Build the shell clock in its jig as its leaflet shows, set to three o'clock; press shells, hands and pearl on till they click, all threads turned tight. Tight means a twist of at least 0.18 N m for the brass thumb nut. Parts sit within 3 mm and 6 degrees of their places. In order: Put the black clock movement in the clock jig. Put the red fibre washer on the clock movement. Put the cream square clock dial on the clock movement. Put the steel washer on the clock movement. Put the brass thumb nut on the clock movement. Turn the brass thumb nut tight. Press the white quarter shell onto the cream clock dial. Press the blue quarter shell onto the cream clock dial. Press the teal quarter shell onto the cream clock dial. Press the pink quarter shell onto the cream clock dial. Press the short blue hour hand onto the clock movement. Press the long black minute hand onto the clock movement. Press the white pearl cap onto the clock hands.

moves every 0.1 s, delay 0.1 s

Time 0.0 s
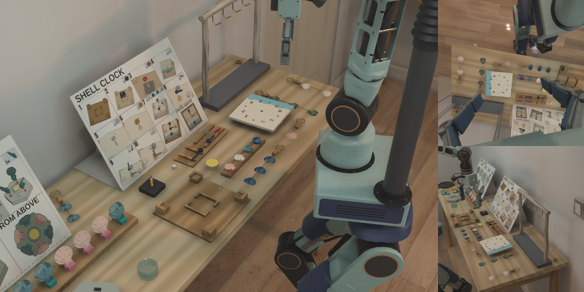C537 R544693620500600500483500401138e587602546

hold
R496499498
R490498494500501500460
R478498486500503500460
R466498478500504500460
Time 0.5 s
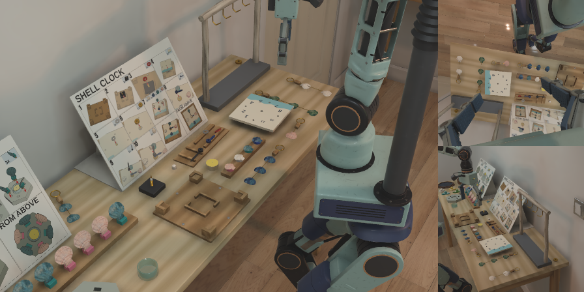C537 R539692618500600500481500402131e587602546

R456499472500505500460
R451502469500506500460
R448505468500507500468
R448507468499506501500
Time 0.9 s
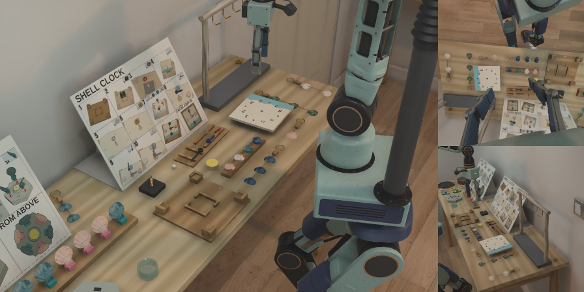C537 R519693604501600501472501404076e582602548

R449510468499506501500
R450512469500506501500
R450515468500506501500
R450517469499506501500
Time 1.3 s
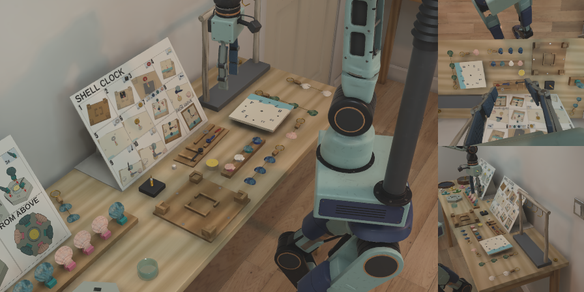C537 R497698590501600501464501407073e570602551

R451521470499506501500
R452524471500506502500
R453527471500506502500
R455530473500506501500
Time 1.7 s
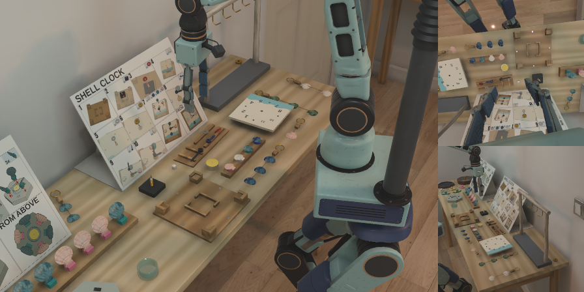C537 R476708577501600500455501411073e553605552

R457535474500505501500
R459539476500505501500
R463543478500505502500
R467547481500504502500
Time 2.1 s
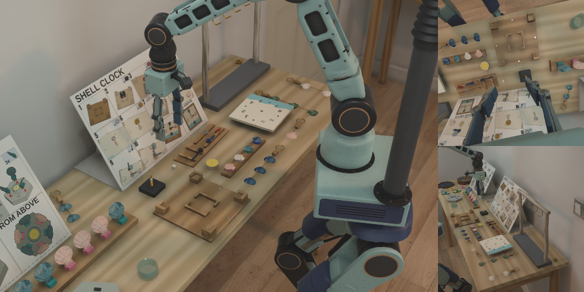C537 R459725566501600500448501415073e534613552

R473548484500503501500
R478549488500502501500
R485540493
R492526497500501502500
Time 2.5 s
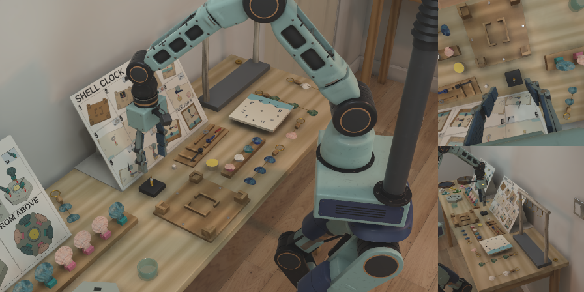C537 R449745560501600500445501416073e519624550

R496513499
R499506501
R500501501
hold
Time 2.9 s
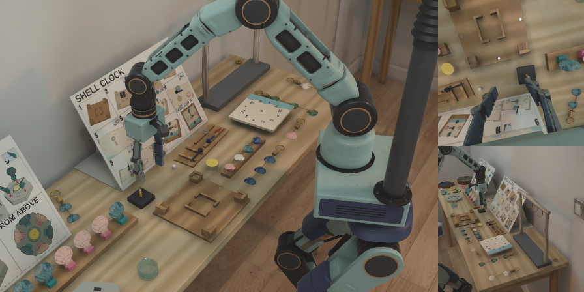C537 R448749560500600500444500417073e517625550

hold
hold
R498496497500500500493
R495493491
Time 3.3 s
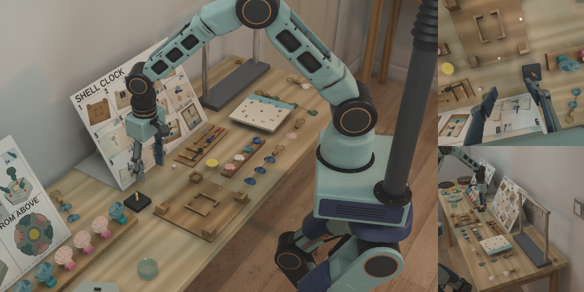C537 R448748559500600500444500417073e518625550

R489494481500503500500
R484498474500507500500
R484505473500507499500
R487510476500505500500
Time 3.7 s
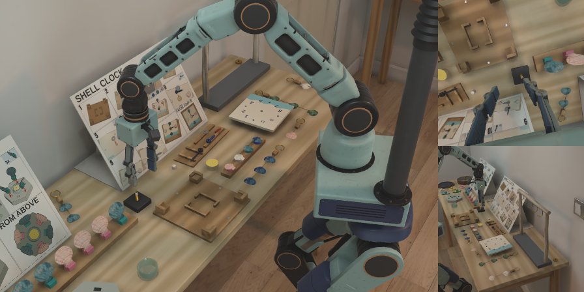C537 R442747549500600500439500421066e514628545

R491512484
R495510491
R498507496
R499502498
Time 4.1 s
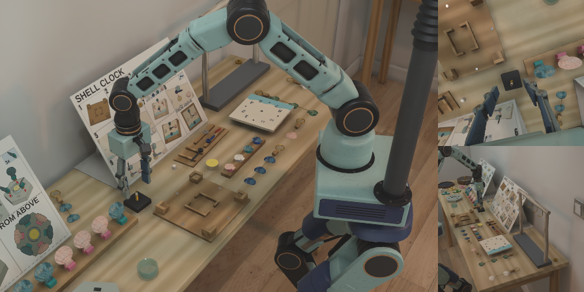C537 R440752545500600500437500422066e511631543

hold
hold
R500507500
R500515500
R500520500
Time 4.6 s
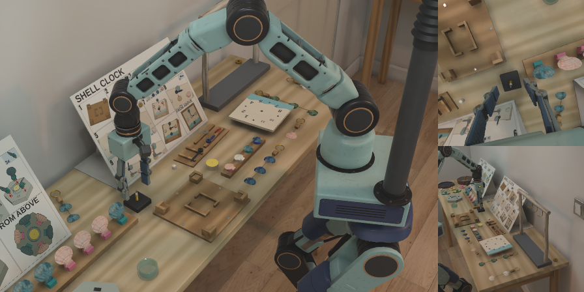C537 R439754544500600500437500422066e510632543

R500519500
R500514500500501500500
R500510500
hold
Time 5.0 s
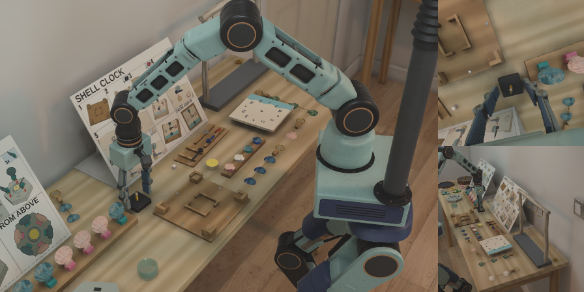C537 R440761544500600500436500423066e507635542

R500501500
R500500500500500500477
hold
hold
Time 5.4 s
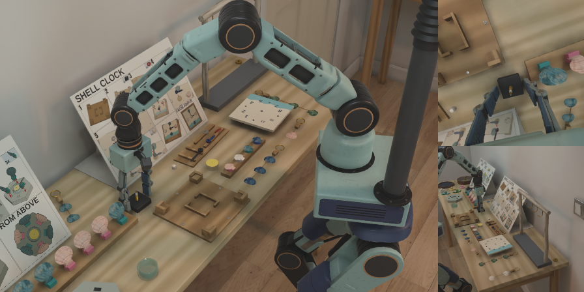C537 R439762544500600500436500423059e507636542

hold
hold
hold
R501493500
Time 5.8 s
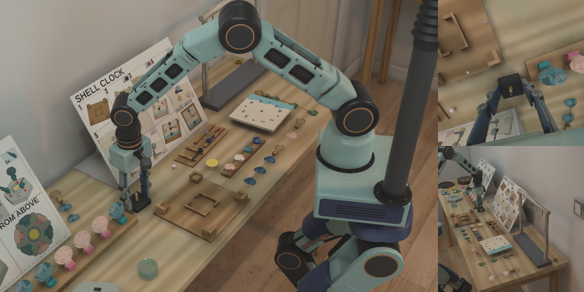C537 R439762544500600500436500423055e507636543

R502485500
R509471500
R518462500500499499500
R533461500
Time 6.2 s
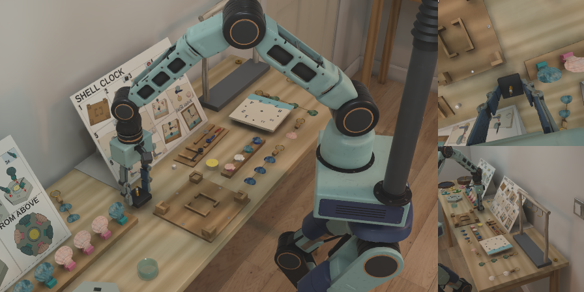C537 R442753544500600500436500423055e514628543

R545467499501500498500
R553475498501499498500
R556482497501498498500
R556494495500497498500
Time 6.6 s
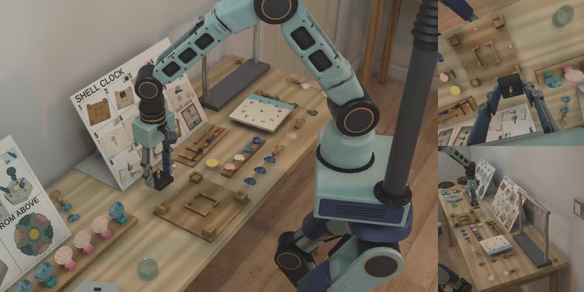C537 R462740544500600501438501422055e533614542

R554505492499496499500
R541522492499496500500
R525534494499497500500
R513532496
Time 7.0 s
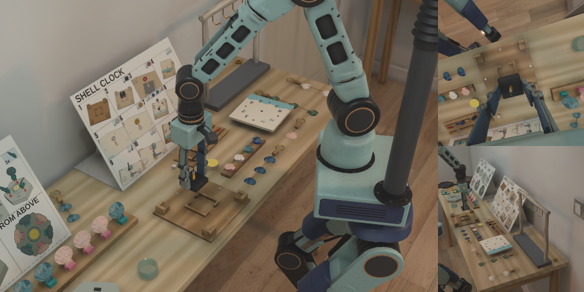C537 R482745541500600500442500418055e540610542

R505520498500499500500
R502509500
hold
hold
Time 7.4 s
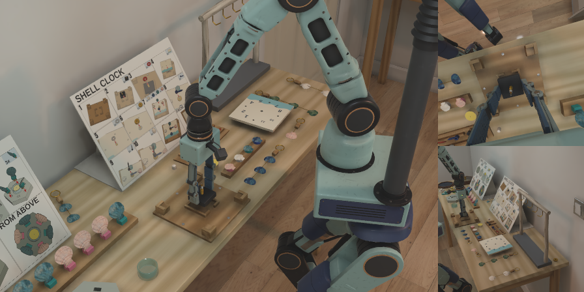C537 R484753540500600500443500418055e537612542

hold
R499503500
R499506501
R499507501
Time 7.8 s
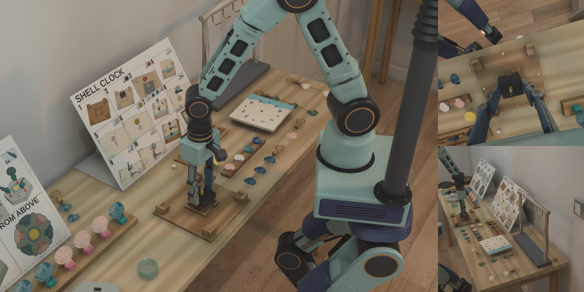C537 R484754540500600500443500418055e535612542

R500505500
R500503500
hold
hold
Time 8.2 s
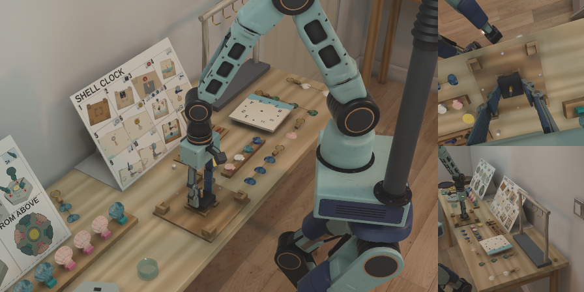C537 R484755540500600500443500418055e534613542

hold
R500504500
R501508500
R501509500
R500508500
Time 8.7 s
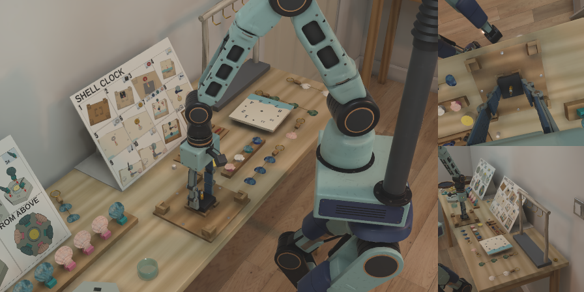C537 R484758540500600500443500418055e532614542

hold
R500501499
hold
hold
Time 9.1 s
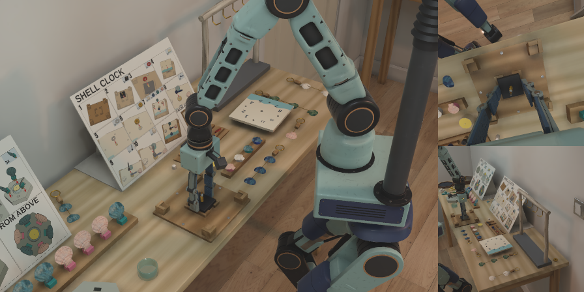C537 R484759540500600500443500418055e531615541

R500500501500500500511
hold
R500500500
hold
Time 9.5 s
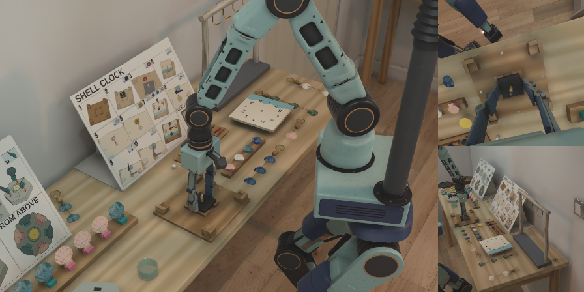C537 R484759540500600500443500418066e531615542

hold
hold
R500492500
R500483500
R500475500
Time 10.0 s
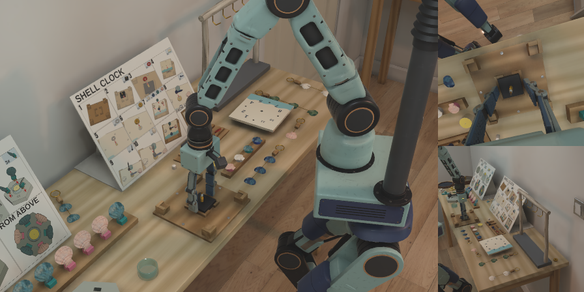C537 R484757540500600500443500418066e534613542

R500472501499501500500
R499475506497508501500
R499480511495517501463
R498486517493526502500
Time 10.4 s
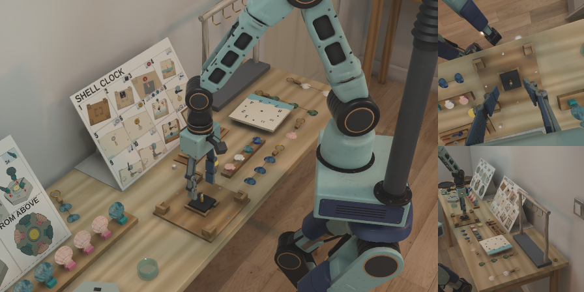C537 R484746542498600497436497423066e543609544

R495492520492531503500
R494495523492534503500
R494497525492534503500
R494498527492534504500
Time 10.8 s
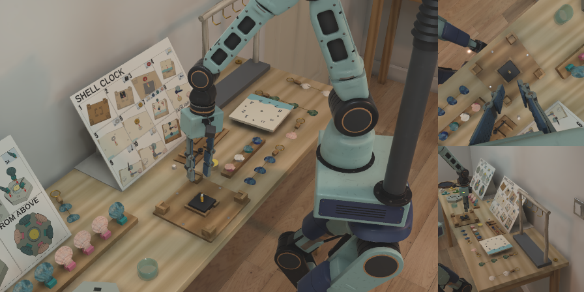C537 R482742551491599488409487462029e546608549

R493499529493534504500
R494500531493534503500
R495501533493534503500
R496501534493534503500
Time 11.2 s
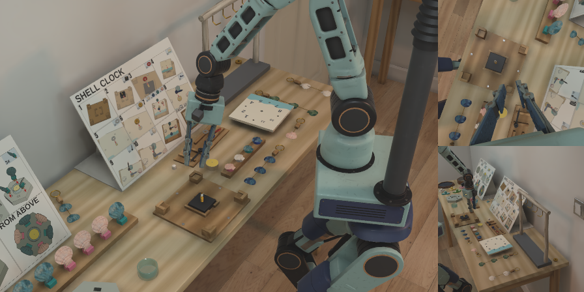C537 R479742564479596485403481514029e547608554

R497502536494534503500
R498503537494534503500
R500503538494534503500
R502503538495533503500
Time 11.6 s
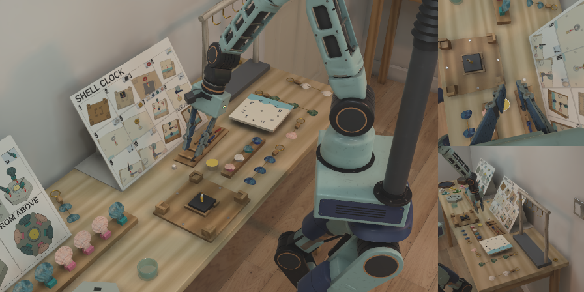C537 R478743580467594489424481562029e546608558

R504504538495533503500
R507505539494533502500
R510506540494533502500
R511506539495533502500
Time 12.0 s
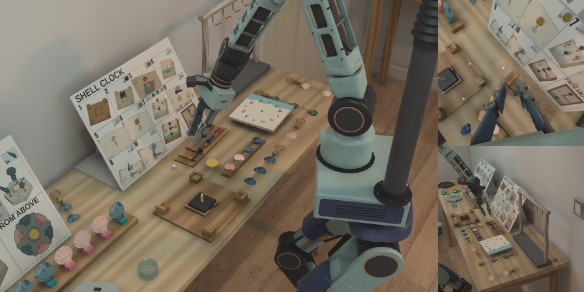C537 R480745597461592499464486592029e545610562

R514507538495533502500
R517508538495534502500
R519509537495533502500
R521510535496531502500
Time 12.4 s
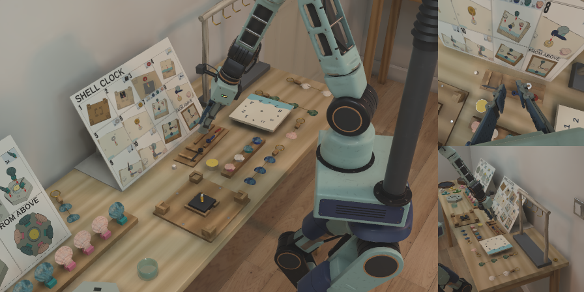C537 R487748613461591511514494599029e543611567

R520512531496528502500
R516511522497520501500
R510508513499512500500
R505504506500506500500
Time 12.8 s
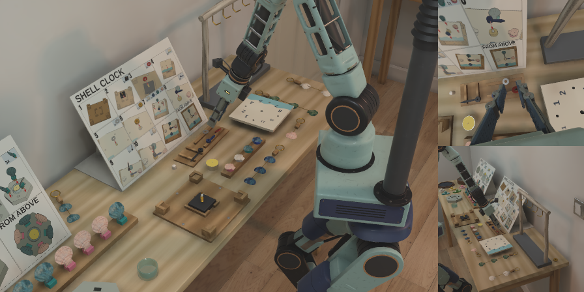C537 R494753625464591520549500587029e541614572

hold
hold
hold
hold
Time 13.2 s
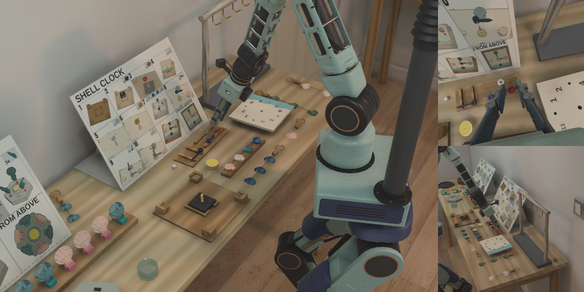C537 R495754626465591521551500586029e541614572

R498506499
R497512499
R498513500
R500509501
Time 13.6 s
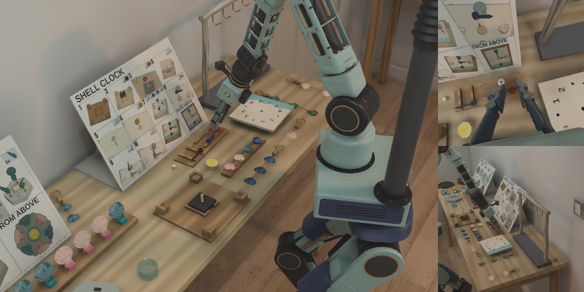C537 R494757626465591521551500586029e538616574

R500505501
R500502500
hold
hold
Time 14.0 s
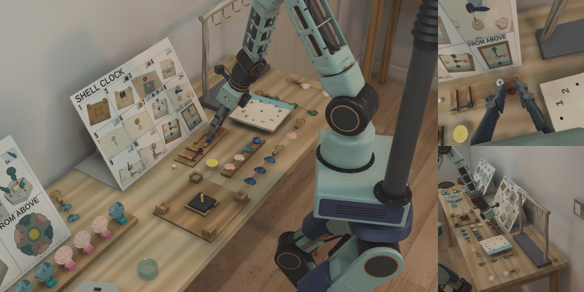C537 R494759626465591521551500586029e536617575

R500502500
R500504500
R500504500
R500503500
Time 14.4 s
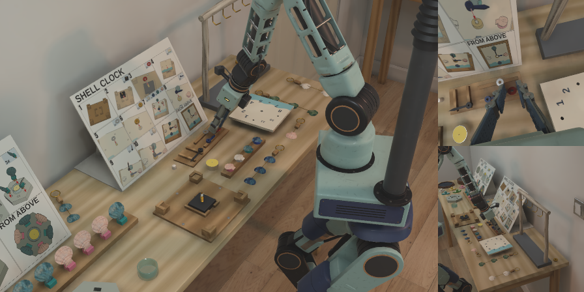C537 R494760626465591521551500586029e535618575

R500502500
hold
hold
R500500500500500500491
hold
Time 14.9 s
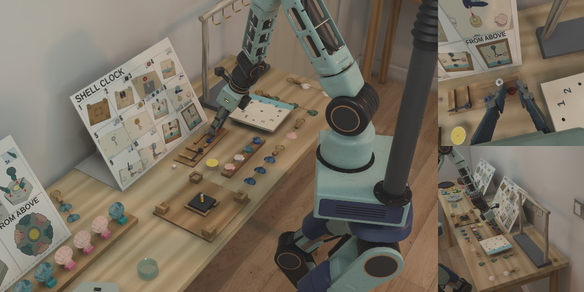C537 R494761626465591521551500586029e535618575

hold
hold
hold
hold
R500497500
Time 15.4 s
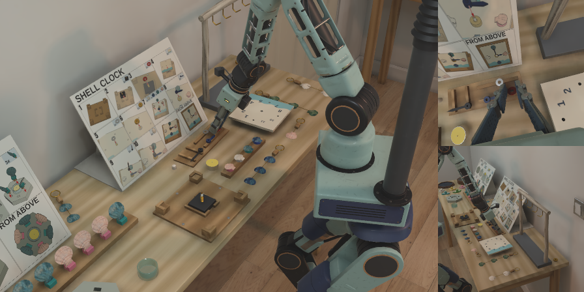C537 R494761626465591521551500586023e535618575

R500494500
R501492500
R501492500
R500495500
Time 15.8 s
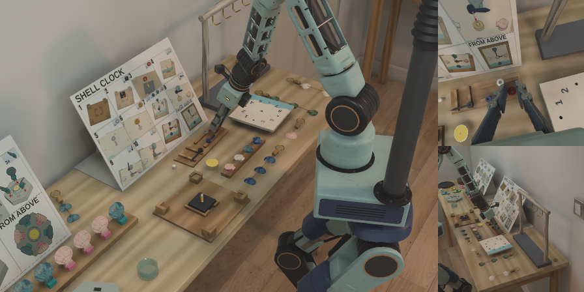C537 R495758626465591521551500586023e538616574

hold
hold
hold
R500497497
R500493493500498500500
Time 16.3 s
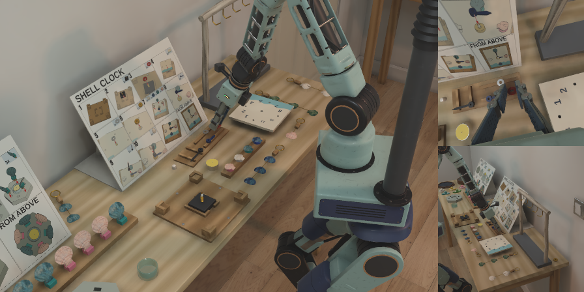C537 R494757626465591521551500586023e539615574

R498490485498494499500
R497489476497489498500
R496490464495482497500
R495492453493476498500
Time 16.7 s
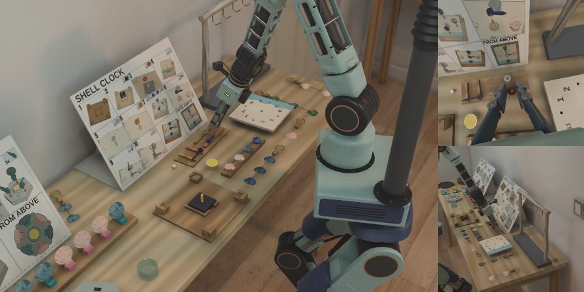C537 R493753618464592514540502592023e543612569

R494495449492472499500
R493497449491470500500
R492498449491469502500
R491499451491469504500
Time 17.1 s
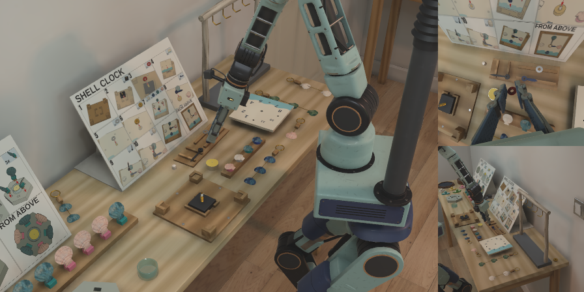C537 R491750596465593488499512599023e544611567

R490499452490469506500
R490498453490469508500
R491496455490470510500
R492495457489470512500
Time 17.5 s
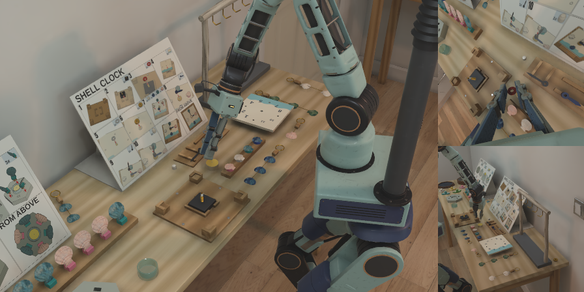C537 R487750575469586461454522586023e539614570

R493494458488471514500
R494493461488472516500
R496491463488473518500
R498492466488474520500
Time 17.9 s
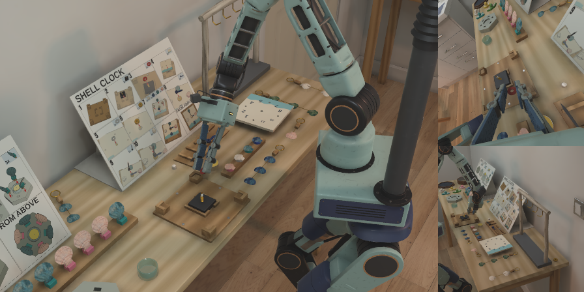C537 R484747557475571435418520554023e533620577

R499494471487477520500
R501497475488480519500
R501502483491486514500
R501505490494491509500
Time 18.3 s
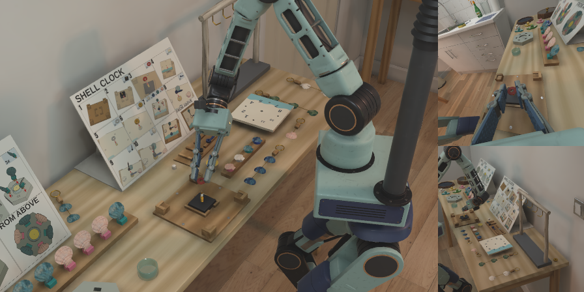C537 R484745545482552417402501521023e527629586

R501504496497496504500
hold
hold
hold
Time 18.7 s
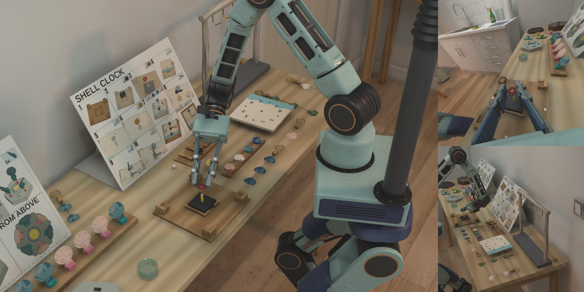C537 R485746543484548414401496516023e526631588

R500504499
R501507499
R501510499
R500512500
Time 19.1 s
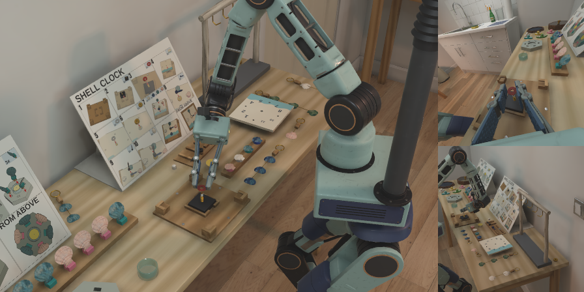C537 R485748543484548414401496516023e525633589

R500514500
R500514500
R500513500
R500513500
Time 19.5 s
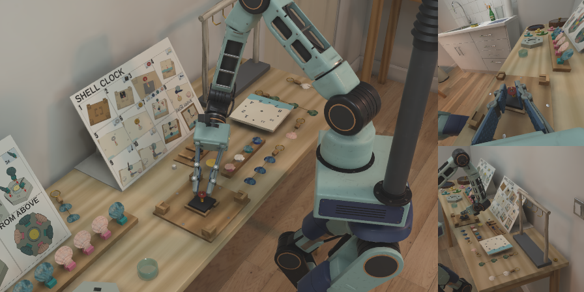C537 R485754543484548414401496516023e522638592

R500511500
R500507500501500501500
R500503501
hold
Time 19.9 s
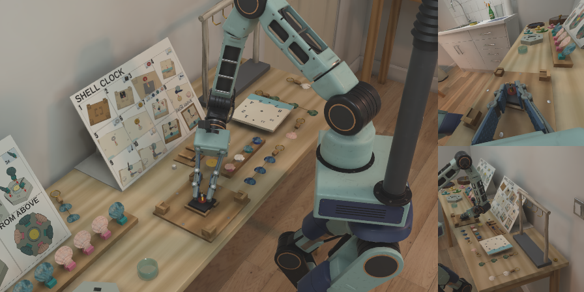C537 R485758543483548414401495516023e520640593

R500501500
R500501500
R500501500500500500510
R500501500500500500509
hold
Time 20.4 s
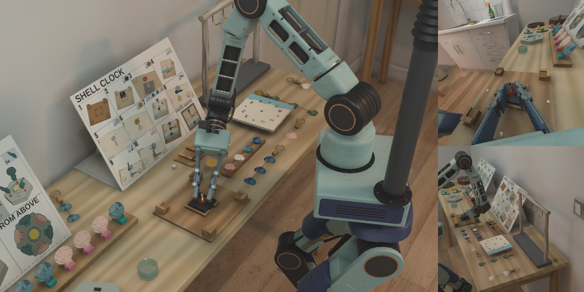C537 R485758543483548414401495516029e520640593

hold
hold
hold
R500492500
R500482500
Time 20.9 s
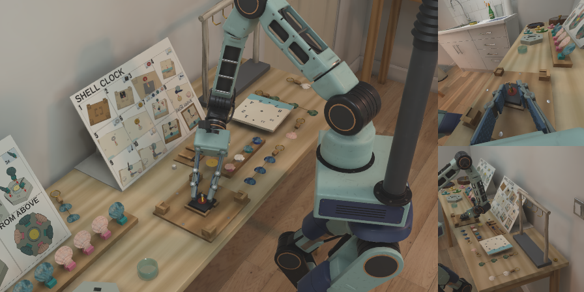C537 R485757543483548414401495516032e521639593

R500473499
R500469499
R500471500
R500477500
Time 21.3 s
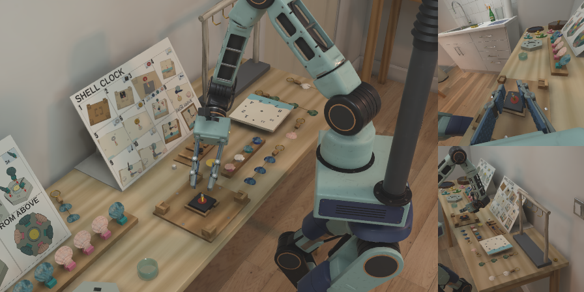C537 R485744543483549414401495517033e527629587

R500487500
hold
hold
hold
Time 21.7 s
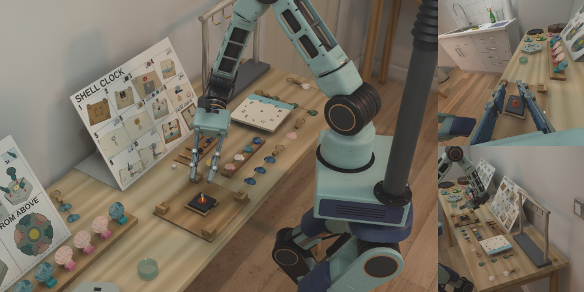C537 R485741543483548414401495516033e529627586

hold
B496497496
B490492490
B483486482
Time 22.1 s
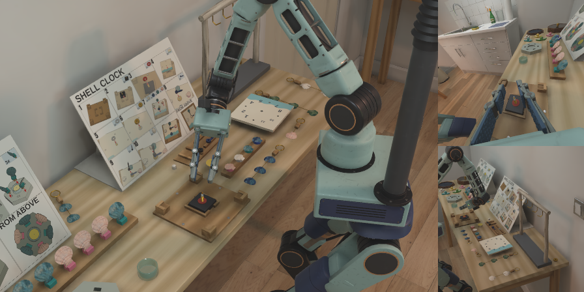C537 R487741545482548414402495518033e531627588

B476481475
R501500500 B470477468
B465473464
B461470460
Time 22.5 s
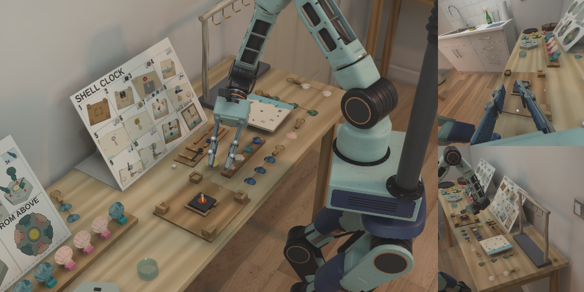C537 R501741561475548416404495526033e549627600

B458468456
B456467454
B455466453
B456466454
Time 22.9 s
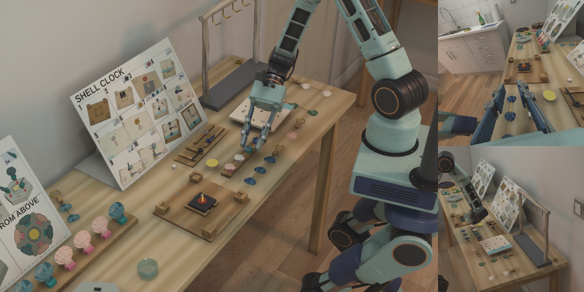C537 R526741583463548420408495539033e579627614

B458468456
B461471459
B464473463
B470476468
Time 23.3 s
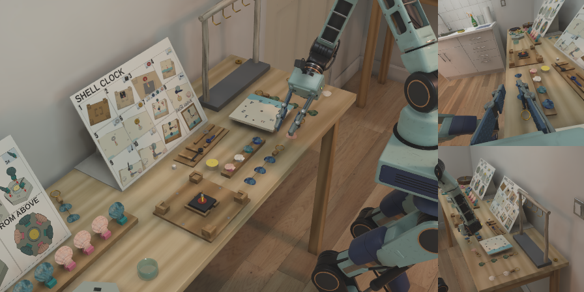C537 R551741600453548426414495551033e607627624

B476481475
B483486481
B490492489
hold
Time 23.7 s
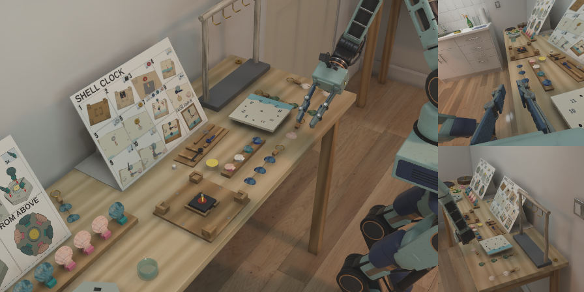C537 R563741607449548429417495556033e621627628

hold
hold
hold
hold
R501497504502499497500
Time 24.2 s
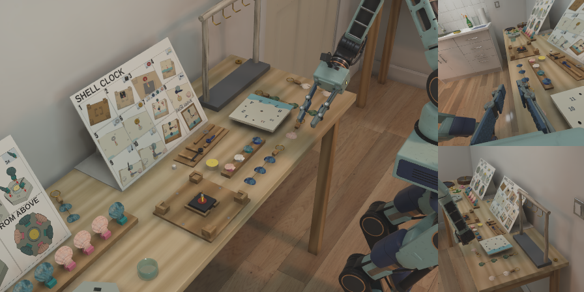C537 R563741607449548429417495556033e621627628

R502494509505498494488
R504491517512497488500
R507490526518496483500
R510489533522496481500
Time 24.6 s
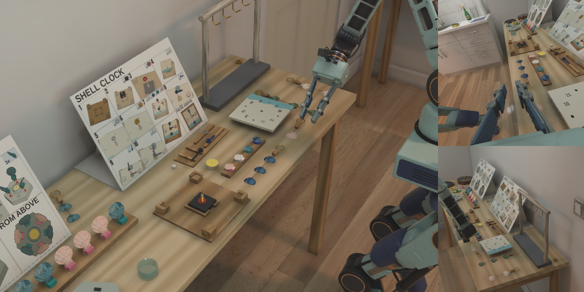C537 R564738612459563434415500553021e621619617

R511491539525496481500
R510492543528497483500
R508494545530498486500
R506495547531498490500
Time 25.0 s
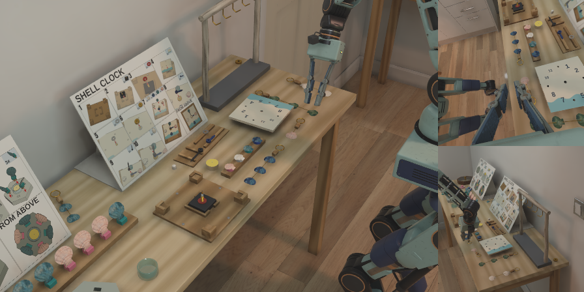C537 R569735629482591462413503549021e621612602

R504496548532497494500
R501496549532497498500
R498497548532496501500
R494498547531495505500
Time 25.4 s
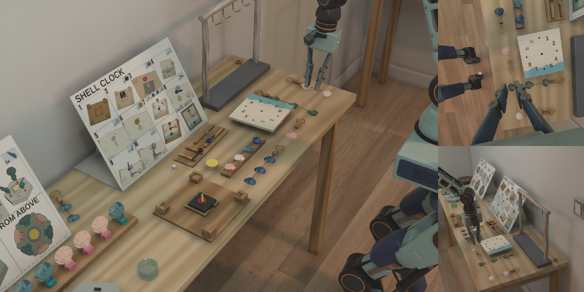C537 R570733650489599507411487543021e623608592

R490499544530494508500
R488499539527492510500
R486501533524490512500
R486501528520489514500
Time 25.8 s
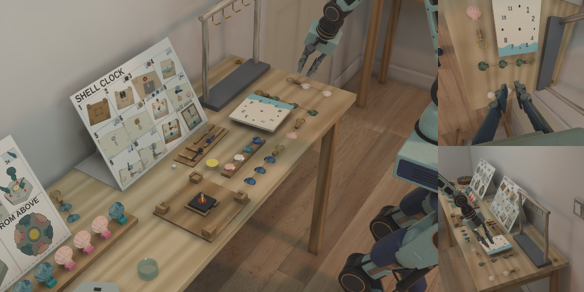C537 R566732668474586543411462523021e620609590

R486502525518488514500
R485502522515486515500e488512526
R483503517513484516500e488516535
R482505512510481517500e490521545
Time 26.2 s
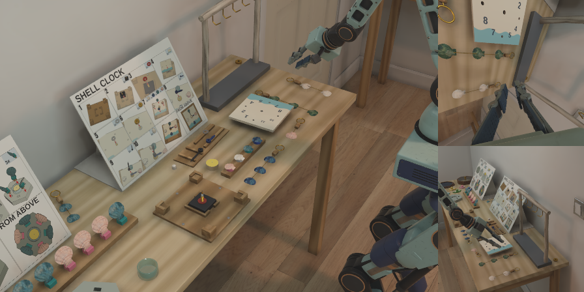C537 R559733678448566555420440495021e615613600

R482506509507477518500e492528552
R483507504503474518500
R485508498499473516500
R488508494496471513500
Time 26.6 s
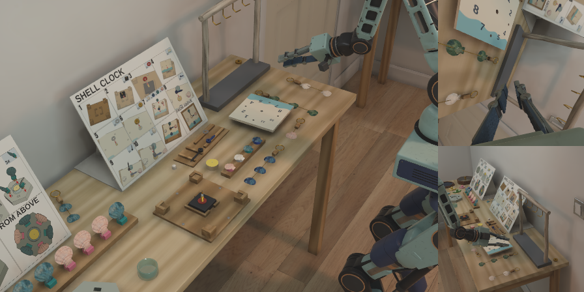C537 R551735681418544536444424466021e614626622

R492509492493470510500
R497511490489470507500
R501513487486469503500e499542535
R505514487484469498500e494544529
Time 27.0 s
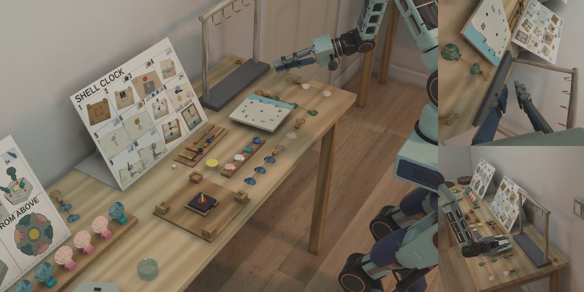C537 R548739678406534491472413459021e615642639

R508514487484471495500
R511514488484474492500
R511514489485477490500
R507511492489484492500
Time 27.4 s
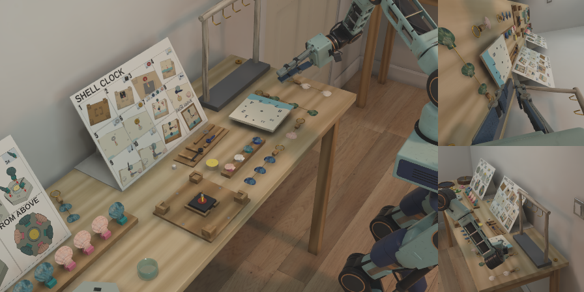C537 R552745672423534446479407471021e612661648

R504507494493491495500
R502503497
hold
R500500500500500500500
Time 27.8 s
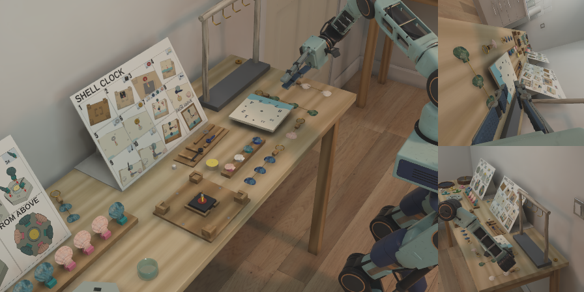C537 R554748670433534434476406476021e611667650

hold
hold
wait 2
R499500501
hold
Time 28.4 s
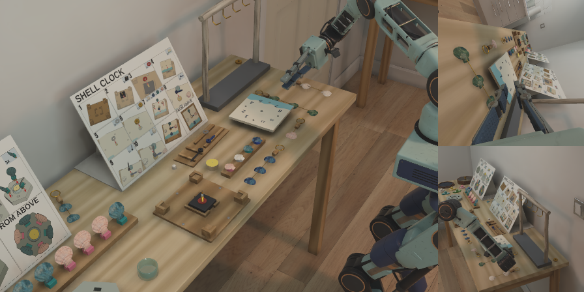C537 R554747670433534434476406476021e611667650

R499500500
hold
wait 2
R500507499
R499515498
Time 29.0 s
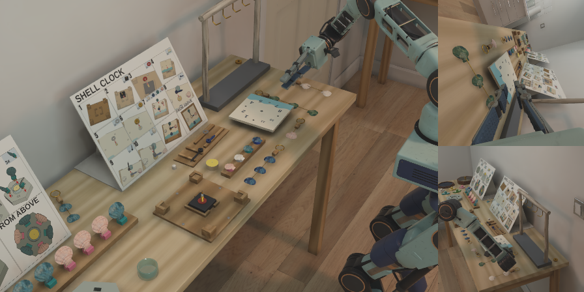C537 R553748670433534434476406476021e611668650

R497523498
R497526497
R496522496501500500500
R494515494
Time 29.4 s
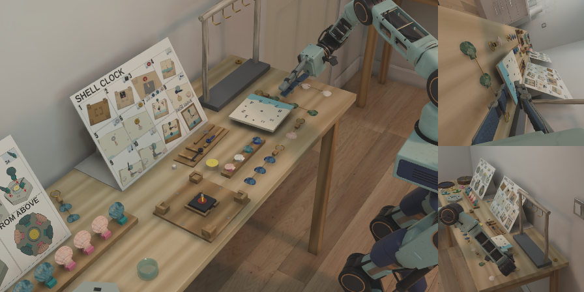C537 R552758669433534434476406476021e610675651

R493508493
R493505493500500500500
R493502493
R492501492
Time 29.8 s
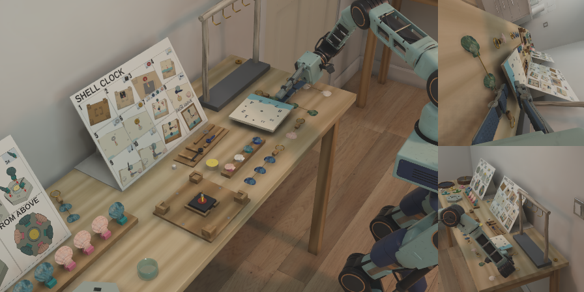C537 R549761666433534434476406476020e608676650

R492500492
R494499494
R496499497
hold
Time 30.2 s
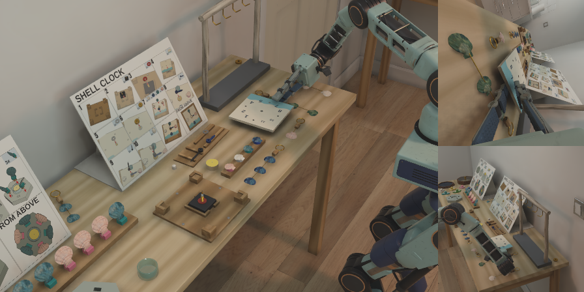C537 R546761663433534434476406476021e606674649

hold
R500500500500500500479
hold
hold
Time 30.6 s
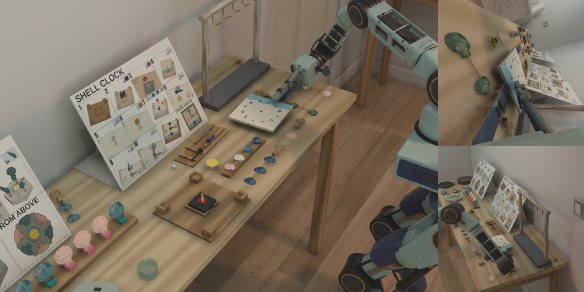C537 R546761663433534434476406476014e606674649

hold
hold
hold
hold
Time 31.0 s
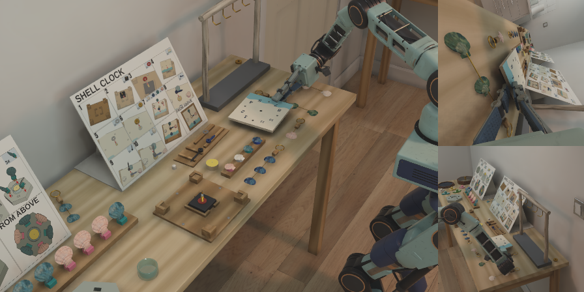C537 R546761663433534434477406476011e606674649

R501498500498500501500
R501495501497500502500
R500493501496500503500
R500491501495500504500
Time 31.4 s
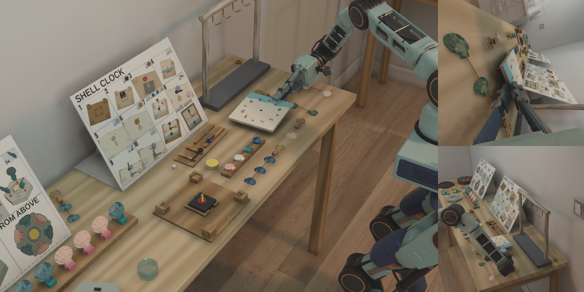C537 R546759663432528432480404480009e607676650

R501487501496500504500
R501483501497500503500
R500480500497500503500
R500483500497500503500
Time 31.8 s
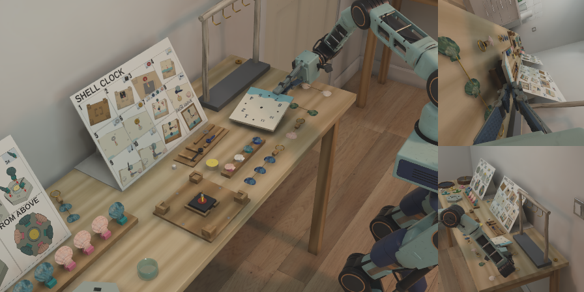C537 R546752663431521431485402485008e609675651

R500490500
hold
hold
R500500500
R500498500
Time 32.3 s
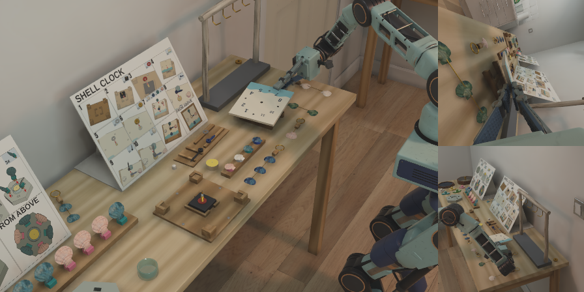C537 R546750663431520431486402486007e610674651

R497493496499501501500
R493487491499503501500
R484478482500506500500
R476472472500509499500
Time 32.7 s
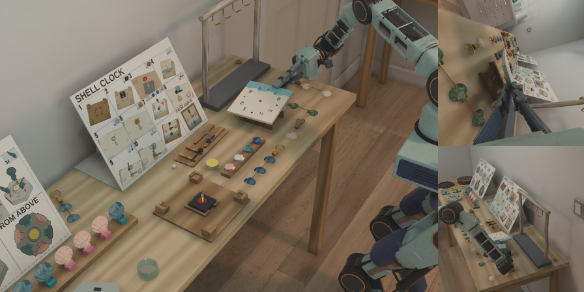C537 R544746661428519433486402487007e608666648

R468471463500512500500
R464474460500513500500
R463478458499513500500
R462481455499514500500
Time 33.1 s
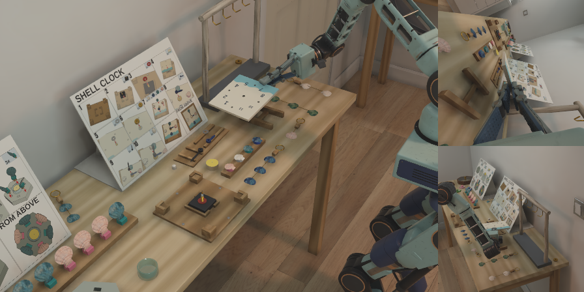C537 R530734645416520449483402490007e605644634

R463486453500516500500
R464489452500517499500
R469493455500516500500
R473495457500514500500
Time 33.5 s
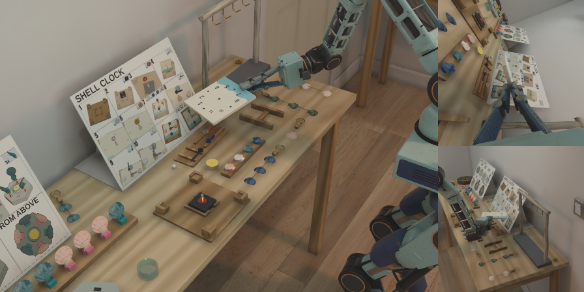C537 R514728624406521472480402494007e601631619

R476497460499514500500
R479499462500514500500
R483501464500513501500e481497469
R485501464500513501500
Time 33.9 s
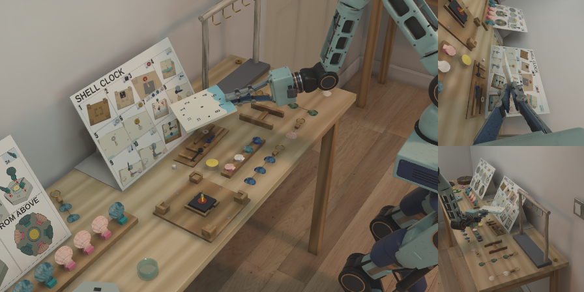C537 R504728607403521493479402499007e595628605

R486501465500513501500
R488502464500513500500
R490503464500513500500
R491504462500513501500
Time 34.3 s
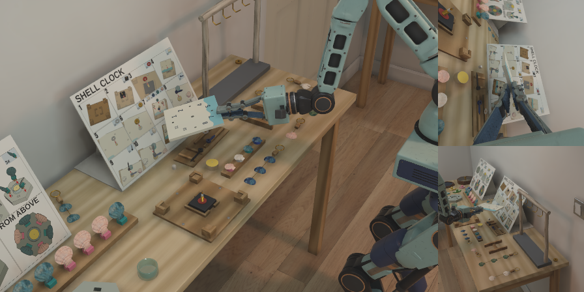C537 R499729591403521513479402502007e587629591

R493505459500514501500
R494505456500515501500
R496507451501516501500
R498508447501517501500
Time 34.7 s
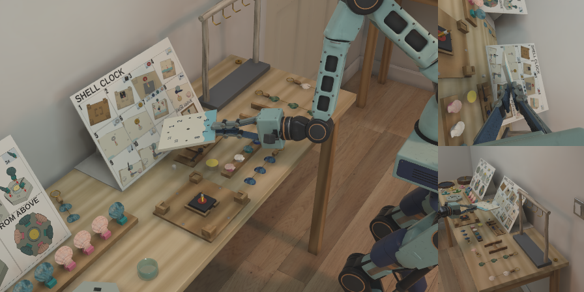C537 R496731573408520534481402506007e578637574

R500509444500518502500
R503510442500518502500
R505513441500517501500
R506514442500515501500
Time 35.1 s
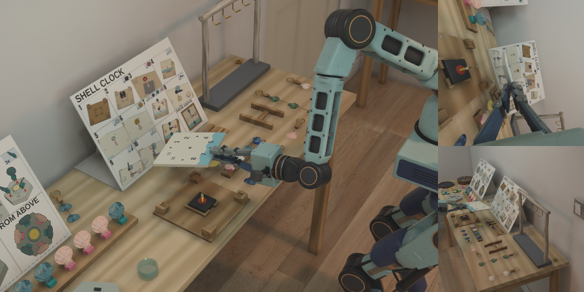C537 R496735548422519559484402511007e570653551

R506516447500513502500
R506518454500511502500
R504517468500507501500e506532464
R502512483500503501500e508516475
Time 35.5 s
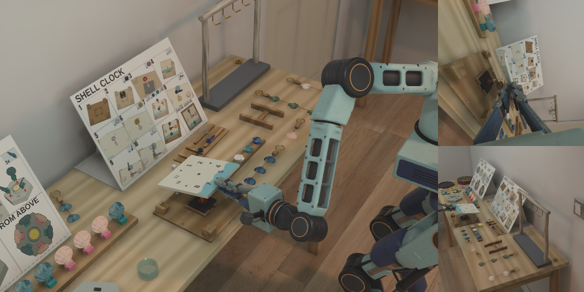C537 R499743526436518574488402513007e570671532

R501505493e505506487
hold
R499500500500500500500
hold
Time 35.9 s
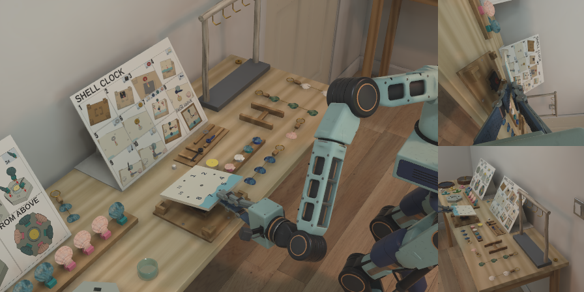C537 R500745523436518575488402514007e572673529

R500500500
hold
R500502500501500500500
R500506500502500501500
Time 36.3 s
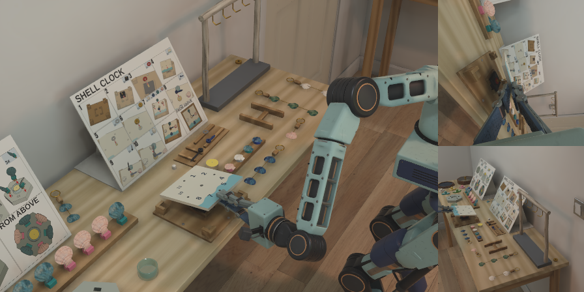C537 R500746523437518575488402513007e572673529

R500509500
R500510500
R500509501
R500509500
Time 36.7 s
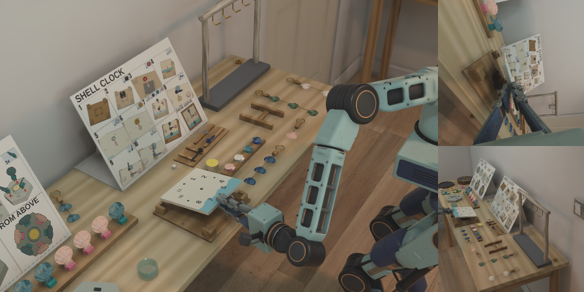C537 R500750523437516576489401512007e572677527

R500505500
hold
hold
R500502500
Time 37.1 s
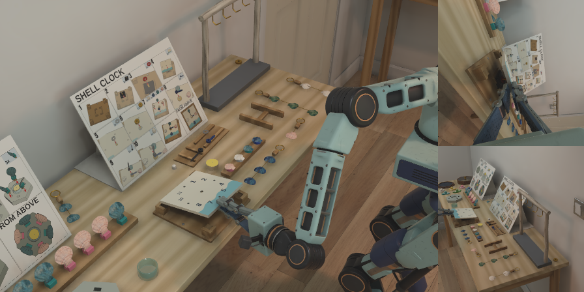C537 R500752523436516575489401512007e572678527

R500504500
R500506500499500499500
R500505500
R500505500498500499500
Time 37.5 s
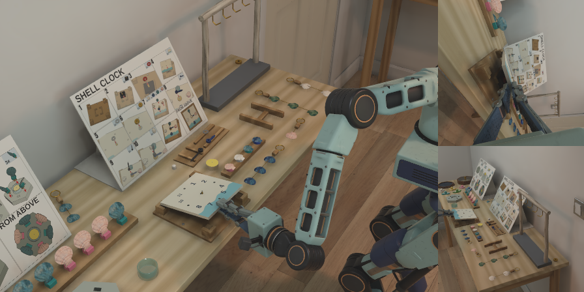C537 R500754523437518575488402513007e571679527

R500506500497500498500
R500506500497500498500
R500506500497500498500
R500506500497500498500
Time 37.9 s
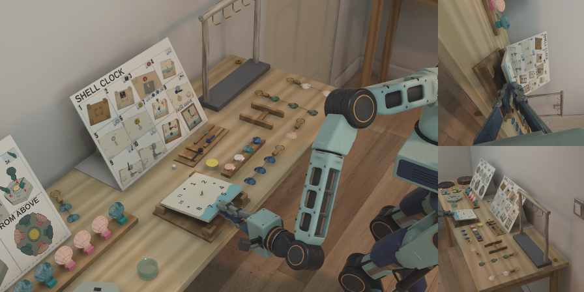C537 R500756523437521575486402515008e571680528

R500506500497500497500
R500507500496500497500
R499507500496500498500
R499506500496500498500
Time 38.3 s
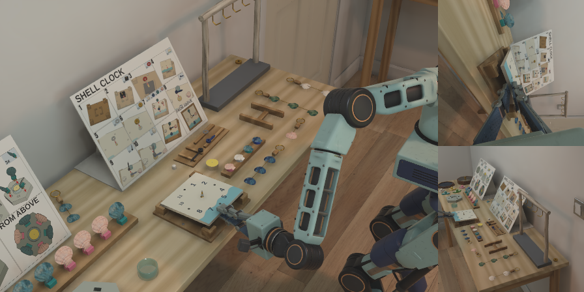C537 R500758523438525574483403519009e570680529

R500506500496500497500
R500505501
R499505501497500498500
hold
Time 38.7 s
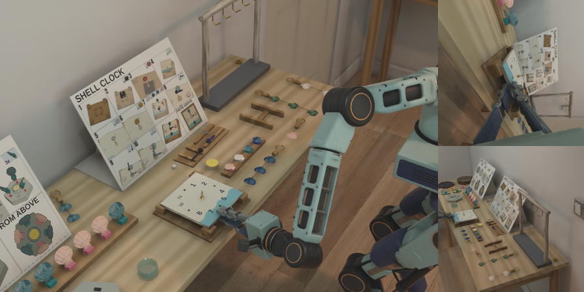C537 R500761523439529574481404522010e570680530

R499501500498500499510
R499501500499500499508
R499500500
R500499500
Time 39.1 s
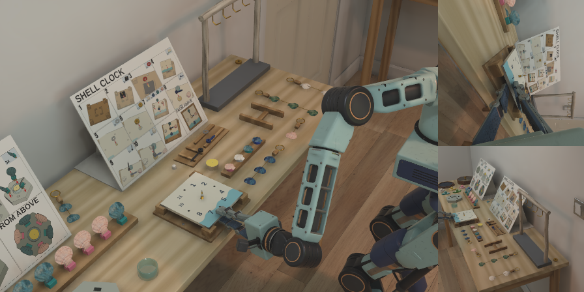C537 R499761523439530573480405522018e570680530

hold
hold
R504498496
R508497491
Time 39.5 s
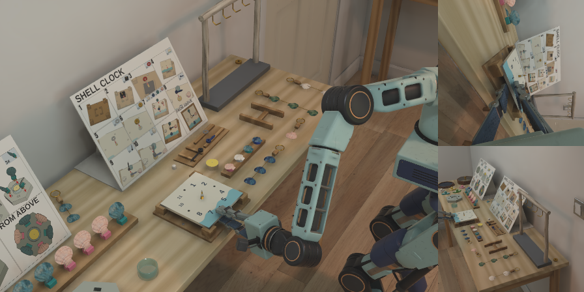C537 R500761523439531573480405523018e570679530

R509497488
R508497490
R505498495
R502500498
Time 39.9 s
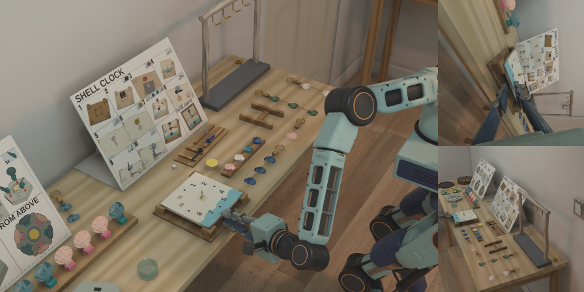C537 R503759519439530573480405523018e571678528

hold
hold
R504494496
R505486493500499500500
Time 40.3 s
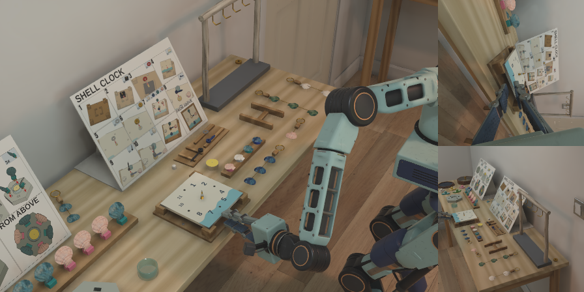C537 R504759518439530573480405523018e571678527

R498473498499496498500
R487462507499491496509
R476457515500484493500
R469458518502478491500
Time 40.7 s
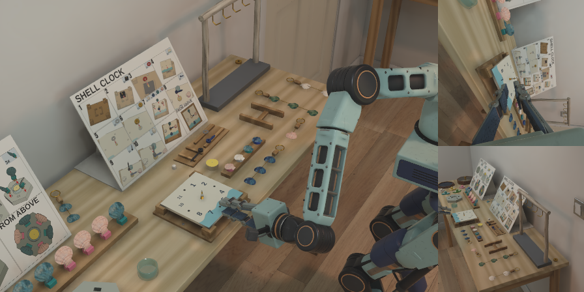C537 R499744520431535564471406520026e572661536

R466463520505474491500
R466470522508471492500
R467476524511470493500
R470481524513471493500
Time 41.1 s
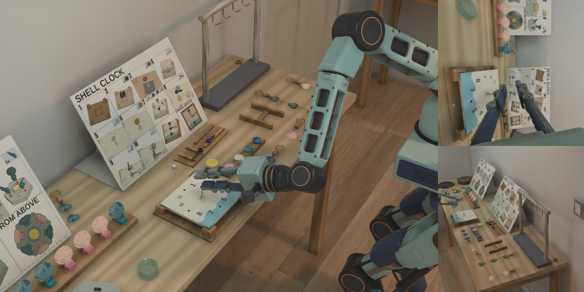C537 R484730529415538535457410493027e577640556

R473486525516471494500
R476488527518471495500
R480491528519472495500
R482493529521472495500
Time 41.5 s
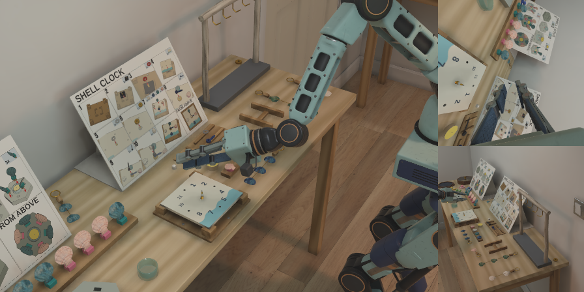C537 R474725540409540507461421452027e583630572

R484496530522473495500
R486497531522474495500
R489499533522474495500
R492500534523474495500
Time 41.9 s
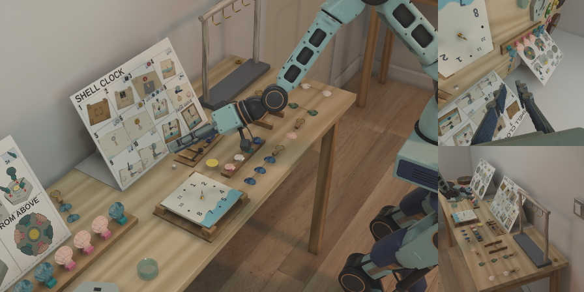C537 R468723553414549486483446418027e588628586

R495503536523475494500
R497504537523476493500
R499506539523476493500
R501507540523476492500
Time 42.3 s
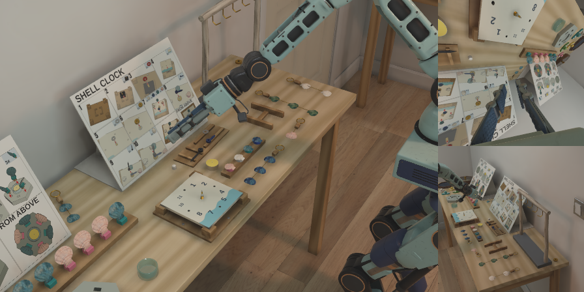C537 R467725569427564476513479403027e590632604

R504509542522477490500e500523536
R507511544521477489500e497523527
R510514544520478488500
R512516544519478486500
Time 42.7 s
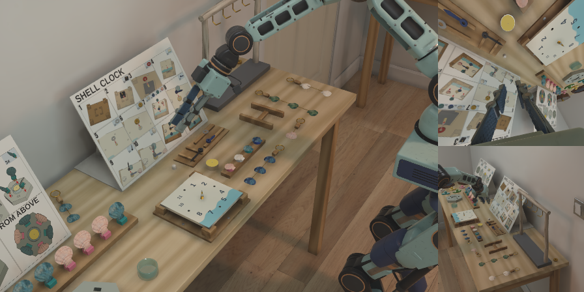C537 R470730589447582478545505411027e589642617

R514518543518479485500
R516521543517480484500
R519525542516481482500
R520529541514483482500
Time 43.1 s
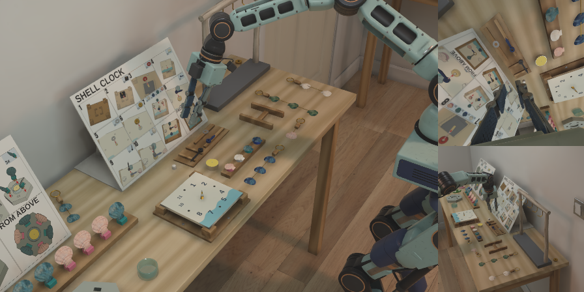C537 R477738608474596488572511431027e581653617

R520534537512485482500
R518536531510488484500
R512529520507492489500
R507520511504495494500
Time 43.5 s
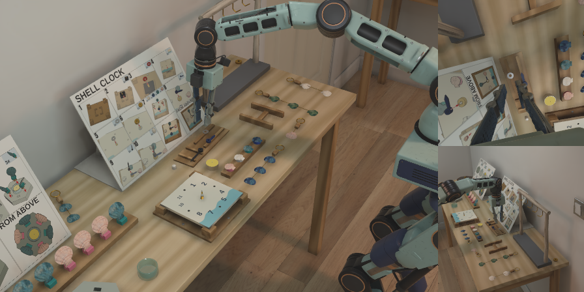C537 R484752622497600498585501447027e573667613

R503510504502498497500
hold
hold
hold
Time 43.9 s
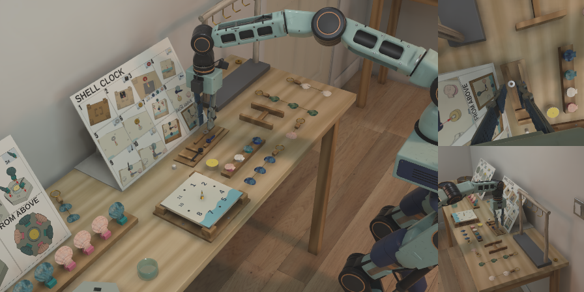C537 R485755623500600500586500448027e571670612

hold
hold
R500505499
R500510499
R500513499
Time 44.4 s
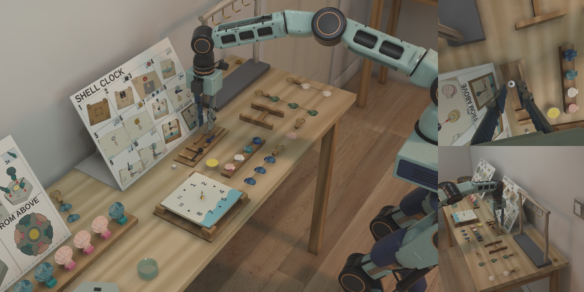C537 R485757623500600500586500448027e571671612

R500512499
R500510500
R499507500
R499503500
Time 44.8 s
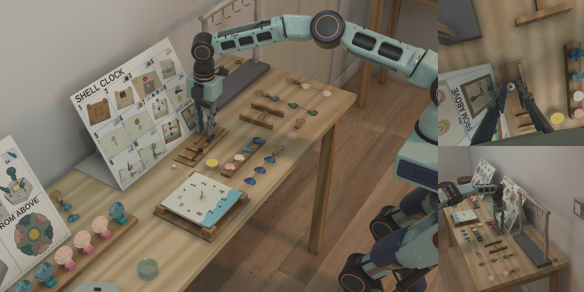C537 R485761623500600500586500448027e570673612

hold
hold
R500500500500500500490
hold
hold
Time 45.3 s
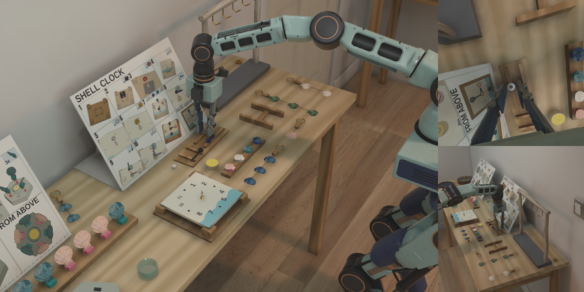C537 R485761623500600500586500448020e570673612

hold
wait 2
R499493499
R497485497500498500500
R488476487500492500500
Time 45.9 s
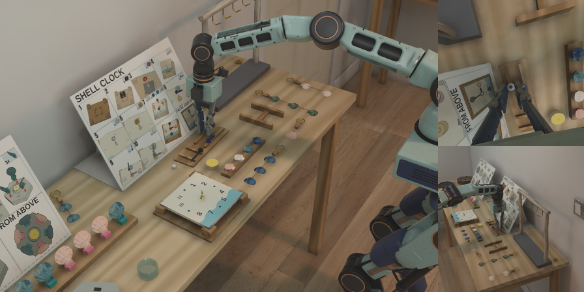C537 R485759623500600500586500449019e570672611

R480473474501485500500
R479476460502479499500
R483479452502476499500
R488484446501476499500
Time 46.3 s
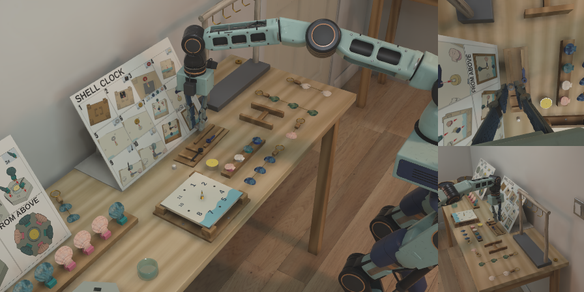C537 R477749610500600501596500471019e564676597

R491487444501477500500
R494489441501478500500
R497491440500480500500
R500494439499481499500
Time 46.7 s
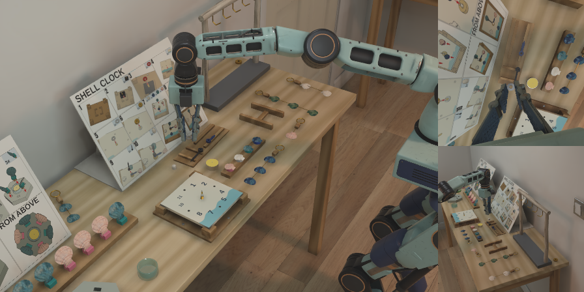C537 R474743585500600503600500505019e562673584

R503496440499482499500
R507500439498483500500e500490485
R510502441498484500500e503489491
R515506446498487500500
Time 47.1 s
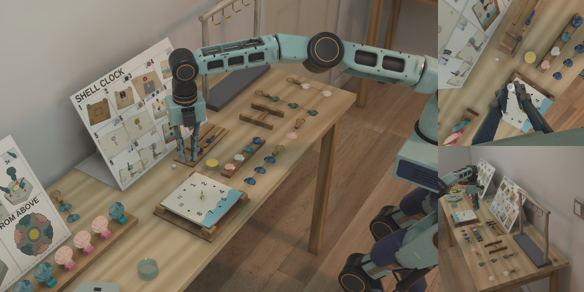C537 R476742558500600502595499532019e562669576

R519510453498491500500
R518510468
R513507483499499500500
R507504494
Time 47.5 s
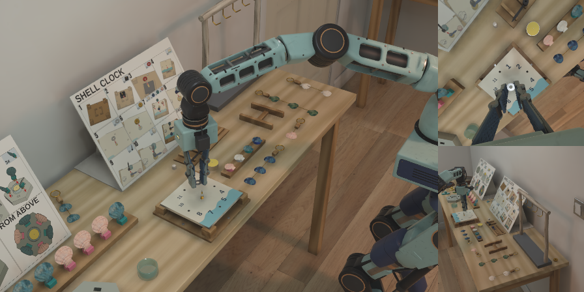C537 R483746541500600500591500542019e563663576

hold
hold
hold
R500503500
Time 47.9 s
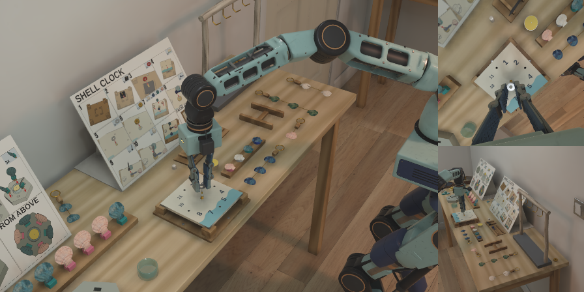C537 R484746540500600500591500542019e563663576

R500507501
R500511501
R500513500
R499513500
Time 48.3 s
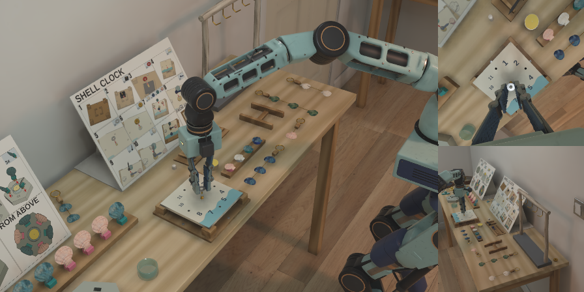C537 R484750540500600500591500542019e563665577

R499513500
R500510500
R500508500
hold
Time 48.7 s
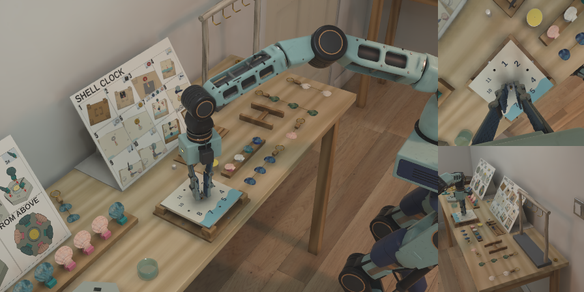C537 R484755540500600500591500542019e562667576

R500501500
hold
hold
R500500500500500500510
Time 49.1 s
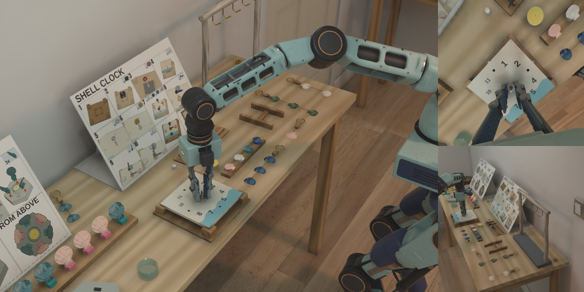C537 R484755540500600500591500542018e562667577

hold
hold
hold
hold
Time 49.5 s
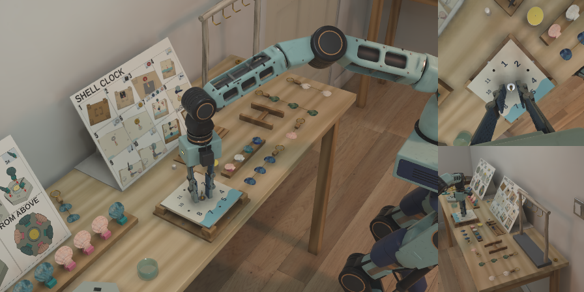C537 R484755540500600500591500542029e562667577

hold
R500493500
R500484500
R500476500
R500473500
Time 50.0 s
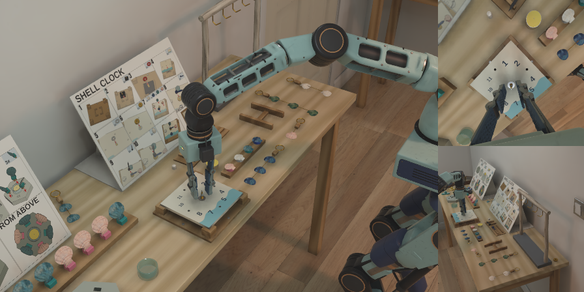C537 R484749540500600500591500542029e563664576

R500475500
R500481500
R500490500
hold
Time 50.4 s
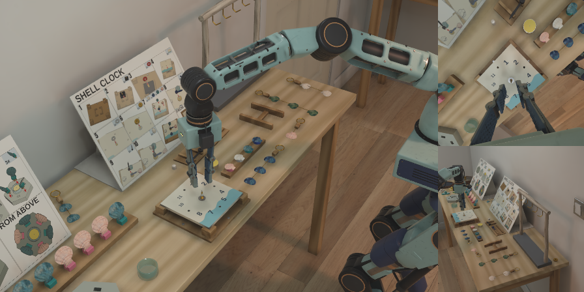C537 R484741540500600500591500542029e564661576

hold
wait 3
B501499500
B502496500
R500500500 B502492500
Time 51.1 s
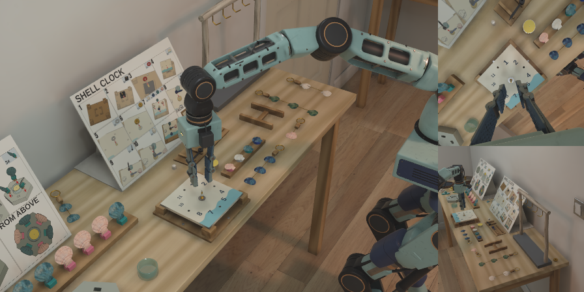C537 R484741541500600500591500542029e564661576

B503489500
B504486500
B505483500
B506479500
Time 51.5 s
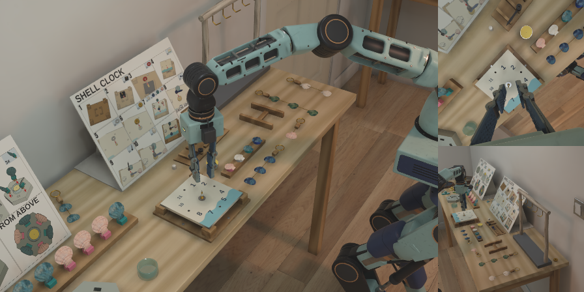C537 R486741547500600500591500542029e566661582

B507477500
B507475500
B508472500
B509470500
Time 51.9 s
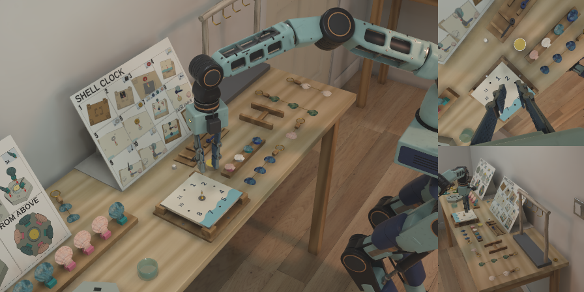C537 R490741558500600500591500542029e570661593

B509468500
B510466500
B510465500
B510464500
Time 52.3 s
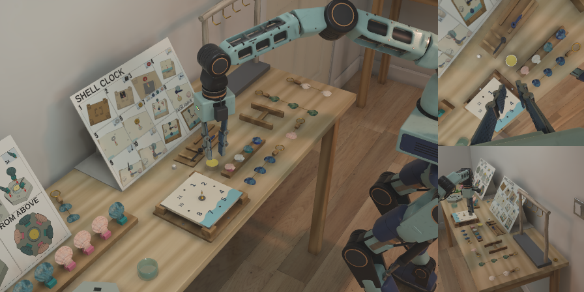C537 R494741572500600500591500542029e574661607

B511462499
B511462499
B511461500
B511461500
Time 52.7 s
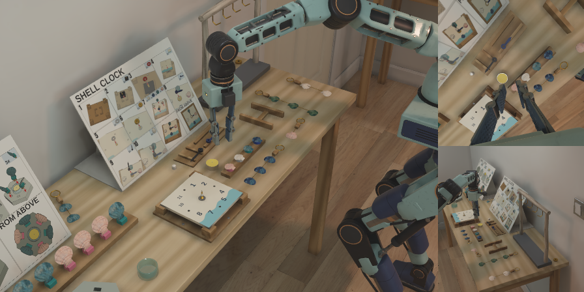C537 R500741589500600500591500542029e580661624

B512461500
B512461500
B511461500
B511462500
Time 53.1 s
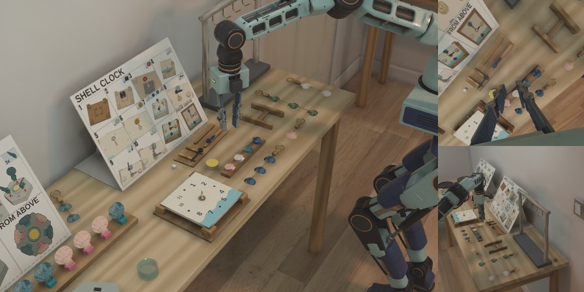C537 R505741606500600500591500542029e586661641

B511464500
B510465500
B509466500
B509468500
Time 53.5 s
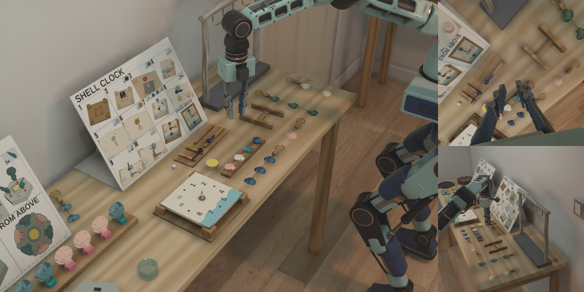C537 R511741621500600500591500542029e591661656

B509471500
B508473499
B507475499
B506477500
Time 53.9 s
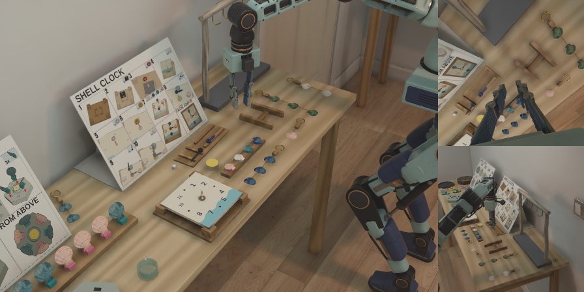C537 R514741633500600500591500542029e595661668

B506480500
B505483500
B504486500
B503490500
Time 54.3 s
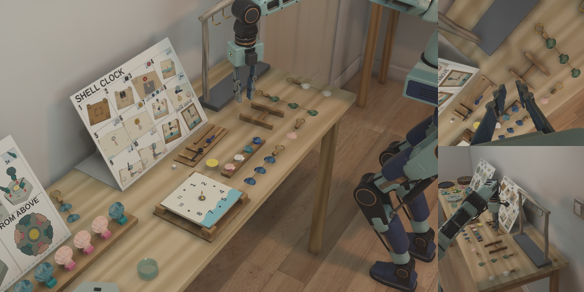C537 R517741641500600500591500542029e597661676

B502493500
B501496500
hold
hold
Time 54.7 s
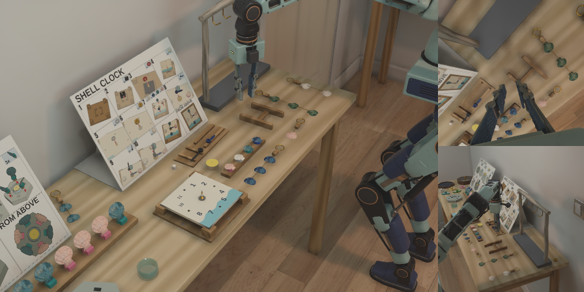C537 R518741643500600500591500542029e598661678

R505498505500501500500
R511494512500503500500
R521486521499507500500
R529478527498511500506
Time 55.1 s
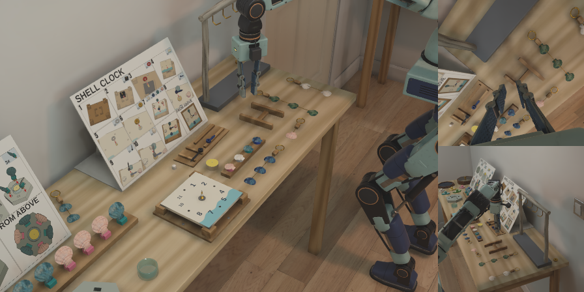C537 R522738648500600499593500537029e602653685

R534469529497517500500
R535464528497522500500
R532464526496526500500
R529466526495529500500
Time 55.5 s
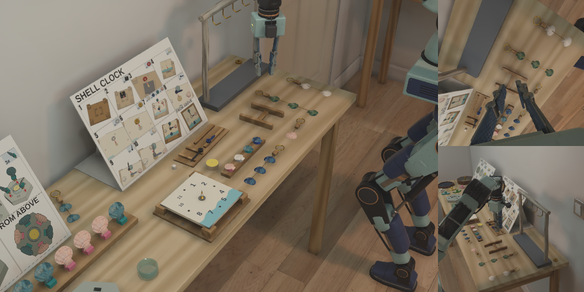C537 R537724660497600495600503507034e618634697

R525471527494530500500
R522476529493531501500
R518483532493532500500e535479514
R516487535492532499500
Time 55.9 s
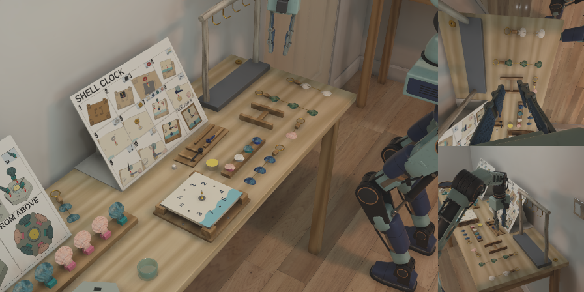C537 R547713673491599488592503461035e635621703

R514492538491531499500
R513496540491531499500
R511500541491530498500
R509503542490529497500
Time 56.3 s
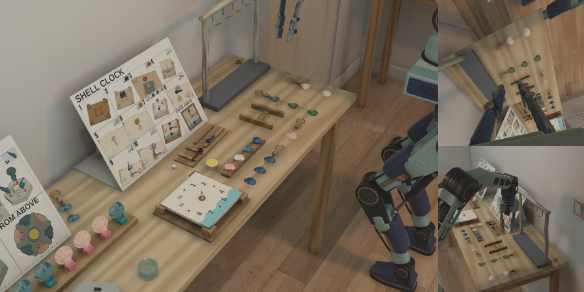C537 R552711690485597480564494423035e646616708

R508506543489529497500
R508508543489529496500
R506510544489529495500
R504511544489529495500
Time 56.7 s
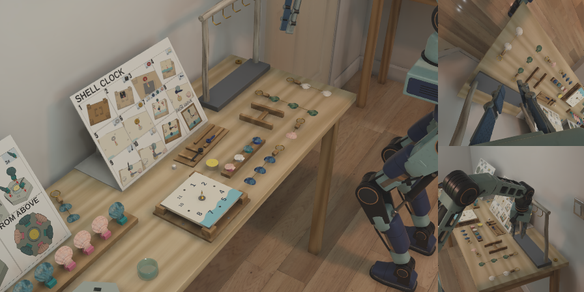C537 R555715709480594472524477406035e651618714

R503512543489528494500
R502513543488528494500
R501515542488528493500
R501515542488528492500
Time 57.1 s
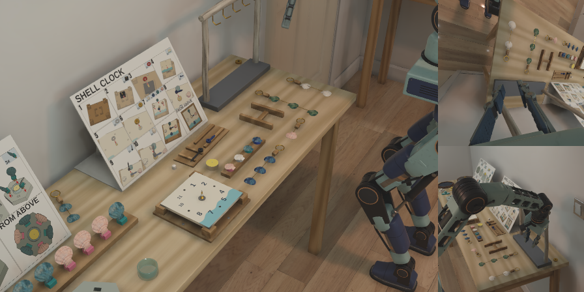C537 R556720727475590465480459411035e650624724

R498515540488528491500
R497516539488528491500
R496517536488528491500
R495516534488529490500
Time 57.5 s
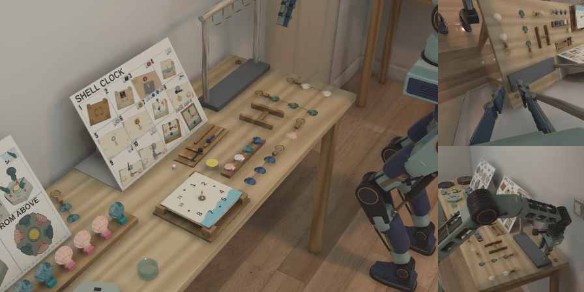C537 R555727745471587459440450437035e646633732

R493516530487529489500
R491516528487528489500
R489515525488528489500
R487514520488529488500
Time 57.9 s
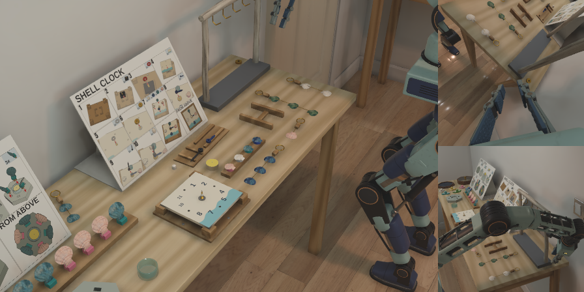C537 R552734757468583455413455479035e640645738

R485513514488529487500
R483513510488529487500
R479512502488529488500
R475511495488529488500
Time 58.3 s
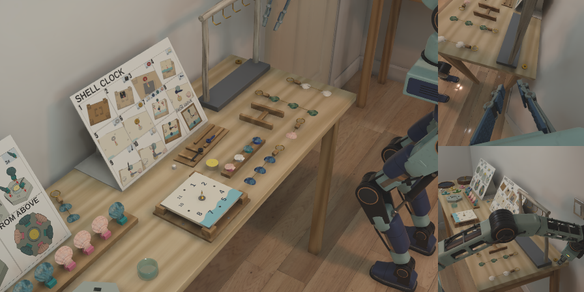C537 R544740761464582454407474526035e633654739

R470511486489528488500
R466512479490527488500
R464513474492523491500
R464515473494518494500
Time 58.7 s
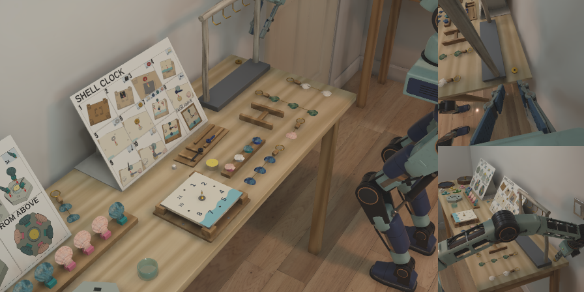C537 R530745753461581456422496562035e624658734

R473513480497510497500
R483510489
R493505496
hold
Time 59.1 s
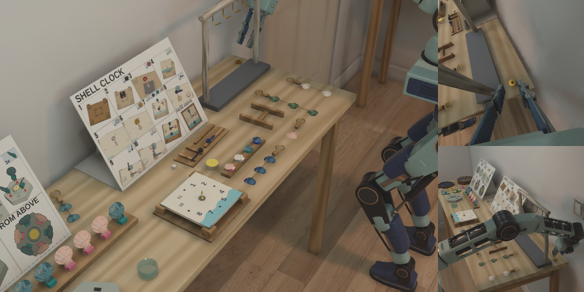C537 R522749747460581458428500569035e619662731

R500500500
hold
R499501499
R497505497
R494510494
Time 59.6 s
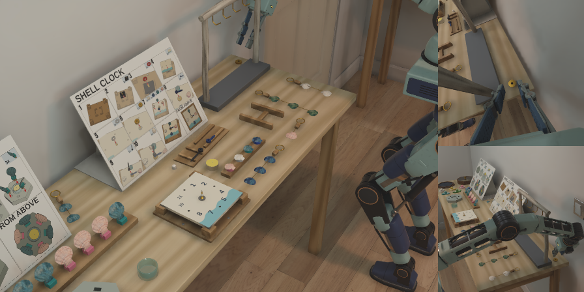C537 R521750747459581458428500569035e618663731

R492514492
R490517490
R490517491
R492516493
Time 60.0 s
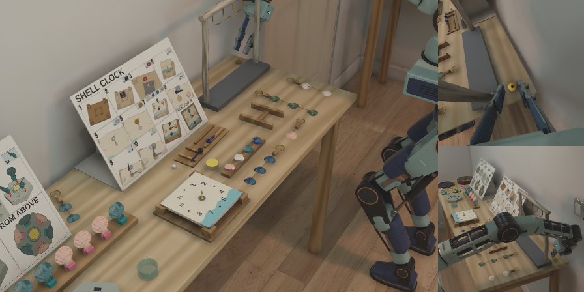C537 R518756743460581457427500569035e615668729

R495514495
R497512497
R499509499
R500507500
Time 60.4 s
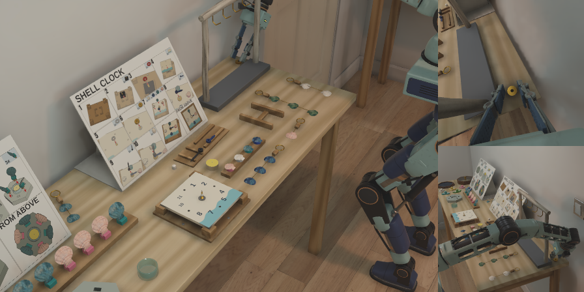C537 R516762741460581458427500569035e614672729

hold
R500501500
R500501500500500500480
hold
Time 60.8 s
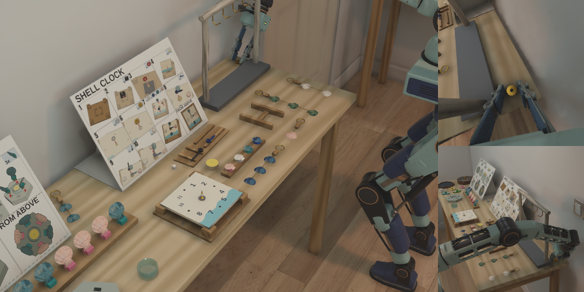C537 R516763741459581458427500569035e614672729

hold
hold
hold
hold
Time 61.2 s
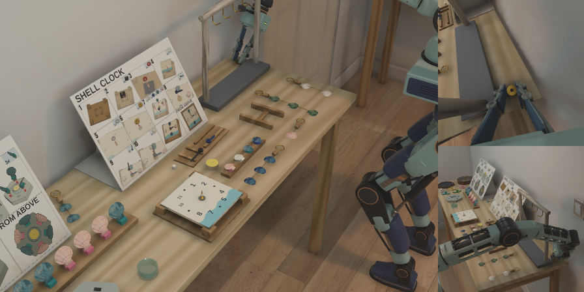C537 R516763741459581457427500569024e614672729

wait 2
R500496500
R500491500
R501485502
R503482503
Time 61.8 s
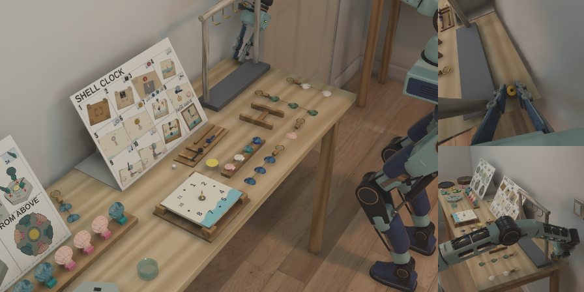C537 R516760741459581458428500569024e614670729

R503483504
R503486503
R502493501
hold
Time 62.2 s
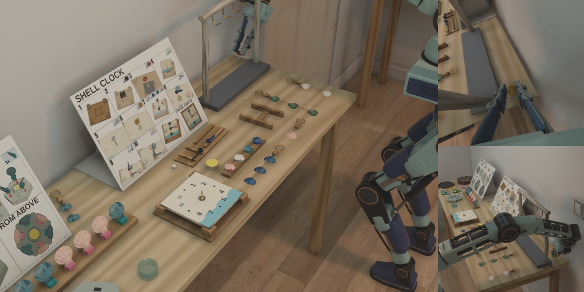C537 R517754742459581458427500569024e616666729

hold
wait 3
R501500501
hold
hold
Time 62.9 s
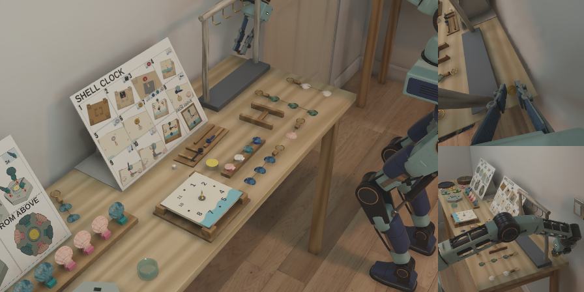C537 R517754743459581458427500569024e616666729

hold
R505497504
R512494510
R522489521e517489513
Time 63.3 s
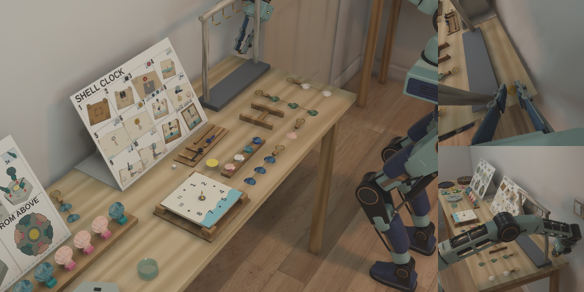C537 R520753745459581458428499569024e617664730

R531487530499499500500
R539486537499498502500
R544487534499498503500
R545486512499497504500
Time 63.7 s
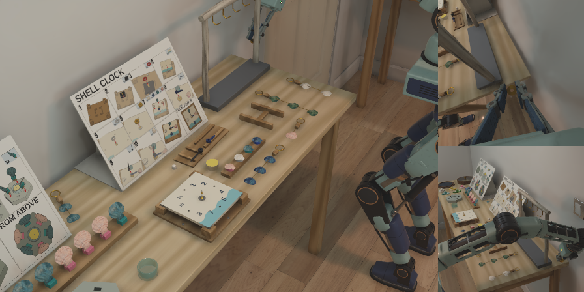C537 R536747759457579457427498568024e629658738

R540486484499496504500
R528487460499496504500
R515489446499497502500
R507492440499498501500
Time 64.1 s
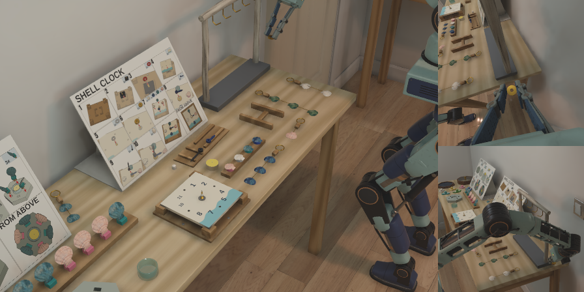C537 R548742745454576454424494565024e641640735

R503492439
R501492440
R500492439499499500500
R499492439500499500500
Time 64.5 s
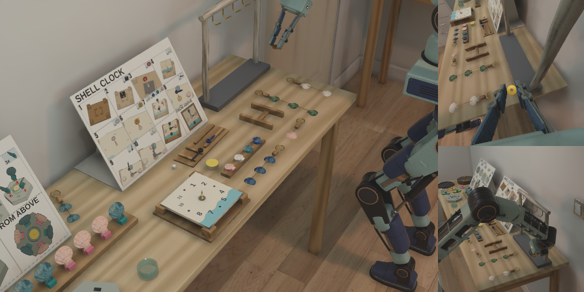C537 R549738718454575453423493564024e643629725

R498493439500498499500
R497494439501496499500
R497494439502493498500
R497494440503490498500
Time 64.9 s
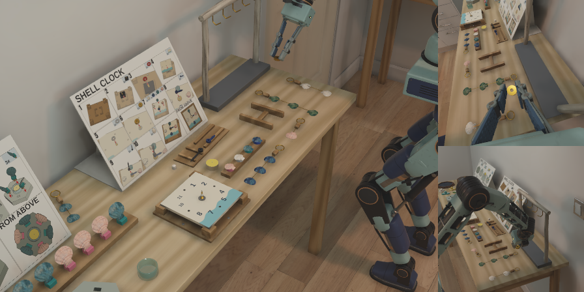C537 R548735692458577452420493559024e642622714

R496495440503488497500
R496496440503485497500
R496497441503482497500
R496499442503478497500
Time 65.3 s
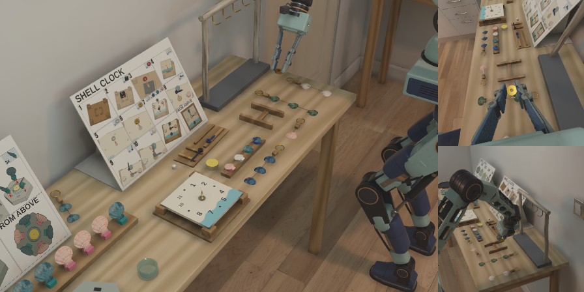C537 R547734665473581448408495539024e634621702

R496501446502476497500
R496503448500474497500
R496506449498473497500e464530489
R496508451497476498500e466531488
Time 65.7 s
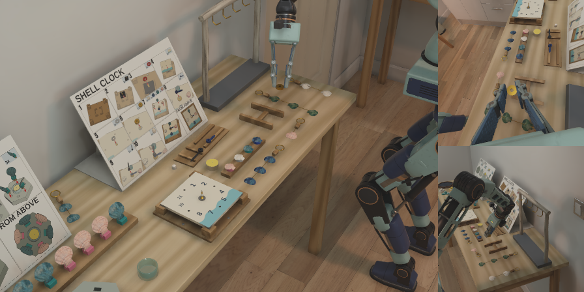C537 R545735642499583444400499501024e620631695

R495508455497482499500e471528485
R496505465498490500500e481519487
R497503478499496501500
R499500490499499501500
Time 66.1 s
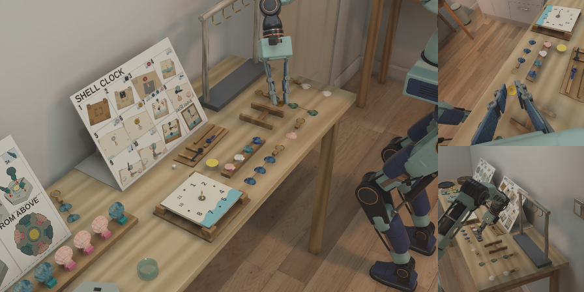C537 R543738627510581442402500482024e611639689

hold
hold
hold
hold
B500501500
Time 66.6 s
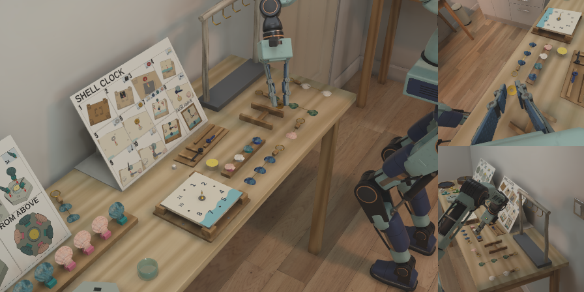C537 R543737626510581442402500482024e611639689

B500504500
B500508500
B500512500
B500515500
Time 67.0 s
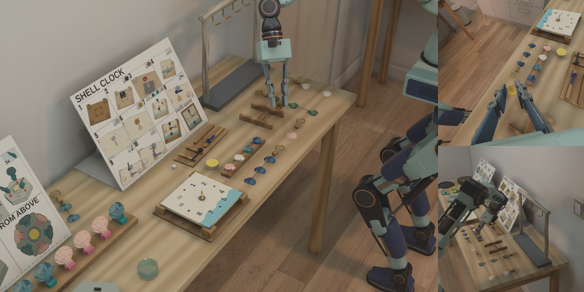C537 R542737624510581442402500483024e609639687

B500517500
B500520500
B500523500
B500525500
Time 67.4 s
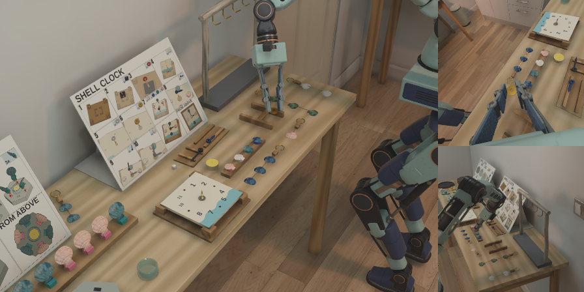C537 R537737616510581442402500483024e604639680

B501527500
B501530500
B500532500
B500534499
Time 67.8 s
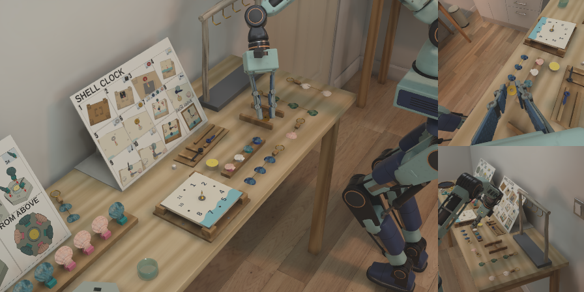C537 R529737606510581442402500483024e597639669

R500500500 B500535499
B500537500
B500538500
B500538500
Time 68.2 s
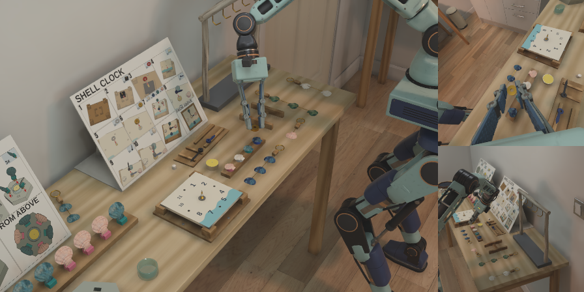C537 R520738593510581442402500483024e588639656

B500539500
B501539500
B501539500
B500539500
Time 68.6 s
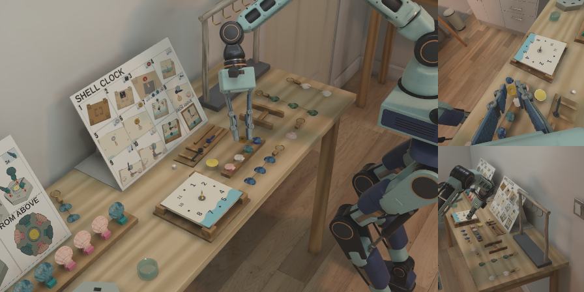C537 R510737579510581442402500483024e578639642

B500539500
B500538500
B500536500
B500535499
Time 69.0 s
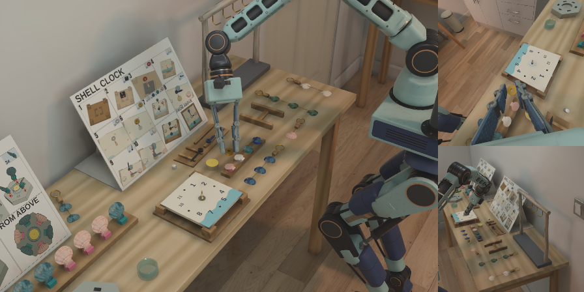C537 R501738565510581442402500483024e568639629

B501533499
B501531500
B500529500
B500528500
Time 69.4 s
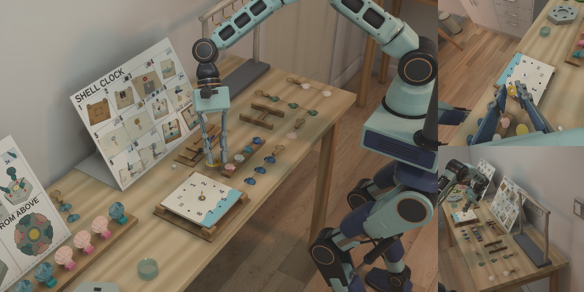C537 R493737555510581442401500483024e560639617

B500525500
B500523500
B500520500
B500516500
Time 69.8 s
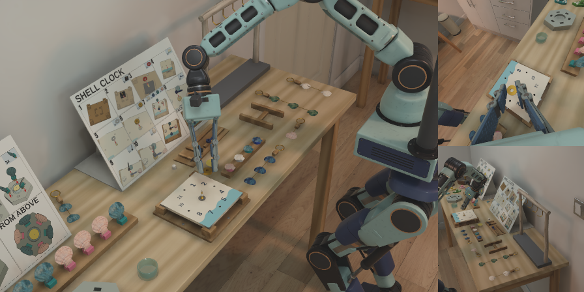C537 R487738546510581442401500483024e555639609

B500513500
B500510500
B500508500
hold
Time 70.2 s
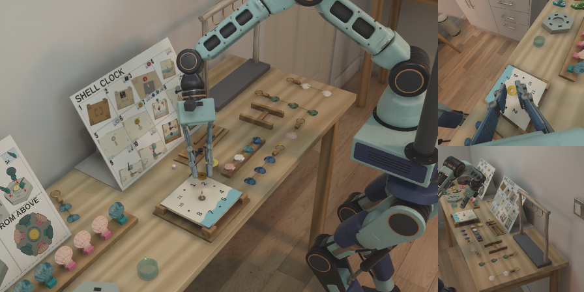C537 R484738542510581442401500483024e552639605

hold
hold
hold
hold
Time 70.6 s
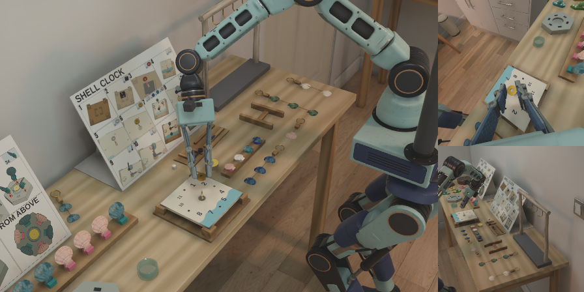C537 R484738542510581442401500483024e552639605

R500507499
R499514498
R499517497
R499515498
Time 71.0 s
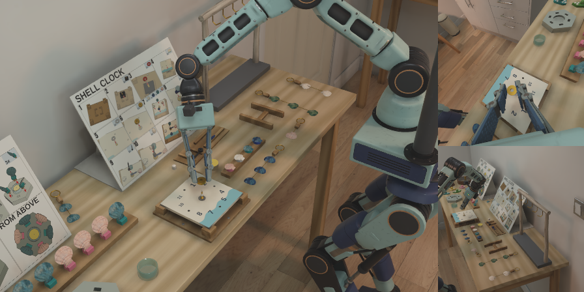C537 R484742541510581442402500483024e550642605

R500509499
hold
hold
hold
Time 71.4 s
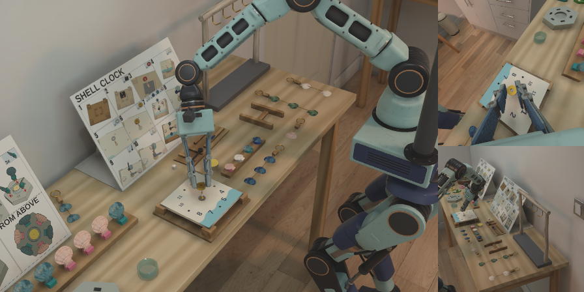C537 R484745541510581442401500483024e549643605

hold
R501503500
R501506500
R501510500
R500512500
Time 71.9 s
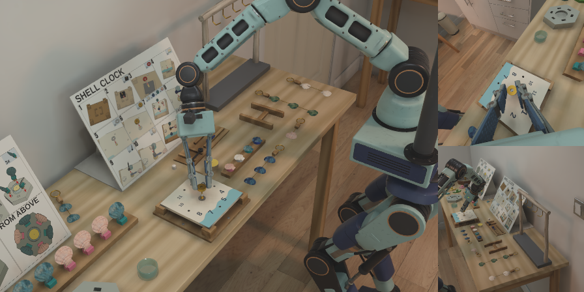C537 R484747541510581442401500483024e549644605

R500514500
R500513500
R500509500
R500506500
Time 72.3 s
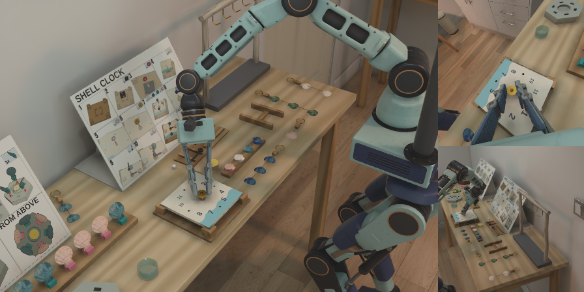C537 R484752541510581442401500483024e547647605

R500504500
hold
hold
R500500500500500500510
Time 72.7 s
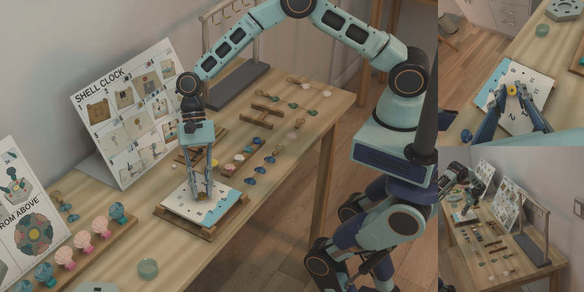C537 R484753541510581442401500483024e547648605

hold
hold
hold
R500500500501500500500
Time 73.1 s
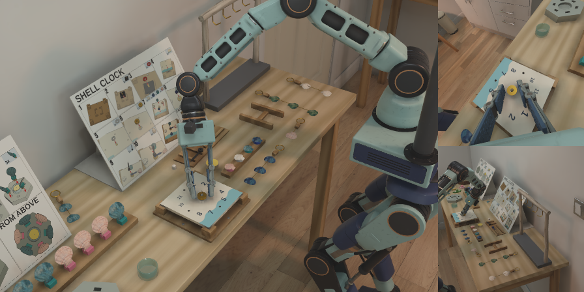C537 R484753541510581442401500483034e547648605

R500499500504500501500
R500499499510500502500
R500500499519500503500
R501501498527500504500
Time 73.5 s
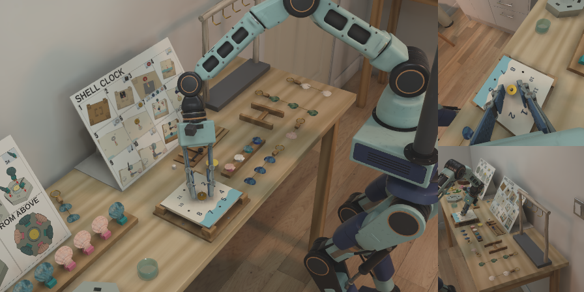C537 R484753541508589455402500483034e548643597

R501500498531500505500
R500499498530500505500
R499499499523500504500
R499500500515496503500
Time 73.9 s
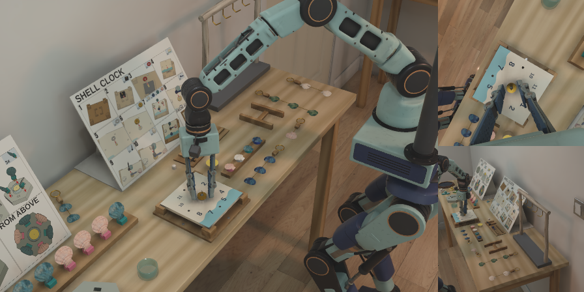C537 R484753540502600493402500482034e553638573

R500501501507478503500
R500501500503459501500
R500500501501450500500
R500500500500447500500
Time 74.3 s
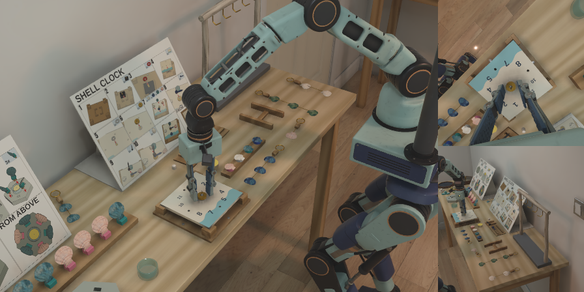C537 R484754540500600500423500436034e553639573

R500500500500447500500
R500500500500448500500
R500500500500448500500e493505518
R500500500500448499500
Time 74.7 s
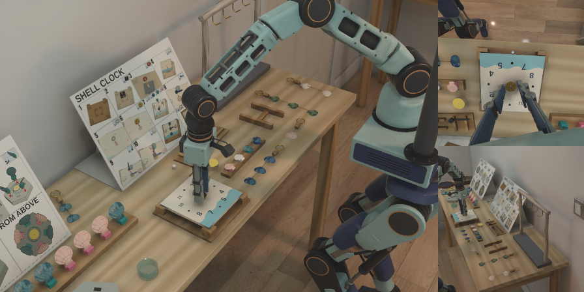C537 R484753540500600500492500400034e550640580

R500500500500449499500
R500500500500448500500
R501500500500447500500
R501501500500448500500
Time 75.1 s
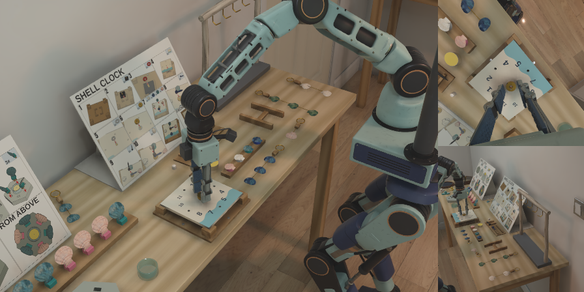C537 R484753540500600500565500424034e548642585

R500501500500448500500
R500500500500448500500
R500500500500448499500
R500500501500448499500
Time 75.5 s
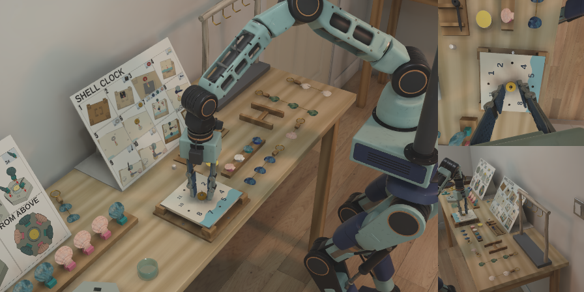C537 R484753540500600500600500492034e546646591

R500500500500448500500e494511514
R500500500500448500500
R500501500500448500500
R500500500500448500500
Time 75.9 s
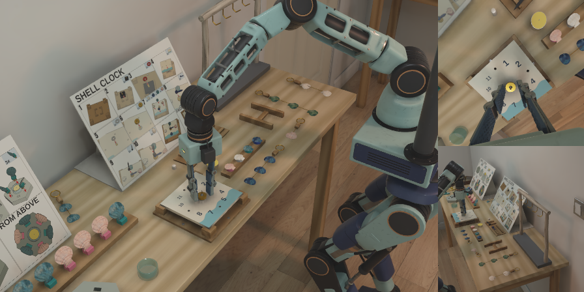C537 R484753540500600500576500565034e544650596

R500500500500448500500
R500500500500448500500
R500501500500447500500
R500500500500448500500e495513511
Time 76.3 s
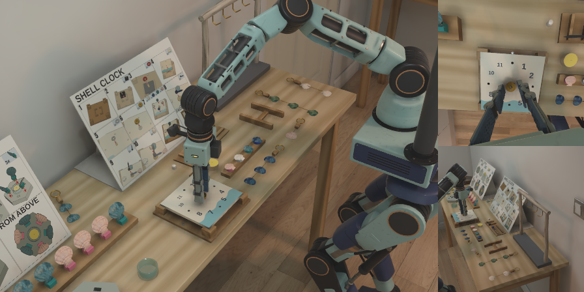C537 R484753540500600500507500600034e542654600

R500500500500448500500
R500501500500451500500
R500501500500470500500
R500500500500489500500
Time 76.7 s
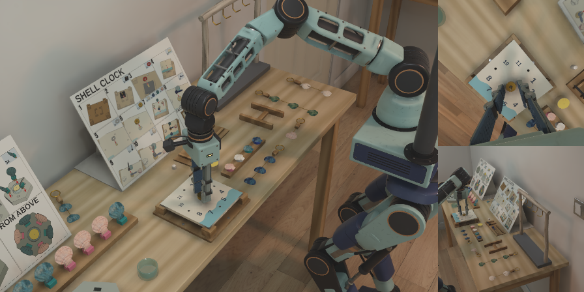C537 R484754540500600500445500584034e541658603

hold
hold
R500500500500501500480
hold
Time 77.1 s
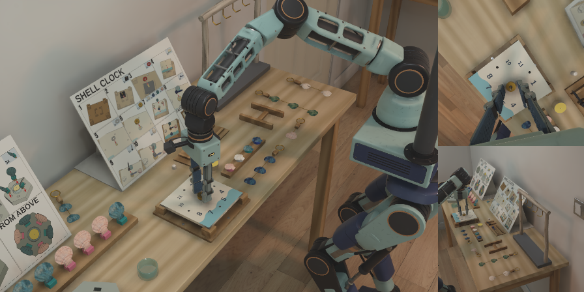C537 R484753540500600500444500583034e541658603

hold
R500500499
hold
hold
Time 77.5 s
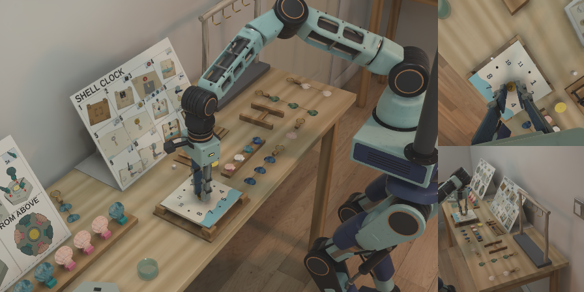C537 R484753540500600500444500583024e541658603

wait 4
R500501500500503500500
R500501500500522500500
R500501500500542500500
R500501500500551500500
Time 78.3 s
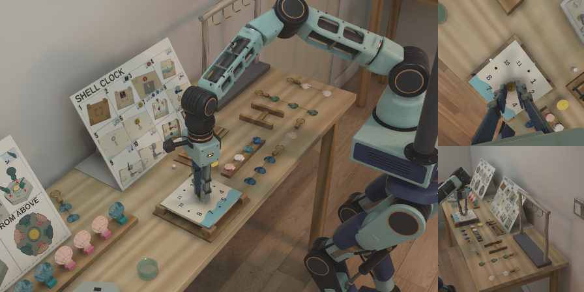C537 R484753540500600500464500593024e542656602

R500501500500553500500e503492493
R500501500500554500500
R500501500500554500500
R500501500500554500500
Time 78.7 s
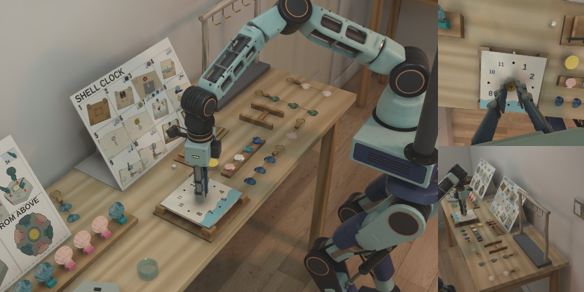C537 R484754540500600500542500591024e543652598

R500501500500553500500
R500501500500553500500
R500501500500554500500e504492491
R500501500500553500500
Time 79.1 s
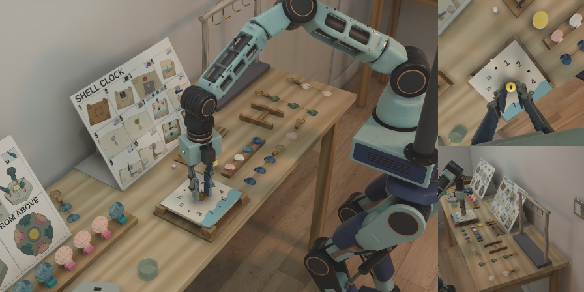C537 R484754540500600500595500533024e545648593

R500501500500553500500
R500501500501553500500
R500501500501553500500
R500501500500554500500
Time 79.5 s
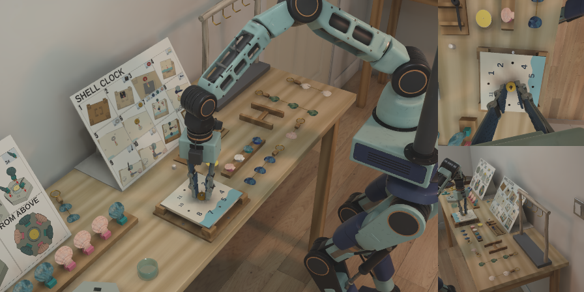C537 R484754540500600500589500455024e547644587

R500501500500554500500
R500501500501553500500
R500501500501553500500e505495488
R500501500500553500500
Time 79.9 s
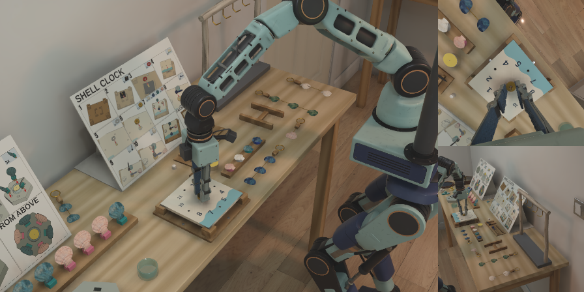C537 R484754540500600500529500404024e549641582

R500501500500554500500
R500500499500553500500
R500500499500553500500
R500501500500553500500
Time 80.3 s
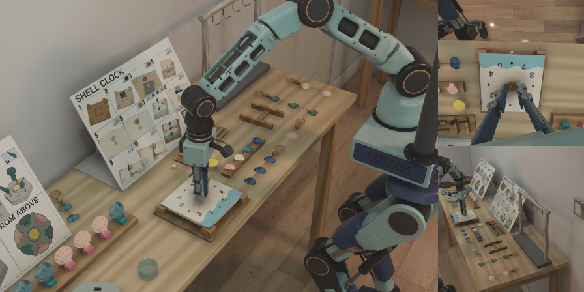C537 R484754540500600500451500413024e551639576

R500500500501553500500
R500500500501554500500
R500500500500553500500
R500500500500553501500
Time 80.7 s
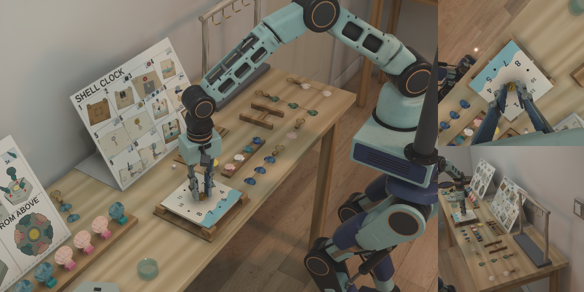C537 R484754540500600500403500475024e554638569

R500500500501553500500
R499500500500553500500e504501487
R499500500500553500500
R499500500500553500500
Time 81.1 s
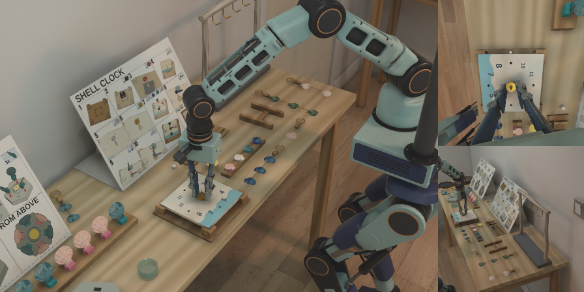C537 R484754540500600500415501553024e556638563

R500501500501549500500
R500500500501530501500
R500500500500511501500
hold
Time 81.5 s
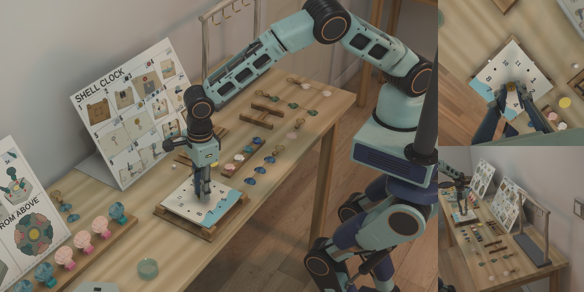C537 R484754540500600500457500590024e558638559

hold
R499500500500500500510
hold
hold
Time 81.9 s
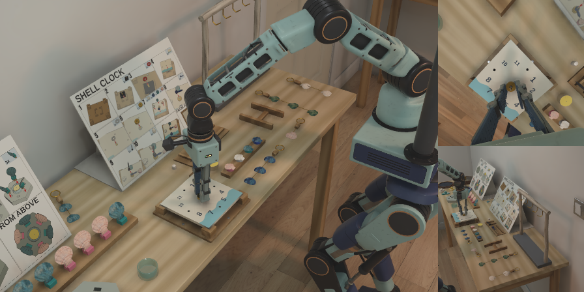C537 R484754540500600500458500591028e557639559

hold
R501500500500488500500
R501500500501467500500
R500500500501453500500
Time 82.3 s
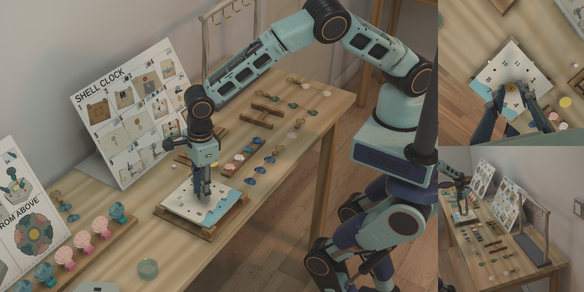C537 R484754540500600500446500584034e557638560

R499501500500448500500
R499500500500448500500
R500500500500449500500
R500500500500448499500
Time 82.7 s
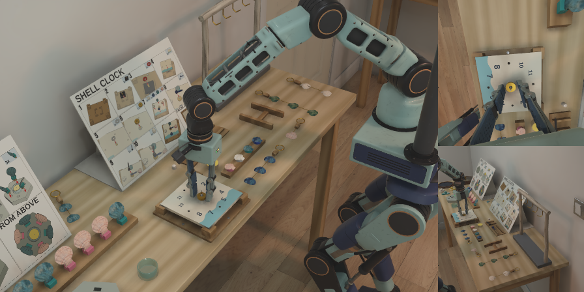C537 R484754540500600500402500522034e555638566

R500500500500448499500
R500500500500448500500
R501500500500449500500
R500500500500448500500
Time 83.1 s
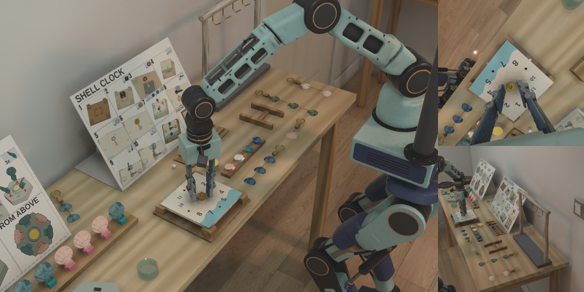C537 R484754540500600500415500447034e553639572

R500500500500448500500
R500500500500449500500
R500500500500448499500
R500501500500448499500
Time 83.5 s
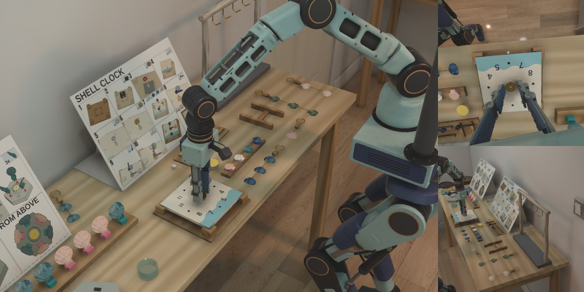C537 R484754540500600500478500402034e551640578

R500501500500448500500
R501500500500448500500
R500500500500448500500e494507517
R500500500500448500500
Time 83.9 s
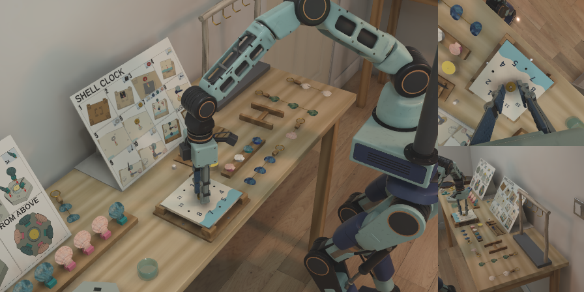C537 R484754540500600500553500415034e548642584

R500500501500448500500
R501500500500448500500
R500501500500448500500
R500501500500449499500
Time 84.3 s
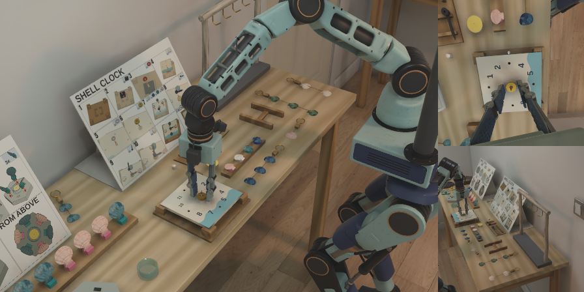C537 R484754540500600500598500478034e546645590

R500500500500448500500
R500500500500460500500
R500500500500481500500
R500501500500496500480
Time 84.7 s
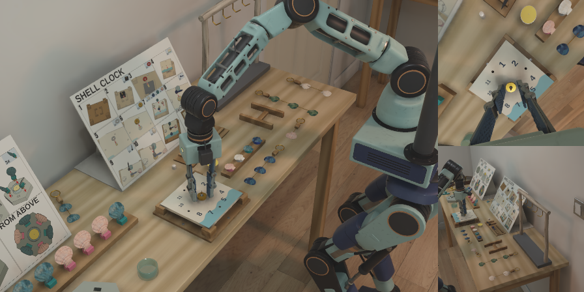C537 R484754540500600500591500542034e545648594

R500500500
hold
hold
hold
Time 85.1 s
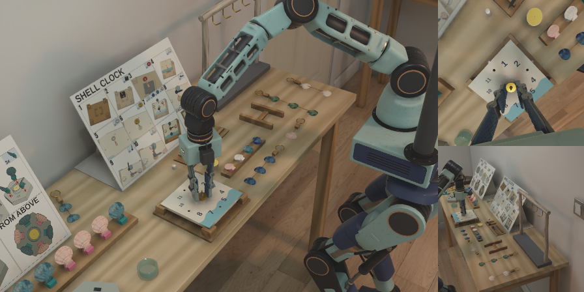C537 R484754540500600500591500542024e545648594

hold
R500500500500511500500
R500500500500532500500
R500500500500547500500e503494491
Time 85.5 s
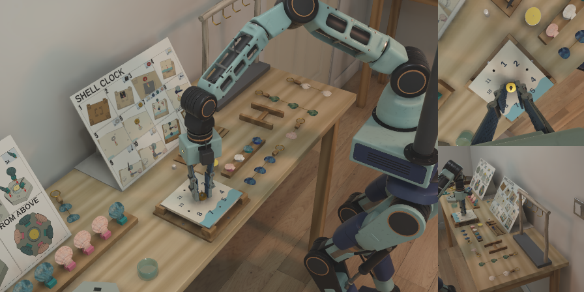C537 R484754540500600500595500530024e545647592

R500500500501551500500
R500500500500552500500
R500500500500552500500
R500500500500552500500
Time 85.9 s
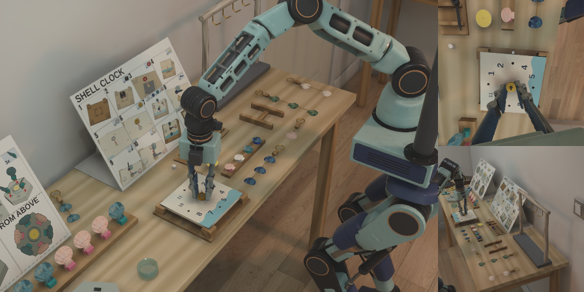C537 R484754540500600499589500455024e547644587

R500500500501552500500
R500500500500552500500
R500500500500553500500
R500500500500552500500
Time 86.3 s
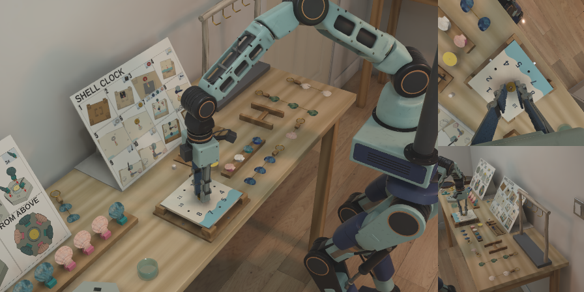C537 R484754540500600499531499405024e550641581

R499500500501551500500e505496488
R499500500501552500500
R499500500500552500500
R500500500500552501500
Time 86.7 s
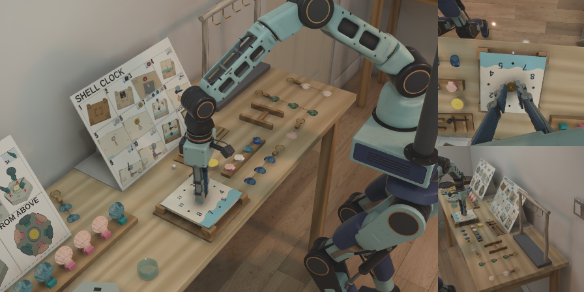C537 R484754540501600500454500411024e551640575

R500500500500552501500
R499500500501551500500
R499500500500551500500
R500500500500552500500
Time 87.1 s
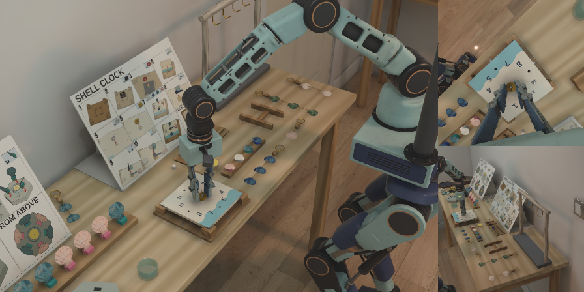C537 R484754540501600500405501468024e554639569

R500500500500552500500
R500500500501552500500
R500500500501552500500
R500500500501552500500
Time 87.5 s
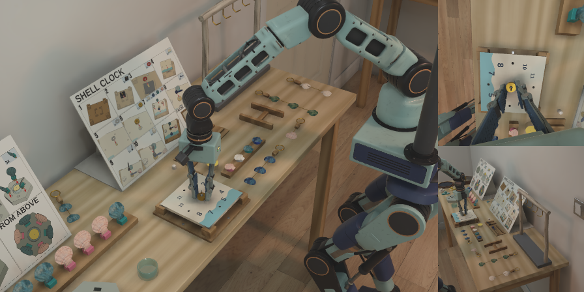C537 R484754540500600500411501546024e556639562

R500500500500551500500
R500500500500540501500
R500500500500520500500
hold
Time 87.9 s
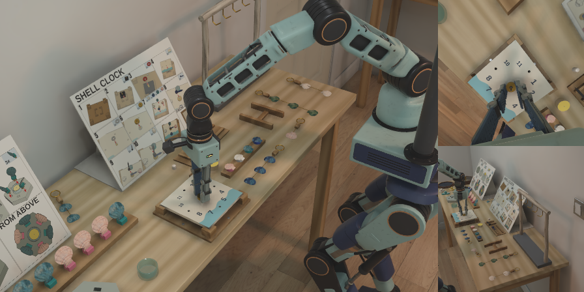C537 R484755540500600500457500590024e558639557

R500499500500500500500
hold
hold
hold
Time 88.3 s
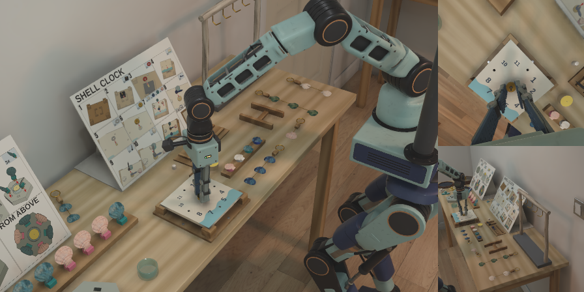C537 R484754540500600500458500591024e558639557

hold
hold
hold
R500499500500500500510
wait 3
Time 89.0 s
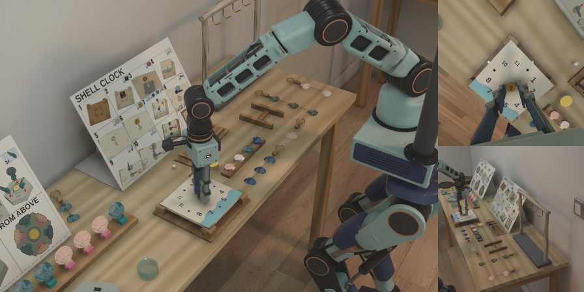C537 R484754540500600500458500591034e558639557

R500500500500488500500
R500500500500467500500
R500500500500453500500
R500500500500449500500
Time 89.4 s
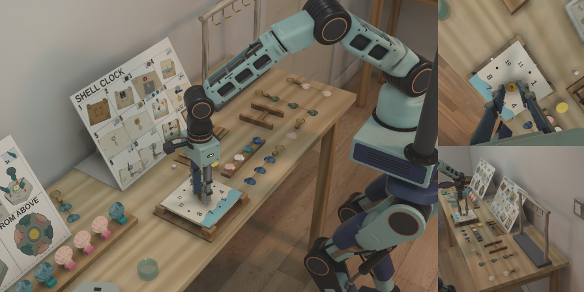C537 R484754540500600500431500572034e557639560

R500500500500448500500
R500500500500448500500
R500500500500448500500
R500500500500449500500
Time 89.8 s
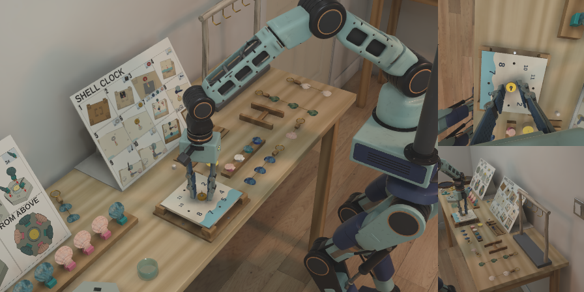C537 R484754540500600500400500502034e555638566

R500500500500449500500
R500501500500448500500
R500501500500448500500
R500500500500449500500
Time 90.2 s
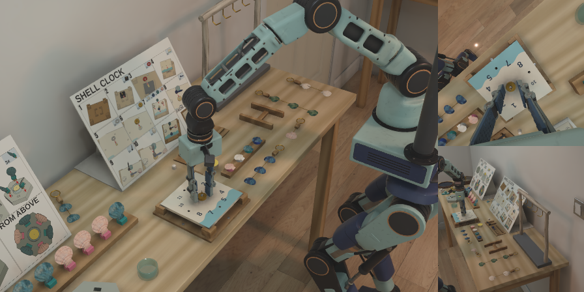C537 R484754540500600500428500431034e553639572

R500500500500449499500
R500500500500448499500
R500500500500448500500
R500500500500448500500e494505517
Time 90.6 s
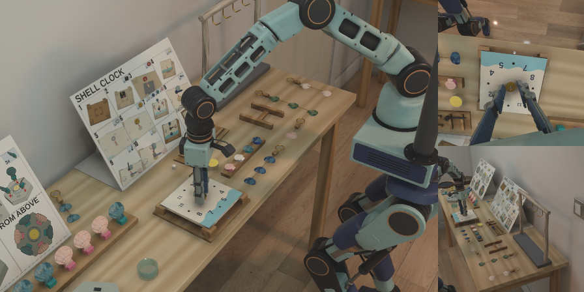C537 R484754540500600500498500400034e551640578

R500500500500448500500
R500500501500449500500
R501500500500449500500
R500501500500449500500
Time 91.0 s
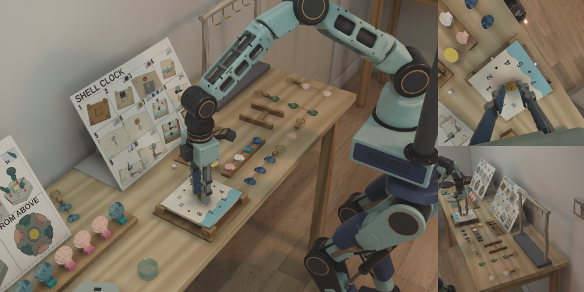C537 R484754540500600500569500427034e548642585

R500501500500448500500
R500500500500448500500
R500500500500448500500
R500500500500448500500
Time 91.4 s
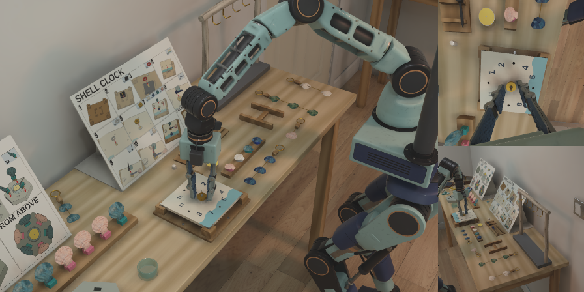C537 R484754540500600500600500497034e546646590

R500500500501460500500
R500501500501481500500
R500500500500495500480
hold
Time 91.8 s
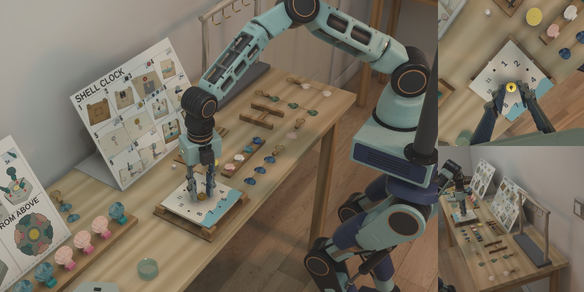C537 R484754540500600500590500543034e545647592

hold
hold
hold
hold
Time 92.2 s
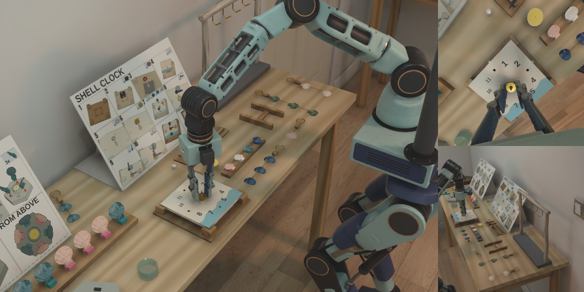C537 R484754540500600500590500543024e545647592

R500500500500512500500e500501500
R500500500500533500500
R500500500500547500500
R500500499500552500500
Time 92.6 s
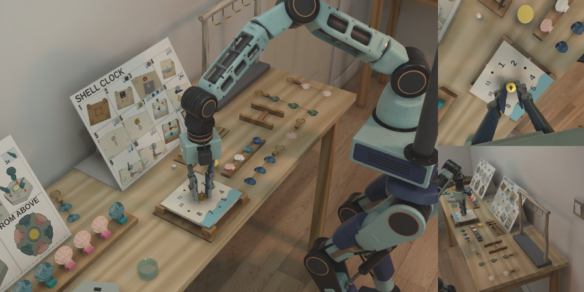C537 R484754540500600500599500512024e546646590

R500500499500552500500
R500500499500552500500
R500500500500552500500
R500500500500552500500
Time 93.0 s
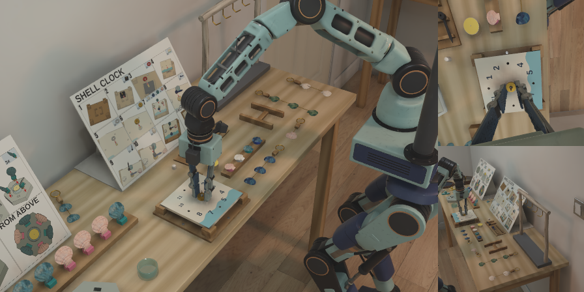C537 R484754540500600500579500438024e548643584

R500500500500552500500
R500500499500552500500
R500500499500552500500
R499500500500552500500
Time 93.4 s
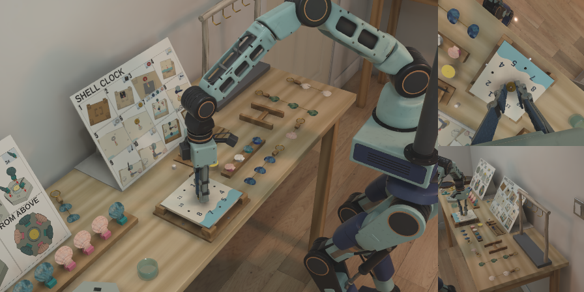C537 R484754540500600500512500401024e551640578

R499500500500551501500e504496489
R499500500500552501500
R500500500500552500500
R500500500500552500500
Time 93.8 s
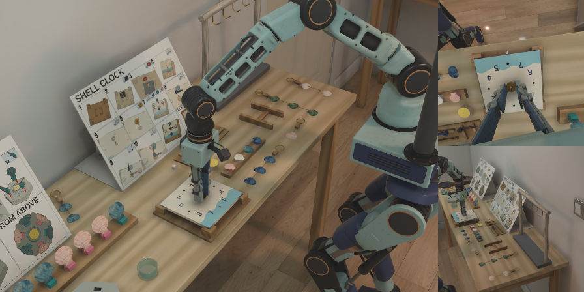C537 R484754540500600500438500421023e552639573

R500500500500552500500
R500500500500552500500
R500500500501552500500
R500500500501552500500
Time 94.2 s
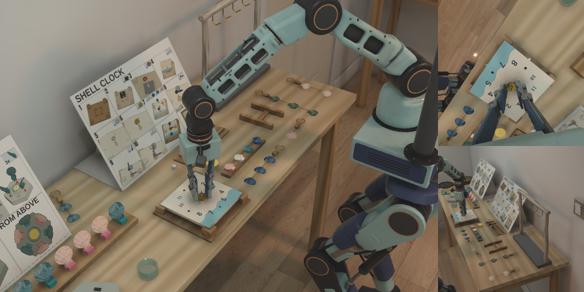C537 R484754540500600499401500488023e555638566

R500500500500552500500
R500500500500552500500
R500500500501552500500
R500500500501552500500
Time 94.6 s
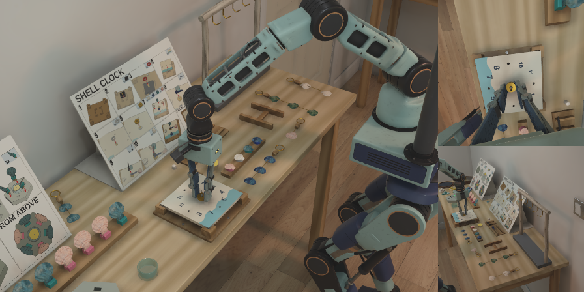C537 R484754540500600500421501562023e557639559

R500500500500540500500
R500500500500519500500
hold
hold
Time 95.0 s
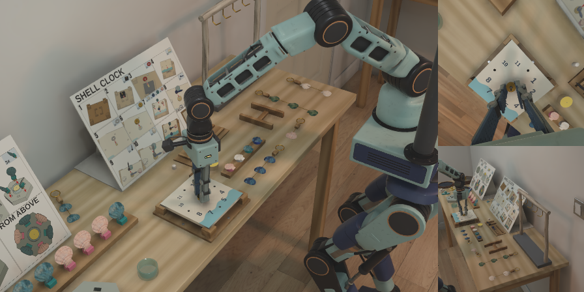C537 R484755540500600500458500591023e558639556

hold
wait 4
R500501500500500500510
hold
hold
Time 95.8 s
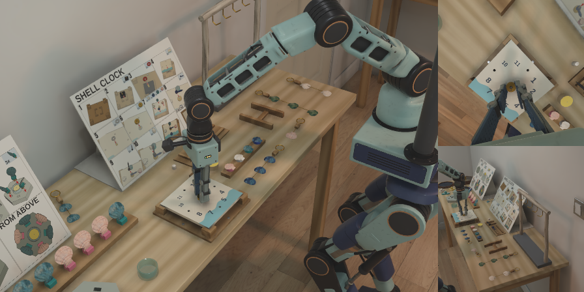C537 R484755540500600500458500591030e558640556

R500500500
R500500500500488500500
R500500500500467500500
R500500500500453500500
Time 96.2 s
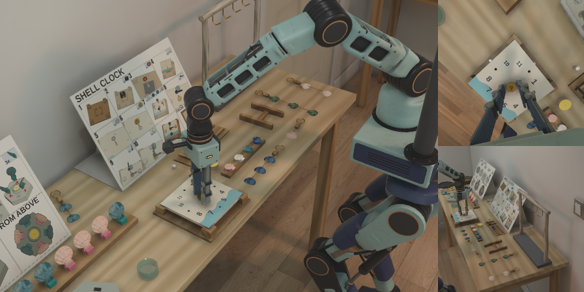C537 R484755540500600500438500579033e557639558

R500499500500449500500
R500499500500448500500
R500500500500448500500
R500500500500448500500
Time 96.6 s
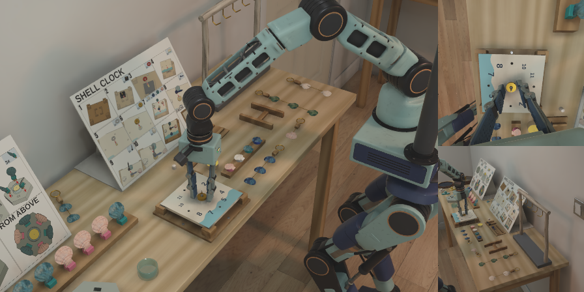C537 R484755540500600500401500513033e555639564

R500500500500448500500
R500500500500449500500
R500501500500448500500
R500501500500447500500
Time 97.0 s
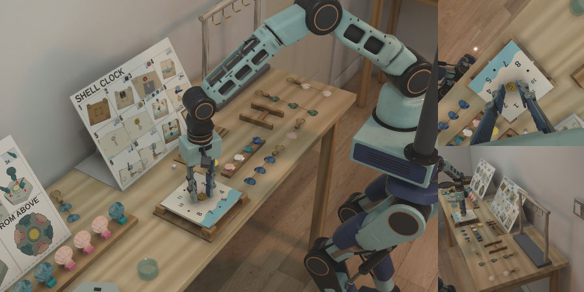C537 R484755540500600500421500438033e553639570

R500500500500449500500
R500500500500449499500
R500500500500448499500
R500500501500448500500
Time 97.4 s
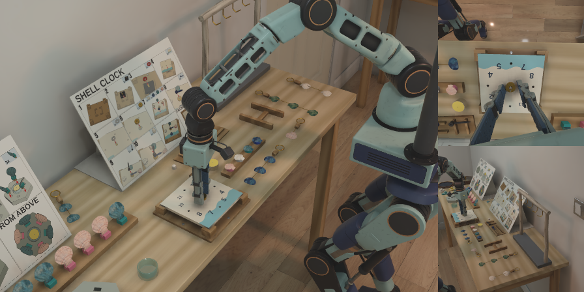C537 R484755540500600500488500401033e551640576

R500500500500449500500
R500500500500448500500
R500501500500448500500
R501500500500448500500
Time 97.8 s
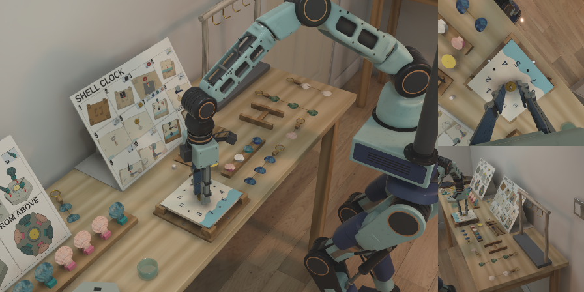C537 R484755540500600500561500421033e549641582

R501500500500448499500e493508517
R500500500500461499500
R499500501500481500500
R500500500500495500481
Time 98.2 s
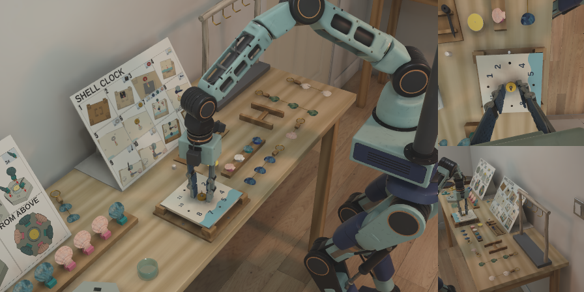C537 R484755540500600500594500466033e547644587

hold
hold
hold
hold
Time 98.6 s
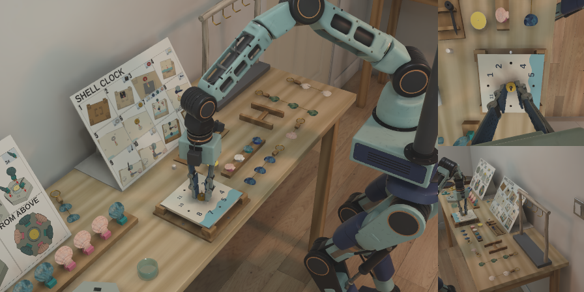C537 R484755540500600500594500466023e547644587

hold
R500500500500512500500
R500501500500532500500
R500501500500545500500
R500501499500549500500
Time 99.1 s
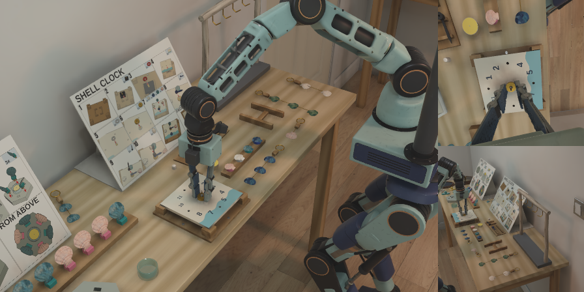C537 R484755540500600500579500439023e548642584

R500501499500550500500
R500500499500550500500
R500500499500550500500
R500500499500550500500
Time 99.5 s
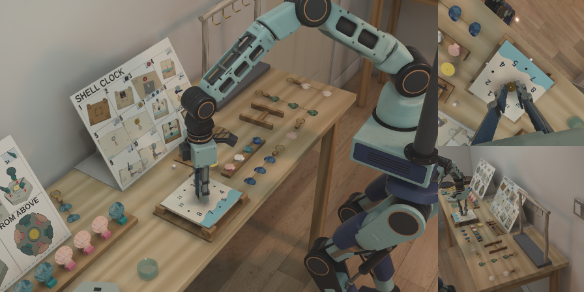C537 R484755540500600500516500401023e550640578

R500500499500550500500
R500500499500550500500
R500500499500550500500
R500500499500550500500
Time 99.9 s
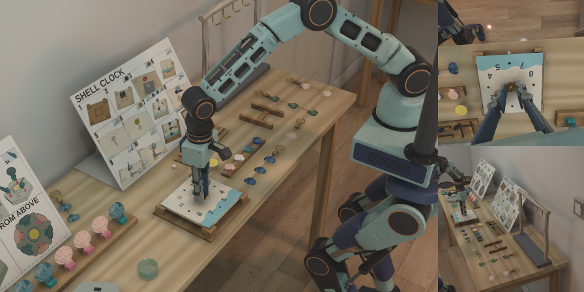C537 R484755540500600500444500417023e553639571

R500500499500550500500
R500500499500550500500
R499500500500550500500e504500489
R499500500500550500500
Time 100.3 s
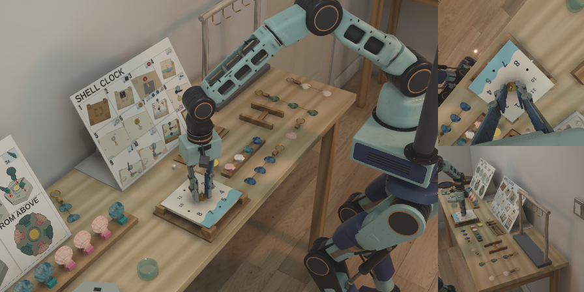C537 R484755540500600500402500478023e555639566

R499500500500538500500
R500500499501519500500
hold
hold
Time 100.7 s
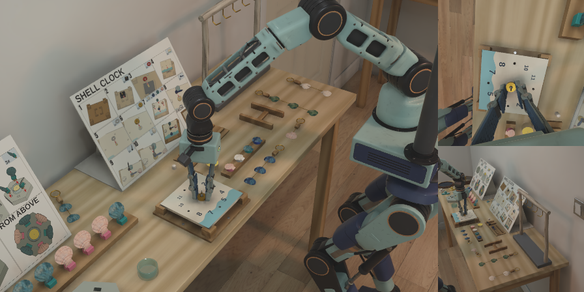C537 R484755540500600500402500522023e556639563

R499500500499508500500
R499500500499515500500
R500500499500511501500
hold
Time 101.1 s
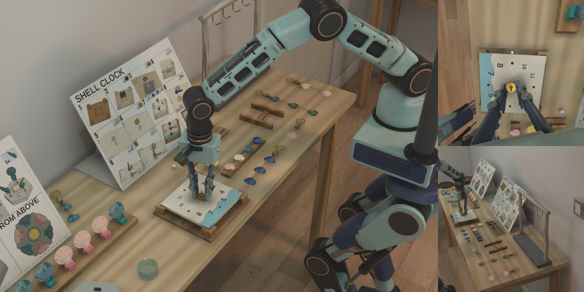C537 R484755540501600500406501534023e556639562

hold
R499500500500500500511
hold
hold
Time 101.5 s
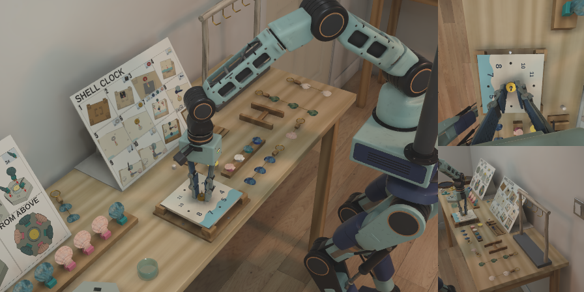C537 R484755540500600500406500535026e556639562

hold
hold
hold
R500493500
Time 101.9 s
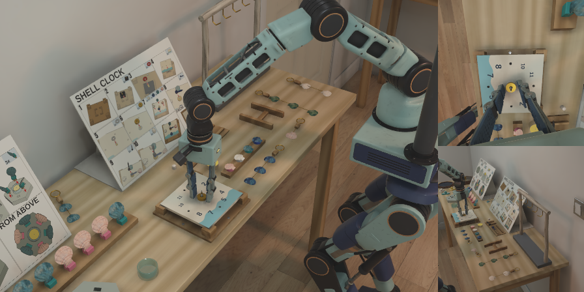C537 R484755540500600500407500536034e556639562

R501485501
R503477505500501500500
R508475513500502499505
R516477529500504500500
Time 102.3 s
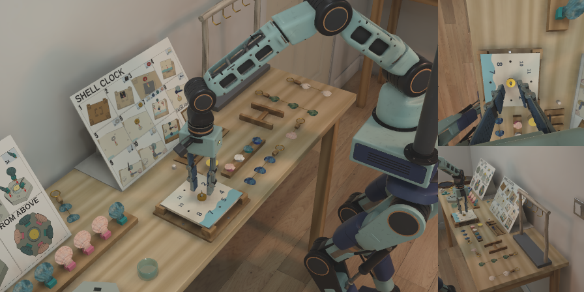C537 R486746543500600500407500537035e560633564

R524483544500505500500
R529491552500506500500
R530498555500507499500
R530504554500507499500
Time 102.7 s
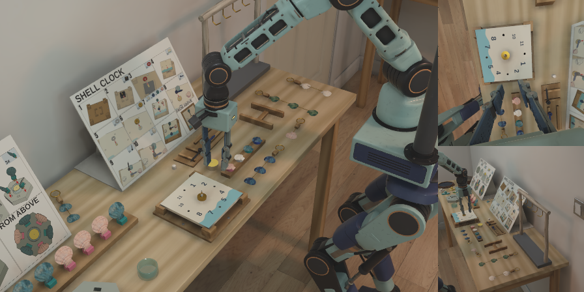C537 R497742564499600500411499545039e570621573

R529510553500507499500
R527517548501507499500
R523522541501506499500
R515520527
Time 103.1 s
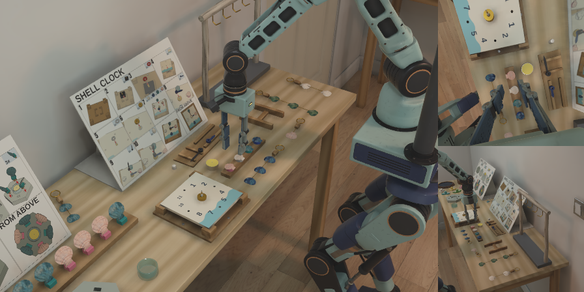C537 R509748584500600500416500554039e573618581

R508516516500502500500
R503508506
hold
R500500500
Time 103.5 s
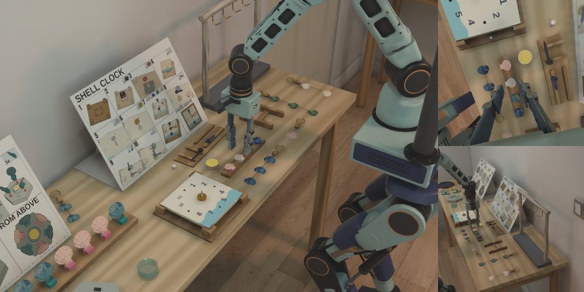C537 R511752589500600500417500555039e572618583

hold
R500501500
R500505499
R500511498500501500500
R500514499
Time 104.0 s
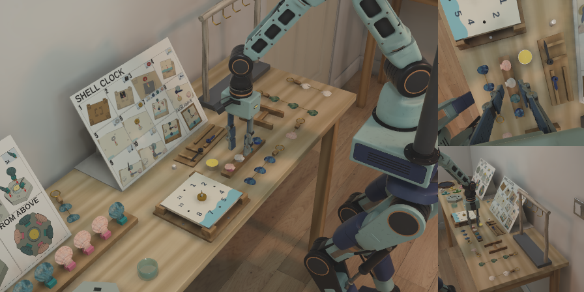C537 R511754588500600500417500555039e570620583

R500514500
R500511500
R499507499
R500504500
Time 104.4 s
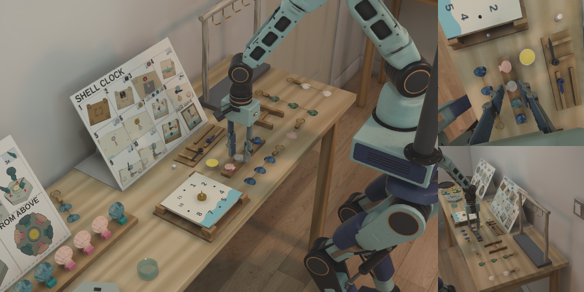C537 R511759588500600500417500556039e567622582

hold
R500500500
R500499499500500500479
hold
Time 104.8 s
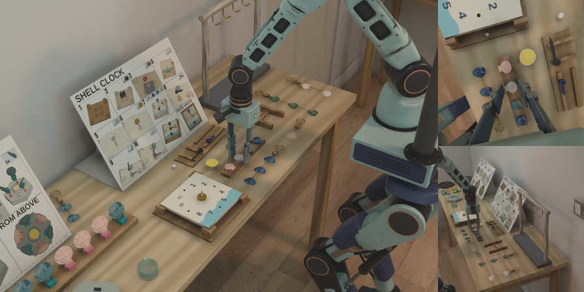C537 R511760588500600500417500556039e567622582

R500500500
hold
hold
hold
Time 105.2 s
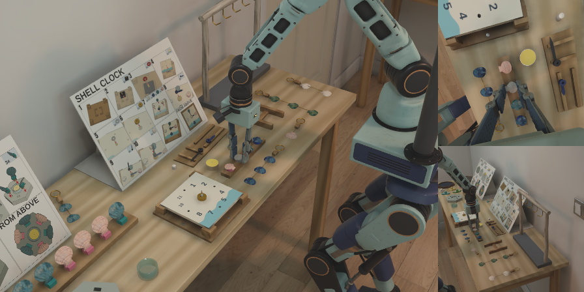C537 R511760588500600500417500556028e567622582

R500493500
R499484498500499500500
R496471492500495500500
R491461485500490500500
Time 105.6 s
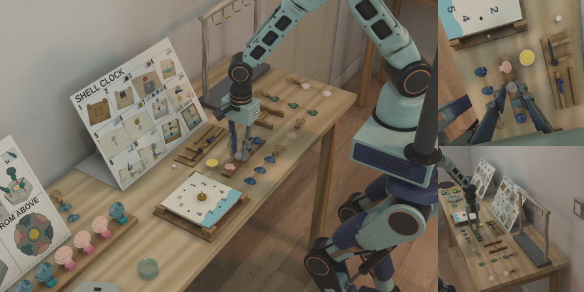C537 R511755587500600500416500555028e571619582

R486459477501483499500
R483462470501478499500
R480468465500474499500
R478474463499472500500
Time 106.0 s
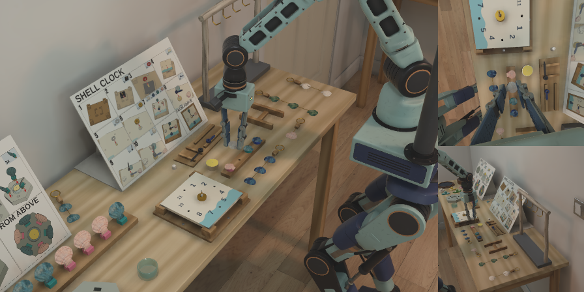C537 R504738577500600500405500530028e575616580

R477483462500471500500
R478488461500471500500
R477493460500470500500
R477498460499470500500
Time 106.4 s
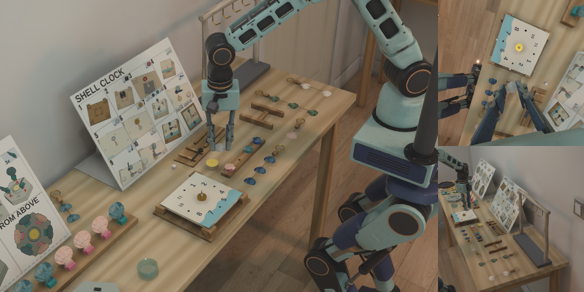C537 R495730560500600501401500486028e570621576

R477504461499471500500
R477508462499471501500
R478514462500471501500
R478521462500472501500
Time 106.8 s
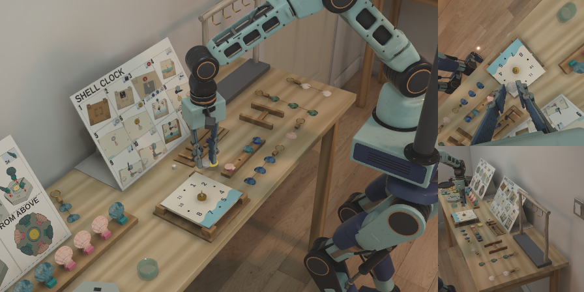C537 R485732543501600500417501444028e559631570

R480528466499476501500
R484531473499480501500
R490526483499488501500
R495518490499494501500
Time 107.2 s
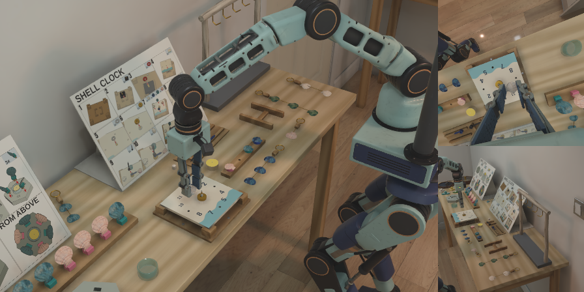C537 R477744529501600500440501420028e551645565

R498508497
R499503500500499500500
hold
hold
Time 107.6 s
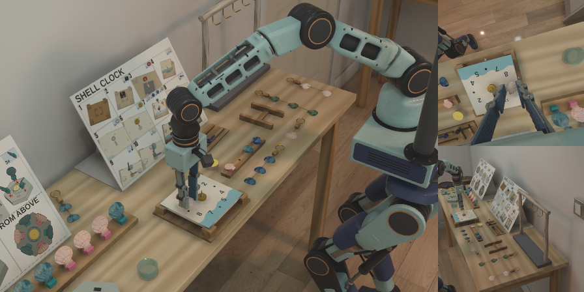C537 R476748528500600500443500418028e550646564

R500503500500501500500
R500507500
R500511500500501500500
R500512501
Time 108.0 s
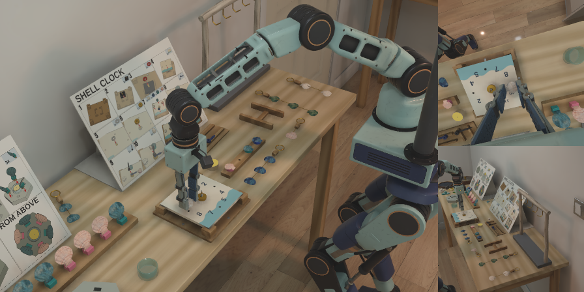C537 R476750528500600500443500418028e549647564

R500511501
R500509500
R500508500
R500508500
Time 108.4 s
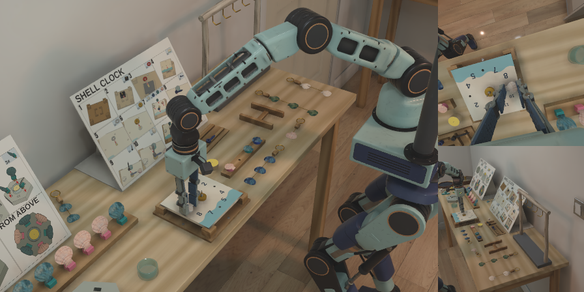C537 R476754528500600500442500418028e548649564

R500509500
R500511500
R500512500
R500511501500500500500
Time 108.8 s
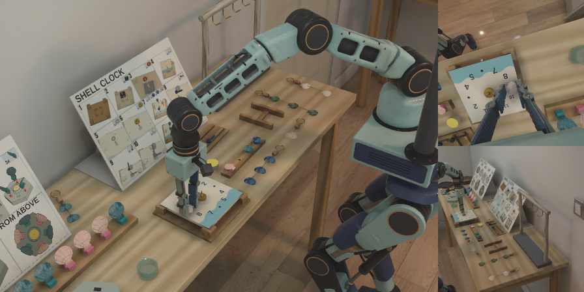C537 R476755528500600500442500418028e548650563

hold
hold
R500507500
R500504500
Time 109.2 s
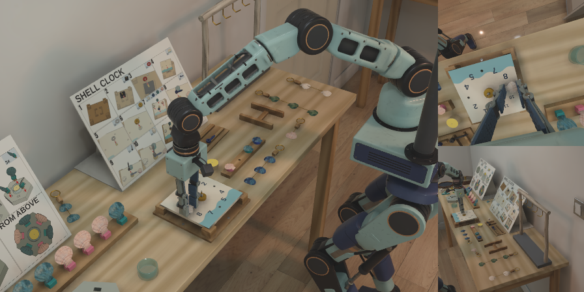C537 R476755528500600500442500418028e548649563

R500500500
R500497501
R500496500
R500497500
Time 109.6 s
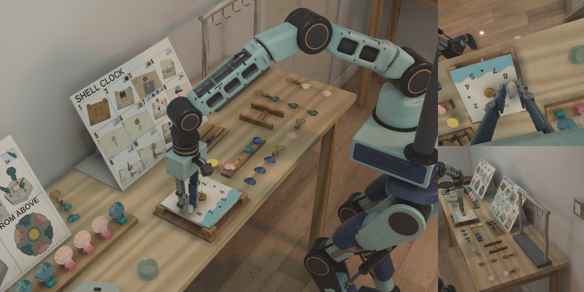C537 R476754528500600499442500418028e549649564

hold
hold
R500500500
R500502500
hold
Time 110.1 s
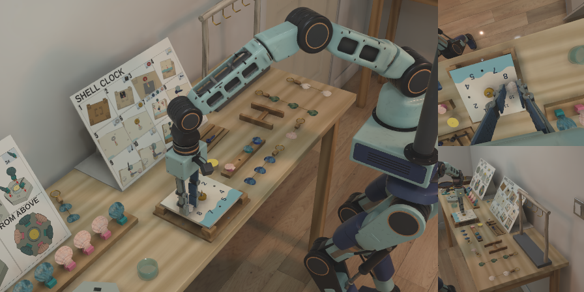C537 R476754528500600500442500418028e549649564

R500501500501500500510
hold
R500500500500500500500
hold
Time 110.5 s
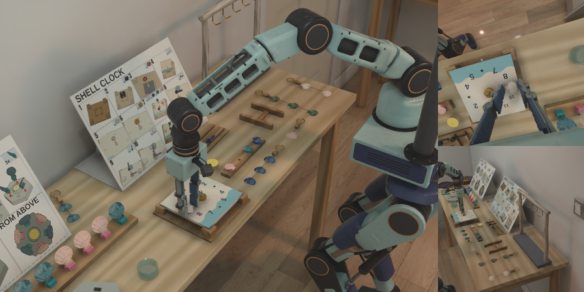C537 R476755528500600500442500418038e548649563

hold
hold
R500493500
R501484502500501500500e502493506
R506474510500505500500
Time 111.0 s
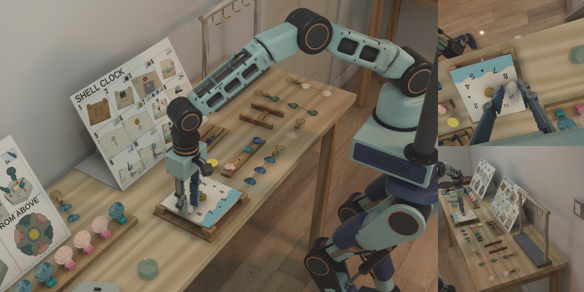C537 R476753528500600500442500418038e549647565

R512469520500510500500
R518467530500516500500
R523470539500520499500
R526476544500523499500
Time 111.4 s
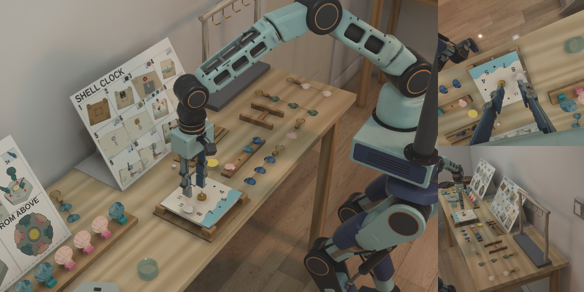C537 R482739538499600500428499430038e558632572

R527482545500525499500
R528488545500525499500
R528492547500525499500
R528496547500525499500
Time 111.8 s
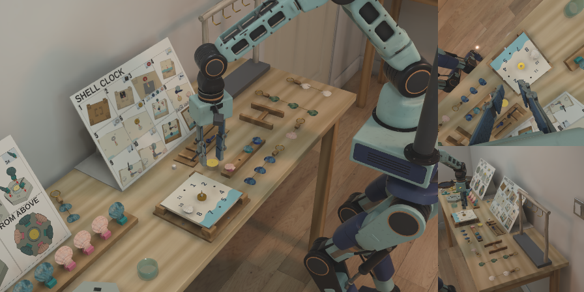C537 R494732558499600499408499461038e571619579

R528499547501526499500
R528502547501526499500
R528505546500526499500
R528510546500525499500
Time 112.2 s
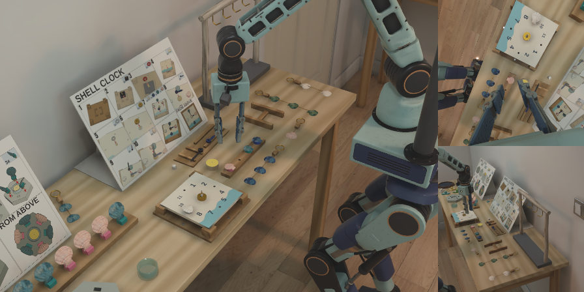C537 R506732578499600500400499499038e581613585

R528514545500524499500
R527518544501524499500
R526523543501523500500
R522529538501520500500
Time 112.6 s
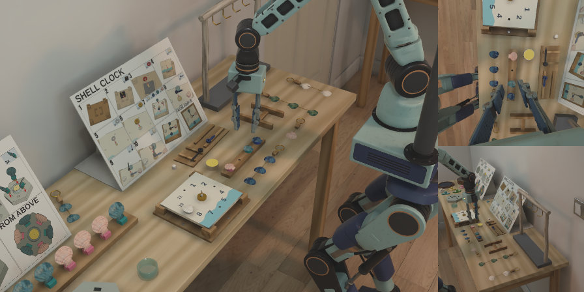C537 R518739598500600500407500536038e584611590

R518531531500516499500
R512526520500510499500
R507518511501505500500
R503509504501502500500
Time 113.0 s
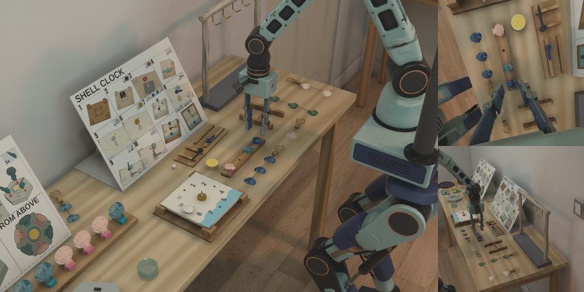C537 R525751610500600499416501554038e579614593

hold
hold
hold
R500500500
R500501500
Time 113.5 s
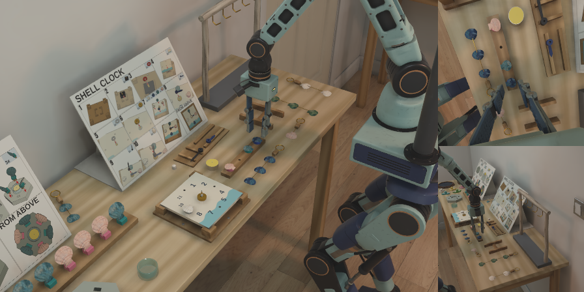C537 R525752610500600500416500555038e578614593

R500506500
R500511500
R500514500
R500514500
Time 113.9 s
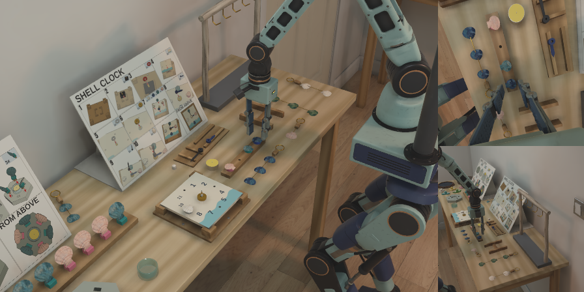C537 R525756610500600500417500555038e575616593

R501511500
R500507500
R500504500
R500501500
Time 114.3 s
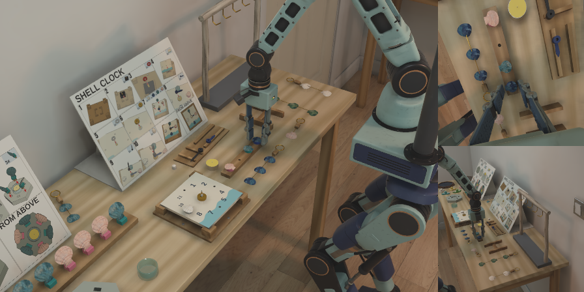C537 R525760610500600500416500555038e573618594

hold
R500500500500500500480
R500500500
hold
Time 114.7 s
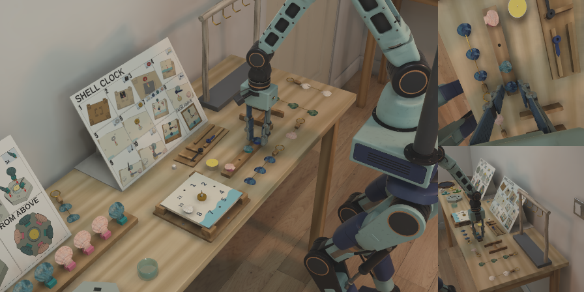C537 R525760610501600500416500555029e573618594

hold
hold
hold
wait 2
R499493499500499500500
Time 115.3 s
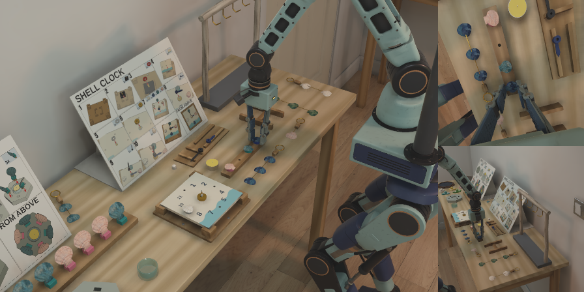C537 R525760610500600500416500555028e573618594

R499485497500496500500
R496479488500487500500
R492477479500478500500
R490480472500471500500
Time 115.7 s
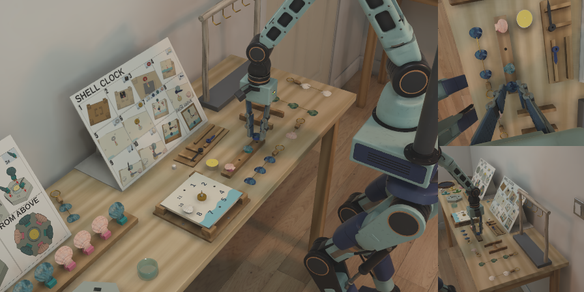C537 R524752605500600500408500538028e578614592

R489484471500468500500
R489488470500466500500
R488489470500466500500
R489491471500466500500
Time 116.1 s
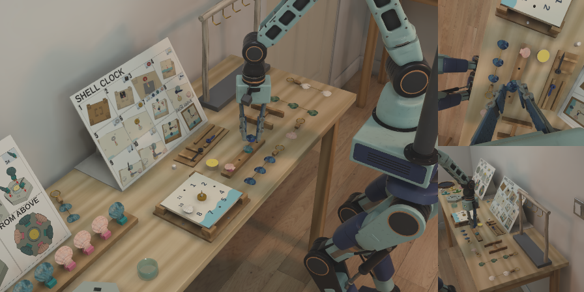C537 R519746592500600501401500489028e581613589

R489493471499466500500
R490495471499466499500
R489496471500467500500
R489496470500467500500
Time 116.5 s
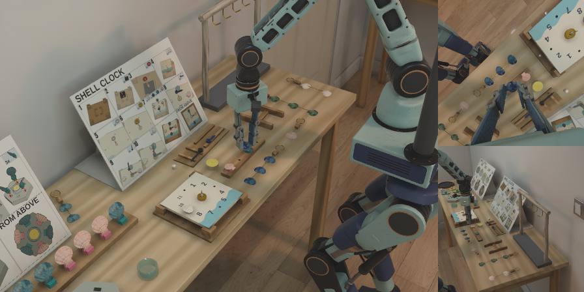C537 R514743579500600500419500441028e579614588

R489497470499466500500
R489498471499466500500
R489498471499466500500
R489499471500466500500
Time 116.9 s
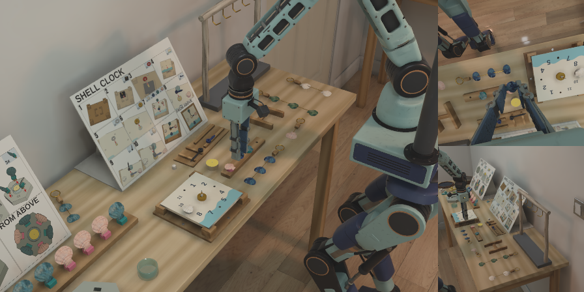C537 R509742566501600500459500409028e575616587

R489500472500467501500
R490501471500467501500
R489501470500466500500
R489502470500466500500
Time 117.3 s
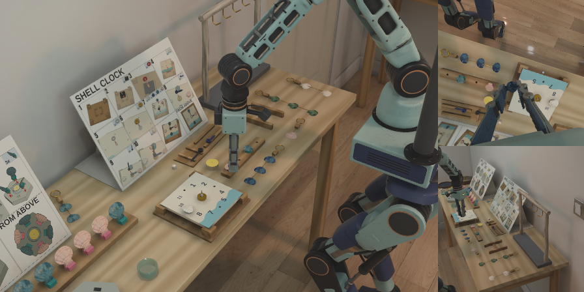C537 R505742554500600500510500400028e569620585

R489504471499466500500
R489505471499467500500
R489506471500467501500
R490508471500468501500
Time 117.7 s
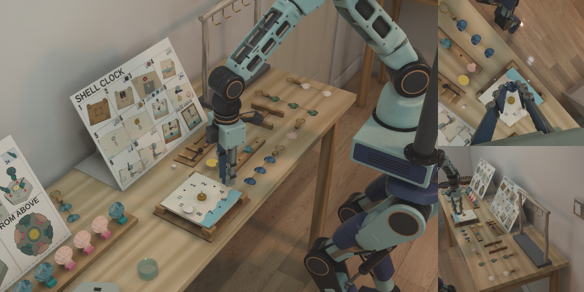C537 R500744541500600500557500418028e561627583

R490509474500471500500
R492508481500480500500
R495507488499488501500
R499504494499494501500
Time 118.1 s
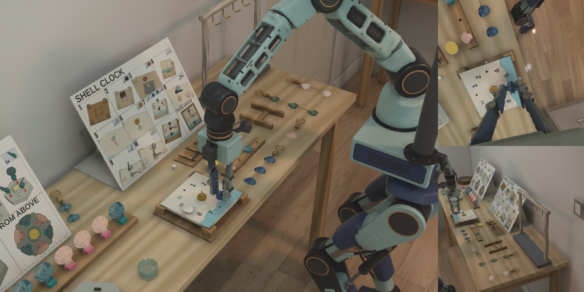C537 R496747532500600500580500441028e556633580

hold
R500500500
hold
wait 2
R500503500
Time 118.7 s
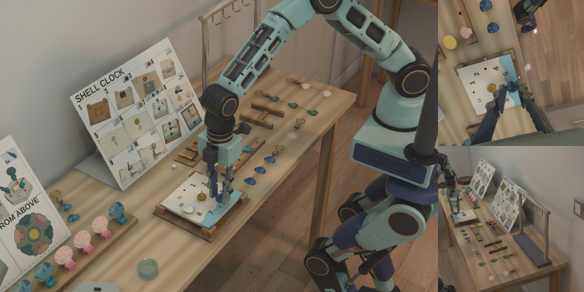C537 R496748532500600500581500442028e556633580

R500507500
R500511500
R500511500
R500510500
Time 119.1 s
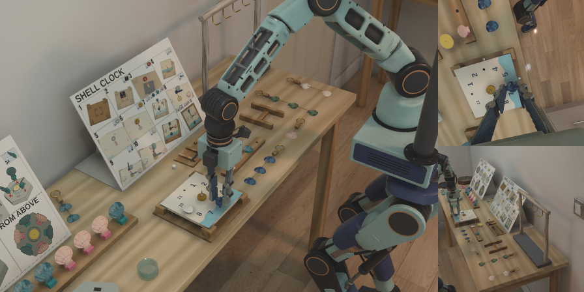C537 R496752532500600500581500442028e554635579

R500509500
R500509500
R500509500
R500509501
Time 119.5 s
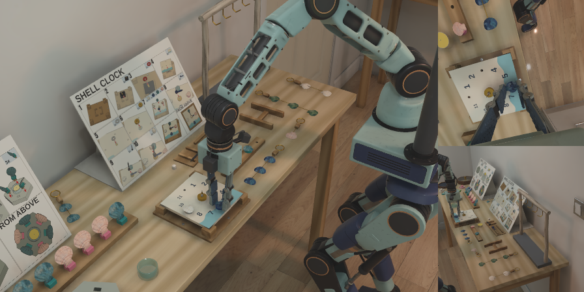C537 R496754532499600500581500442028e553636579

R500511501
R499511500
hold
R499511500500499499500
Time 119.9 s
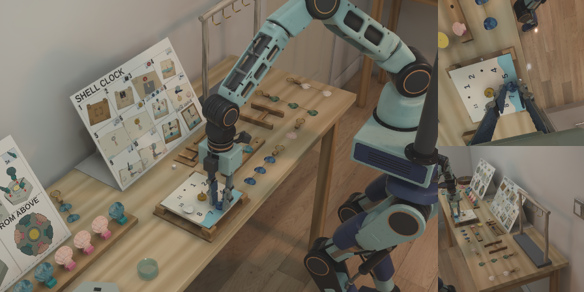C537 R497755532499600500581501442028e553636579

hold
hold
R499510500
R499507500
R499504500
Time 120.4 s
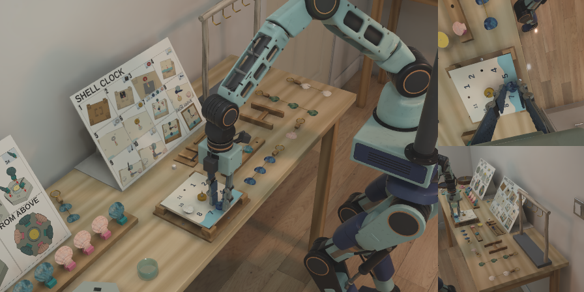C537 R496755532499600500582500442028e553636579

R500500500
R500497500
R500497500
hold
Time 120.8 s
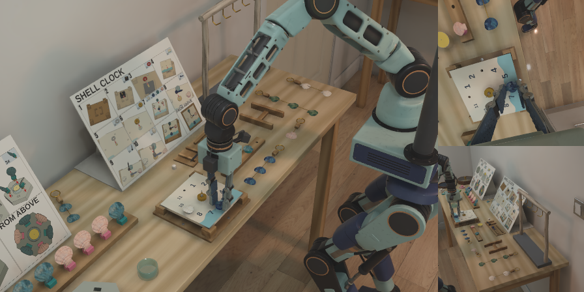C537 R496754532500600500582500442028e554636579

hold
R500500500
R500501500
hold
R500500500500500500510
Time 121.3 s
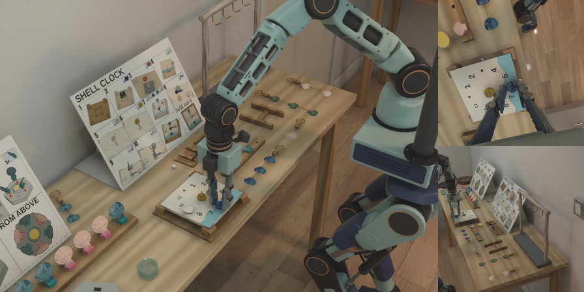C537 R496754532500600500582500442028e553636579

hold
hold
hold
hold
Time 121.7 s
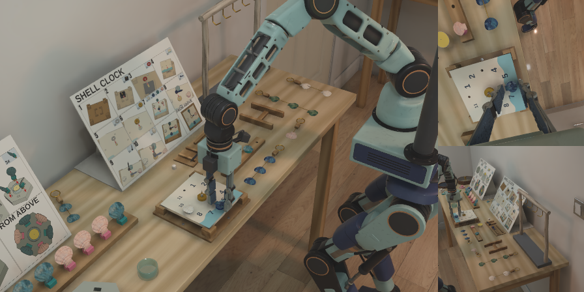C537 R496754532500600500582500442038e553636579

hold
R500493500
R500486502
R504481514
R510481529e515481521
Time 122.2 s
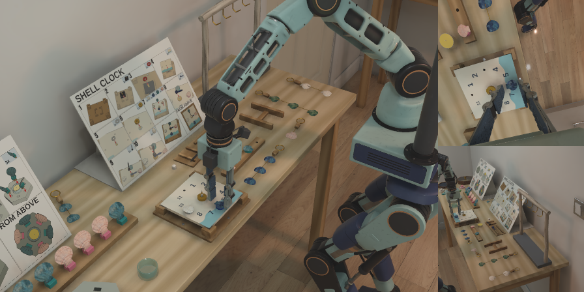C537 R497749534500600500582500442038e556633581

R514482543e519477528
R517487551500499500500e522477530
R518492555
R518496556
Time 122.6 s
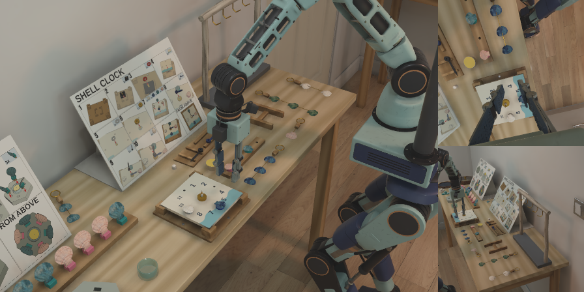C537 R504743555499600499582500443038e566623594

R518500556501499499500
R519503556
R518506555
R518509554
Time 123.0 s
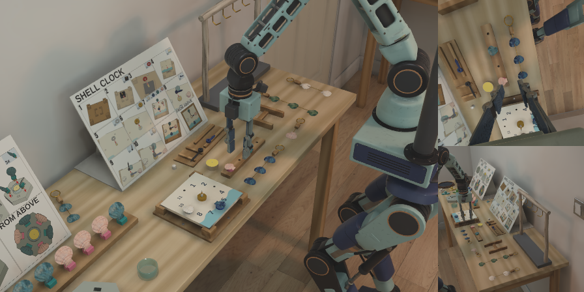C537 R512744579499600500583500444038e575617604

R517514549500499499500
R514516542
R509515530
R505512517501500500500
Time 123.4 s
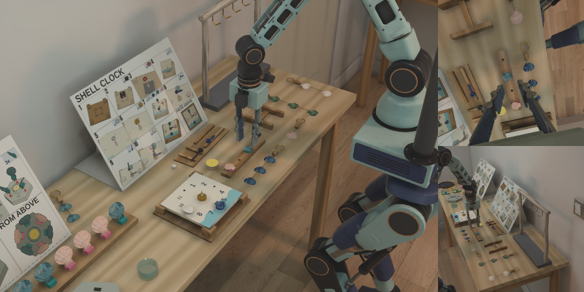C537 R518750597500600499583500445038e578617612

R503507506
hold
hold
hold
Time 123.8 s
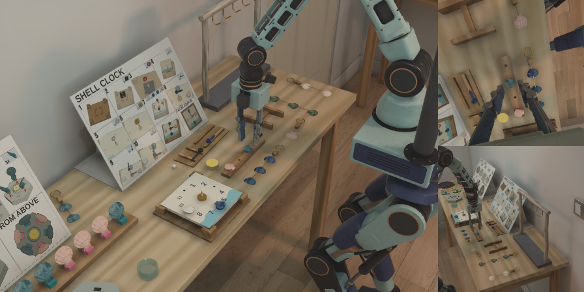C537 R518752599500600500583500445038e577618612

R499505500500499500500
R499511500
R500515501
R500514500
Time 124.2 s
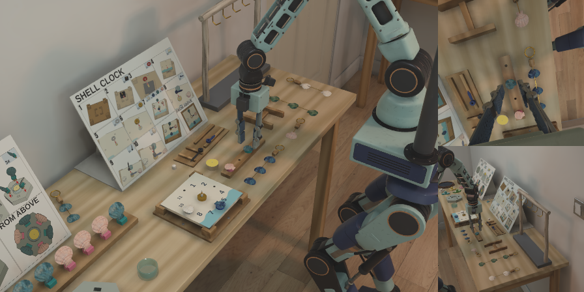C537 R518756599500600500584500446038e575620613

R500511500
R500507500
R500504500
hold
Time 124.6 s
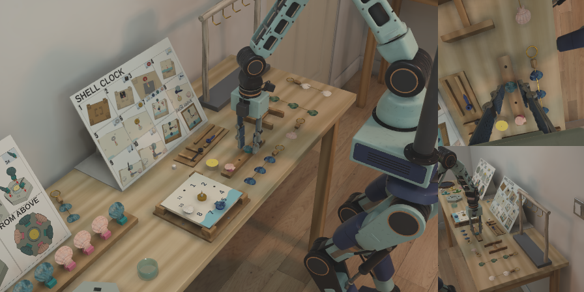C537 R518760599500600500584500446038e572621613

hold
R500499500500500500480
hold
R500500500
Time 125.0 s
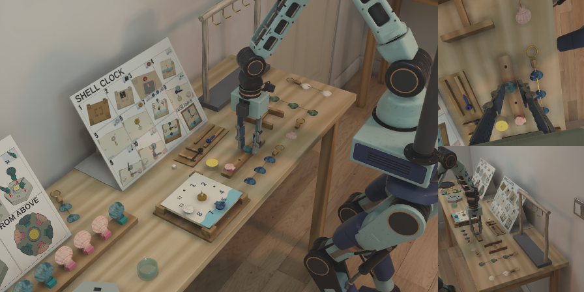C537 R518760599500600500584500446029e572621613

hold
hold
hold
R499492499
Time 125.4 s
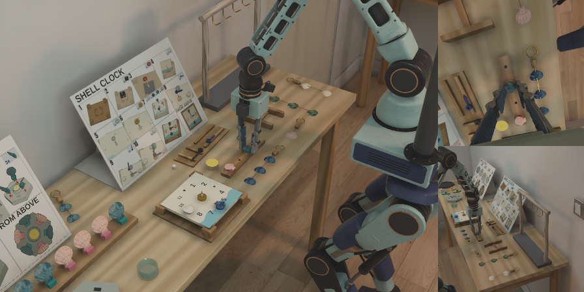C537 R518760599500600500584500446028e572621613

R496483496
R486473485
R475468473
R466472462500501500500
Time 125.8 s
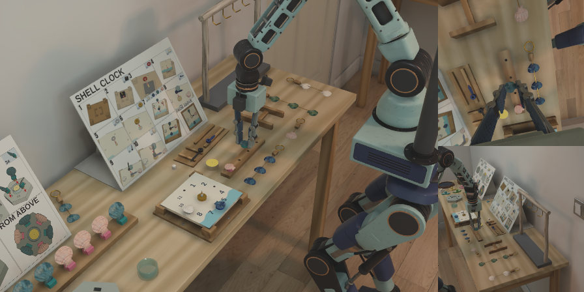C537 R512749593500600500584500445028e575619610

R460479456500501500500
R457486452500501500500
R456491452500501500500
R456497452500501501500
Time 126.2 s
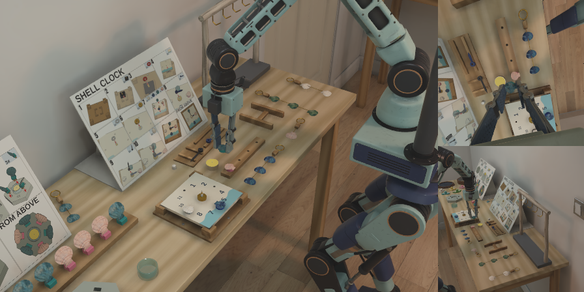C537 R494742573501600500583499444028e563626601

R456502452
R458507454499501501500
R463511459
R473513471500501502500
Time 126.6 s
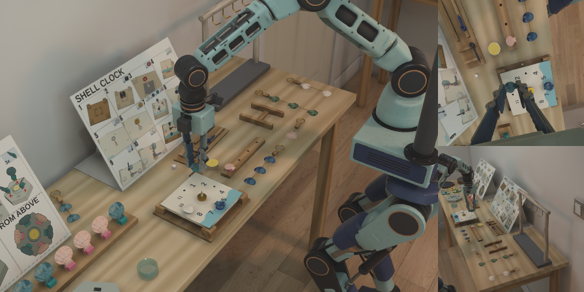C537 R477744553502600500582498443028e549641589

R484512484
R493506494
hold
hold
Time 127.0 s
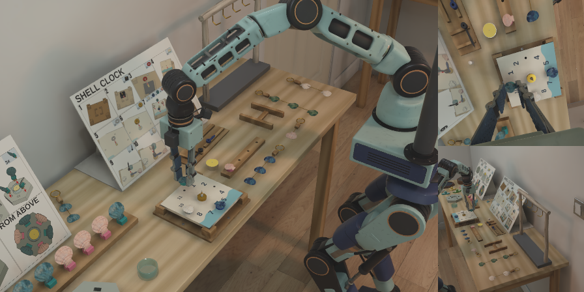C537 R472748549500600500582500442028e546646585

hold
R499504500
R499508499
R500511499
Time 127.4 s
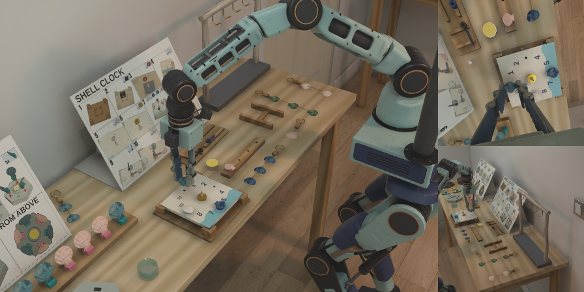C537 R472749549500600500582500442028e546647585

R500511499
R500511500
R500510500
R500509500
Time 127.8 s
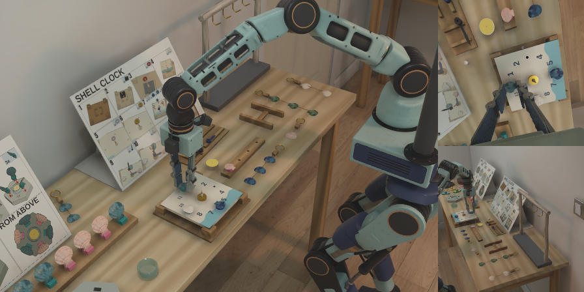C537 R472754548500600500582500442028e544649585

R500508500500499500500
R500510500
R500512500
R500512500
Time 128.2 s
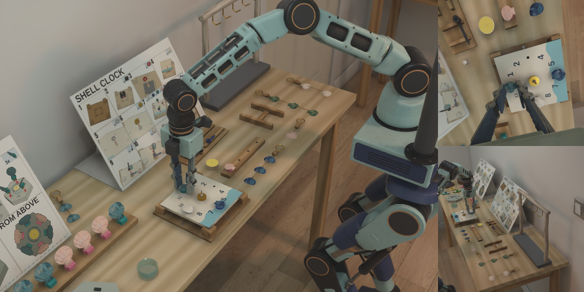C537 R472754548500600500582500443028e544649585

hold
hold
R500508500
R500504500
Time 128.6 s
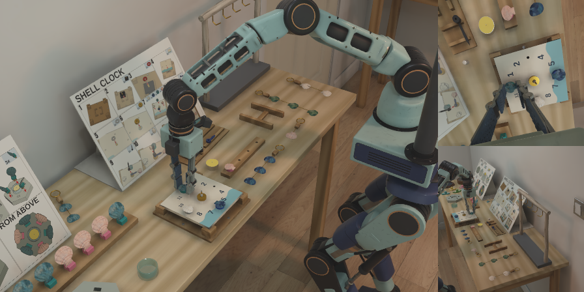C537 R472754548500600500582500443028e544649585

R501500500
R501497500
R500497500
hold
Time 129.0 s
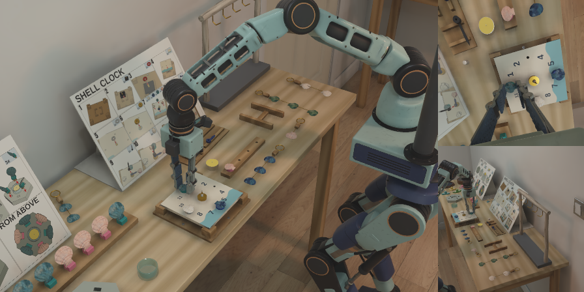C537 R472754548500600500582500443028e545649585

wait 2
R500500500
R500501500
hold
R500500500500500499510
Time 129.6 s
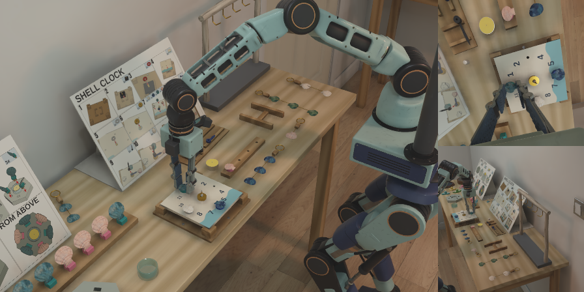C537 R472754548500600500582501443028e544649585

hold
hold
hold
hold
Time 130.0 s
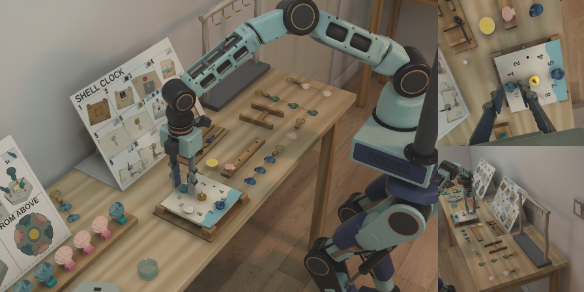C537 R472754548500600500582500443038e544649585

hold
R501494500
R502487501
R510482509
R520481519e517473520
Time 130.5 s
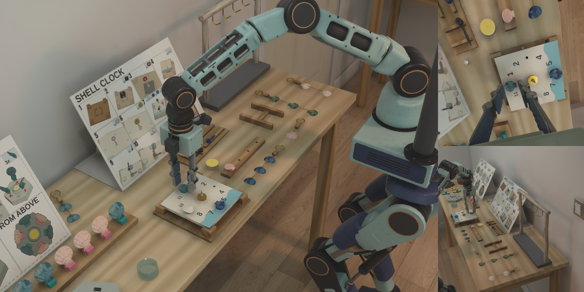C537 R473751549500600500582500443038e546645586

R531484529
R538491535500499500500
R541498538
R541504538500499499500
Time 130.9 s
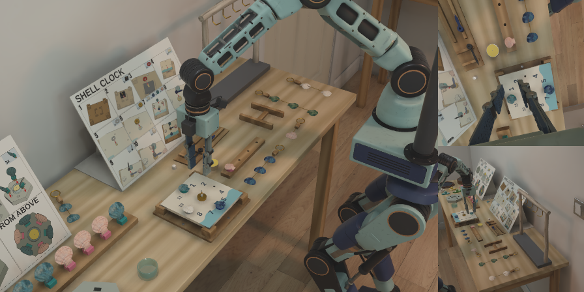C537 R487745562499600500583501444038e558630597

R537511534
R532515528500499499500
R521515519
R511511511
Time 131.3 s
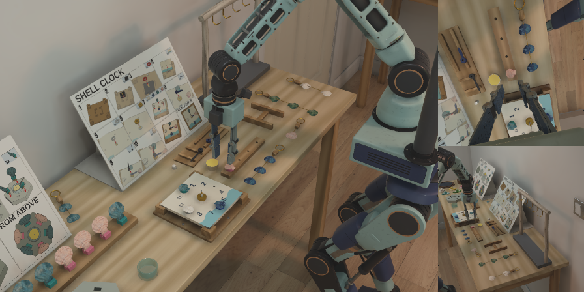C537 R502750576499600500583501445038e566624603

R504507504
R501502501
R500500500
hold
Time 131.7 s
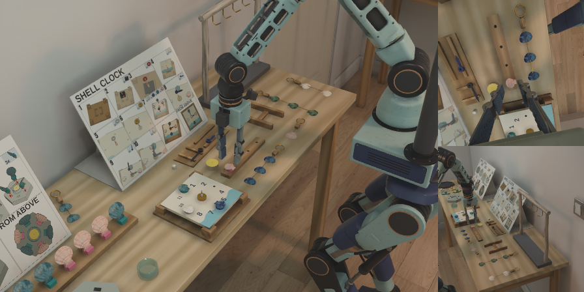C537 R504752577500600500583500445038e565625604

R500501500
R500506500
R501512500
R500514500
R500514500
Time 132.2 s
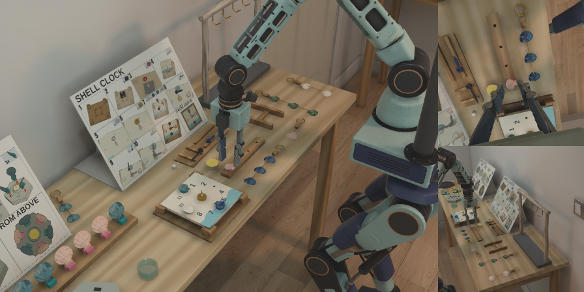C537 R504756577500600500583500445038e563626603

R500511500
R500508500
R500503500
hold
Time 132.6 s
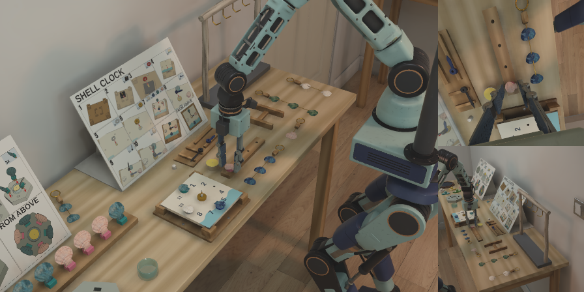C537 R504760577500600500583500445038e561628603

hold
R500500500500500500480
hold
hold
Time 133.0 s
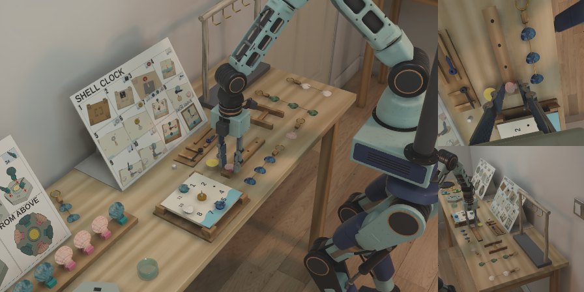C537 R504760577500600500583500445029e561628603

hold
hold
hold
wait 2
R500493499500501500500
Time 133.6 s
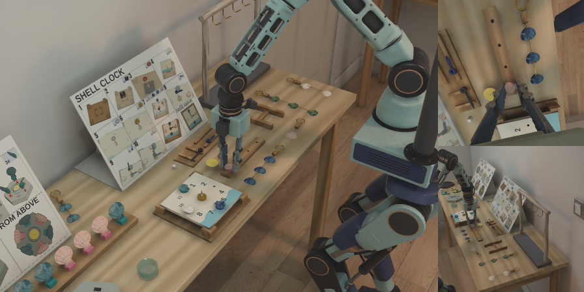C537 R504760577500600500583500445028e561628603

R499484498500503500500
R497477493500513500500
R494476487500523500500
R492480483500530500500
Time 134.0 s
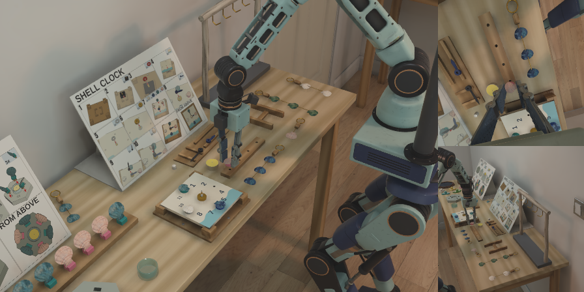C537 R502751574500600500571500430028e565624600

R492485481500533500500
R491489481500535500500
R492492481500535500500
R492496481499534500500
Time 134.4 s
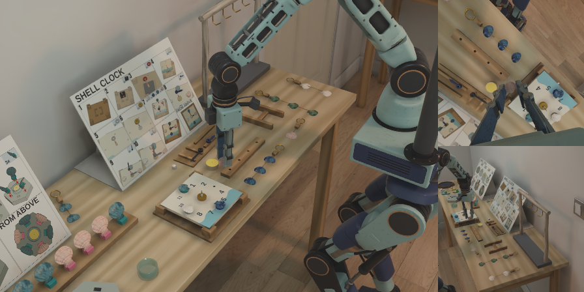C537 R499746566500600500527500404028e565623592

R492497481499534500500
R491499482500534500500
R491501481500535501500
R492504482500533501500
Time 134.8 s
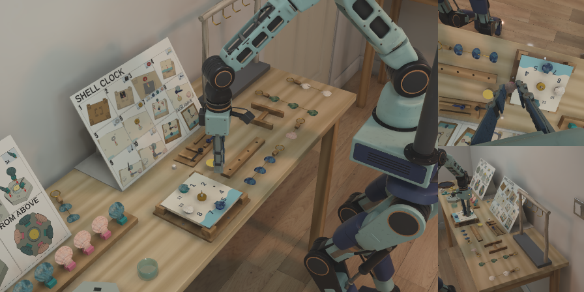C537 R495745558500600500476500403028e563625584

R493505484500529500500
R494506488500522500500
R496505492500513501500
R498503496500506501500
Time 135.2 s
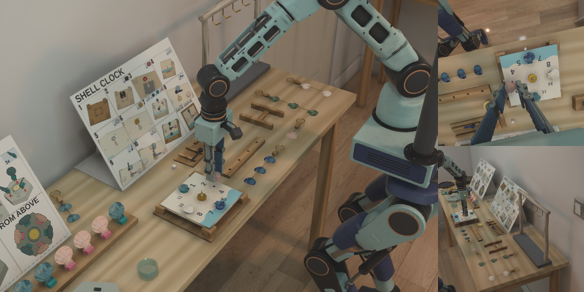C537 R493748552500600500445500416028e561628578

R500501499
hold
hold
R500503500
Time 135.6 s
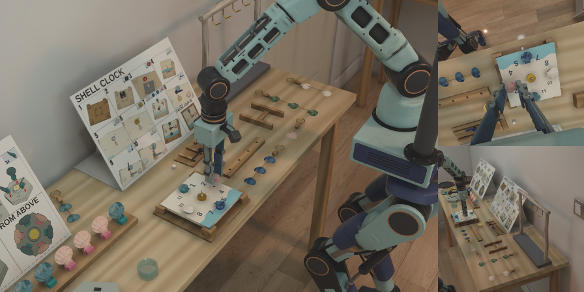C537 R493748552500600500444500417028e561628578

R499507501
R499511501
R500511500
R500510500
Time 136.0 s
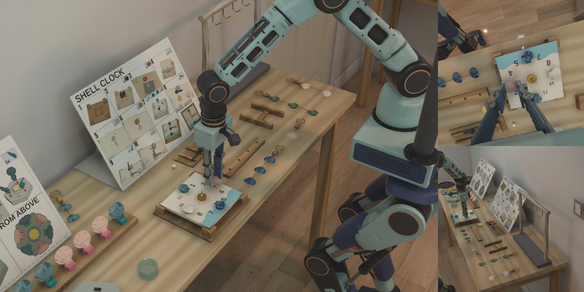C537 R492752552500600500444500417028e559630577

R500509500
R500508500
R500508500
R500510500
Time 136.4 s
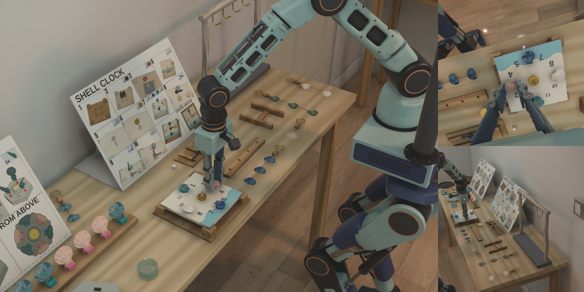C537 R493754552499600500444500417028e558631577

R500512500
hold
hold
R500508500
R500504500
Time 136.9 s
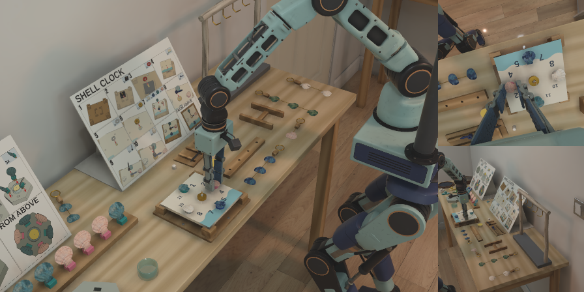C537 R493755552499600500444500417028e558631577

R500500500
R500497500
R500497500
R500497500
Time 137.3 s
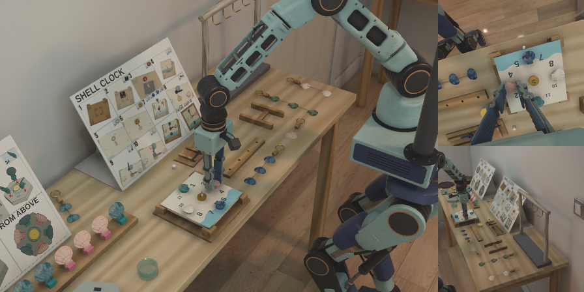C537 R493754552500600500444500417028e558631577

hold
hold
hold
R500501500
R500502500
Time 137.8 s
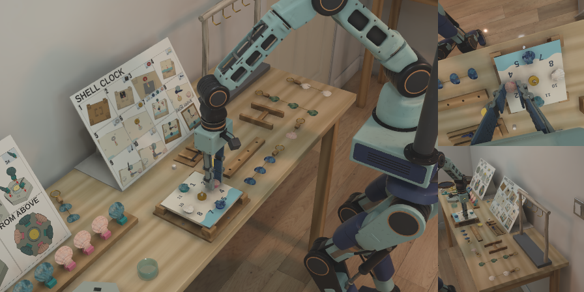C537 R493754552500600501444500417028e558631577

R500502500
R500501500500500500510
hold
hold
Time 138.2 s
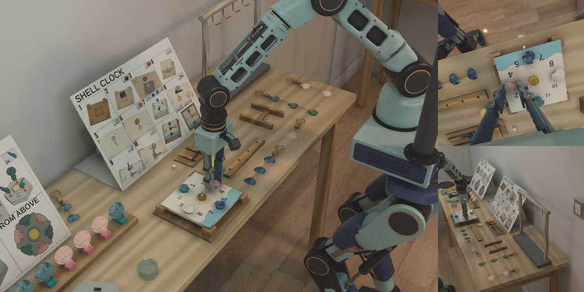C537 R493754552500600500444500417038e558631577

R500500500
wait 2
R500493500
R500486502500498500485
R499481512500491500500
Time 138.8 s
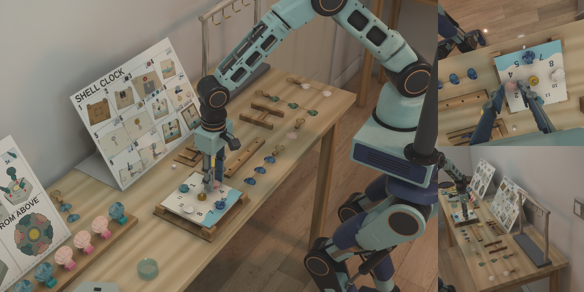C537 R492753552500600500444500417038e559630577

R498481524500483500500
R497485533500475499500
R497490537500471499500
R497494539500469500500
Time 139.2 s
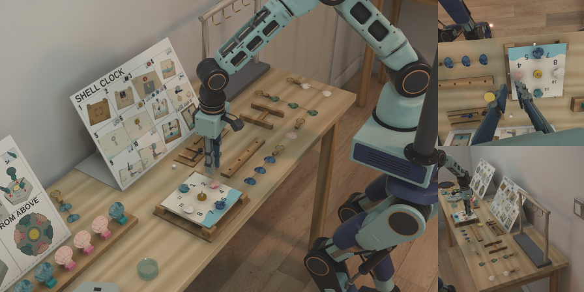C537 R492745563500600500471500404023e562626587

R497496540500468500500
R497498540500468500500
R496501539500469499500
R497503539500469499500
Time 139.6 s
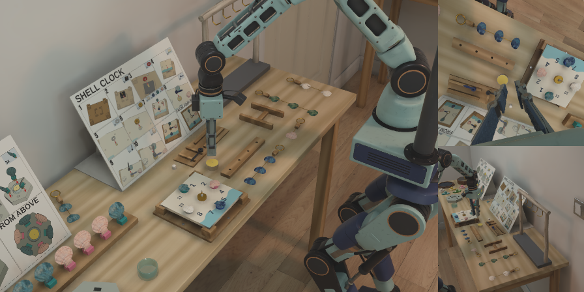C537 R490744581500600500518500402023e562626599

R497504538500469500500e500506530
R497507539500468500500
R497510539500469500500
R497514536500472500500
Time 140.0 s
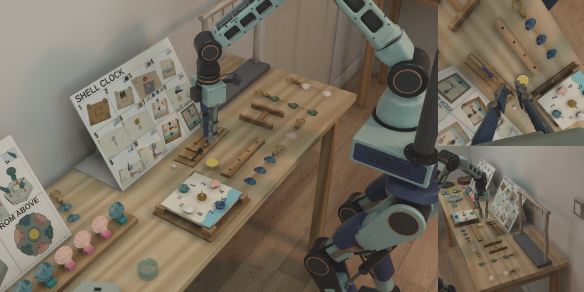C537 R489746598500600499561499421023e562630612

R497516532501475500500
R498515523501482500500
R498512513500490501500
R499507505500496501500
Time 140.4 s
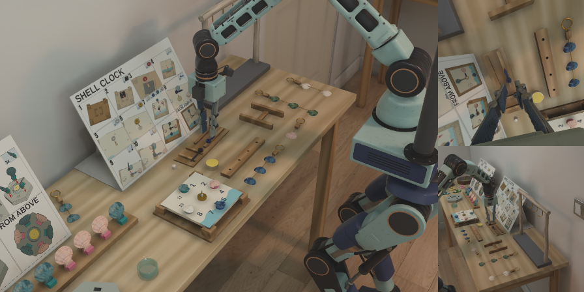C537 R488752610501600500583499444023e561635619

hold
hold
hold
R501505501500498500500
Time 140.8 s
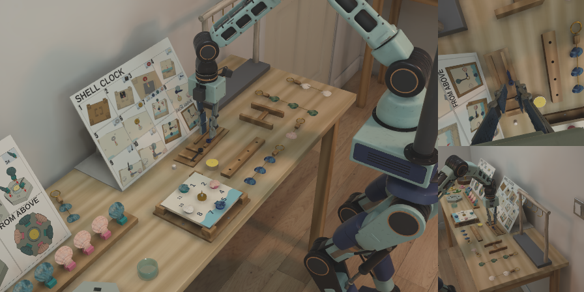C537 R487754610500600500584500446023e560635619

R502510501500497500500
R501512500500497500500
R501512500
R500510500
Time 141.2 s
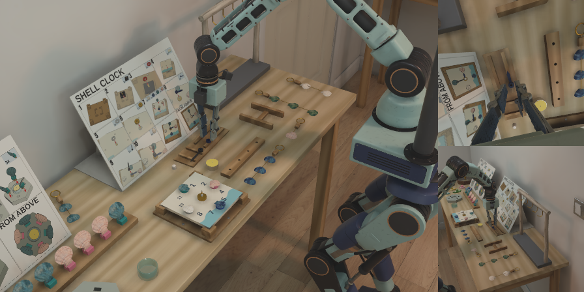C537 R488758610500600500586500449023e559637620

R500507500
hold
hold
R500500500500500500484
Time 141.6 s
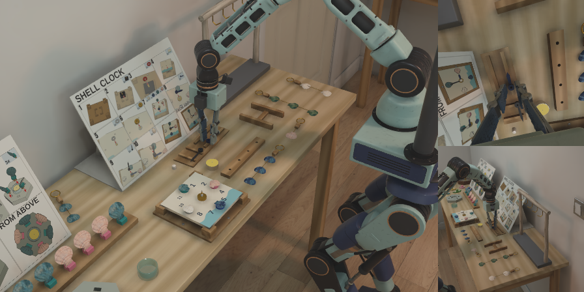C537 R488760610500600500586500449023e558638620

hold
hold
hold
hold
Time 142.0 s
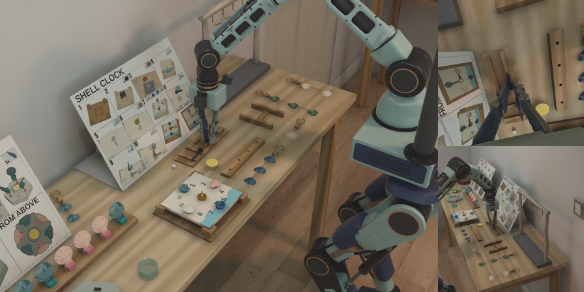C537 R488760610500600500586500449015e558638620

hold
R500493499
R500485497
R500475486
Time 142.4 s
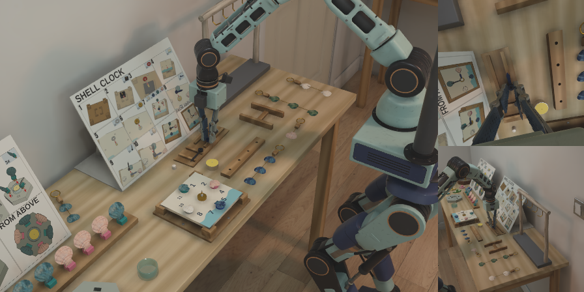C537 R488757610500600500586500449015e559636619

R499469473500501500500
R498469459
R497473450500501499500
R497480445
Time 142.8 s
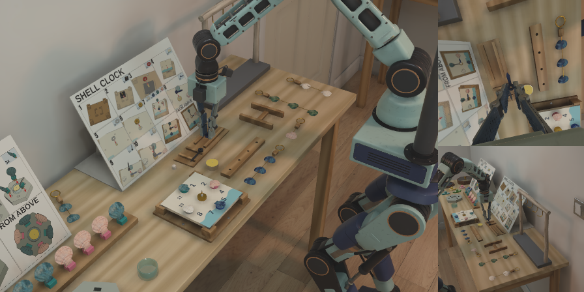C537 R487744594500600500585500448015e562630611

R497485443500501500500
R497490442
R497494442499501500500
R497500441499501500500
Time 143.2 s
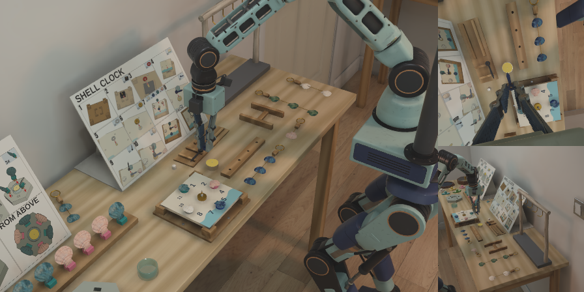C537 R486739569500600500585500447015e559630599

R497503442500501500500
R497508446500501500500
R497510454
R498511468499501501500
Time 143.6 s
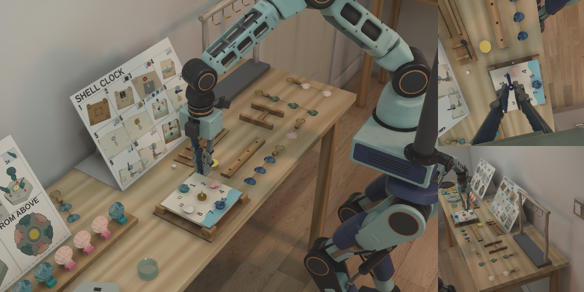C537 R485742545501600501584500446015e553636586

R499509482
R500505492
hold
hold
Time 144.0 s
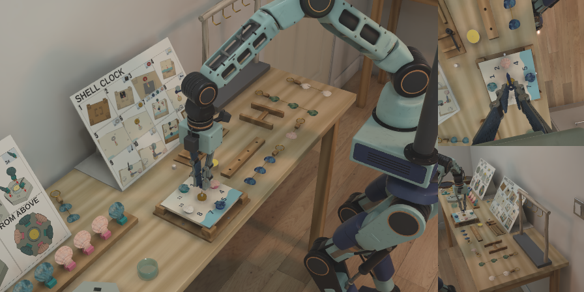C537 R485745540500600500584500445015e552637584

hold
R499503500
R499506500
R500509500
R500510501
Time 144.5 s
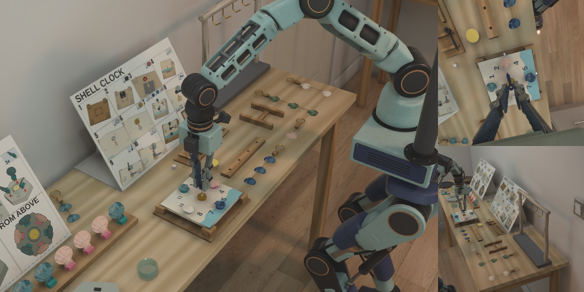C537 R484747540500600500584500445015e551638583

R500510501
R500510500
R500508500
R500506500
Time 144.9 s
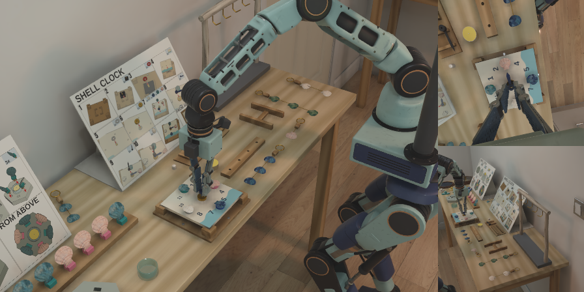C537 R485751540500600500584500445015e550640583

R500503500
hold
hold
R500503500
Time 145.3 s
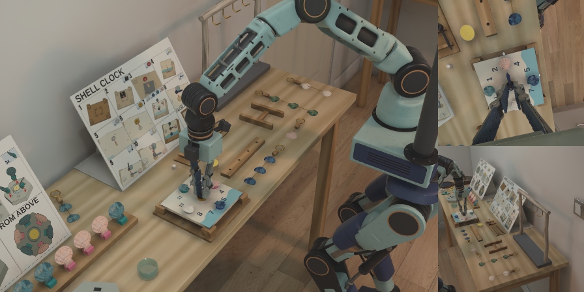C537 R485752540500600500584500445015e550640583

R500506500
R500507500
R500509500
R500510500
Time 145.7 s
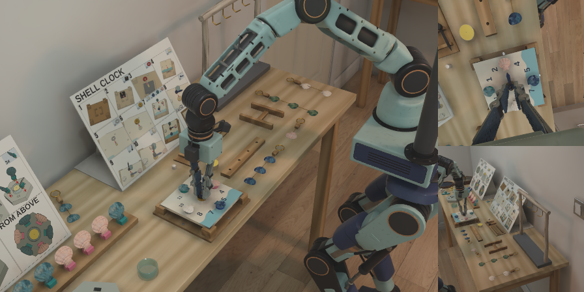C537 R485753540499600500584500445015e549641583

hold
hold
R500506500
R500502500
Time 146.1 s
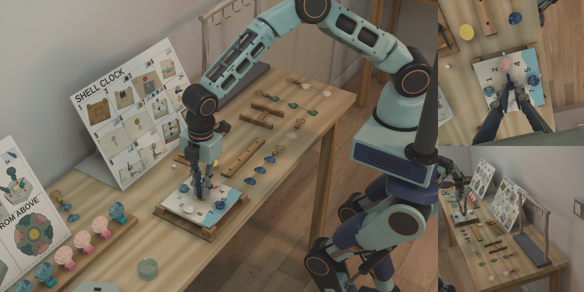C537 R485753540499600500584500445015e549641583

R500499500
R500496500
hold
R500497500
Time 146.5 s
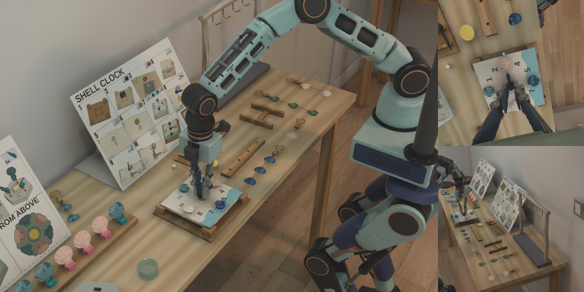C537 R485752540500600500584500445015e550640583

hold
hold
R500501500
R500502500
hold
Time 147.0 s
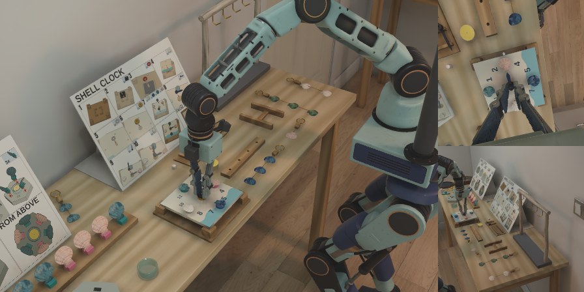C537 R485753540500600500584500445015e550641583

R500500500500500500510
R500500500500500500508
hold
hold
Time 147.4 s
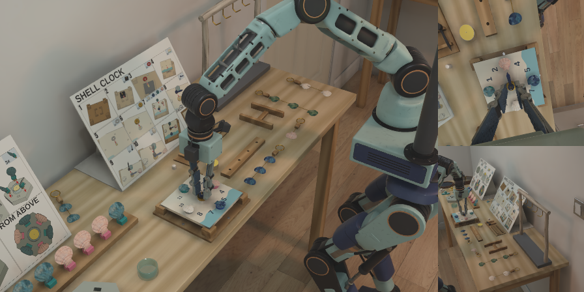C537 R485753540500600500584500445023e550641583

R500500500
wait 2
R500493500
R500485501500501500500
R500480508500506500500
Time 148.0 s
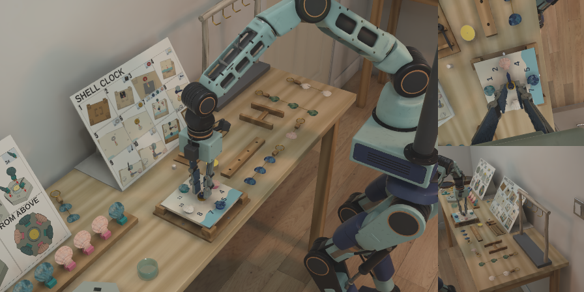C537 R484749540500600500583500445023e551639583

R500479517500511500500
R499482528500520500500
R499487537500527499500
R498493541500530499500
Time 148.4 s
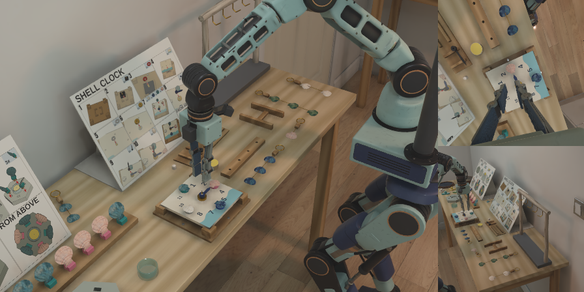C537 R484742552500600500565500424023e555633588

R498496542500531500500
R498499541500531500500
R498501541500531500500e504496514
R498504541500531500503
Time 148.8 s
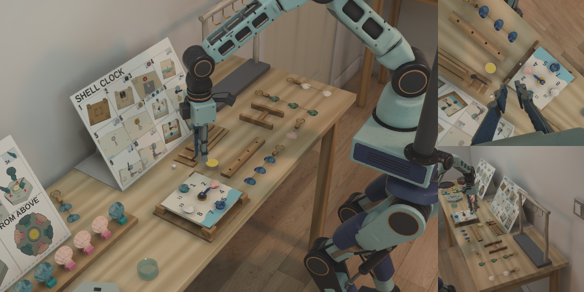C537 R483741570500600500523500403023e558630593

R498505541500531500500
R498509541500530500500
R498513541500530499500
R498518538500528499500
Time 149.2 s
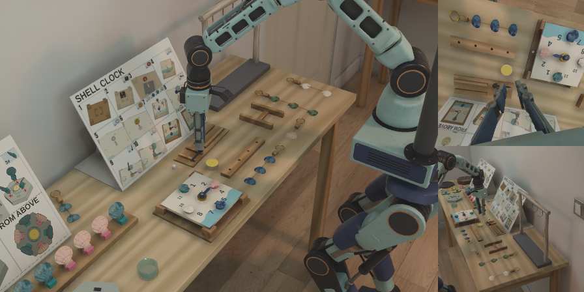C537 R482745588500600499476499403026e558631598

R498521533501523500500
R500519522501516500500
R500514513501509501500
R500508505
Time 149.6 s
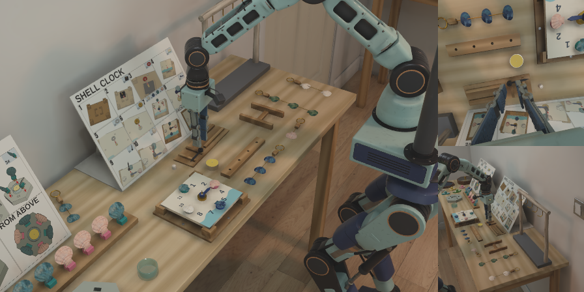C537 R482753598500600500452500412026e555634600

R500503501
R500500500500500500500
hold
R500500500
R499505499
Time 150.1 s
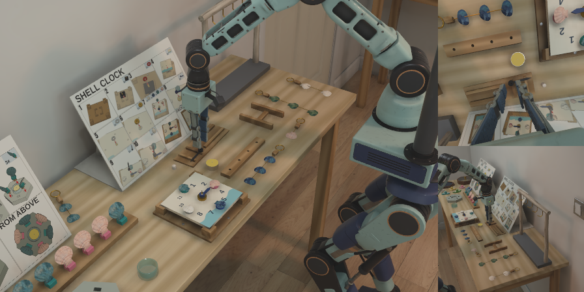C537 R482754599500600500452500413026e555634601

R499509499
R500512500
R500512500
R500510500
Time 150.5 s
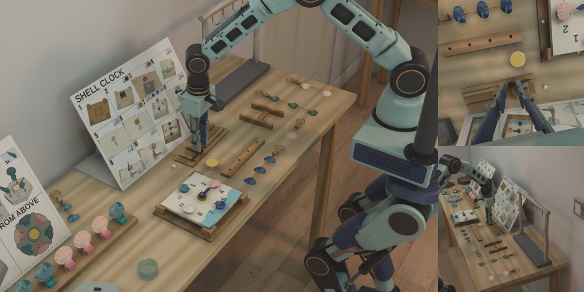C537 R482758598500600500452500412026e553637601

R500506500
hold
R500501500
R500500500500500500481
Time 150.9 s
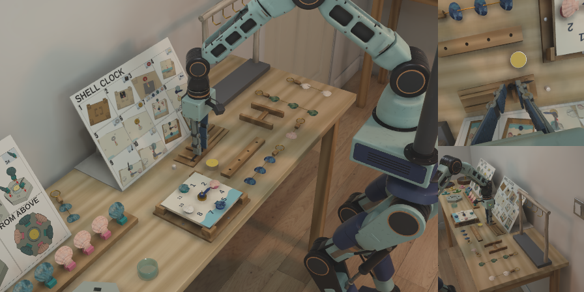C537 R482760598500600500452500412026e553637601

R500500500
hold
hold
hold
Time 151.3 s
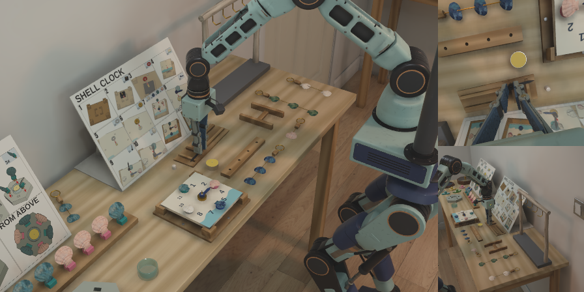C537 R482760598500600500452500412015e553637601

hold
R500493499
R500484497500502500500
R500474488500510500500
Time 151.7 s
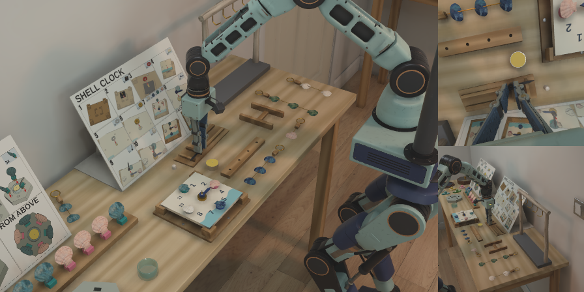C537 R482757598500600500451500413015e554636600

R501468477500518500500
R501469468500525500500
R502475463500529500500
R501483463500531499500
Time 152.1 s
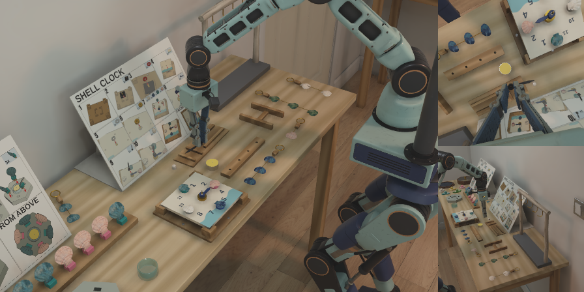C537 R482744585499600500424500435015e558629591

R501487462500532499500
R502491461500532500500
R502492461500532500500
R501495461499532500500
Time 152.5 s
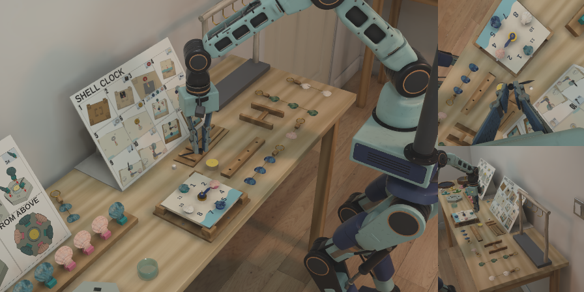C537 R483739568500600500402500479015e560629579

R501498461499532500500
R502501461500533500500
R502503461500532501500
R502508463500530501500
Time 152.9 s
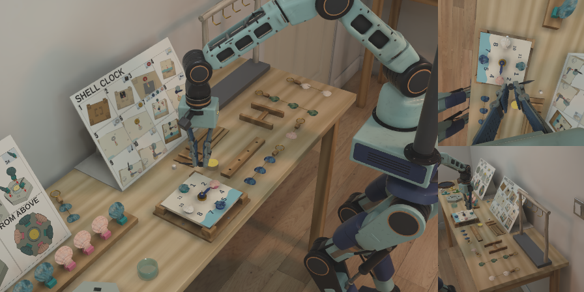C537 R484739551500600500404500527015e561630568

R501509467500527500500
R501510476500519500500
R500509486500511500500
R501505494499505500500
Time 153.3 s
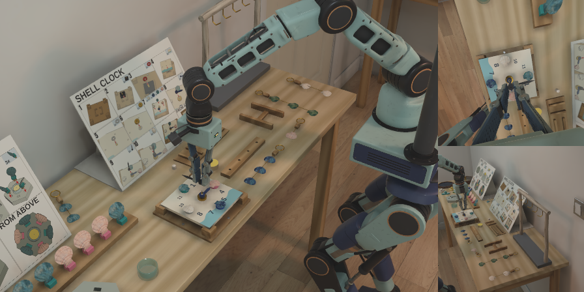C537 R484743541500600500416500554015e560634561

R500502498499502500500
hold
hold
R500503500
R500507501500501500500
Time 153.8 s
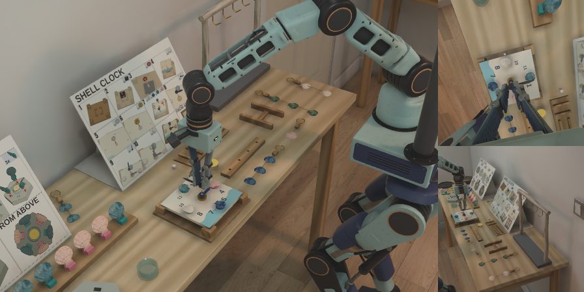C537 R484744540500600500417500555015e560635561

R500511501
R500511500
R500510500
R500508500
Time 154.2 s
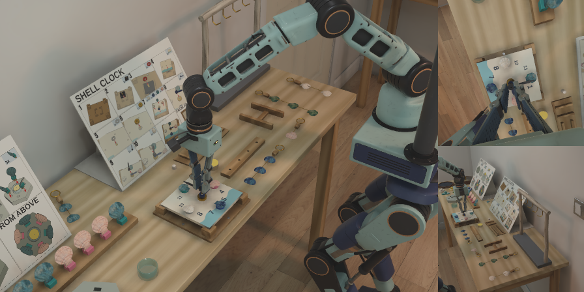C537 R484748540500600500417501556015e559636560

hold
hold
hold
R500503500
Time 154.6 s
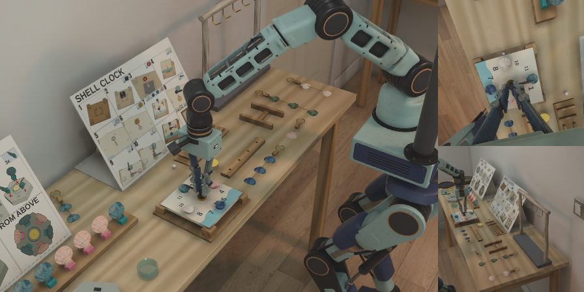C537 R484750540500600500417500556015e558637560

R500506500
R500507500
R500509500
hold
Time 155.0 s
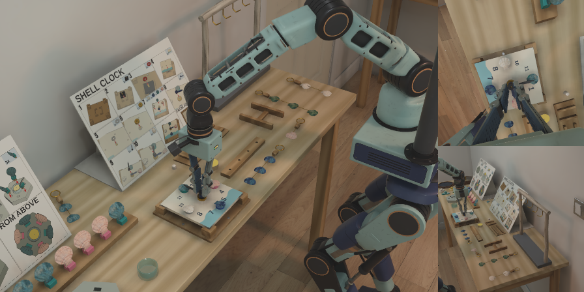C537 R484751540500600499417500556015e558637560

R500509500
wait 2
R500505500
R500502500
R500499500
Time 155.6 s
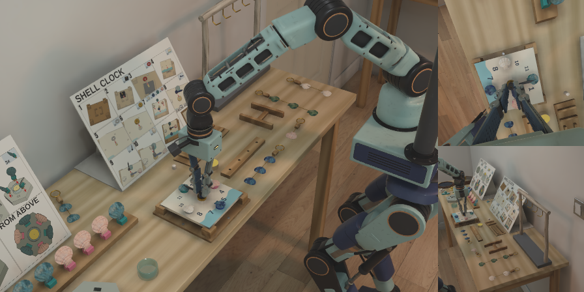C537 R484751540500600500417500556015e558637560

R500497500
R500496500
hold
hold
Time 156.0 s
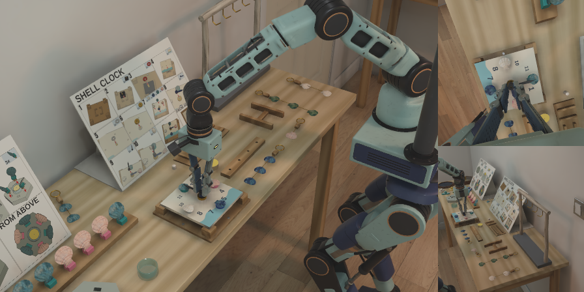C537 R484750540500600500417500556015e558637560

hold
R500501500
R500503500
hold
R500500500500500500510
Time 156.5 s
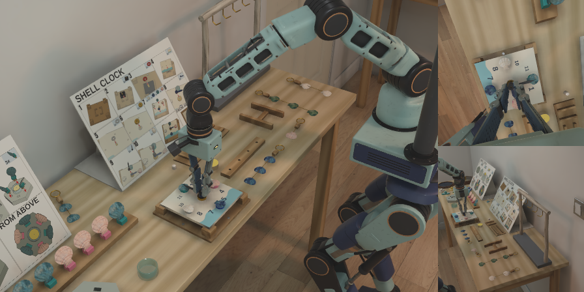C537 R484751540500600500417500556015e558637560

hold
hold
hold
hold
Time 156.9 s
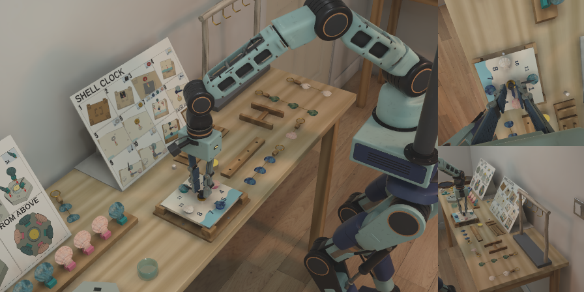C537 R484751540500600500417500556025e558637560

hold
R500493500
R499485503500501500500
R492481517500506500500
R483482533500511500500
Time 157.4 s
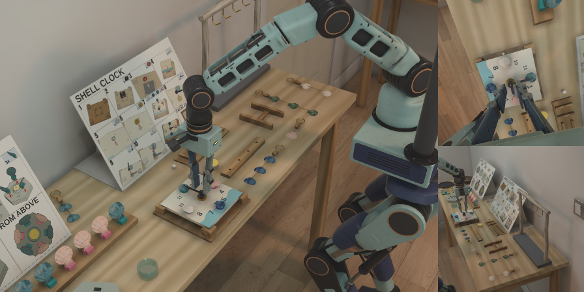C537 R483745543500600500419500559025e559635561

R477488545500516500500
R475494550500518500500
R474502553500519500500
R473508553500519500500
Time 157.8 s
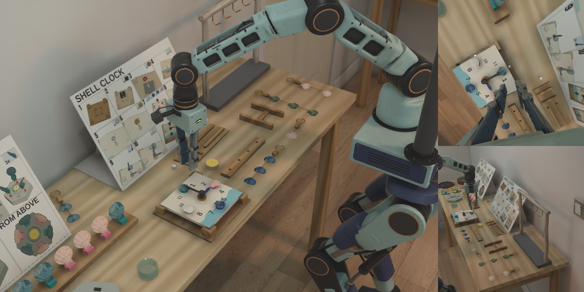C537 R472742564500600500437500578025e553639569

R476516548500517500500
R479521541501515500500
R486520527501510501500
R493515514500505501500
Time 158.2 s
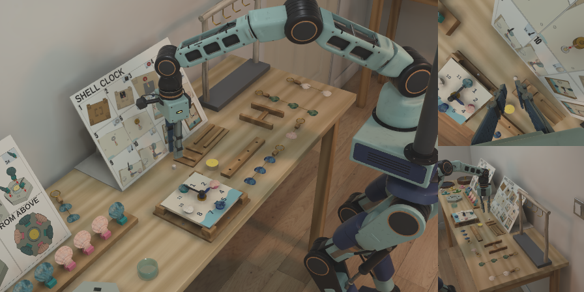C537 R463750582501600500456500590025e545649576

R498507505
R499503501
hold
hold
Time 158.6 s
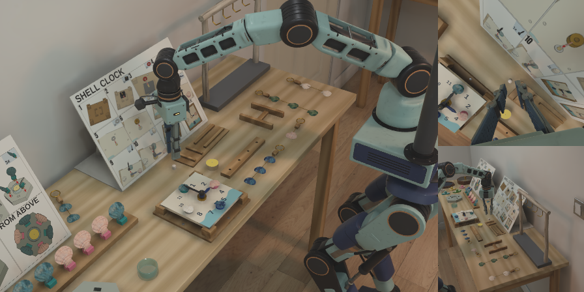C537 R463752583500600500457500590025e544650577

R500505500
R500511499
R500517498
R500518498
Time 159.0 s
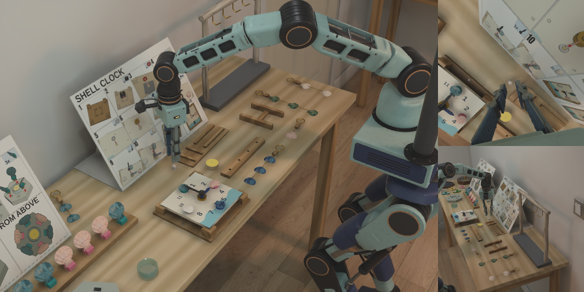C537 R463756583500600500457500590025e543652577

R501517500
R501514500
R500510500
R499507500
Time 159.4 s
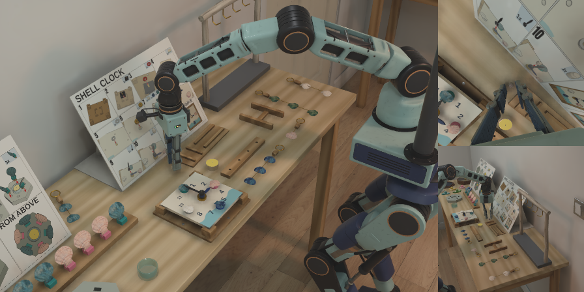C537 R463763582500600500457500590025e542655577

R499504500
R500501500
hold
hold
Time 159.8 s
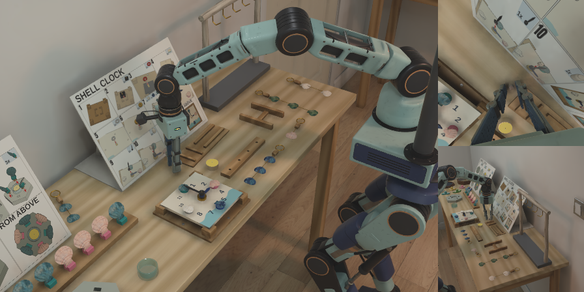C537 R463764582500600500457500590025e542655577

hold
R500500500500500500475
hold
hold
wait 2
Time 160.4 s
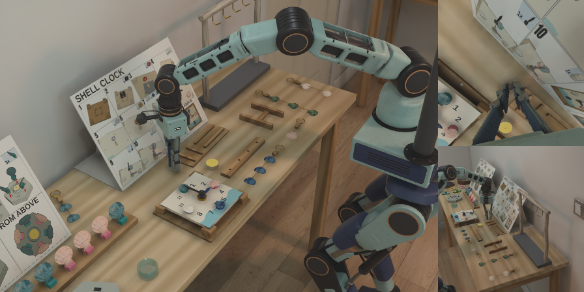C537 R463764582500600500457500590014e542655577

hold
hold
hold
R500492500
R502482498500499500500
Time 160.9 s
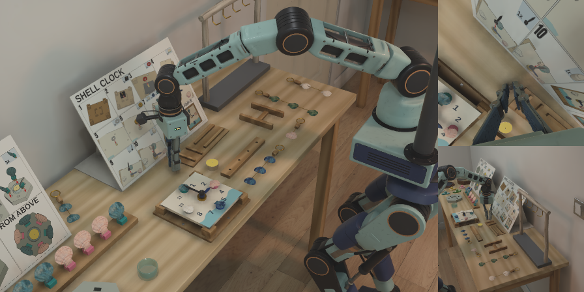C537 R463762582500600500457500590013e542655577

R506469488500496500500
R512461476500492500500
R519461463501488499500
R523468455501484499500
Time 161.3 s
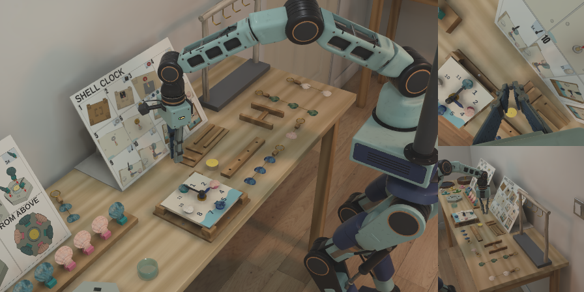C537 R468747573499600500447500585013e549643572

R526478449500481499500e522476485
R527487447500481499500
R526497449500482499500
R523505453500483499500
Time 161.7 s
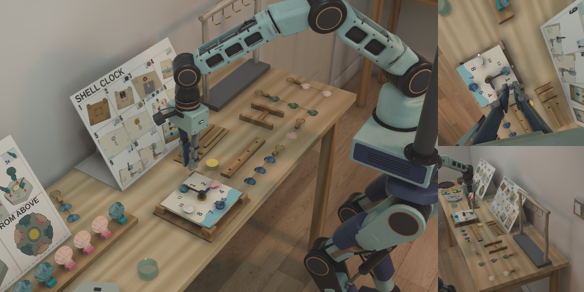C537 R479741550500600500426500567013e558635565

R517509466499488500500
R510509480499493500500
R504505492
R501502498
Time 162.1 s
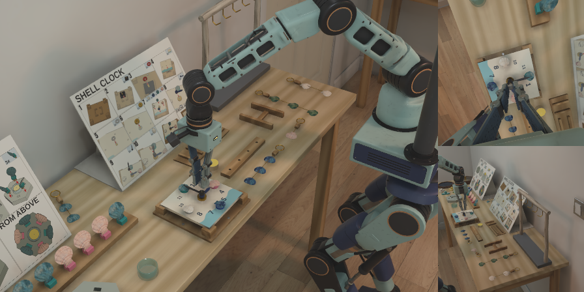C537 R484744540500600500418500557013e560635561

hold
R500500500
hold
R500503500
R500505500
R500506500
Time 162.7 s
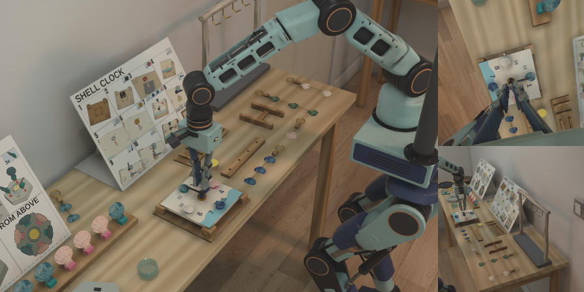C537 R484745540500600500418500557013e560635561

R500505500
hold
R500501500
hold
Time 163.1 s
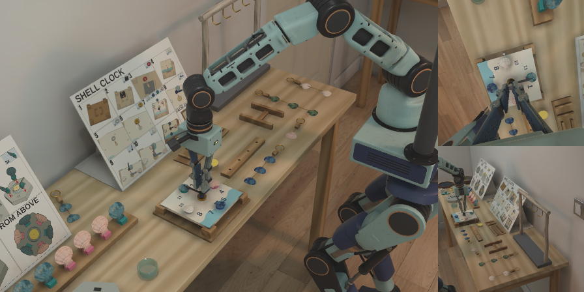C537 R484747540500600500418500557013e559636561

hold
R500503500
R499505500
R499507500
R500506500
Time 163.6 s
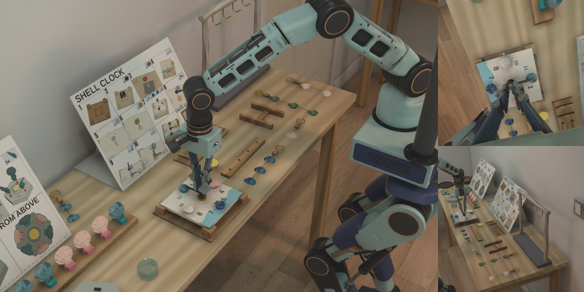C537 R484749540500600500418500557013e559636560

R500506500
R500507500
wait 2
R500502500
R500498500
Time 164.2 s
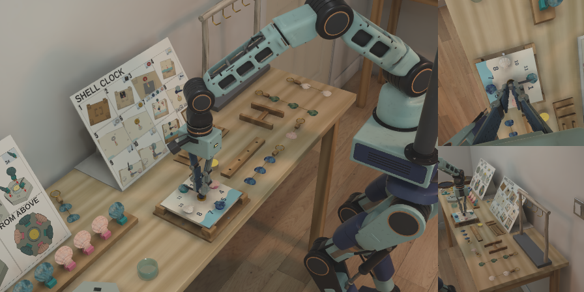C537 R484749540500600500418500557013e559637560

R500497500
hold
hold
hold
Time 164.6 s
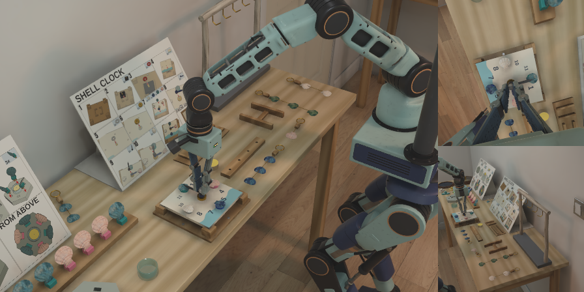C537 R484749540500600500418500557013e559636560

R500500500
R500501500
hold
R500500500500500500510
hold
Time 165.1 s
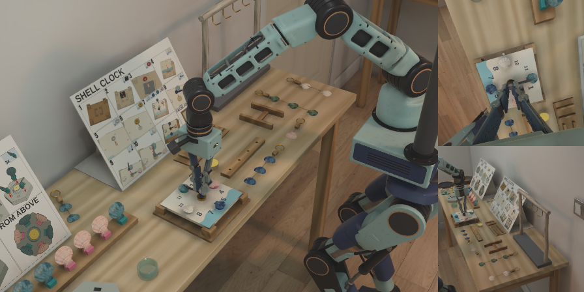C537 R484749540500600500418500557013e559637560

hold
hold
hold
hold
R500494500
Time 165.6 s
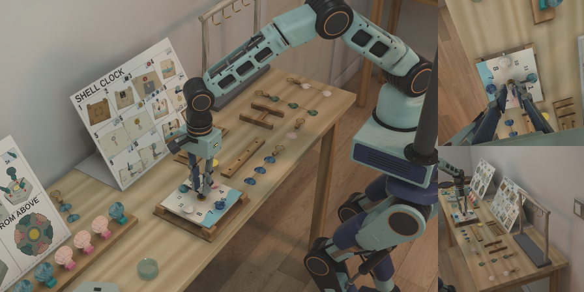C537 R484749540500600500418500557023e559636560

R501486499
R506476496
R512469493
R514464491
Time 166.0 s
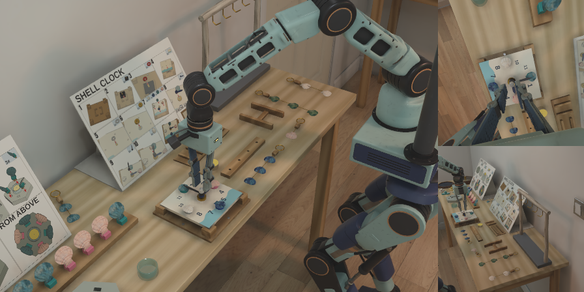C537 R486741539500600500418500557023e563631561

R513466491
R510475493
R506484495
R503492498
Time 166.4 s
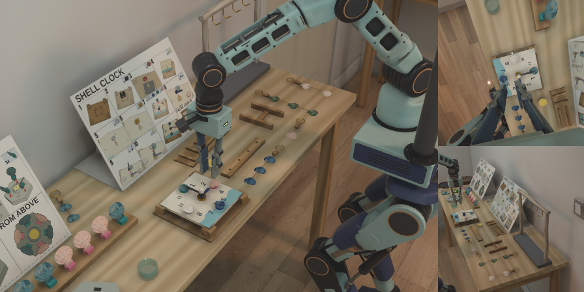C537 R491728536500600500418500557023e569626561

hold
hold
hold
hold
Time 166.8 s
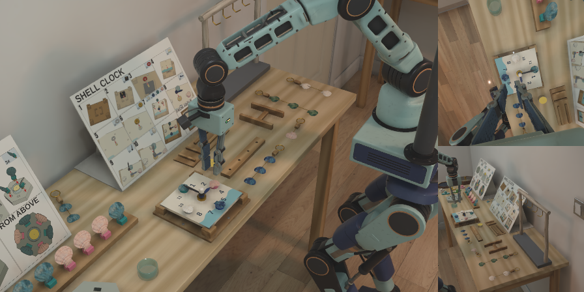C537 R491727535500600500418500557023e569626561

hold
hold
hold
hold
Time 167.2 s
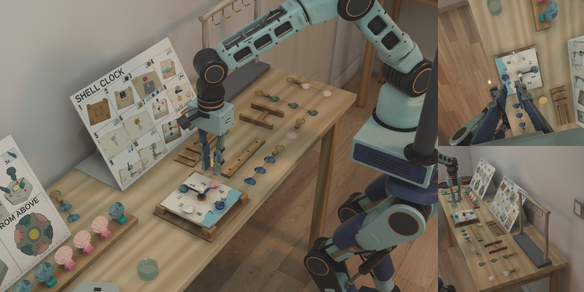C537 R491727535500600500418500557023e569626561

hold
hold
hold
hold
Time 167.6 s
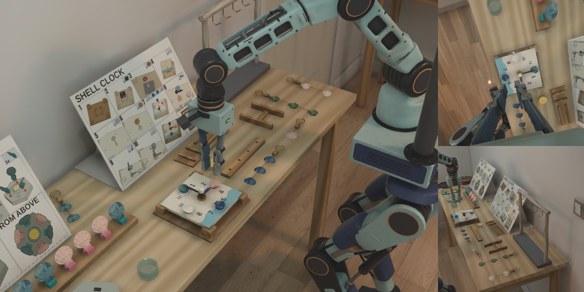C537 R491727535500600500418500557023e569626561

done
